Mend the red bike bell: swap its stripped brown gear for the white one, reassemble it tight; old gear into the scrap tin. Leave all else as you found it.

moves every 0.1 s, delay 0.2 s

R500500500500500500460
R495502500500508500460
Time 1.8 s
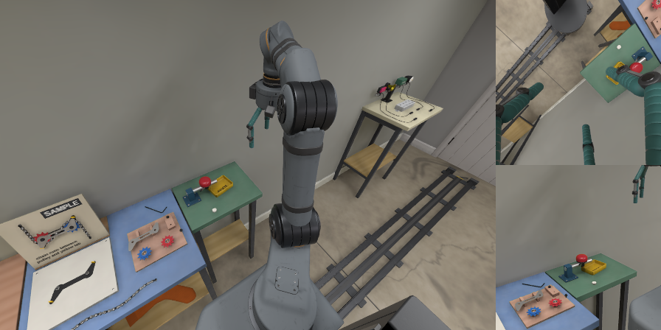C544 R519608391500600500416500446128e526547334

R488506501500521500460
R477512503500534500500
R467518505500545500500
R460522505500550500500
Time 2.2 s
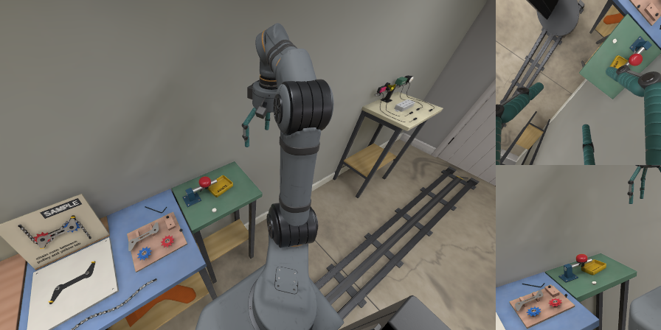C544 R515610392500600500406500466128e524547334

R457523505501551500460
R457524505501551500466
R457525505501552500500
R457526506501552500500
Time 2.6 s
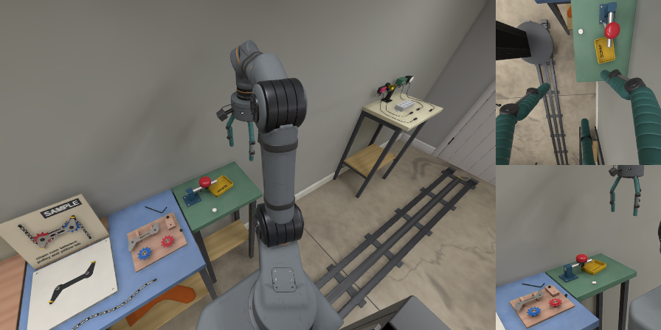C544 R498620394500600499408501540104e514547336

R457526506501552500500
R458527505501551500500
R458528505501551500500
R459529506501552500500
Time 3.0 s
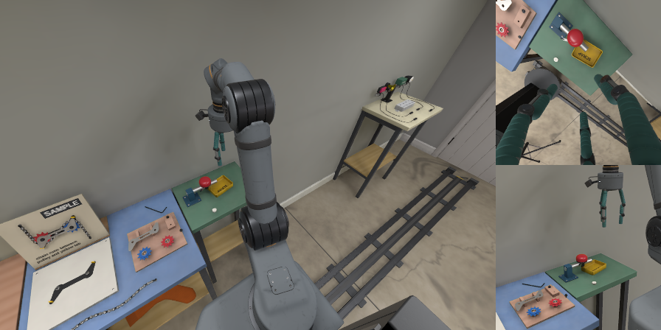C544 R479632396501600499465501593083e500550341

R460530506501552501500
R463532505502552500500
R467533505501552500500
R476529504501546500500
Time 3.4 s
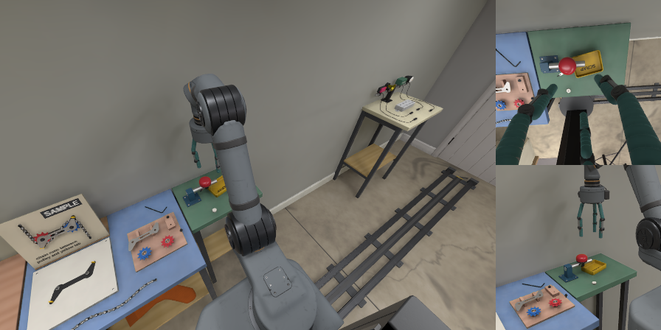C544 R461645398500600499542501591083e486555346

R487523503501537500500
R495514501501524501500
R499505500501510501500e502499501
R501500500501502500500
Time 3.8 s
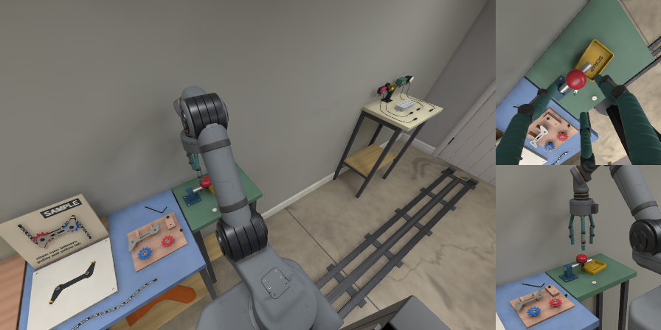C544 R452657399501600499587500549083e476561350

R501499501
R500500500500500500488
R499505501
R499512503
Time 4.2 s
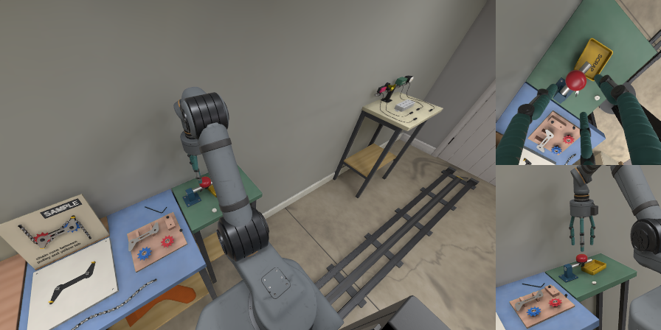C544 R452658399500600500590500544083e476561350

R499520505
R499527506500501500500
R499528504
R499522502
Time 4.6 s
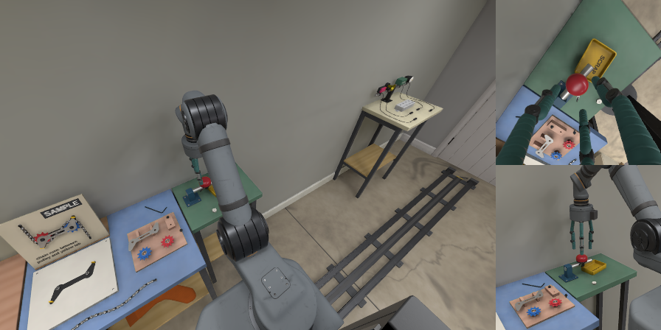C544 R452664401500600500590500544071e475563352

R500513500
hold
hold
hold
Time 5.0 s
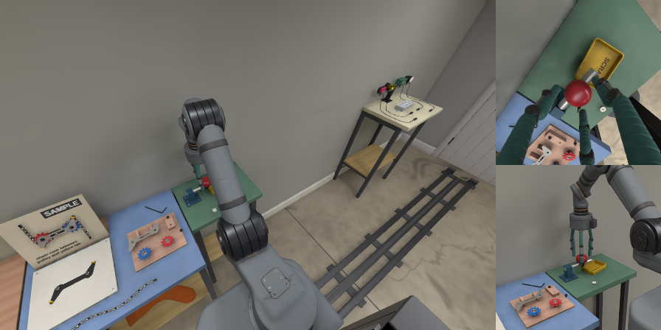C544 R452673401500600499590500543071e473567356

R499500500500501500488
R499501500
R500501500500501500473
R500501500
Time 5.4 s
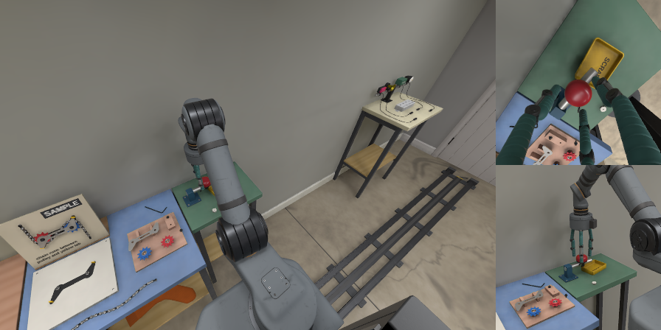C544 R451672401500600500590500543070e473567356

hold
hold
hold
hold
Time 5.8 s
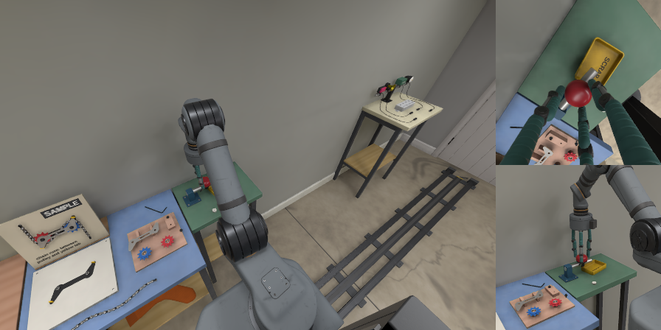C544 R451673401500600500591500542054e473567356

hold
hold
R500500500500496500500
R500500500500475500500
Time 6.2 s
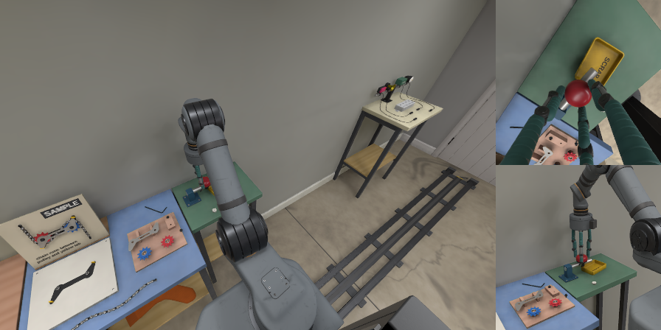C544 R451673401500600500591500542053e473567356

R500500500500453500500
R500500500500443500500
R500500500500441500500
R500500500500441500500
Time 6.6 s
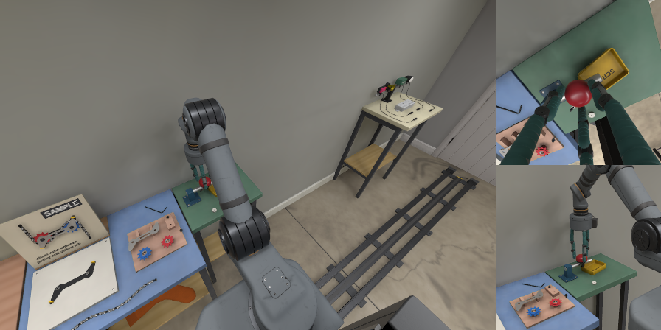C544 R451673401500600500562500579053e473567356

R500500500500442501500
R500500500500443500500
R500500500500442500500
R500500500499442500500
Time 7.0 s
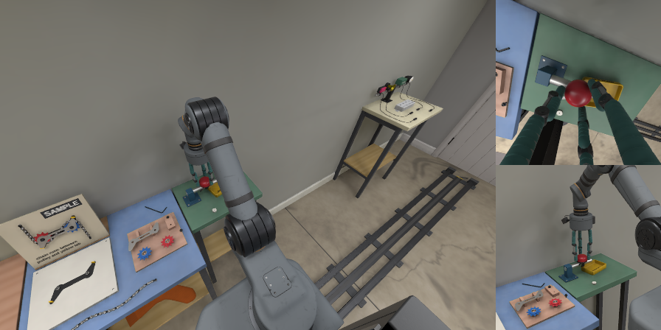C544 R451673401500600500477500597053e475567357

R500500500499442500500
R500500500499442500500
R500500500499442500500
R500500500499442500500
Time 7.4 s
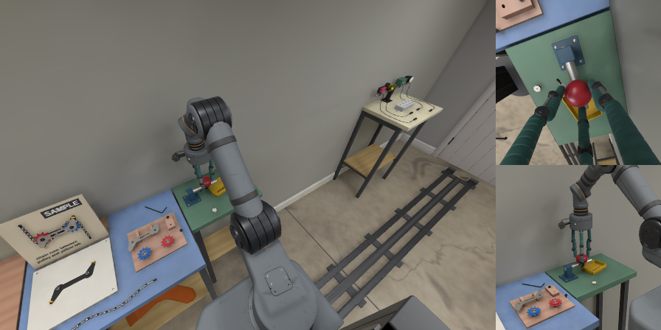C544 R451673401500600500410500544053e477567358

R500500500500442500500
R500500500500442500500
R500500500499443500500
R500500500500442500500
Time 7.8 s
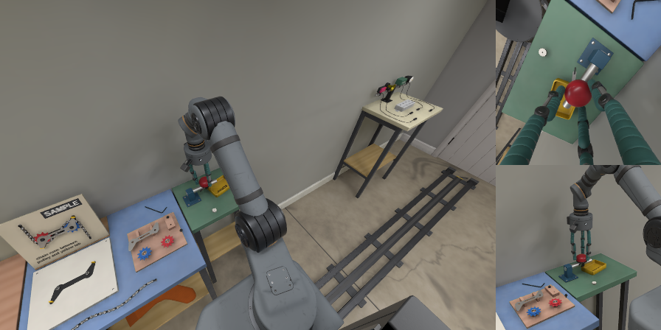C544 R451673401500600500409500458053e479567358

R500500499500442500500
R500500499500442499500
R500500499500442499500
R500500499500443500500
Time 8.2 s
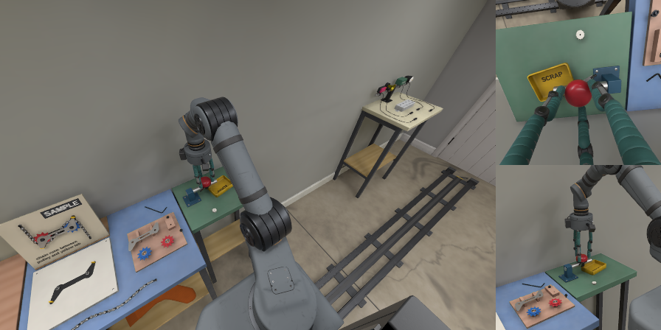C544 R451673401500600500475500403053e480568359

R500500499500442500500
R500500499500441500500
R500500499500442500500
R500500499500443500500
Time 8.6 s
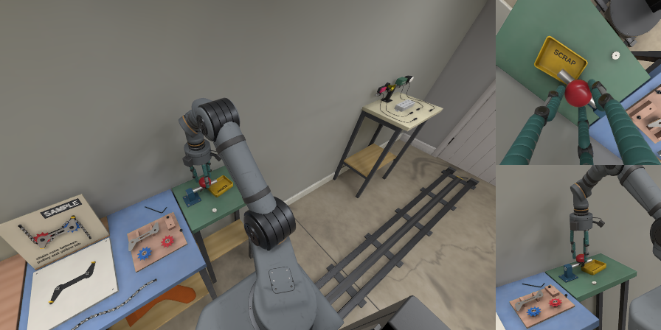C544 R451673401500600500559500419053e481569359

R500500499500446500500
R500500499500466500500
R500500499500488500500
hold
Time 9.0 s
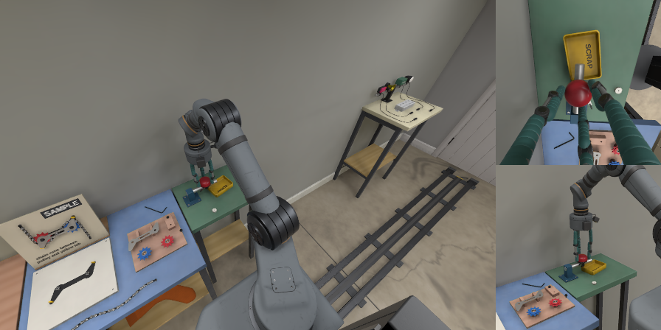C544 R451673401500600500599500487053e482570360

hold
R500500499500501500510
R500500499500501500509
hold
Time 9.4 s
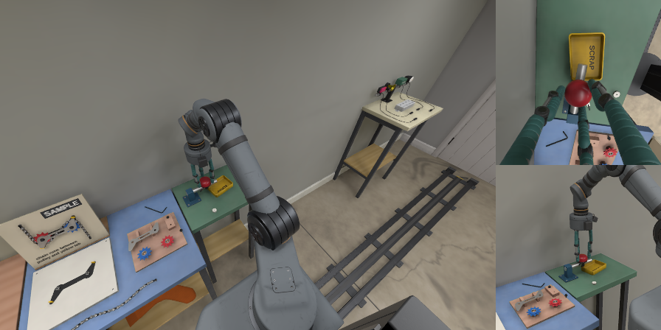C544 R451673401500600500600500492053e482570360

hold
R500500501500504500500
R500500501500525500500
R500500501500547500500
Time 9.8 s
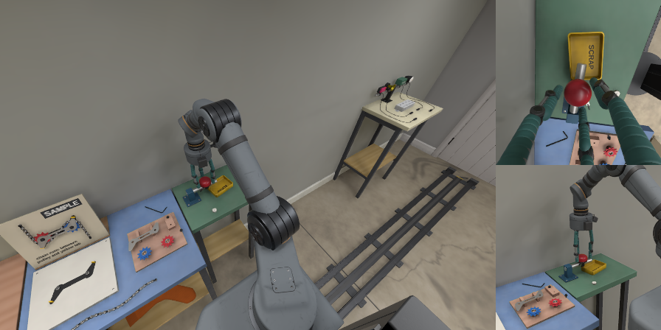C544 R451673401500600500600500491062e482570360

R500499501500556500500e500500500
R500500500500558500500
R500500500500559500500
R500500500500559499500
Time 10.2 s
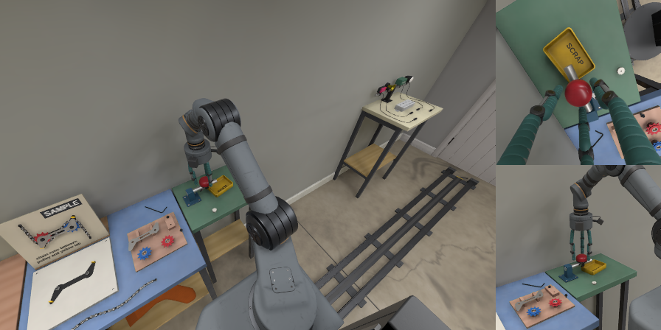C544 R451672402500600500571500429062e482569360

R500500500500558499500
R500500500500558500500
R501500500500558500500
R500500500500559500500
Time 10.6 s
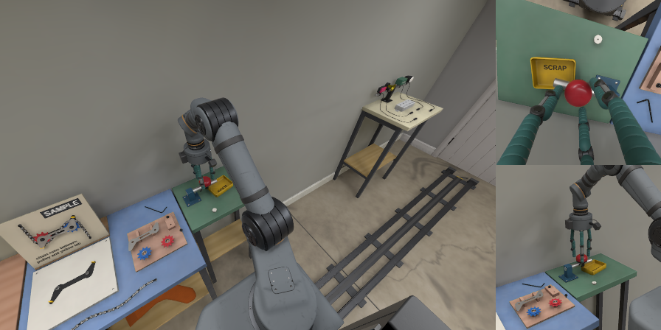C544 R452672402500600500489500401062e481569359

R499500500500558500500
R500500500500558500500
R500500500500558500500
R500500500500558499500
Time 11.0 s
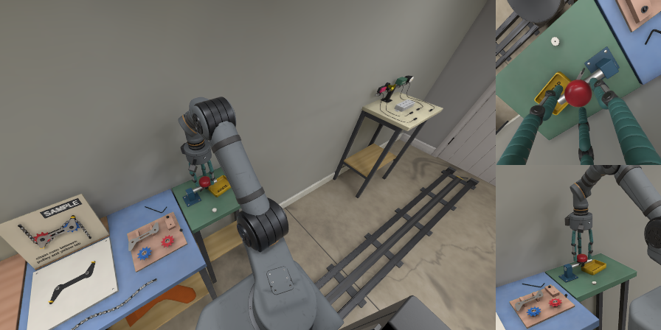C544 R451672401500600499416500446062e479568359

R500500500500558499500
R500500500501559500500
R500500500501558500500e500498499
R501500499500558500500
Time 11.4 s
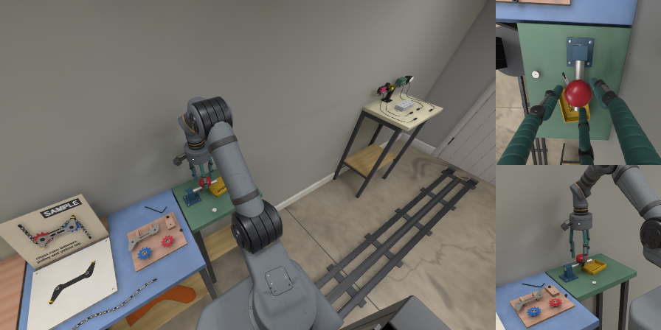C544 R451672401500600499405500532062e477567358

R501500500500558500500
R499500500500559500500
R499500500500558499500
R500500500500558499500
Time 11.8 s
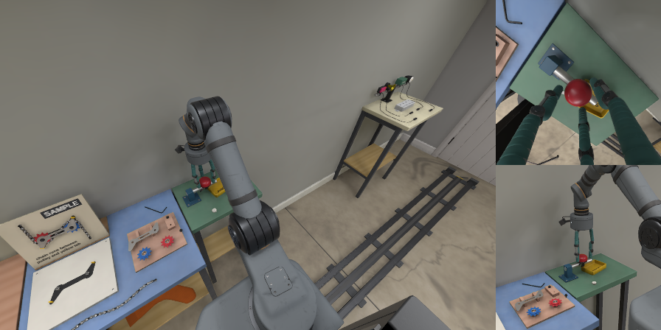C544 R451672401500600500465500594062e477567358

R501500500500558500500
R500500500500558500500
R500500500500558500500
R500500500500554499483
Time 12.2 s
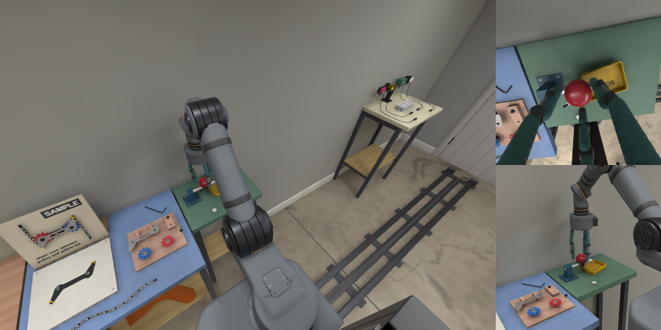C544 R452673401500600500551501586062e475567357

R500500500500534499500
hold
hold
hold
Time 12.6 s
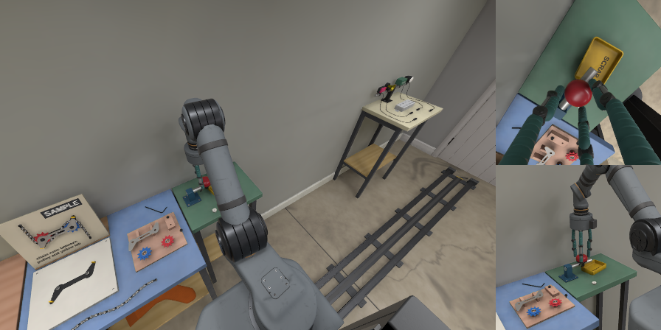C544 R452672401500600500592500539054e473567356

R500500500500500500500
hold
R500500500500500500490
R500500500500496500500
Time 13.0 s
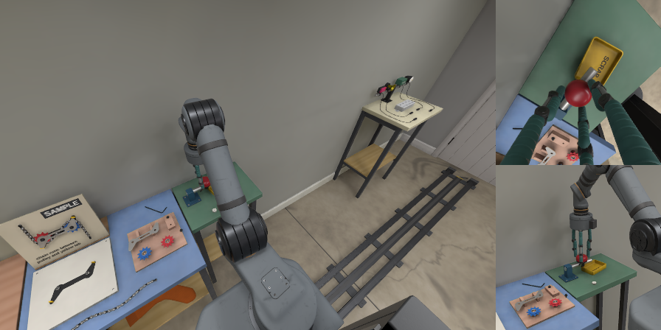C544 R451672401500600500592500539053e473567356

R500500500500475500500
R500500500500453500500
R500500500500444500500
R500500500500442500500
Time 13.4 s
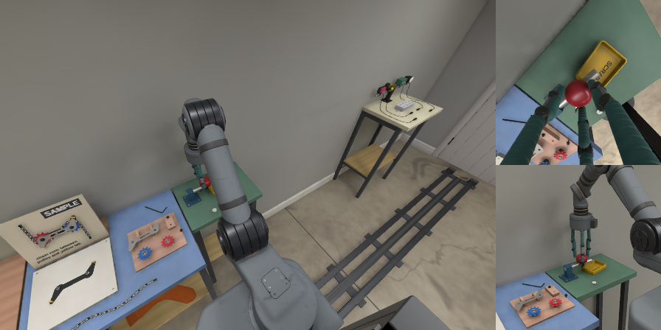C544 R451672401500600500579500561052e473567356

R500500500500442500500
R500500500500441500500
R500500500500441500500
R500500500500442500500
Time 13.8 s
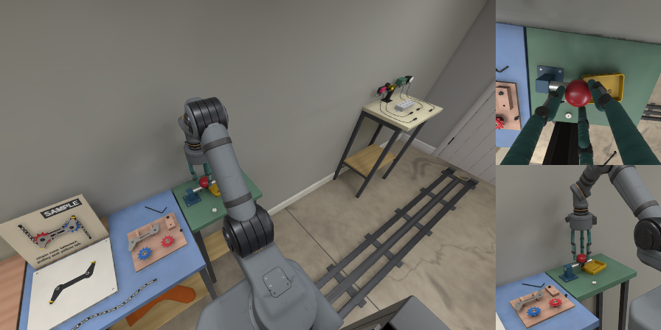C544 R451672401500600500502500600052e475567357

R500500500500442500500
R500500500500442500500
R500500500500442500500
R500500500500442500500
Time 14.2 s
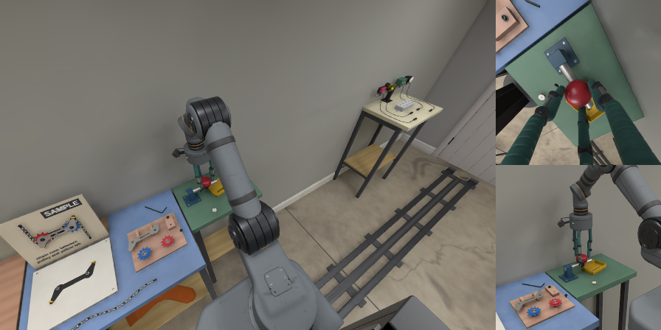C544 R451672401500600500423500564052e476567358

R500500500499442500500
R500500500499441500500
R500500500500441500500
R500500500500442500500
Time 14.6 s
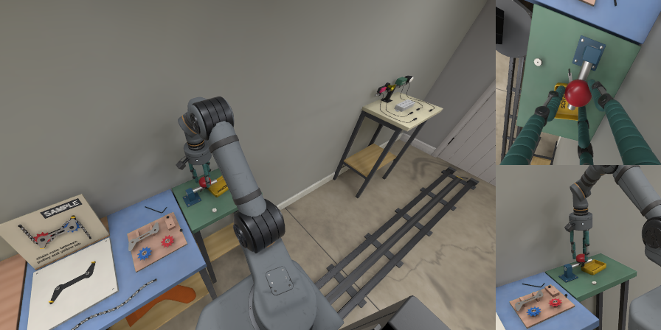C544 R451672401500600500402500481052e478567358

R500500500499443500500
R500500500500442500500
R500500500500441500500
R500500500500441500500
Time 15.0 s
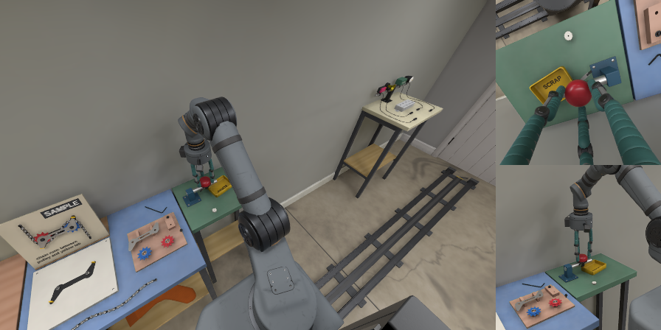C544 R451672401500600500453500412052e479568359

R500500500500442500500
R500500500500441500500
R500499500500442500500
R500499500500442500500
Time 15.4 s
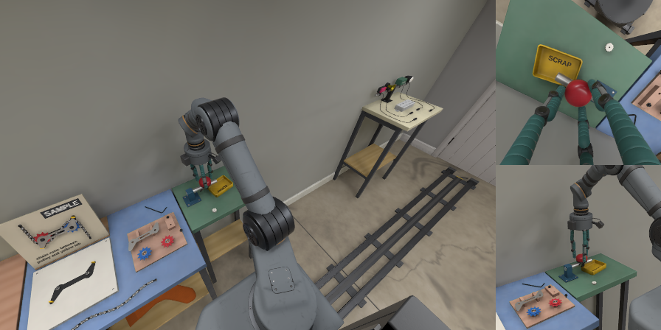C544 R451672401500600500539500408052e481568359

R500499500500442500500
R500499500500445500500
R500499500500466500500
R500499500500488500500
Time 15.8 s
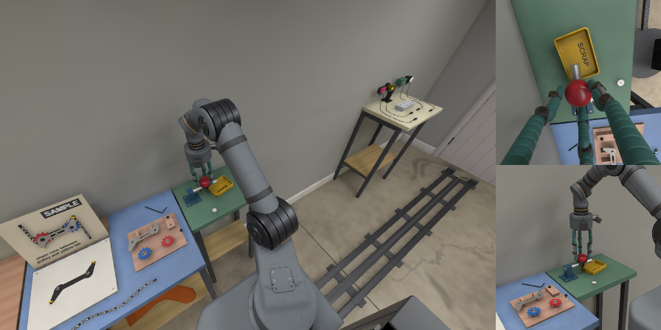C544 R451672401500600500596500472052e482569359

hold
hold
R500499500500501500510
hold
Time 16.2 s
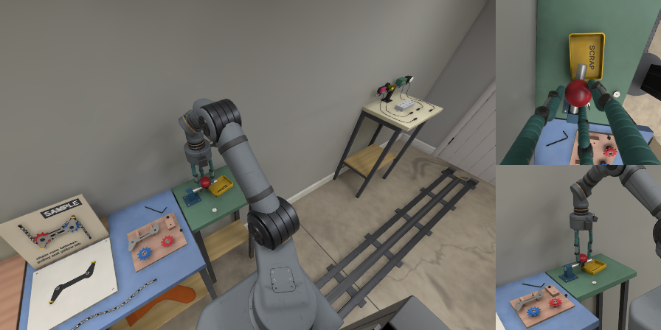C544 R451672401500600500600500492052e482570360

hold
hold
R500501500500504500500
R500501500500524500500e501502500
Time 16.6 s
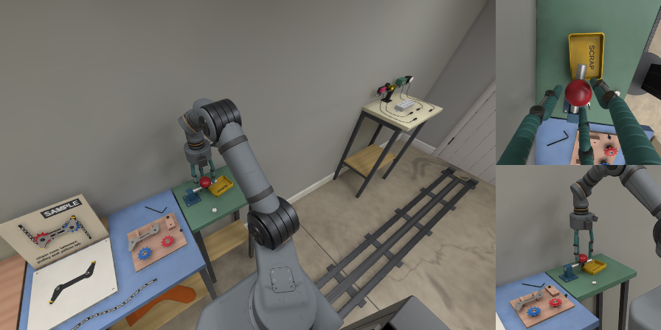C544 R451672401500600500600500491063e482569360

R500500500500547500500
R500500500500557500500
R500500500500558500500
R500500500500558500500
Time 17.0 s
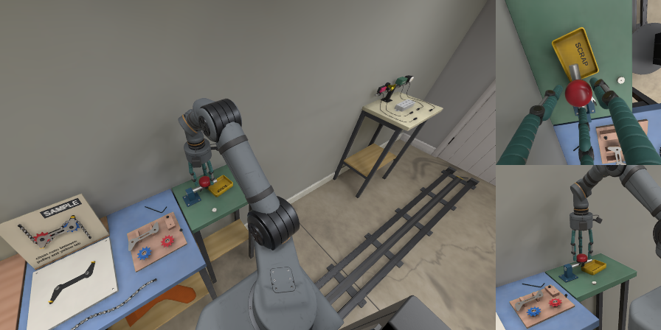C544 R451672402500600500584500446063e482569359

R500500500500559500500
R500500500500559500500
R500500499500558500500
R500500500500558500500
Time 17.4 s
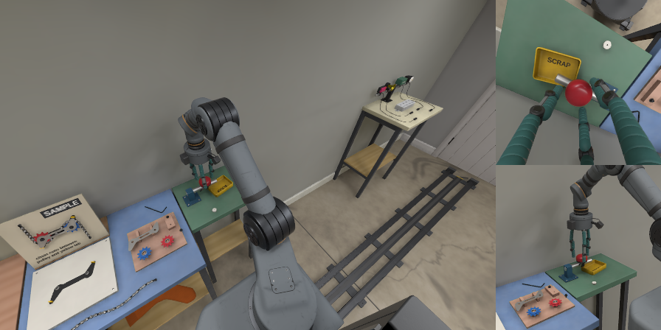C544 R451672402500600500511500401063e481568359

R500500500500558500500
R500500500500558500500
R500500500500559500500
R500500500500559500500
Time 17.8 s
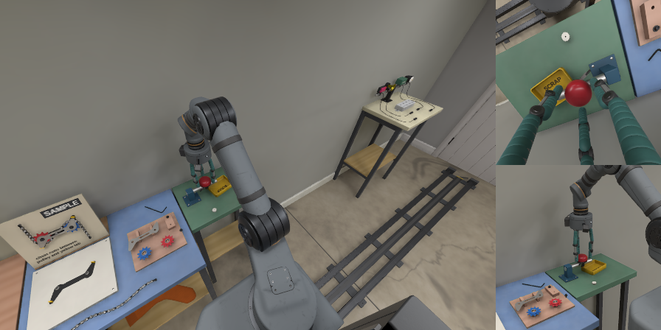C544 R451672401500600500430500429063e480568359

R500500500500558500500
R500500500500558500500
R500500500500558500500e500499500
R500500500500558500500
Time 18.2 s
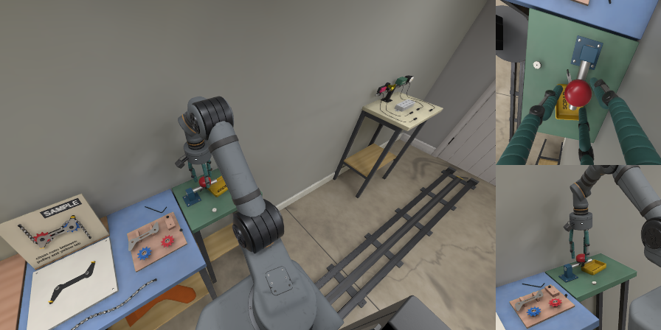C544 R451672401500600500400500510063e478567358

R501500500500558500500
R500500500500558500500
R499500500500558499500
R500500500500558499500
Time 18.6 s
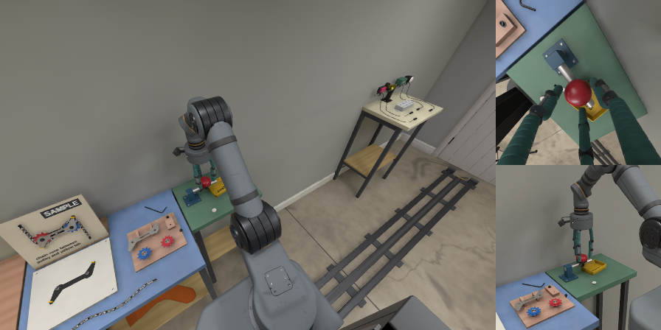C544 R451672401500600500445500584063e477567358

R500500500500559500500
R500500500500558500500
R500500500500558499500
R500500500500558499500
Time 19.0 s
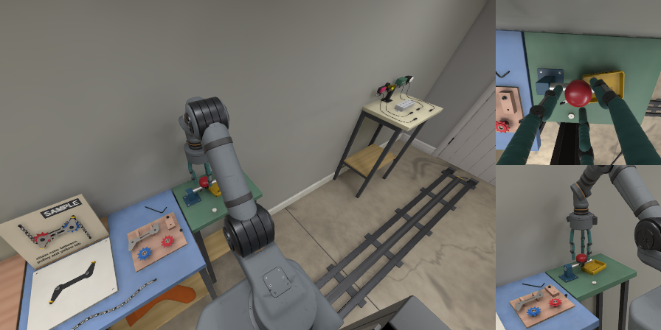C544 R451672401499600499531501595063e475567357

R500500500501554499483
R500500500501533500500
R500500500500511500500
hold
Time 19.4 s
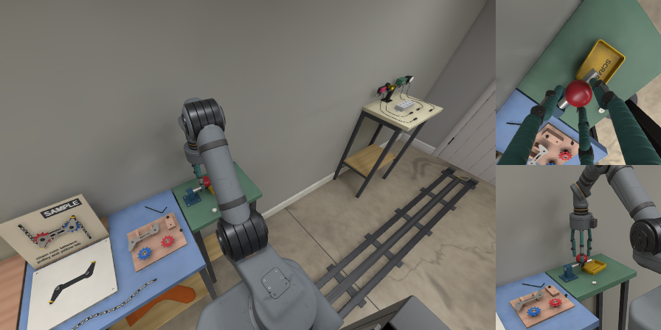C544 R451672401500600500590500543058e473567356

hold
hold
R500500500500500500490
hold
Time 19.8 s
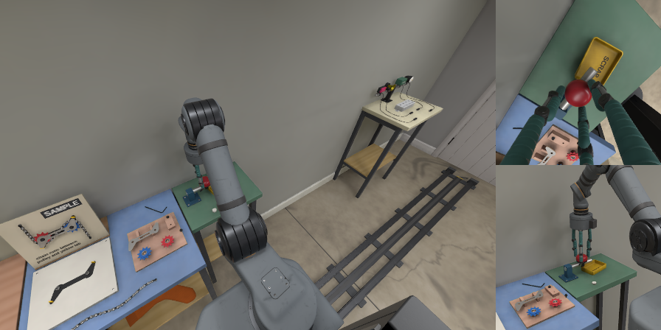C544 R451672401500600500592500539053e473567356

R500500500500496500500
R500500500500475500500
R500500500500453500500
R500500500500444500500
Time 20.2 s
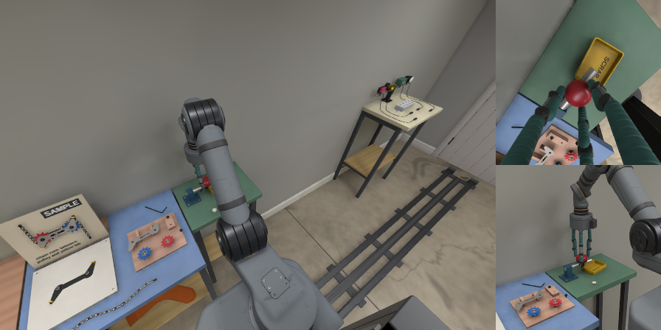C544 R452672401500600500589500546052e473567356

R500500500500442500500
R500500500500442500500
R500500500500441500500
R500500500500441500500
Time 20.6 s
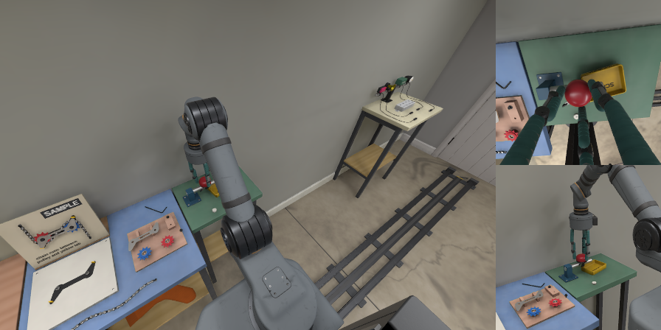C544 R451672401500600500525500597052e474567357

R500500500500442500500
R500500500500442500500
R500500500500442500500
R500500500500442500500
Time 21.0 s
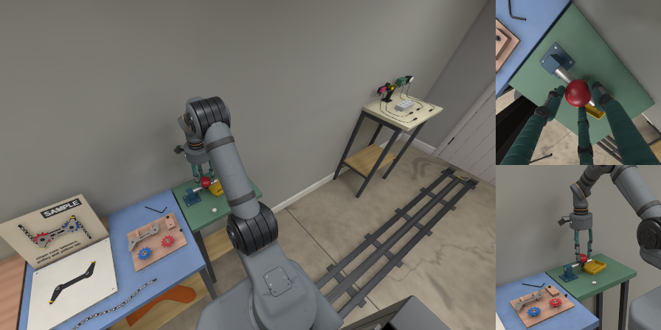C544 R451672401500600500440500580052e476567358

R500500500500442500500
R500500500500441500500
R500500500500442500500
R500500500500442500500
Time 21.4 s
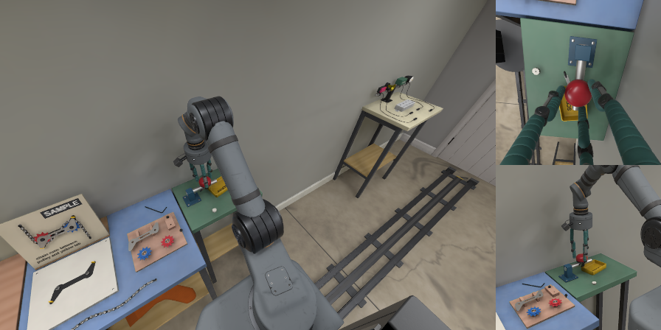C544 R451672401500600500400500503052e478567358

R500500500500441500500
R500500500500442500500
R500500500500442500500
R500500500500442500500
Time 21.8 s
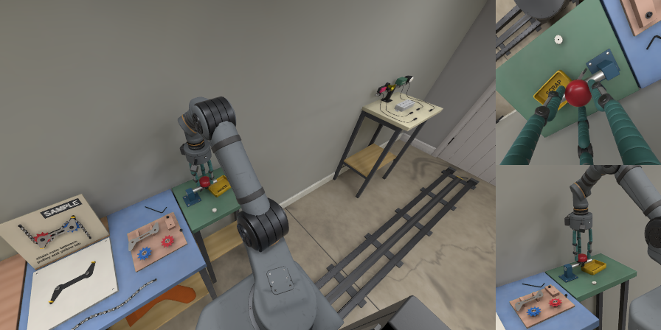C544 R451672401500600500435500424052e479567359

R500500500500441500500
R500499500500442500500
R500499500500442500500
R500499500500441500500
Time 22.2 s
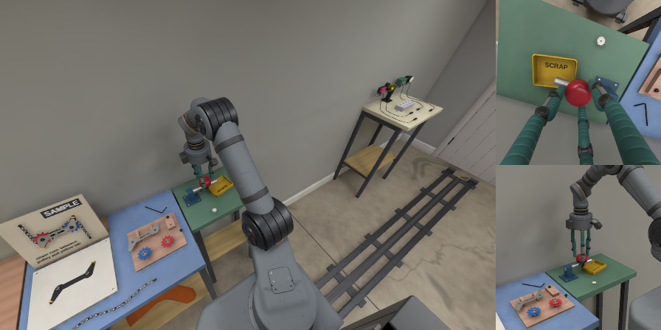C544 R451672401500600500518500402052e481568359

R500499500500442500500
R500497500500442500500
R500494500500446500500
R500494500500467500500
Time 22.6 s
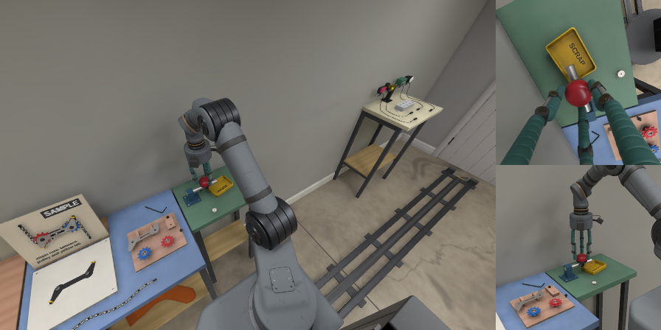C544 R451672401500600500588500452052e482569359

R500494500500488500500
hold
hold
R500497500
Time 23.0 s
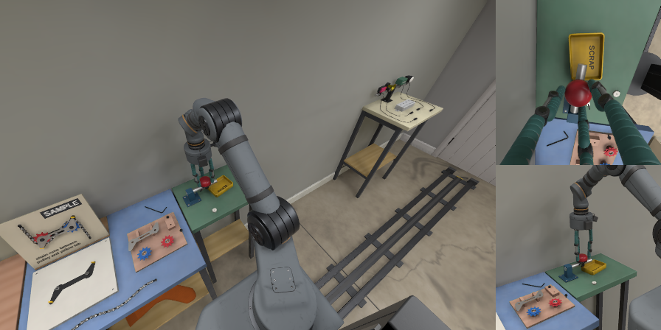C544 R452672401500600500600500491052e483569359

R500499500500500500510
hold
hold
hold
R500502499500504500500e502504501
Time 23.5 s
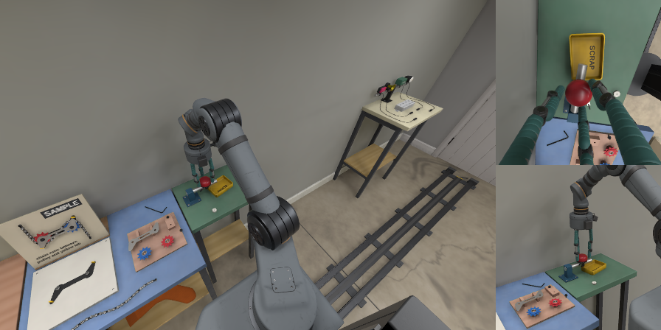C544 R451671402500600500600500492059e482569359

R500501499500525500500
R501500500500547500500
R500500500499556500500
R500500500499558500500
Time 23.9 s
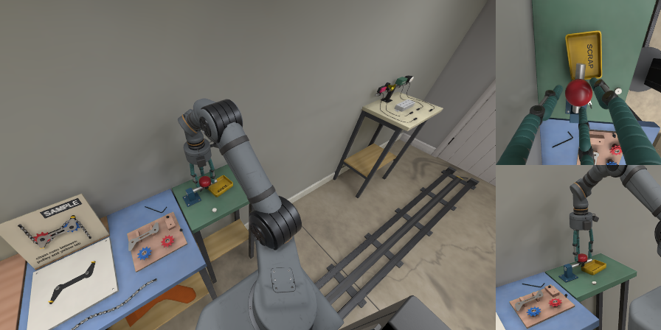C544 R451672402500600500597500475063e483570359

R500500500500559500500
R500500500500559500500
R500500499500558500500
R500500500500558499500
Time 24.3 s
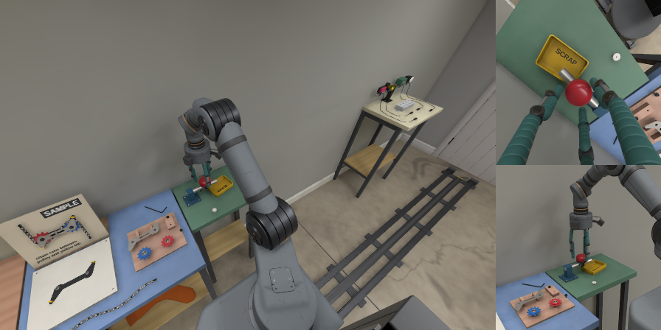C544 R451671402500600500543500410063e482569359

R500500500500559499500
R500500500500559500500
R500500500500558500500
R500500500500558500500
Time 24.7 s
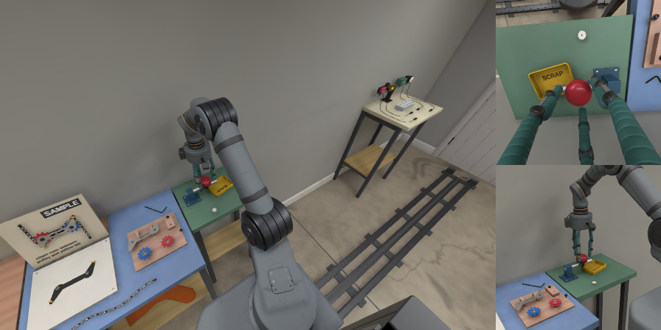C544 R451671401501600500456500410063e480568359

R500500500500558500500
R500500500501554500483
R500500500501533500500
R500500500500511500500
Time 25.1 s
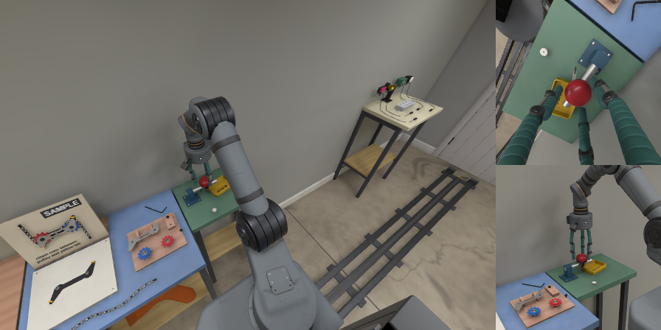C544 R451672401500600499403500477063e479567359

hold
R500500500500500500500
hold
hold
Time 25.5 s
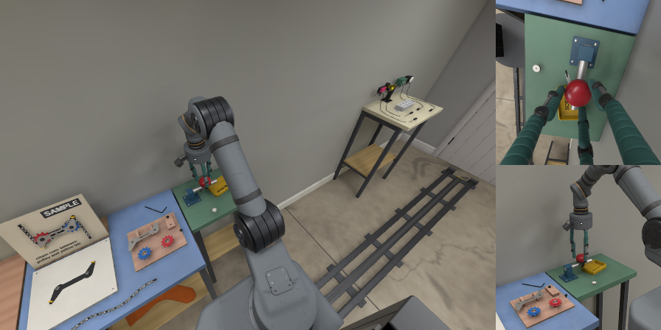C544 R451672401500600500400500507053e478567358

R500500500500500500490
R500500500500496500500
R500500500500475500500
R500500500500453500500
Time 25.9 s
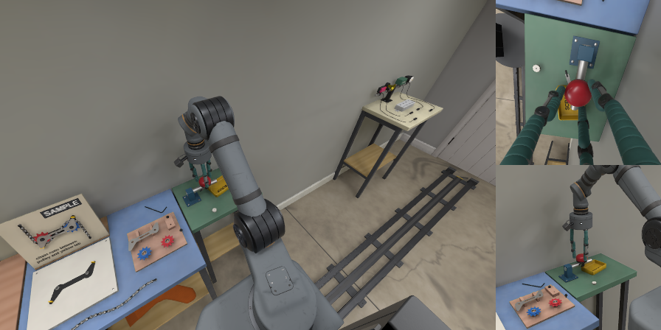C544 R451672401500600500400500507053e478567358

R500500500500443500500
R500500500500442500500
R500500500500442500500
R500500500500441500500
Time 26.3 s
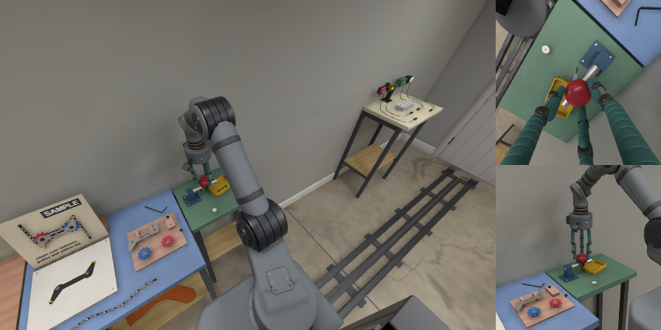C544 R451672401500600500413500450052e479567359

R500500500500441500500
R500500500500442500500
R500500500500442500500
R500500500500442500500
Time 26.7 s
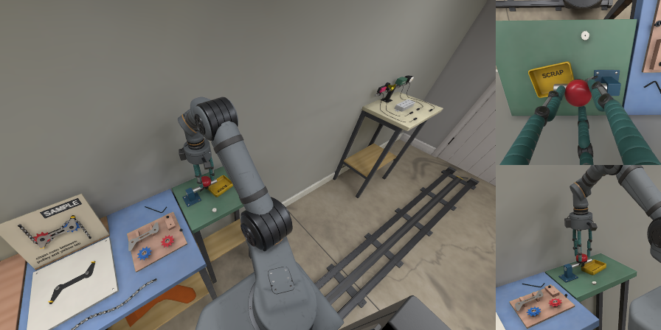C544 R451672401500600500485500401052e480568359

R500499500500441500500
R500499500500441500500
R500497500500441500500
R500495500500445500500
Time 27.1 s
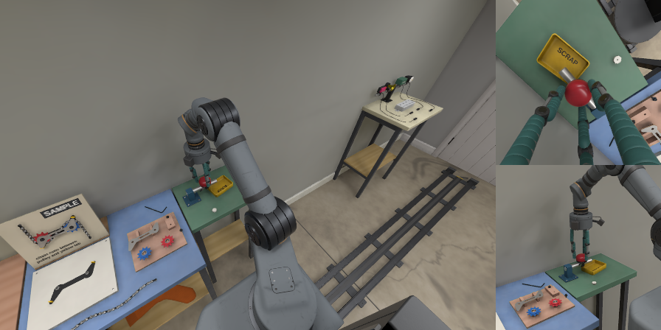C544 R451671401500600500567500426052e482569359

R500496500500467500500
R500498500500489500500
hold
R500500500
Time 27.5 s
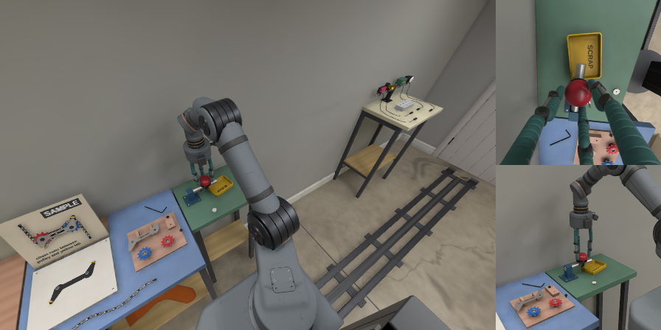C544 R451670401500600500599500490052e483569359

R500499500
R500492500
R501485500
R506484497500502500500
R513489494500504500500
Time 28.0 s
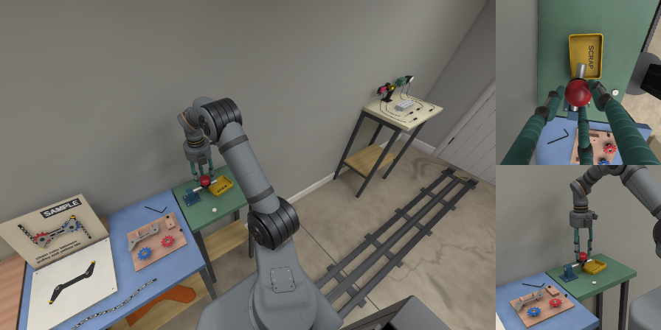C544 R451669401500600500600500491052e483568358

R524500489499505500500
R533511485499506500500
R536520484499507500500
R536526484499507500500e523498499
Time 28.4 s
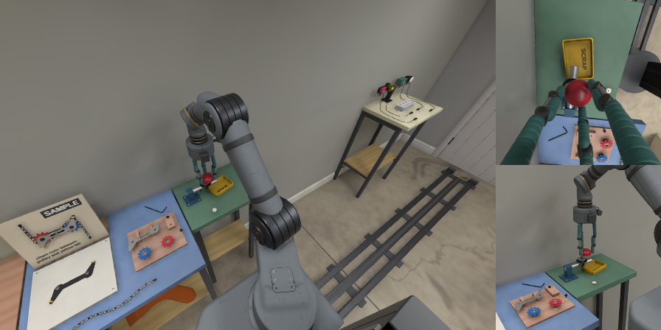C544 R457665399500600500599500486052e488563356

R534530485500506500500
R531533486500506500500
R521532490500505500500
R512529495500503499500
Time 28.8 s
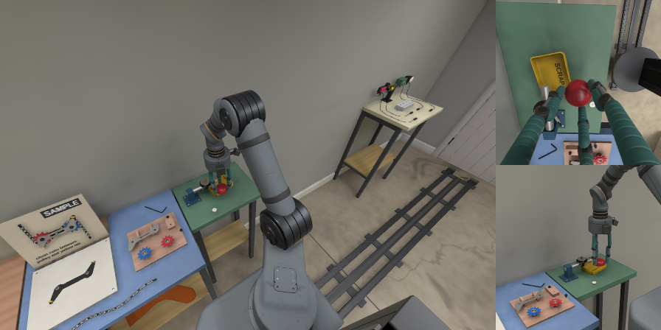C544 R473676392500600500597500476052e497562355

R505521498500502499500
R501513499
hold
R500501500
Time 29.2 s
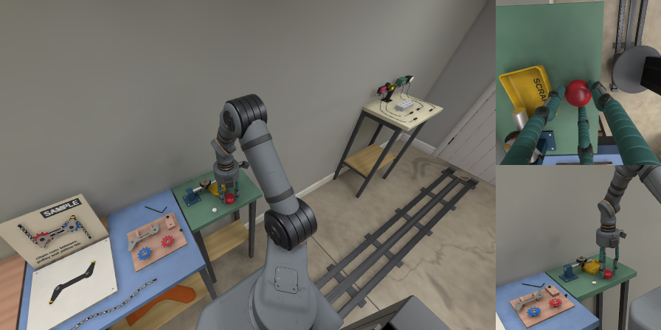C544 R479688389500600500596500471052e498566359

hold
hold
R500501500500500500511
hold
hold
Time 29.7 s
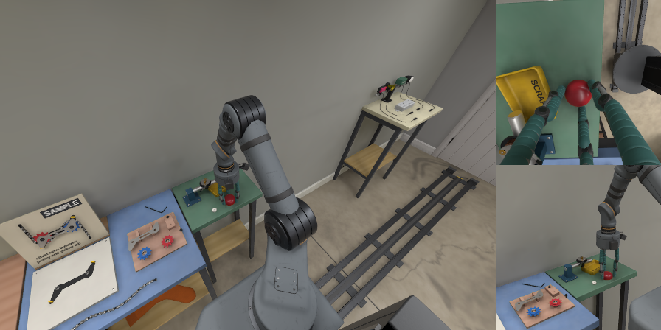C544 R479689389500600500596500471052e497567360

hold
hold
hold
hold
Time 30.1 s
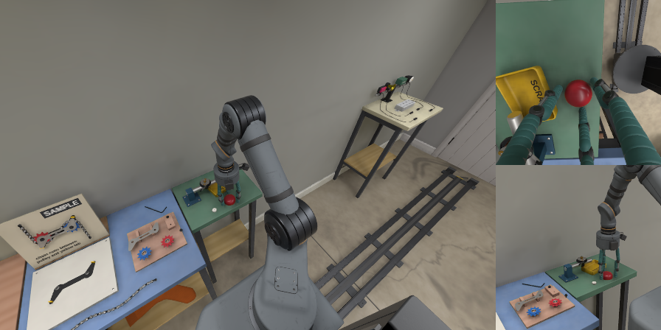C544 R479690389500600500596500471064e497567360

hold
R500491500
R500481500
R499471500500503500500
R496464501500507500460
R486463507500513500500
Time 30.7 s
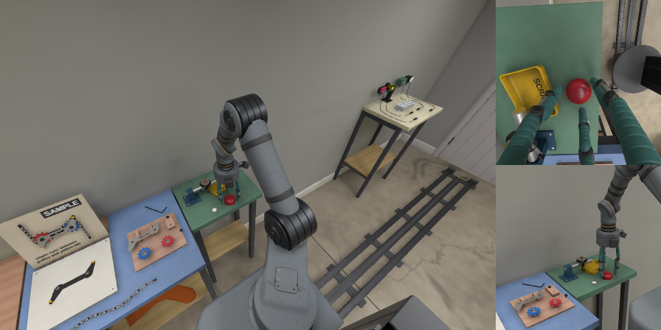C544 R479685389500600500596500471064e499565358

R474467512499519500500
R464474516499523500500
R458479518500525500500
R457487519500525500500
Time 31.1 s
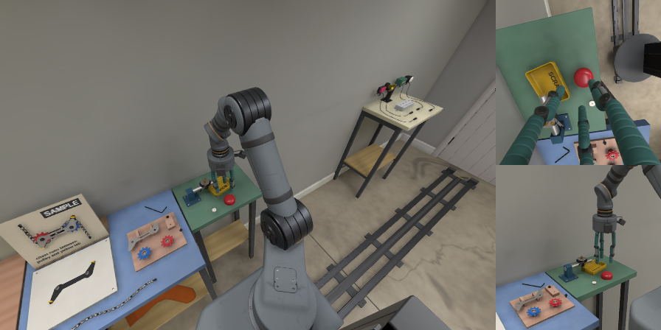C544 R473670392500600500588500453050e498559353

R460495518500524500500
R471504513500520500500
R484510508501514500500
R494508503501507500500
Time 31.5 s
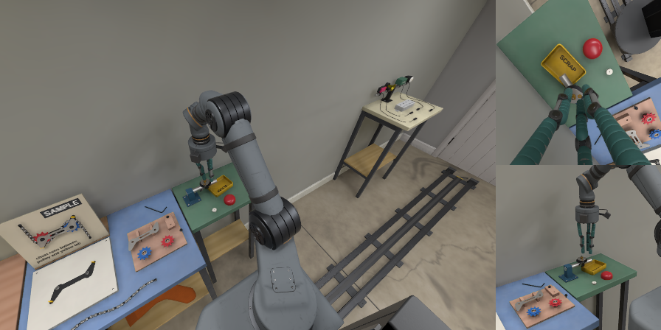C544 R456664400500600500565500424024e487564356

hold
R500500500
hold
R500501500
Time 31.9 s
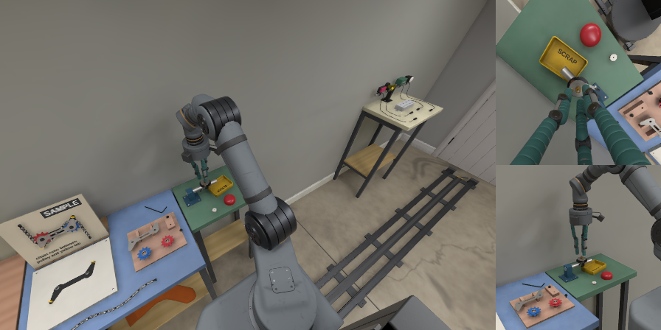C544 R451666401501600500555500416024e482567358

R500505500
R500509500
R500512501
R500511500
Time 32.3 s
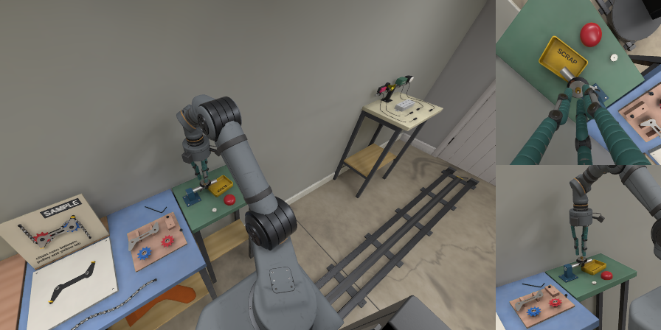C544 R451668401500600500555500416024e482567358

R500506500
R500502500
hold
R500500500500501500486
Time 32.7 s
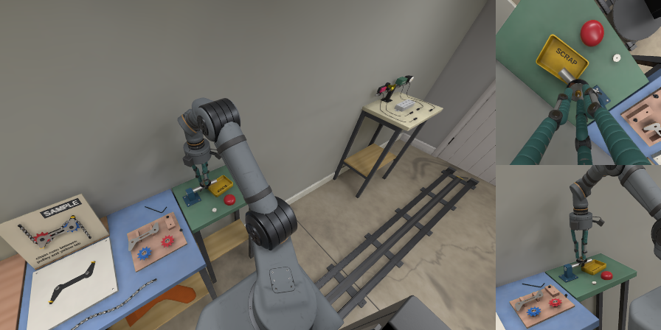C544 R451672401500600500555500416024e482569359

hold
hold
hold
R500500500500499500496
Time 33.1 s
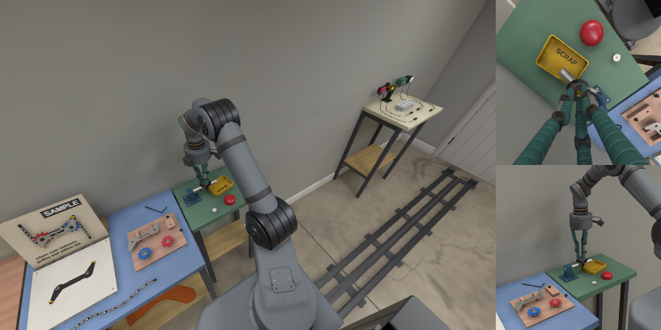C544 R451672401500600500554500416013e482569359

hold
R500500500500500500496
hold
hold
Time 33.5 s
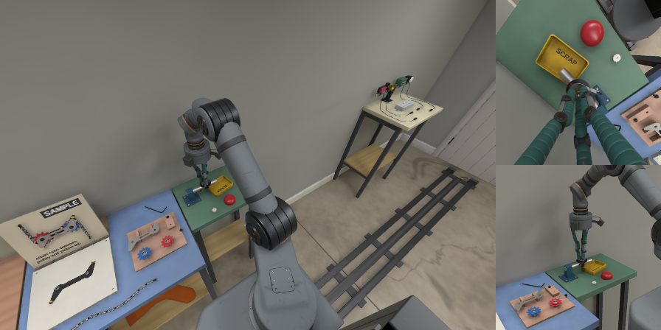C544 R451672401500600500555500416012e482569359

R500492500
R500483500
R500473500
R500469499
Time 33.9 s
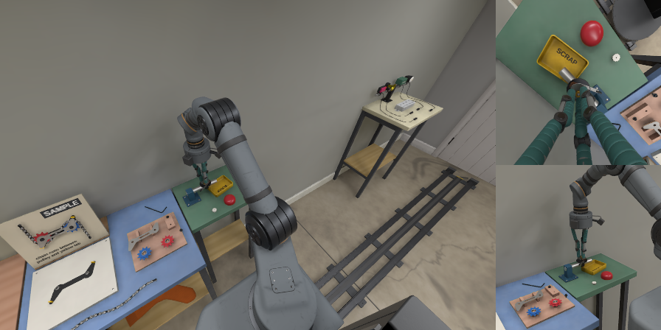C544 R451669401500600500555500416012e482568359

R499476493500503500500
R496488486500506500500
R493504476500508500500
R490517468499510500500
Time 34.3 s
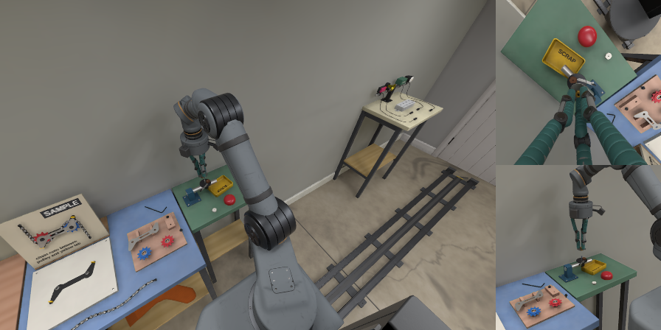C544 R451658400500600501552501415012e484564355

R490527465499511500500
R490531465500510500500
R491535467500510500500
R492536471500509500500
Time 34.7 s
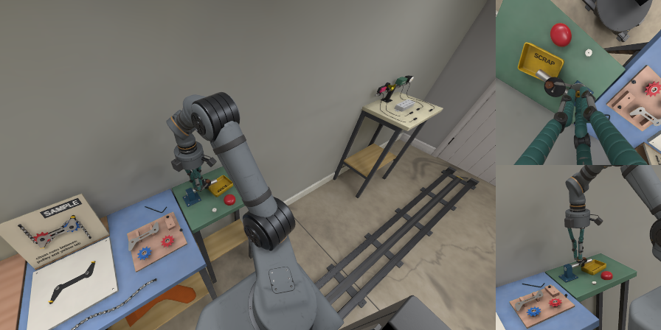C544 R447667386500600500538500408012e482561350

R495535481499507500500
R497531491499505501500
R499522498500502501500
R501513500
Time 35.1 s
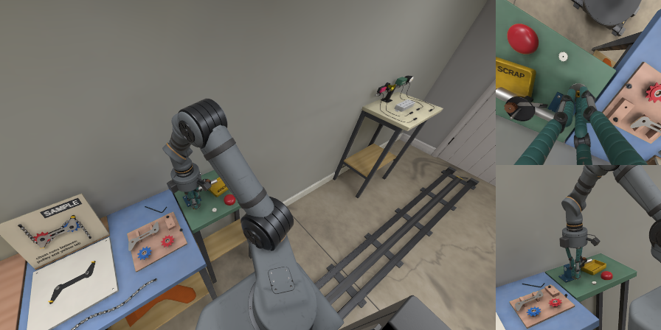C544 R444682375501600500527500404012e474564348

R500506500
hold
hold
hold
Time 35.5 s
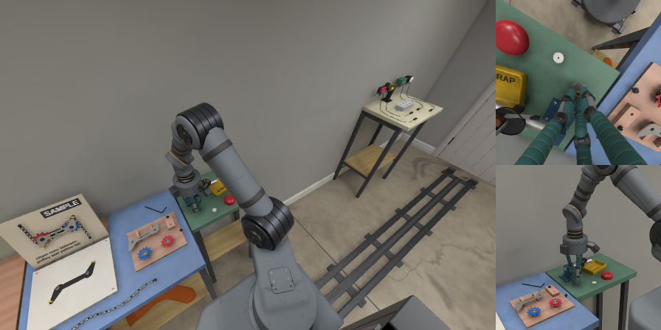C544 R444688375500600500526500403012e472568350

R500499500500500500510
hold
hold
hold
hold
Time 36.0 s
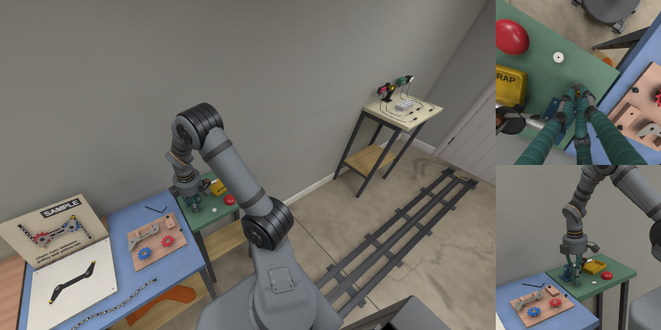C544 R444688375500600500526500403016e472567350

hold
R500493500500500500505
R501484500
R502475504
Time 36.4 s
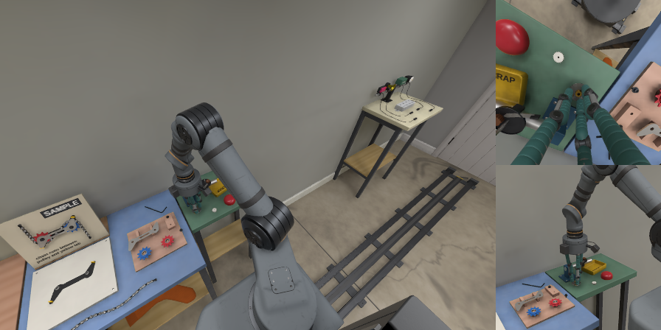C544 R444688375500600500526500403022e472567350

R504470510
R508469521
R511470531
R514474537
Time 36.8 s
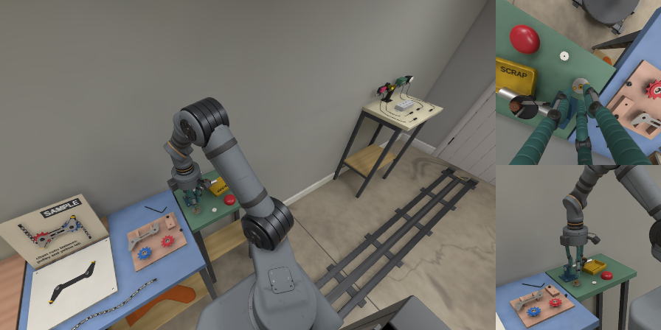C544 R445678377500600500526501403027e476563348

R515479539
R515487539
R513494535
R509503524
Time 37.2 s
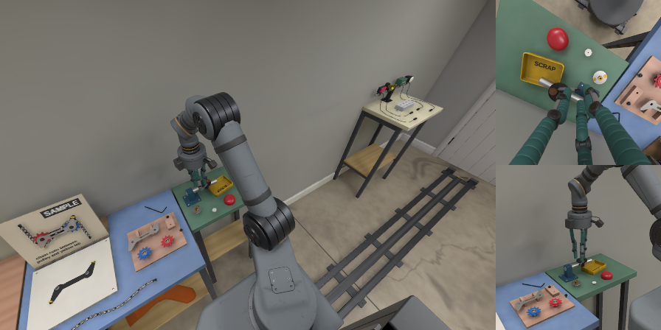C544 R450666392500600500526500403027e482562352

R504508513
R501506506
hold
R500500500
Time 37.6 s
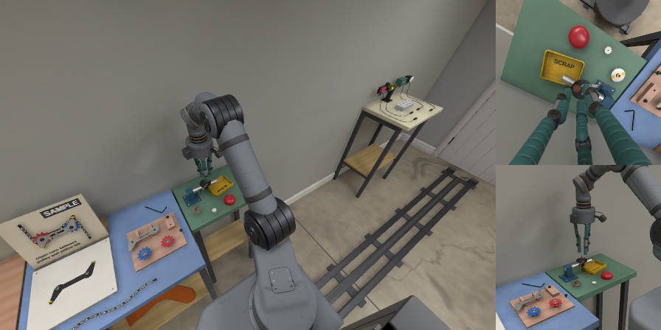C544 R454666403500600500526500403027e484566358

hold
R500502500
R500508500
R499514500
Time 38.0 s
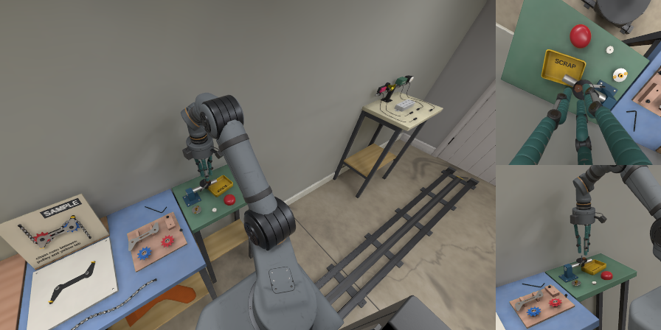C544 R454666403500600500526500403027e484566359

R499516500
R500515500
R500509500
R500503500
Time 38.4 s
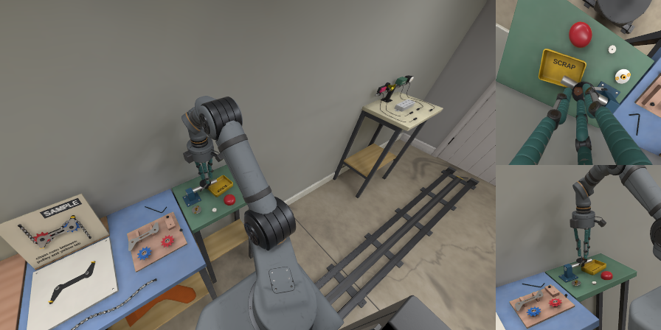C544 R454672403500600500526500403027e483568360

hold
R501500500500500500487
hold
hold
hold
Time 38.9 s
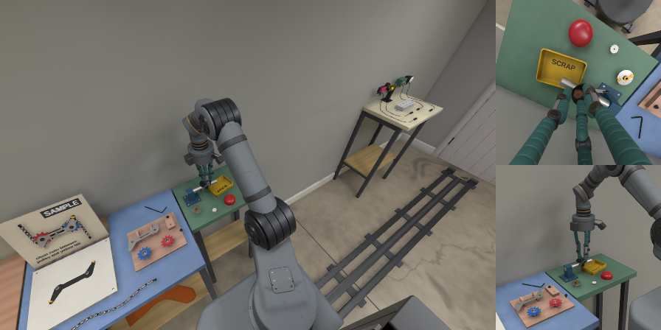C544 R454674403500600500526500403027e482569361

hold
hold
R500500500500500500493
R500500500500500500504
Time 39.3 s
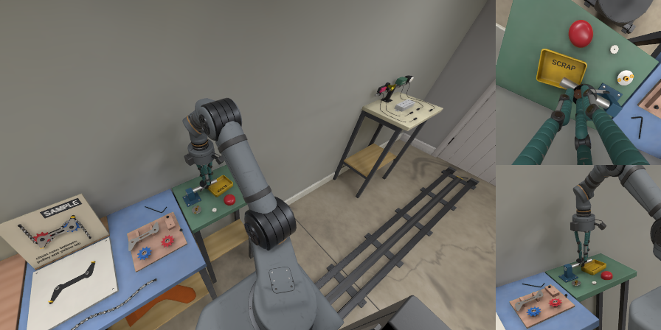C544 R454674403500600500526500403018e483569361

hold
hold
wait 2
R500492500
R501485501500501500500
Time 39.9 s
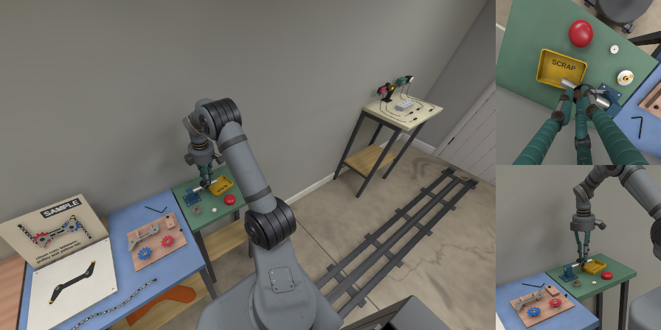C544 R454674403500600500526500403018e483569361

R507484504500506500500
R515489508500511500500
R526500514500516500500
R533512517500518500500
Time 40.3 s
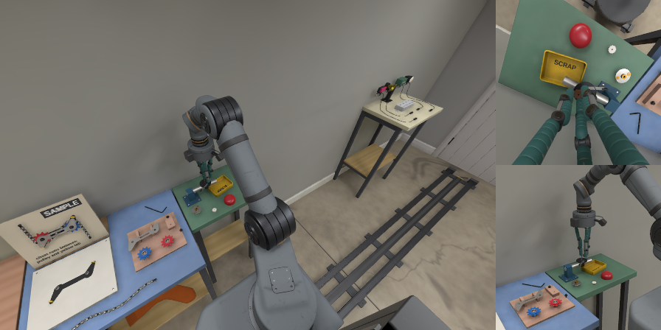C544 R456669404500600500522500403018e484567360

R528521514500516500500
R517525509500513500500
R507524504500507500500
R501519501
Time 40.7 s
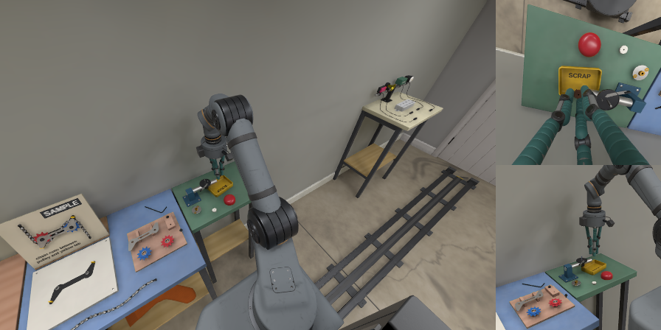C544 R467673410500600500498500400018e490569364

R500510500
R500503500
hold
hold
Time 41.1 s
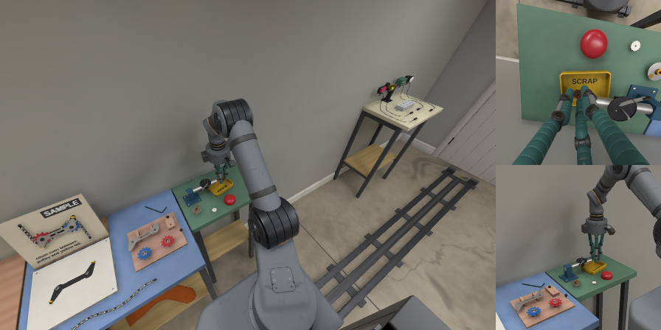C544 R469681411500600500492500400018e490573367

R500505500
R501511499
R501515500
R500515500
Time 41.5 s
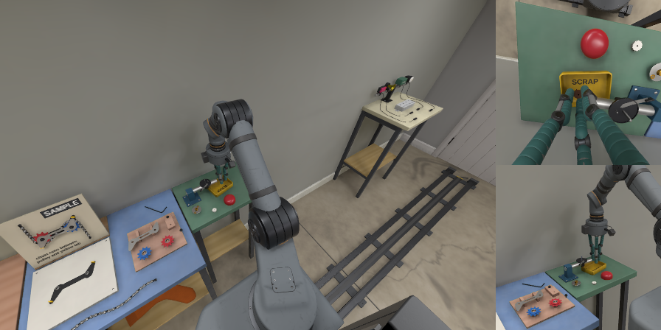C544 R470683411500600500492500400018e490573368

R500512500
R500508500
R500504500
hold
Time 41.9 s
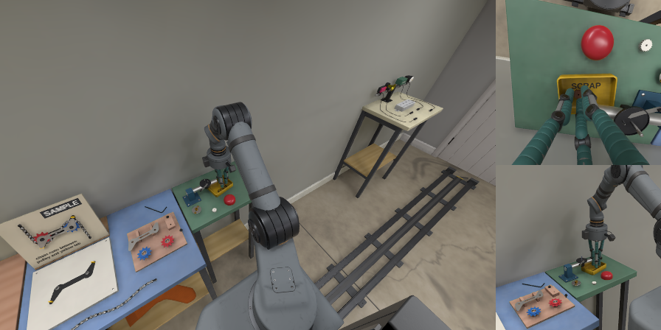C544 R470689411500600500492500400018e489576370

hold
R500500500500501500510
R500500500500501500505
hold
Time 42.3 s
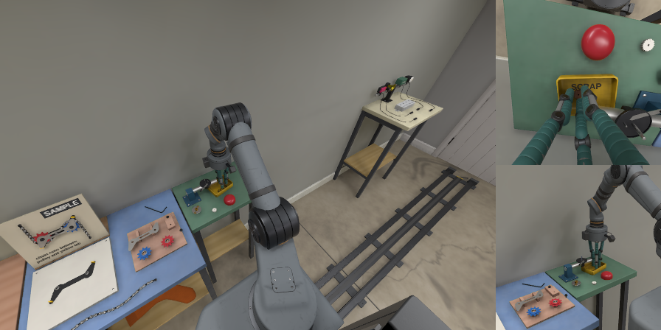C544 R470689411500600500492500400018e489577370

hold
hold
hold
R500491500
R500481500500500500504
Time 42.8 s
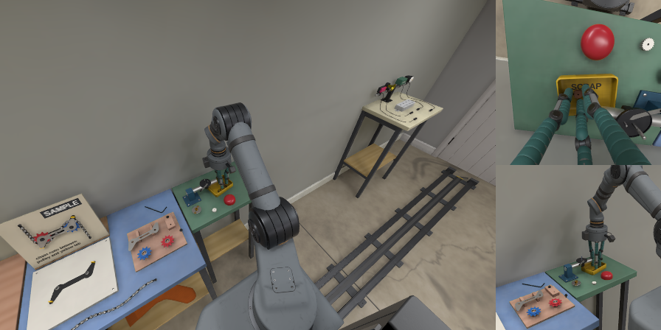C544 R470689411500600500491500400023e489577370

R500470499
R500464498
R499468490
R497478479e505482482
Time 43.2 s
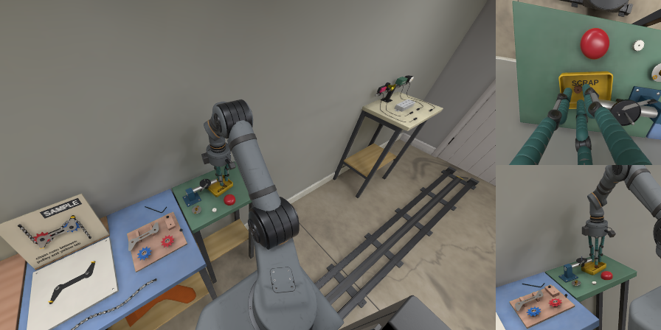C544 R470681411500600500491500400027e490573367

R494491465e502482479
R493502456e499482477
R492510451
R492516452
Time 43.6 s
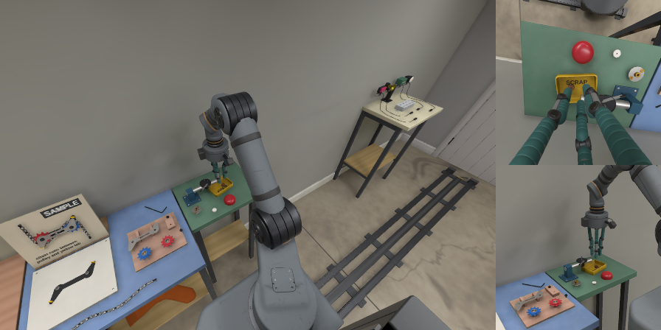C544 R468672402500600501491500400027e492564359

R493523457
R494526464
R496524476
R498519488
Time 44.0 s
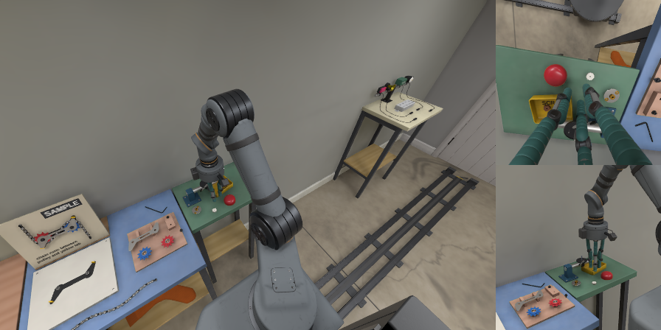C544 R465679382500600501491501400027e489560351

R500510496
R500503499
hold
hold
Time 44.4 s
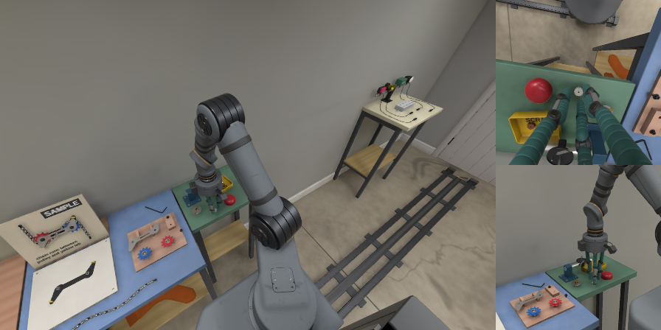C544 R464687375500600500491500400027e484562351

R499503501
R498507502
R498509501
R499508501
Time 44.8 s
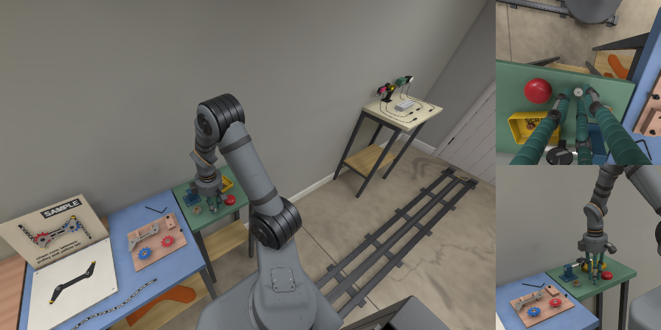C544 R464687375500600500491500400027e484563352

R500504500
R500501500
hold
R500500500500499500487
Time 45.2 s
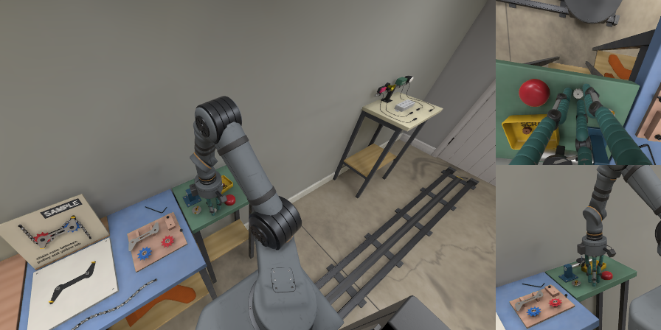C544 R463691375500600500491500400027e483565353

hold
hold
hold
hold
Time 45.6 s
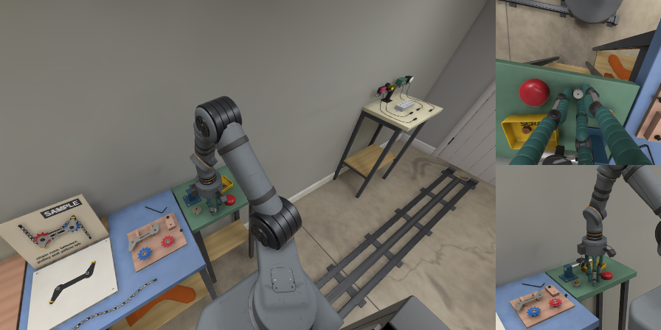C544 R463691375500600500492500400027e483565353

hold
hold
hold
R500500500500500500494
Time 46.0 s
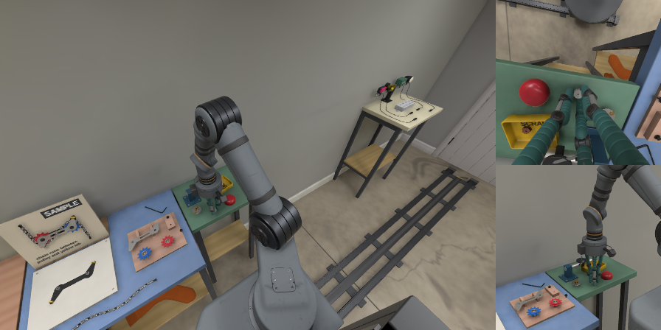C544 R463691375500600500492500400018e483565353

hold
hold
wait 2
R500491500
R499482502
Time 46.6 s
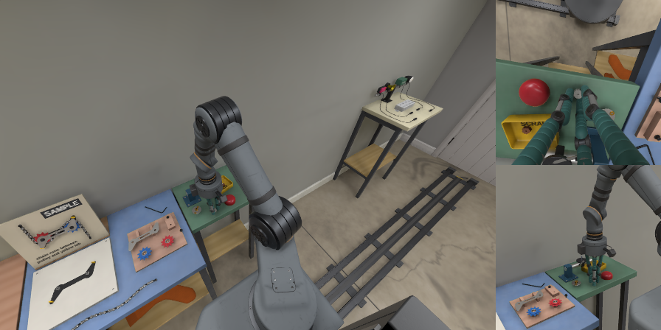C544 R463691375500600500492500400018e483565353

R497472510
R494465521
R490464530
R489467536
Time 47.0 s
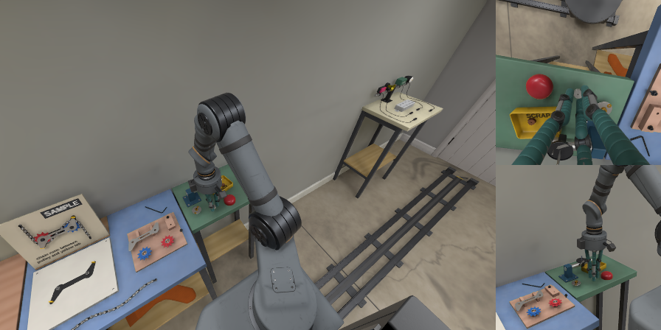C544 R462683377500600500492500400018e485561351

R488472540
R487477540
R489488535
R491500527
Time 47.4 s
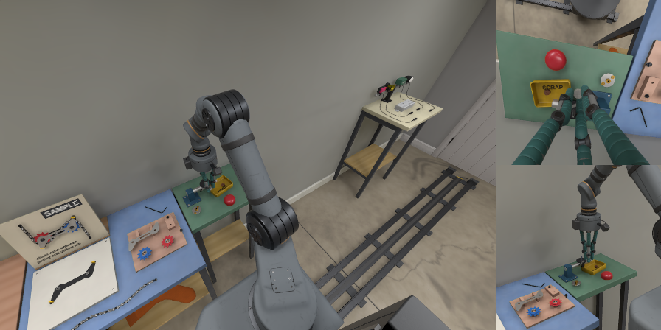C544 R458668392500600499492499400018e487561353

R495513515
R498521505
R500518501
R501512500
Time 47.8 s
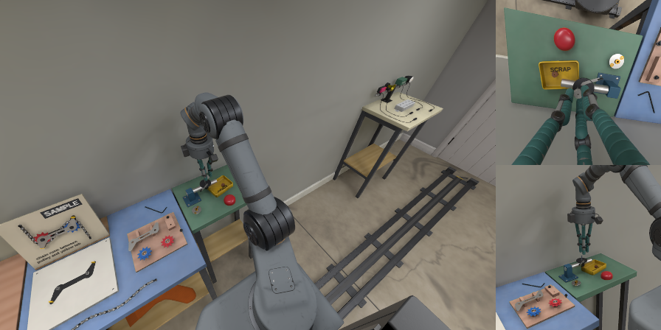C544 R454668403500600499492499400018e483567359

R500506500
hold
hold
hold
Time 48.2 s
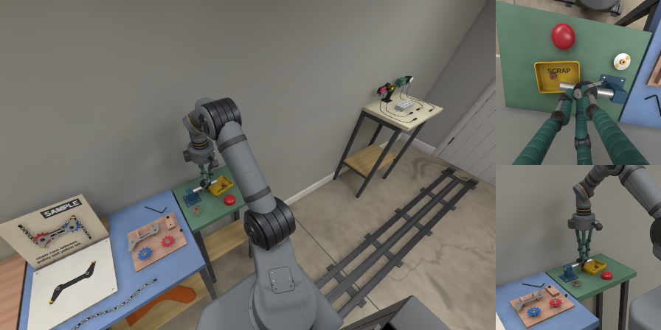C544 R454673403500600500492500400018e482569361

R500502500
R500504500500500500510
R500504500500501500507
hold
hold
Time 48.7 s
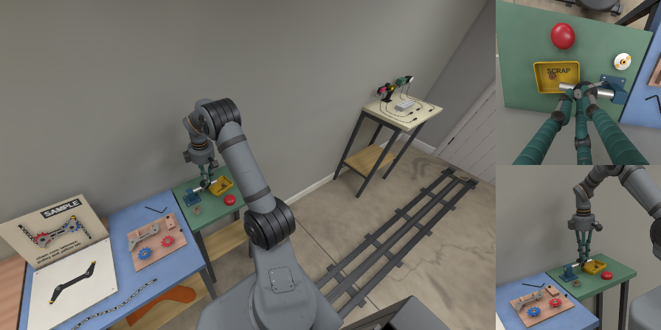C544 R454674403500600500492500400019e482570361

hold
hold
R500491500
R500482499
R498479495500500500497
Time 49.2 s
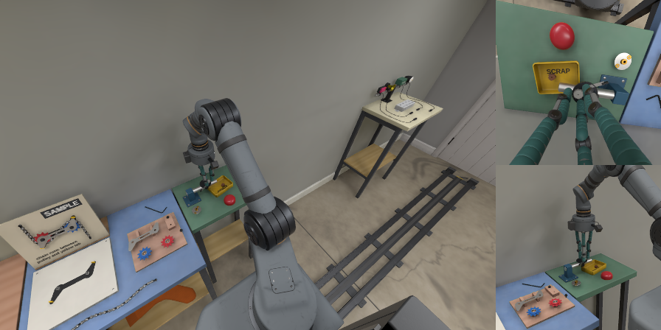C544 R454675403500600500491500400025e482570361

R495482488
R491493475
R487505464
R485515458
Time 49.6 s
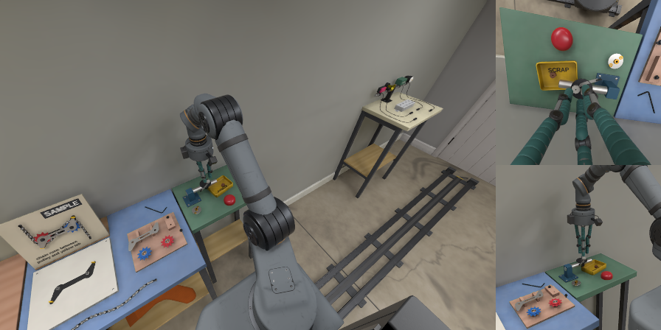C544 R453667401500600500491500400022e483565357

R485522458
R486529463
R488531470
R493527482
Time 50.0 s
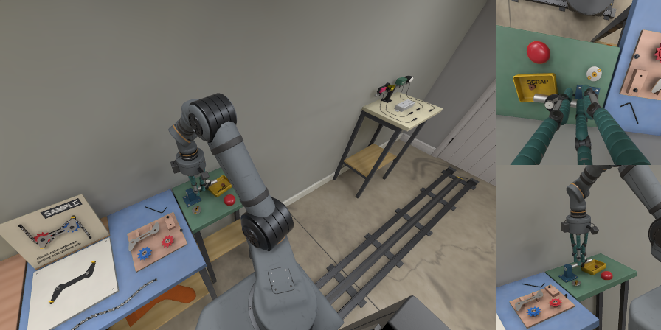C544 R447672384500600500491500400022e479562349

R498520492
R500511498
hold
hold
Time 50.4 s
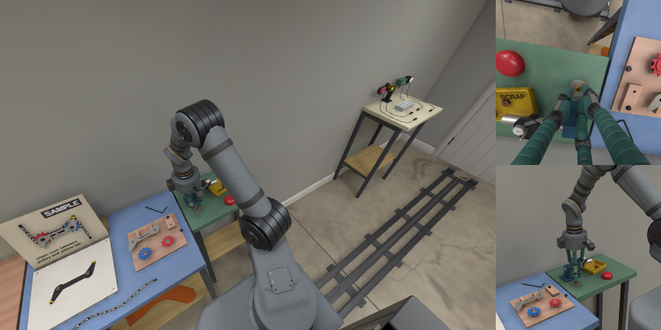C544 R444684375500600500491500400022e472565349

hold
R500503500
R500507500
R500508500
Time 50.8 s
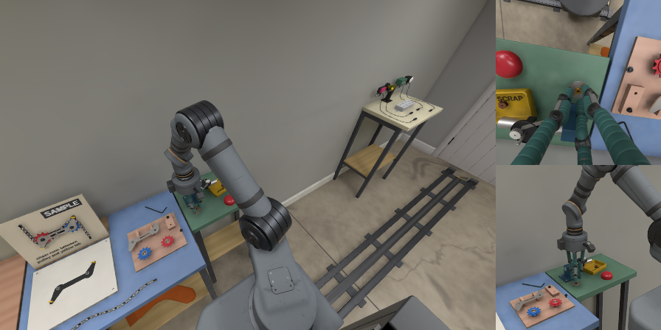C544 R444685375500600500491500400022e472566349

R500507500
R500504500
hold
R500500500
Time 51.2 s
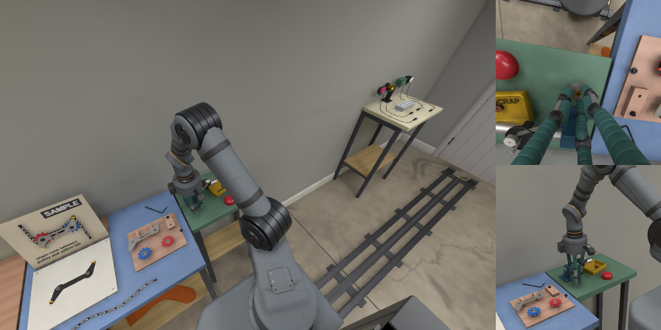C544 R444688375500600500491500400022e471567350

R500500500500499500487
hold
hold
hold
hold
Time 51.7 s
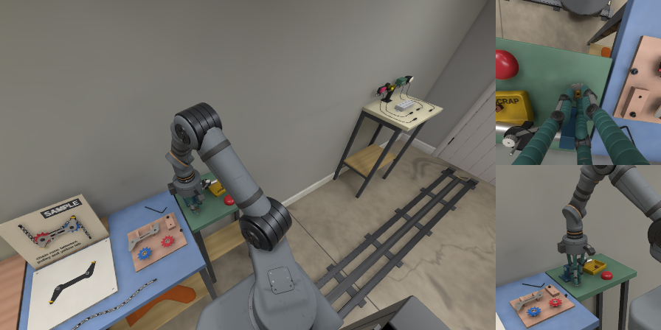C544 R444688375500600500492500400015e471568350

hold
R500500500500500500497
R500500500500500500497
R500500500500500500497
R500500500500500500497
R500500500500500500497
R500500500500500500497
R500500500500500500497
R500500500500500500497
R500500500500500500497
R500500500500500500497
R500496500500500500497
R500488500500500500497
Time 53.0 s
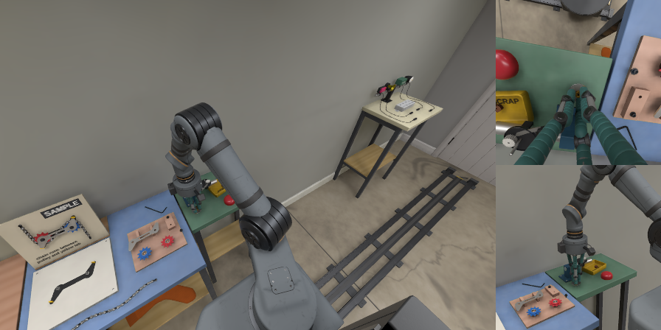C544 R444688375500600500492500400012e471568350

R501477502500497500497
R502468507500491500497
R505464516500484500497
R508464526500478499497
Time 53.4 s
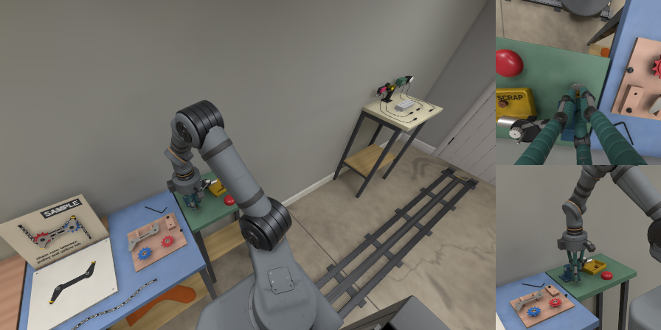C544 R444683375500600500494500400012e473565348

R511467535500474499497
R512471540500473500497
R512478539500473500497
R510487535500474500497
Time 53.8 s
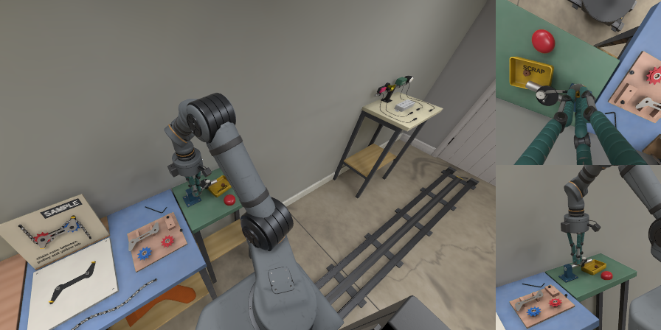C544 R447667386500600500524500403012e480561349

R507499526500478500505
R504512514500485500500
R502517505501492500500
R500514501
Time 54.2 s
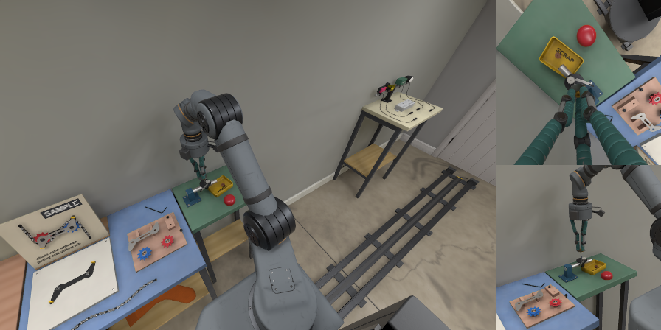C544 R451661400500600499559500419012e483565356

R500508500
hold
hold
hold
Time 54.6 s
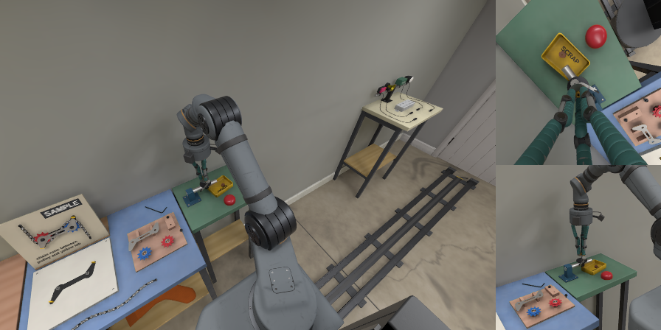C544 R451667401500600500564500423012e483567358

R500505500
R500511500
R500512500
R500510500500500500510
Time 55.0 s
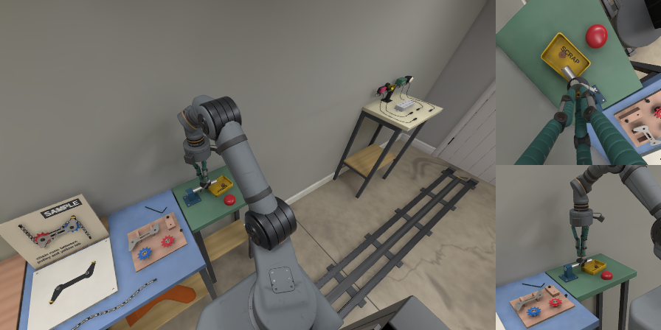C544 R451669401500600500564500423012e482567358

R500506500
hold
hold
hold
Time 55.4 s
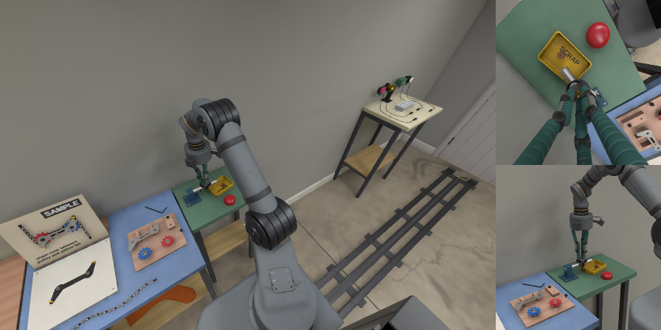C544 R451672401500600500564500423019e482569360

hold
R500491500500500500540
R501484500500499500540
R505481497500495500540
R512484494500490500535
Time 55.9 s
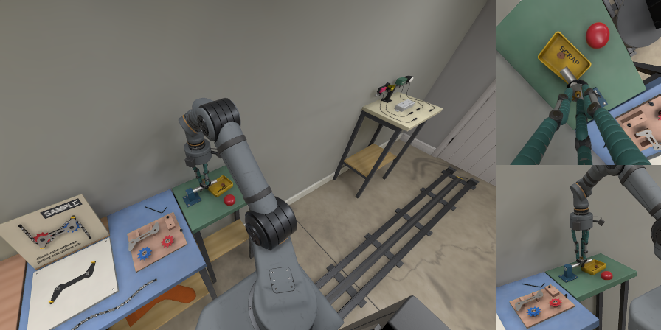C544 R452671401500600500564500423025e482568359

R524495489500485500500
R534507485500482499500
R539517483500481499500
R539524482499481500500
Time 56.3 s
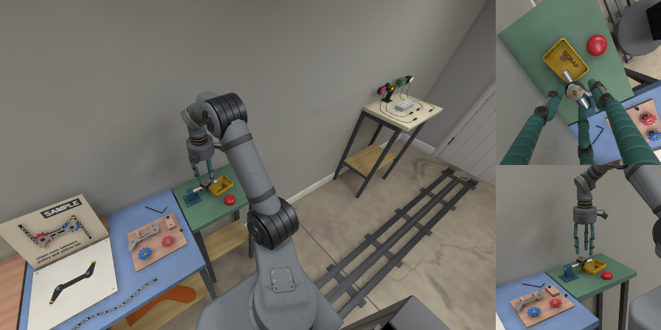C544 R457665399500600500575501433059e488563356

R536528484499482500500
R530529487500483500500
R519525491500487500500
R510519495499492500500
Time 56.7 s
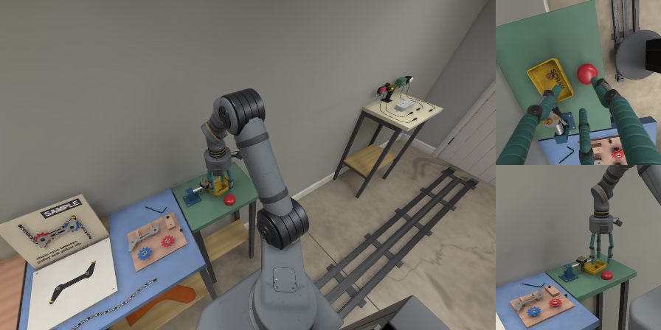C544 R474675391500600500590500457067e497561354

R503510499499496499500
R501503500
hold
hold
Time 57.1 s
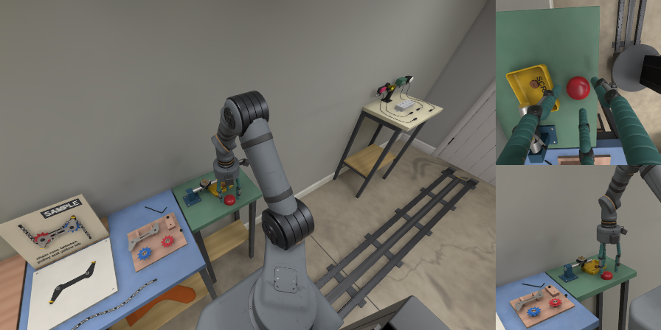C544 R479683389500600500596500471067e499563357

R500506500
R499513499
R499516499
R500515500
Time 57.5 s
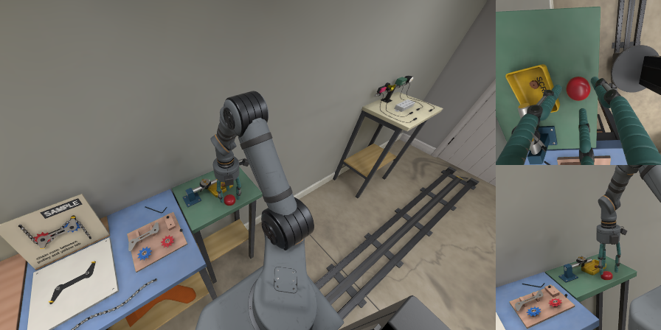C544 R479684389500600500596500471067e498564358

R500509500
hold
hold
R500500500500500500480
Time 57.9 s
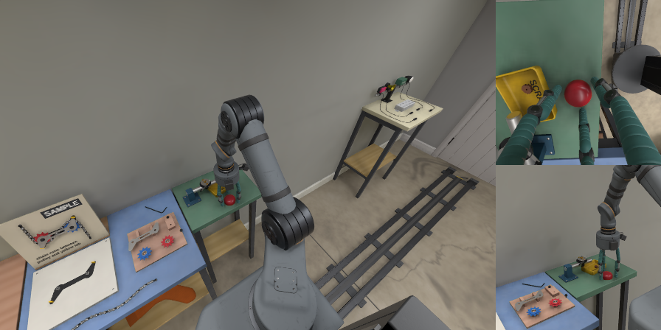C544 R479690389500600500596500471067e496567360

hold
hold
hold
hold
hold
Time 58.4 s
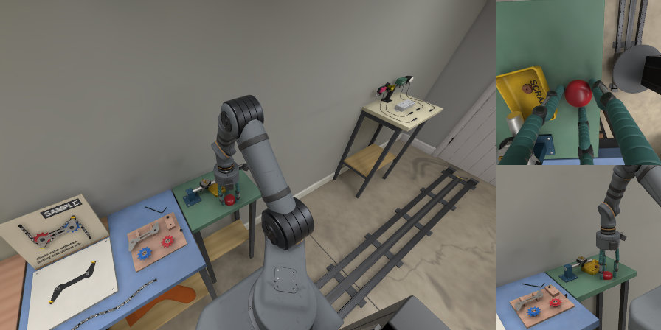C544 R479690389500600500596500471054e496567360

R500500500500500500492
hold
hold
hold
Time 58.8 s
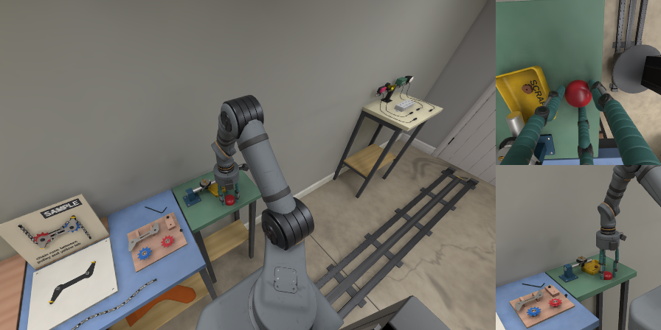C544 R479690389500600500596500471053e496567360

R500491500501499501500
R498481501501498501500
R490470505500496500500
R479464510499495499500
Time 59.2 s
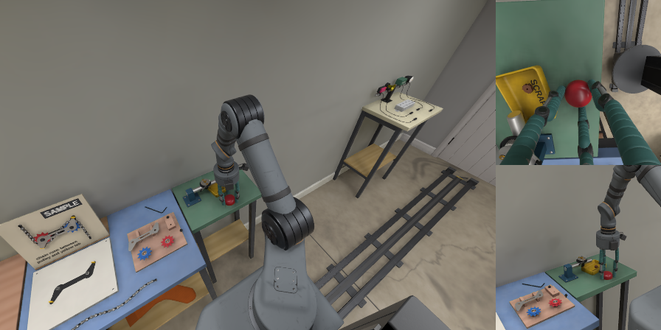C544 R479689389500600500596500471052e497566359

R469463513499494499500
R464466516500493500500
R461470518501493500500
R461476518500493500500
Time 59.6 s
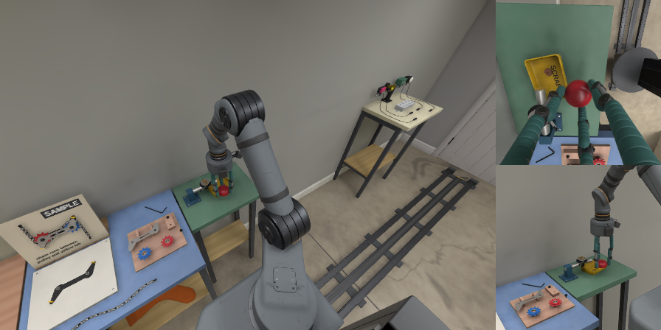C544 R471674392500600500598500478052e496561355

R466488516500493500500
R474501512501495501500
R486513506501497501500
R496521502
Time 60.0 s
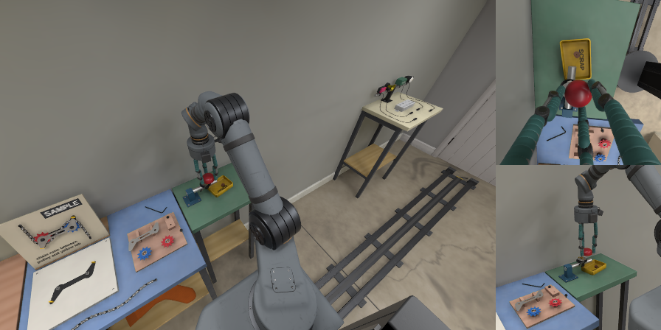C544 R455664400500600499599499489052e486565357

R500520501
R500513501
hold
R500502500
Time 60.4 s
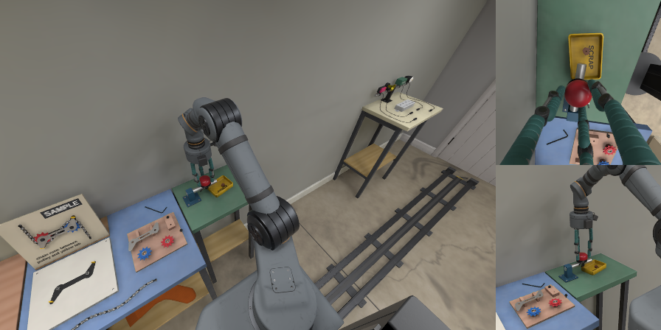C544 R452672401500600500600500492052e482569359

hold
hold
R500501500500524500500
R500501500500548500500
R500501500500556499500e500501499
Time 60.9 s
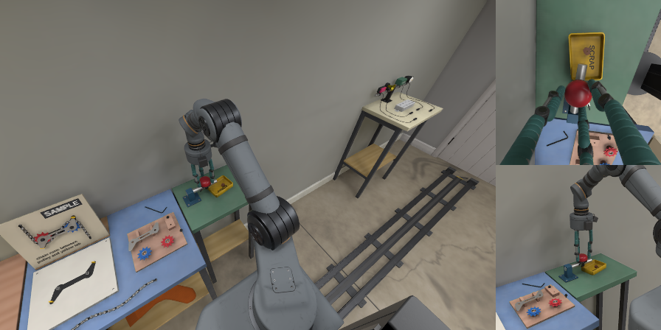C544 R451673402499600500600500491052e482570360

R500501500500557499500
R500501500500557499500
R500501500500556499500
R500501500500556499500
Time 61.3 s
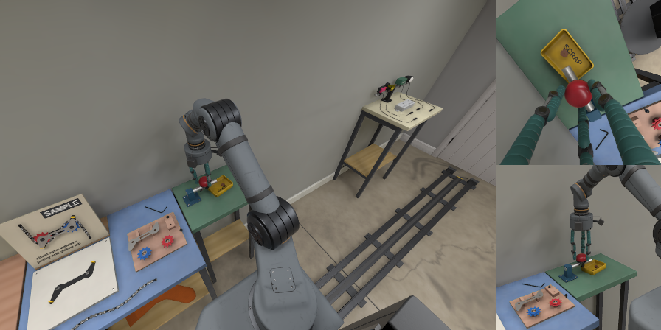C544 R451672402499600500564500423052e482569360

R500501500500557500500
R500501500500557500500
R500501500499557500500
R500501500499556500500
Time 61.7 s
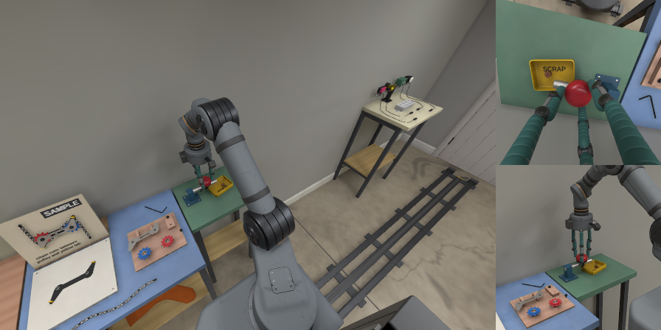C544 R451672402500600501484501401052e481568359

R500501500499556500500
R500501500499556500500
R500501500499556500500
R500501500499557500500
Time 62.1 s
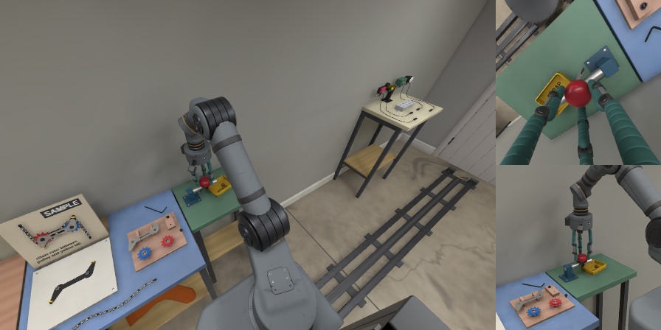C544 R451672402500600501414501448052e479568359

R500501500499557500500
R500501500500556501500
R500502500500556501500
R500502500500557501500
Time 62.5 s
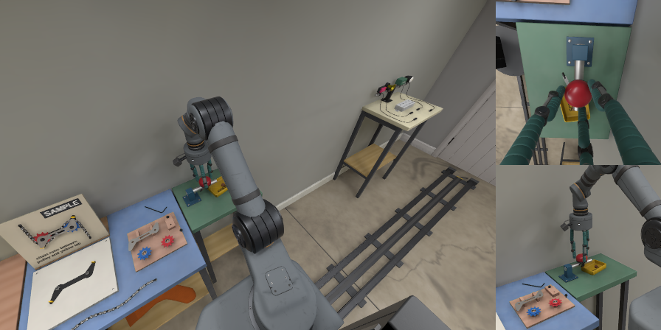C544 R451672402501600500405501532052e477567358

R500502500500556501500
R500502500500557501500
R500502500500556501500
R500502500500556501500
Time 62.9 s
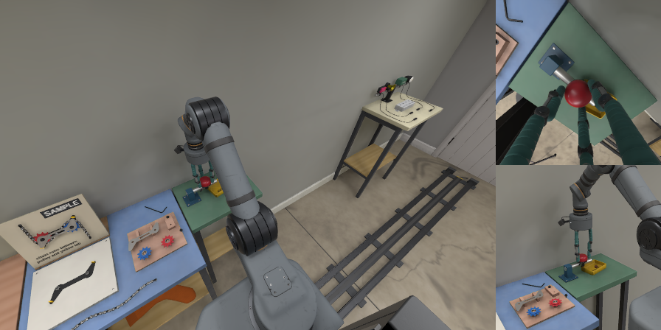C544 R451672402501600500462500593052e475567358

R500502500500556500500
R500502500500556500500
R500502500500552500500
R500502500500532500500
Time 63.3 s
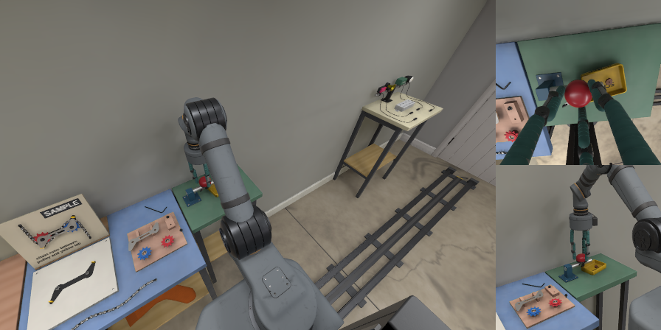C544 R451672401500600500546500589052e474567357

R500502500500511500500
hold
hold
R500502500500500500510
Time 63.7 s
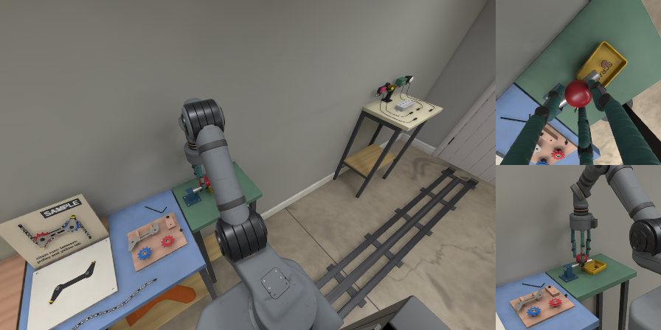C544 R451672401500600499583500556052e473567356

hold
hold
hold
R500499501501495500500
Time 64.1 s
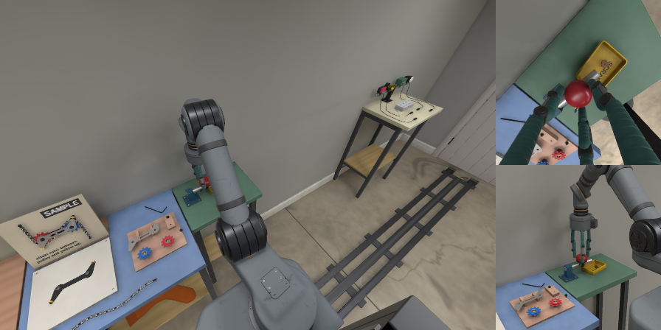C544 R452673401500600499583500555058e473568356

R500498501501475500500
R500497500500453500500
R500498500500443500500
R500500500500442500500e508499505
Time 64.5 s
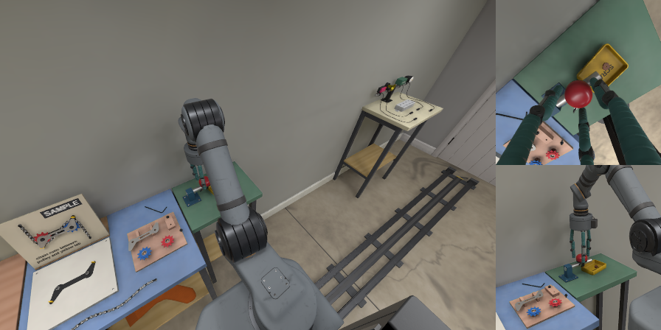C544 R452673402500600500573500568063e473567356

R500500500499443500500
R501500500499442500500
R500500500500442501500
R499500499500442501500
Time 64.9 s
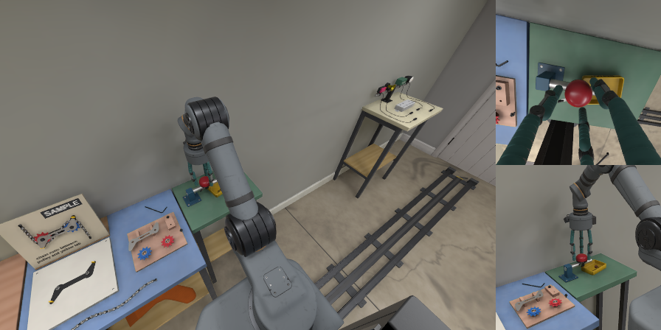C544 R451672402501600500495500600063e475567357

R500500500500442500500
R501500501500442500500
R500500500499442500500
R500500500499442500500
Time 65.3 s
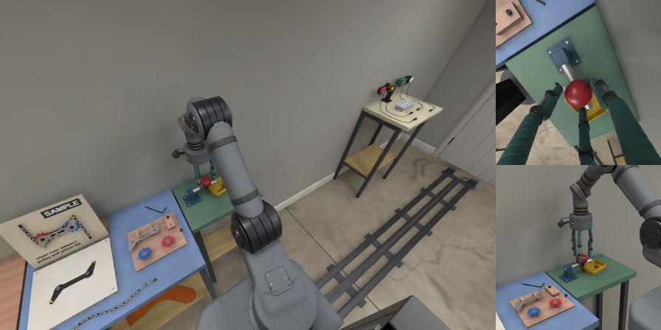C544 R451672401500600500419500559063e477567358

R500500500500442500500
R500500500500443501500
R500500500500442500500
R500500500500442500500
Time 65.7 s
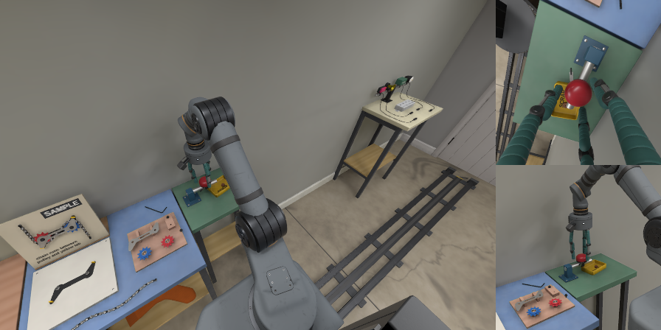C544 R452672401501600500403501475063e479568359

R500500499500443500500
R500500500500442500500
R500500500500441500500
R500500500500442500500
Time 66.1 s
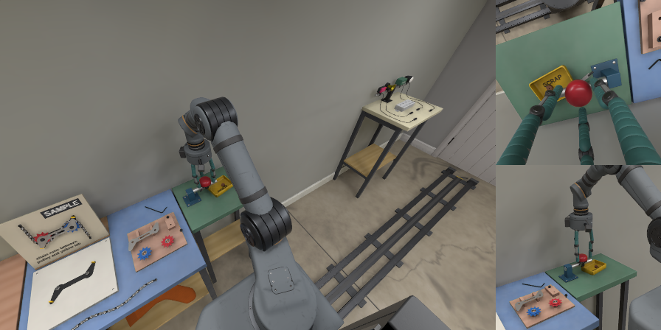C544 R452672401500600501458501409063e480568359

R500500500500442500500
R500500500500442500500
R500500500500443500500
R500500500500447500485
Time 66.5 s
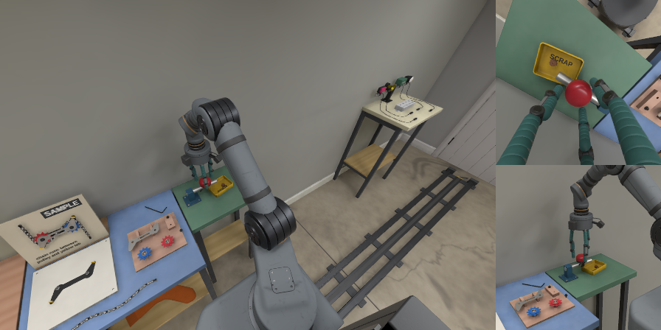C544 R451672401500600501545501410063e482568359

R500500500500466499500
hold
hold
hold
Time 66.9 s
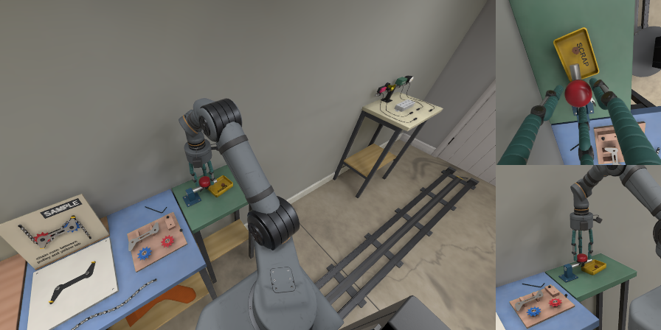C544 R452672401500600500593500463057e482569359

hold
R500501500500500500491
hold
R500501500500504500500
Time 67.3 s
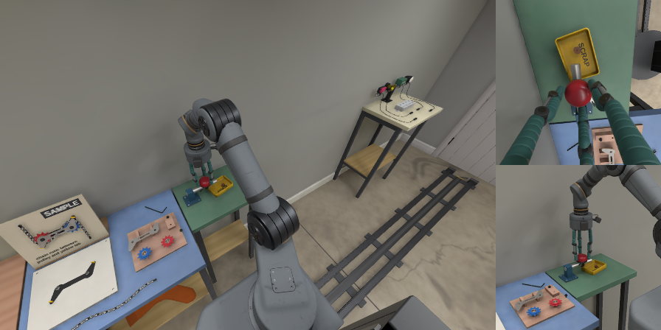C544 R451672401500600500593500464053e482569359

R500501500500525500500
R500501500500547500500
R500501500500556500500
R500501500500558500500
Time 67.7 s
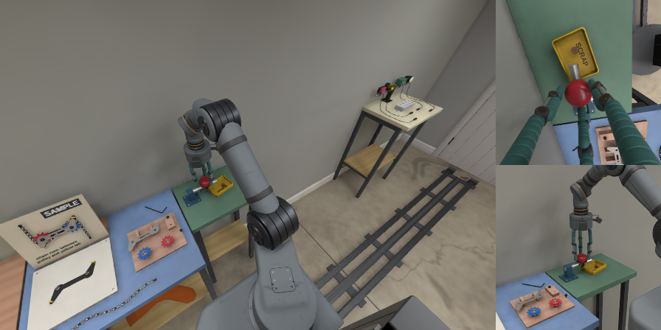C544 R451672401500600500586500449053e482569359

R500501500500558500500
R500501500500558500500
R500501500500558500500
R500501500500558500500
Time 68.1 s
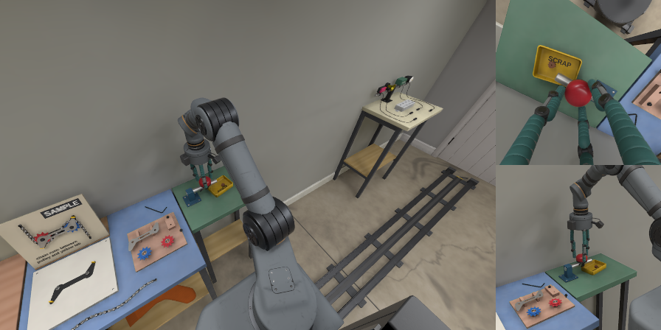C544 R451672401500600500517500401053e481568359

R500501500500558500500
R500501500500558500500
R500501500500558500500e500500500
R500501500500558500500
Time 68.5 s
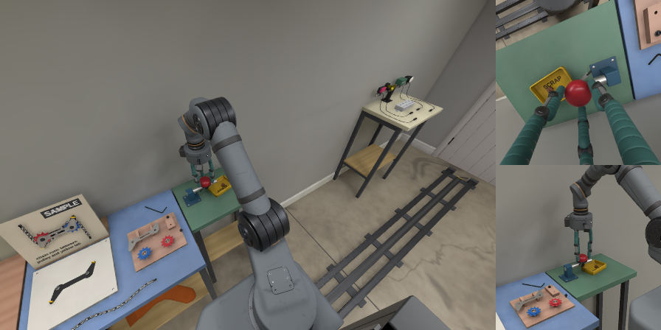C544 R451672401500600500434500425053e479568359

R500501500500558500500
R500501500500558500500
R500501500500558500500
R500501500500558500500
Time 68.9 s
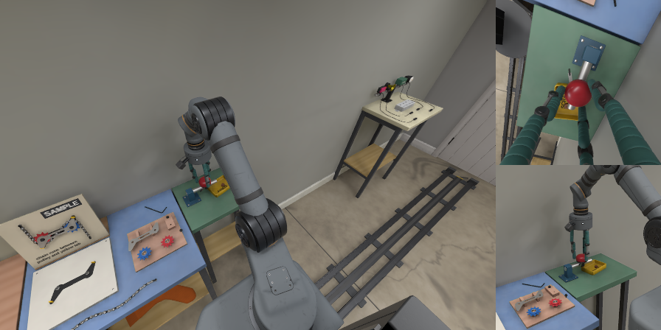C544 R451672401500600500400500503053e478567359

R500501500500558500500
R500501500500558500500
R500501500500558500500
R500501500500558500500
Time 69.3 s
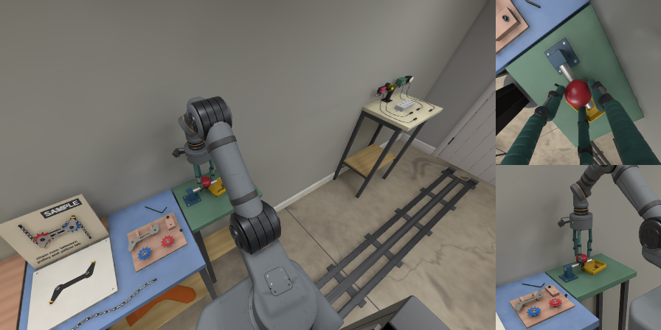C544 R451672401500600500440500580053e477567358

R500501500500558500500
R500501500500558500500
R500501500500558500500
R500501500500554500500
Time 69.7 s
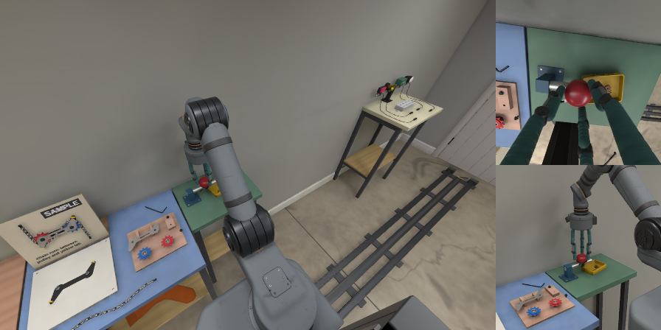C544 R451672401500600500524500597053e475567357

R500501500500533500500
R500501500500511500500
hold
hold
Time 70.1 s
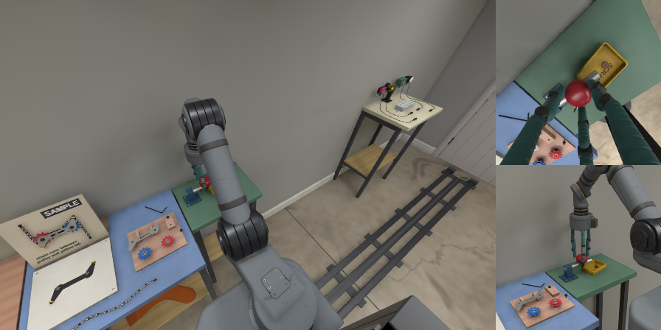C544 R452672401500600500582500557053e473567356

R500501500500499500510
R500501500500499500509
hold
R500500501
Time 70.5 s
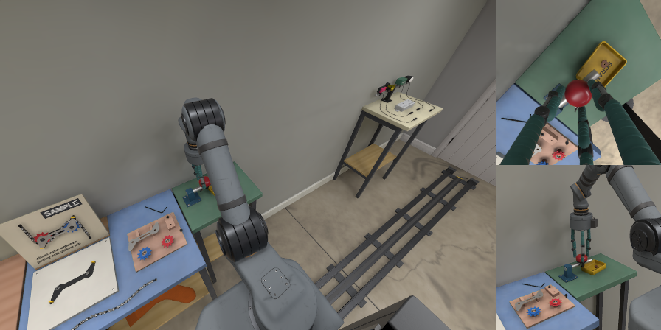C544 R451672401500600500583500555053e473567356

R500500501500496500500
R500500500500475500500
R500500500500453500500
R500500500500444500500
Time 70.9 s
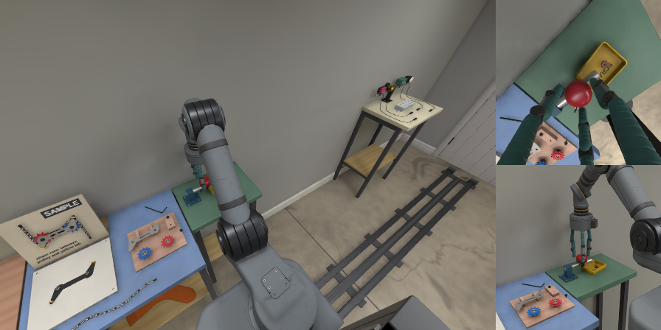C544 R452673401500600500582500558062e473567356

R500500500500442500500
R500500500500442500500
R500500500500442500500
R500500500500442500500
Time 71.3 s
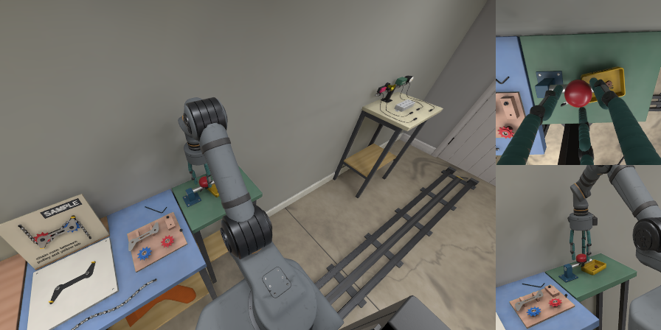C544 R451673401500600500517500599062e474567357

R500500500499442500500
R500500500499442500500
R500500500500442501500
R500500500500442501500
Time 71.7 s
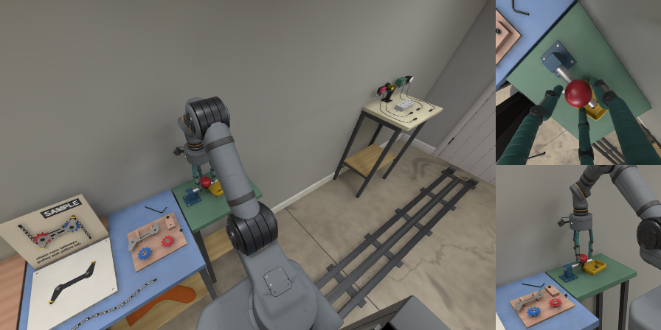C544 R451673401501600500434500575062e476567358

R500500500500442500500
R500500500500442500500
R500500500500442500500e507503503
R501500500500442500500
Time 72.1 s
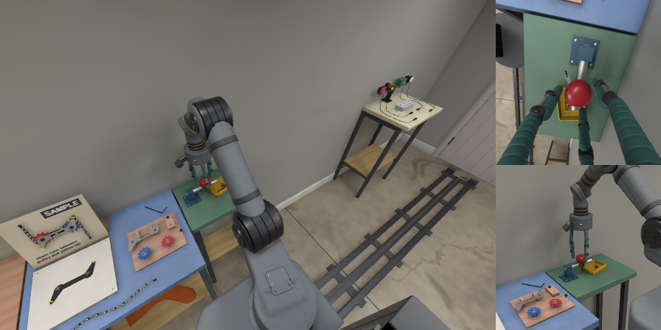C544 R451672401500600500400500497062e478567358

R501500500499442500500
R499500500499443500500
R499500500500443500500
R500500500500442500500
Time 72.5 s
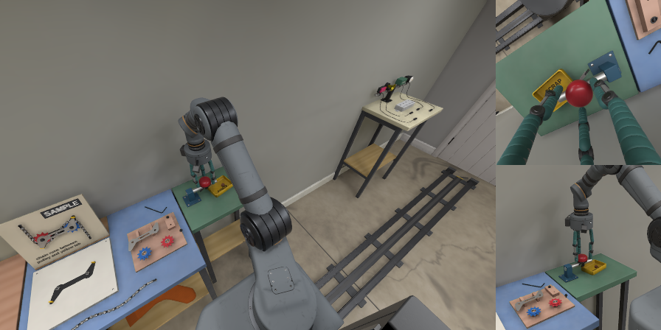C544 R452673401500600500440500420062e480568359

R500500500500441500500
R500500500500442500500
R500500500500446500485
R500500500500467500500
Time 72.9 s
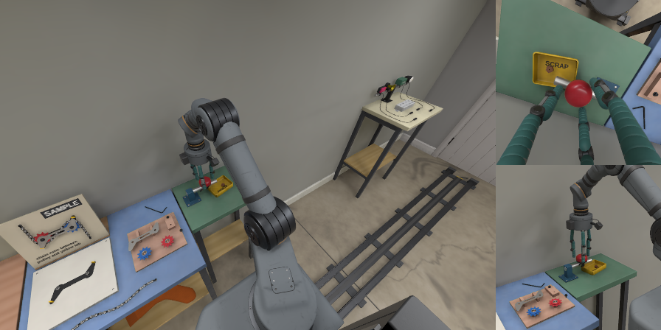C544 R451673401500600500523500403062e481569359

R500500500500488500500
hold
hold
hold
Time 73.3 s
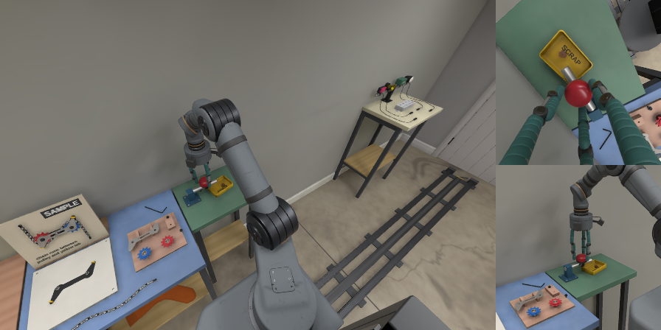C544 R451673401500600500569500428055e482569359

hold
R500500500500500500490
R500500500500504500500
R500500500500525500500
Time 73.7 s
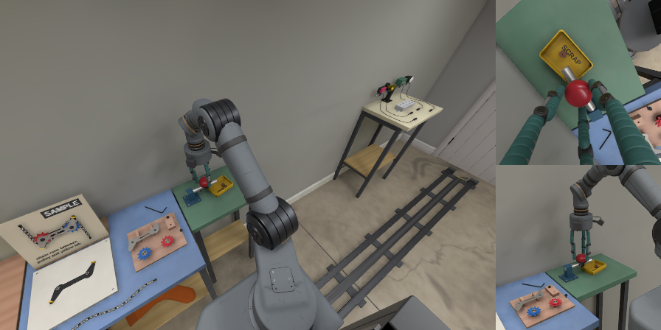C544 R451673401500600500569500427055e482569359

R500500500500547500500
R500500500500556500500
R500500500500558500500
R500500500500558500500
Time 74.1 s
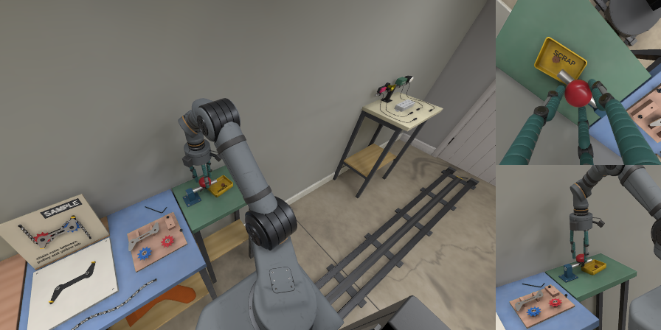C544 R451673401500600500538500407054e481569359

R500501500500558500500
R500501500500558500500
R500501500500558500500
R500501500500559500500
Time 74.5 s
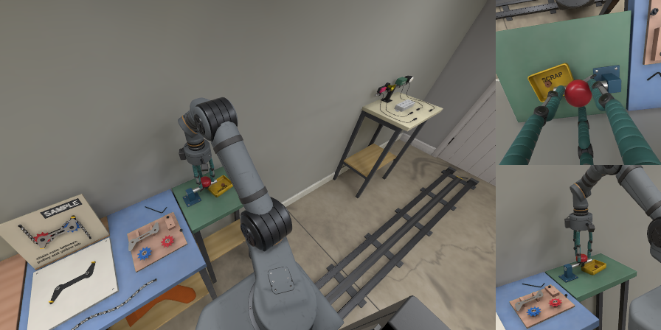C544 R451673401500600500452500412054e480568359

R500501500500558500500
R500501500500558500500
R500501500500558500500
R500501500500558500500
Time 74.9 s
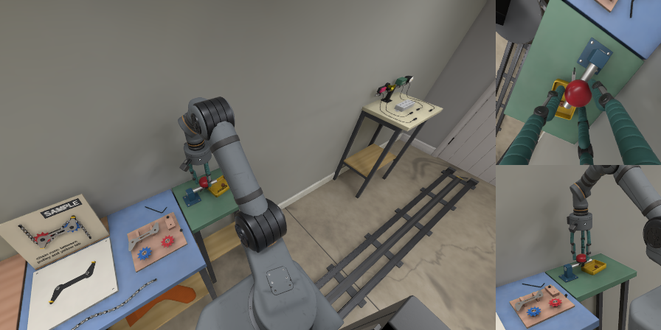C544 R451673401500600500402500481054e478568359

R500501500500558500500
R500501500500558500500
R500501500500558500500e500500500
R500501500500558500500
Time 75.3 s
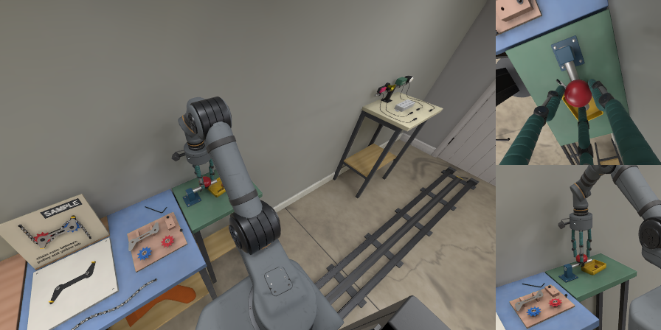C544 R451673401500600500424500564054e476567358

R500501500500558500500
R500501500500558500500
R500501500500558500500
R500501500500558500500
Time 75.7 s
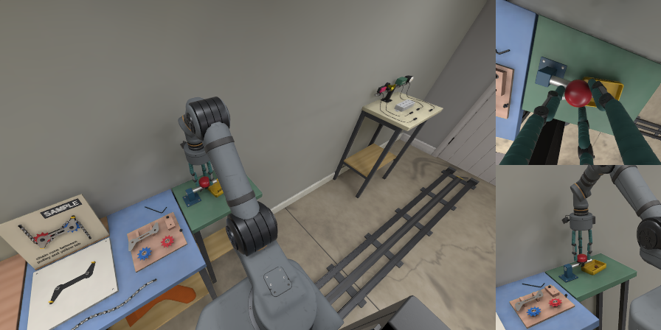C544 R451673401500600500502500600054e475567358

R500501500500554500500
R500501500500533500500
R500501500500511500500
hold
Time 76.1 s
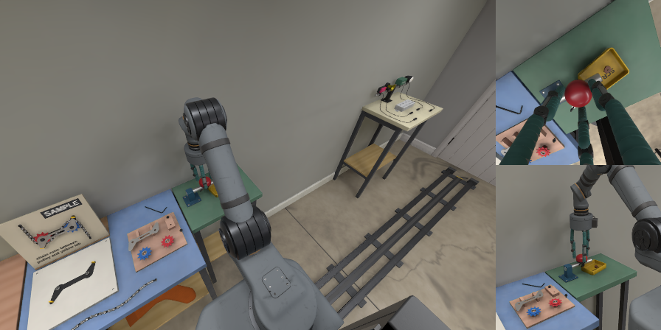C544 R451673401500600500577500564054e474567356

R500501500500500500500
hold
R500501500500500500510
R500501500500499500508
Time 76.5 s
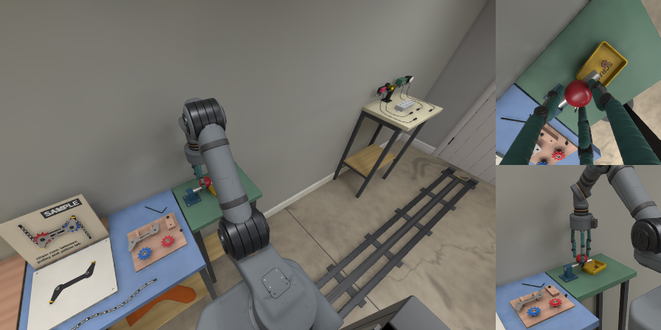C544 R451673401500600500583500555054e474567356

hold
hold
R500500500500496500500
R500500500500475500500
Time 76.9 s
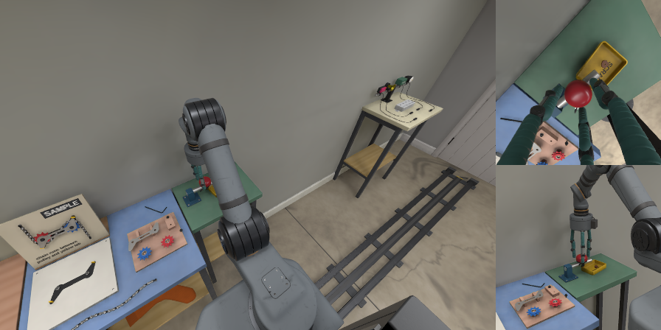C544 R452673401500600500583500556062e474567356

R500500501500453500500
R500500501500444500500
R500500500500442500500
R500500500500442500500
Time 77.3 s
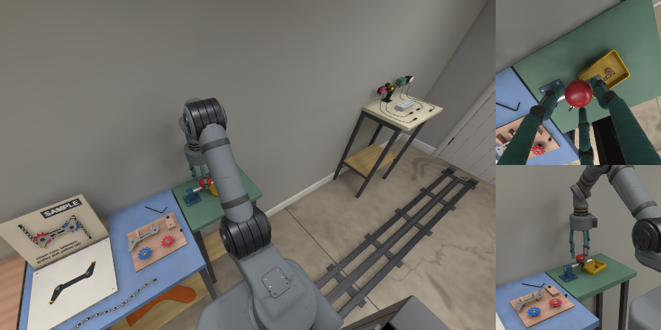C544 R452673401500600500557500582063e474567357

R500499500500442500500
R500500500500442500500
R500500500500442501500
R500500500499443501500
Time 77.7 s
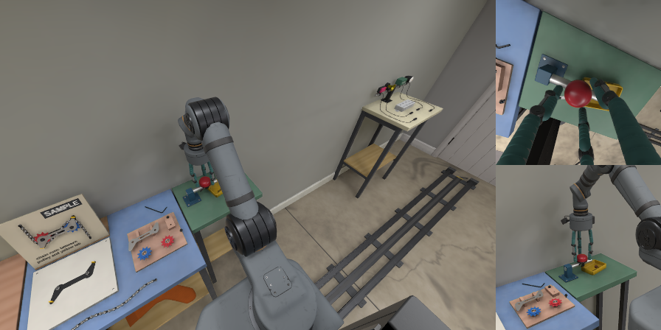C544 R451673401501600500473500596062e476567358

R501500500500442500500
R500500500500442500500
R500500500500442500500
R500500500500442500500
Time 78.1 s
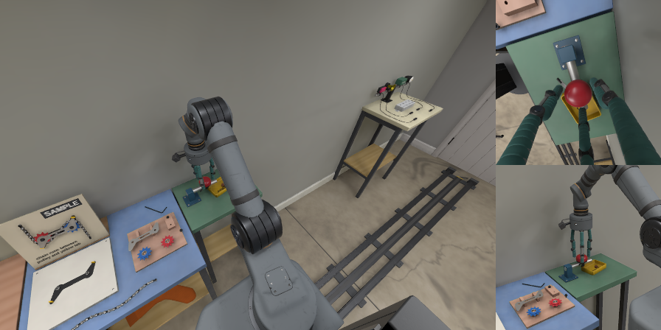C544 R452673401500600500408500540062e477567358

R500500500500442500500
R500500500500442500500
R500500500500442500500
R500500500499442500500
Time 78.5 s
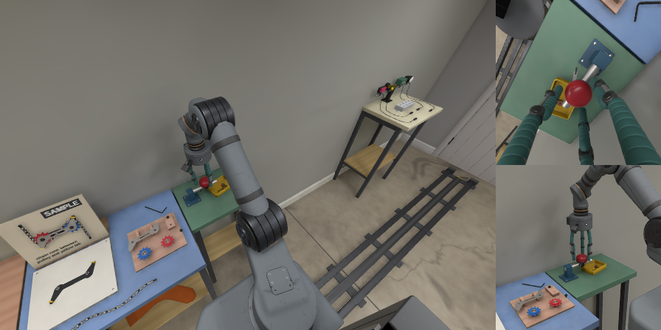C544 R451673401500600501411501454062e479568359

R500500500499442500500
R500500500500442500500
R500500500500442500500
R500500500500443500500
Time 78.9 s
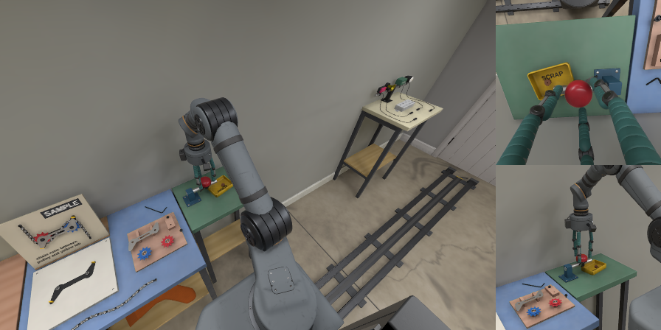C544 R452673401500600500480500402062e480568359

R500500500500447500488
R500500500500467500500
R500500500500489500500
hold
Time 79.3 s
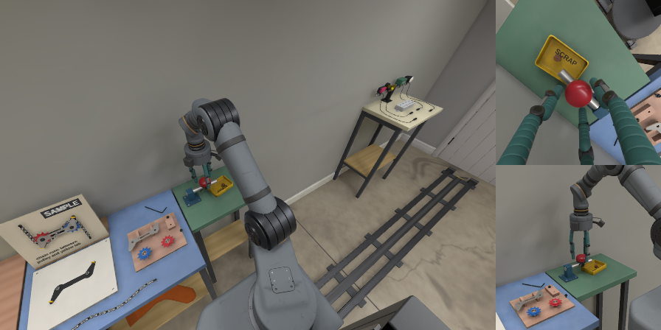C544 R451673401500600500561500421062e481569359

R500500500500504500500
R500500500500523500500
R500500500500544500496
R500500500500553500500
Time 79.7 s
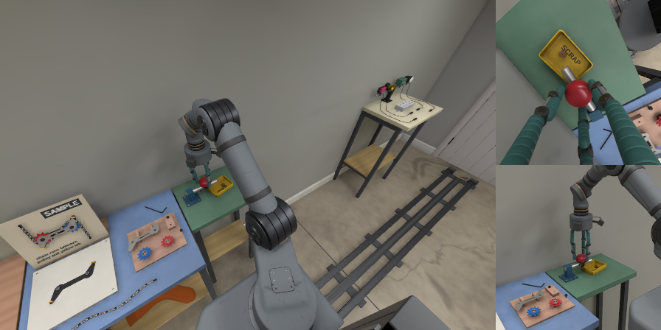C544 R451673401500600500567500426053e481569360

R500500500500555500500e500501500
R500500500500555500500
R500500500500555500500
R500500500500554500500
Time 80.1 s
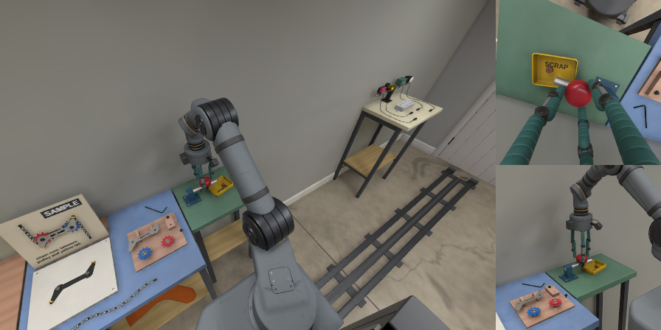C544 R452673401500600500499500400053e481569359

R500500500500554500500
R500500500500555500500
R500500500500555500500
R500500500500555500500
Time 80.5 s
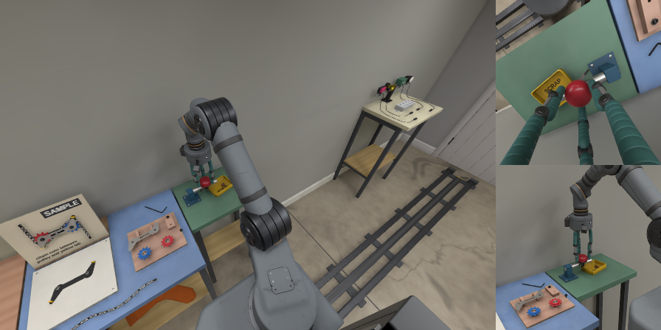C544 R451673401500600500426500433053e480568359

R500500500500555500500
R500500500500554500500
R500500500500554500500
R500500500500555500500
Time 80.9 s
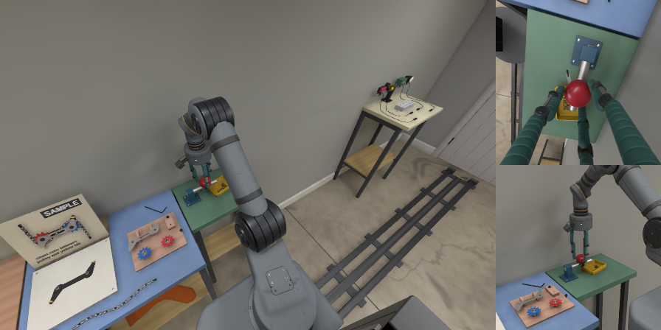C544 R451673401500600500401500511053e478567359

R500500500500555500500
R500500500500554500500
R500500500500555500500
R500500500500555500500
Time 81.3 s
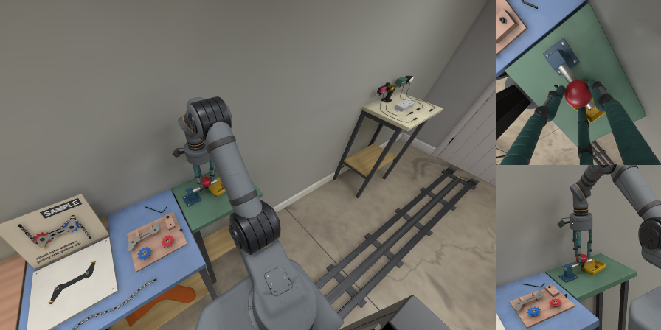C544 R451673401500600500441500581053e476567358

R500500500500554500500
R500500500500555500500
R500500500500552500490
R500500500500536500500
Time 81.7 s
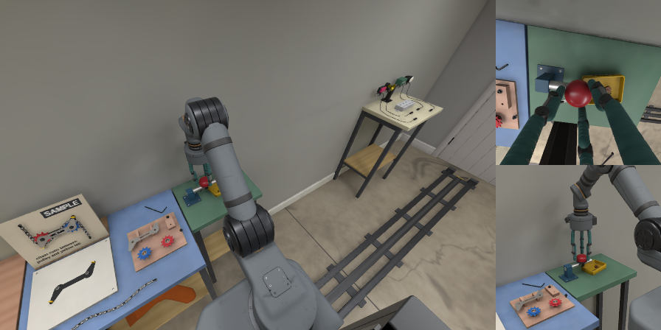C544 R451673401500600500520500598054e475567357

hold
hold
R500500500500505500500
R500500500500511500500
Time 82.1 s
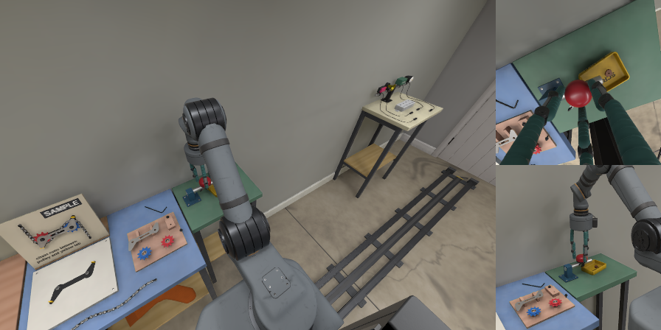C544 R451673401500600500562500578053e474567356

R500500500500517500500
R500500500500515500500
hold
hold
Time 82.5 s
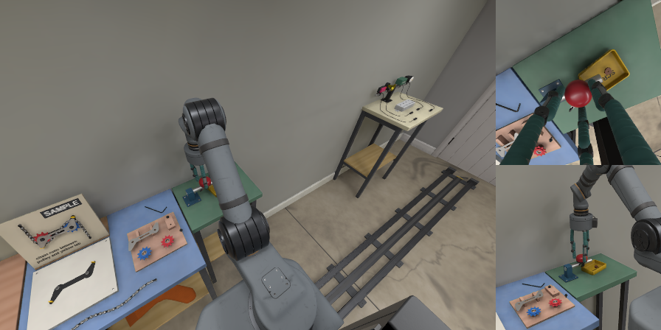C544 R451673401500600500569500573053e473567356

R500500500500507500512
hold
hold
hold
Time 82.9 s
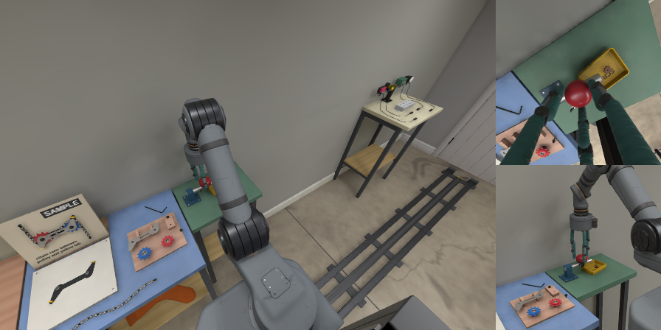C544 R451673401500600500571500571053e473567356

hold
hold
R500499501500500500512
R500493500
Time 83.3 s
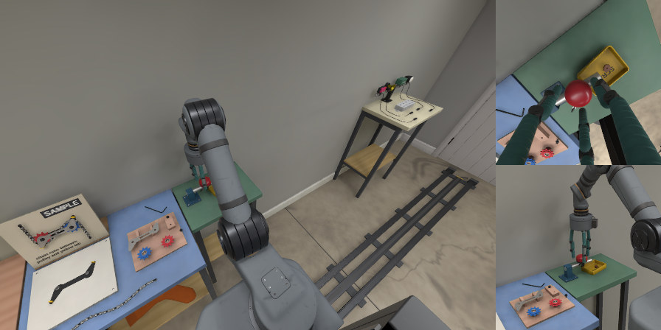C544 R451673401500600500574500567065e473567356

R500486500
R501476499
R502468498
R505466493e512485488
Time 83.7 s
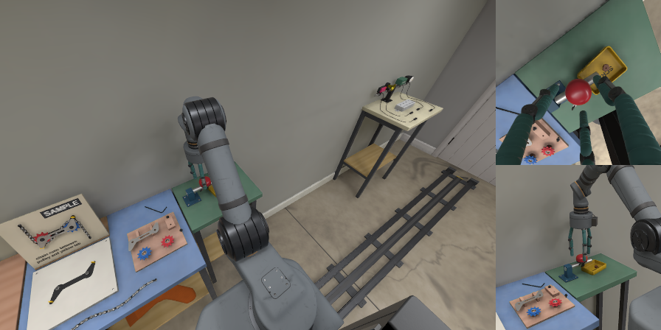C544 R452670401500600500574500567077e474566355

R507469488e513484486
R508477488499500500500e509487487
R505485491
R502494495
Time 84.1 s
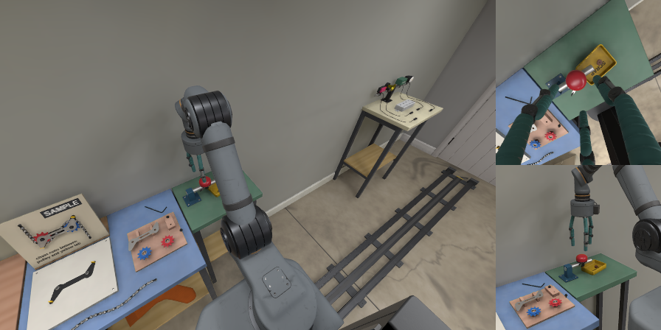C544 R453655399500600501574500567077e478559349

hold
hold
hold
hold
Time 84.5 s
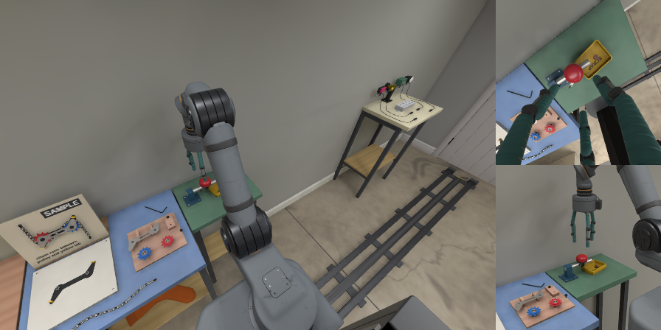C544 R455651396500600500574500567077e480557346

hold
hold
hold
hold
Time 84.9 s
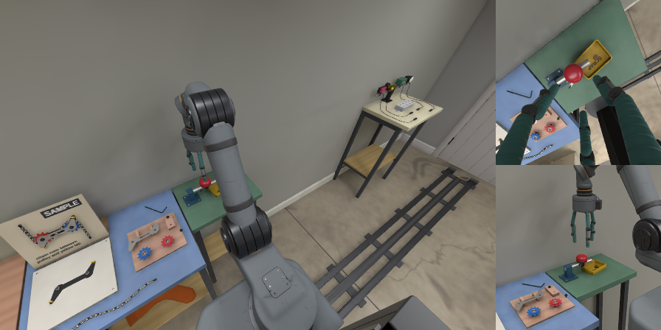C544 R455652396500600500574500567077e480557347

hold
hold
hold
hold
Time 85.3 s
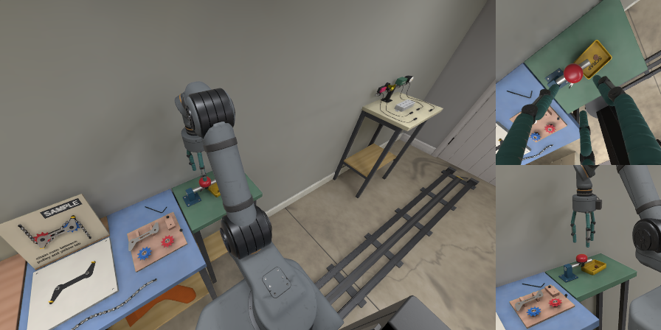C544 R455652396500600500574500567077e480557347

done
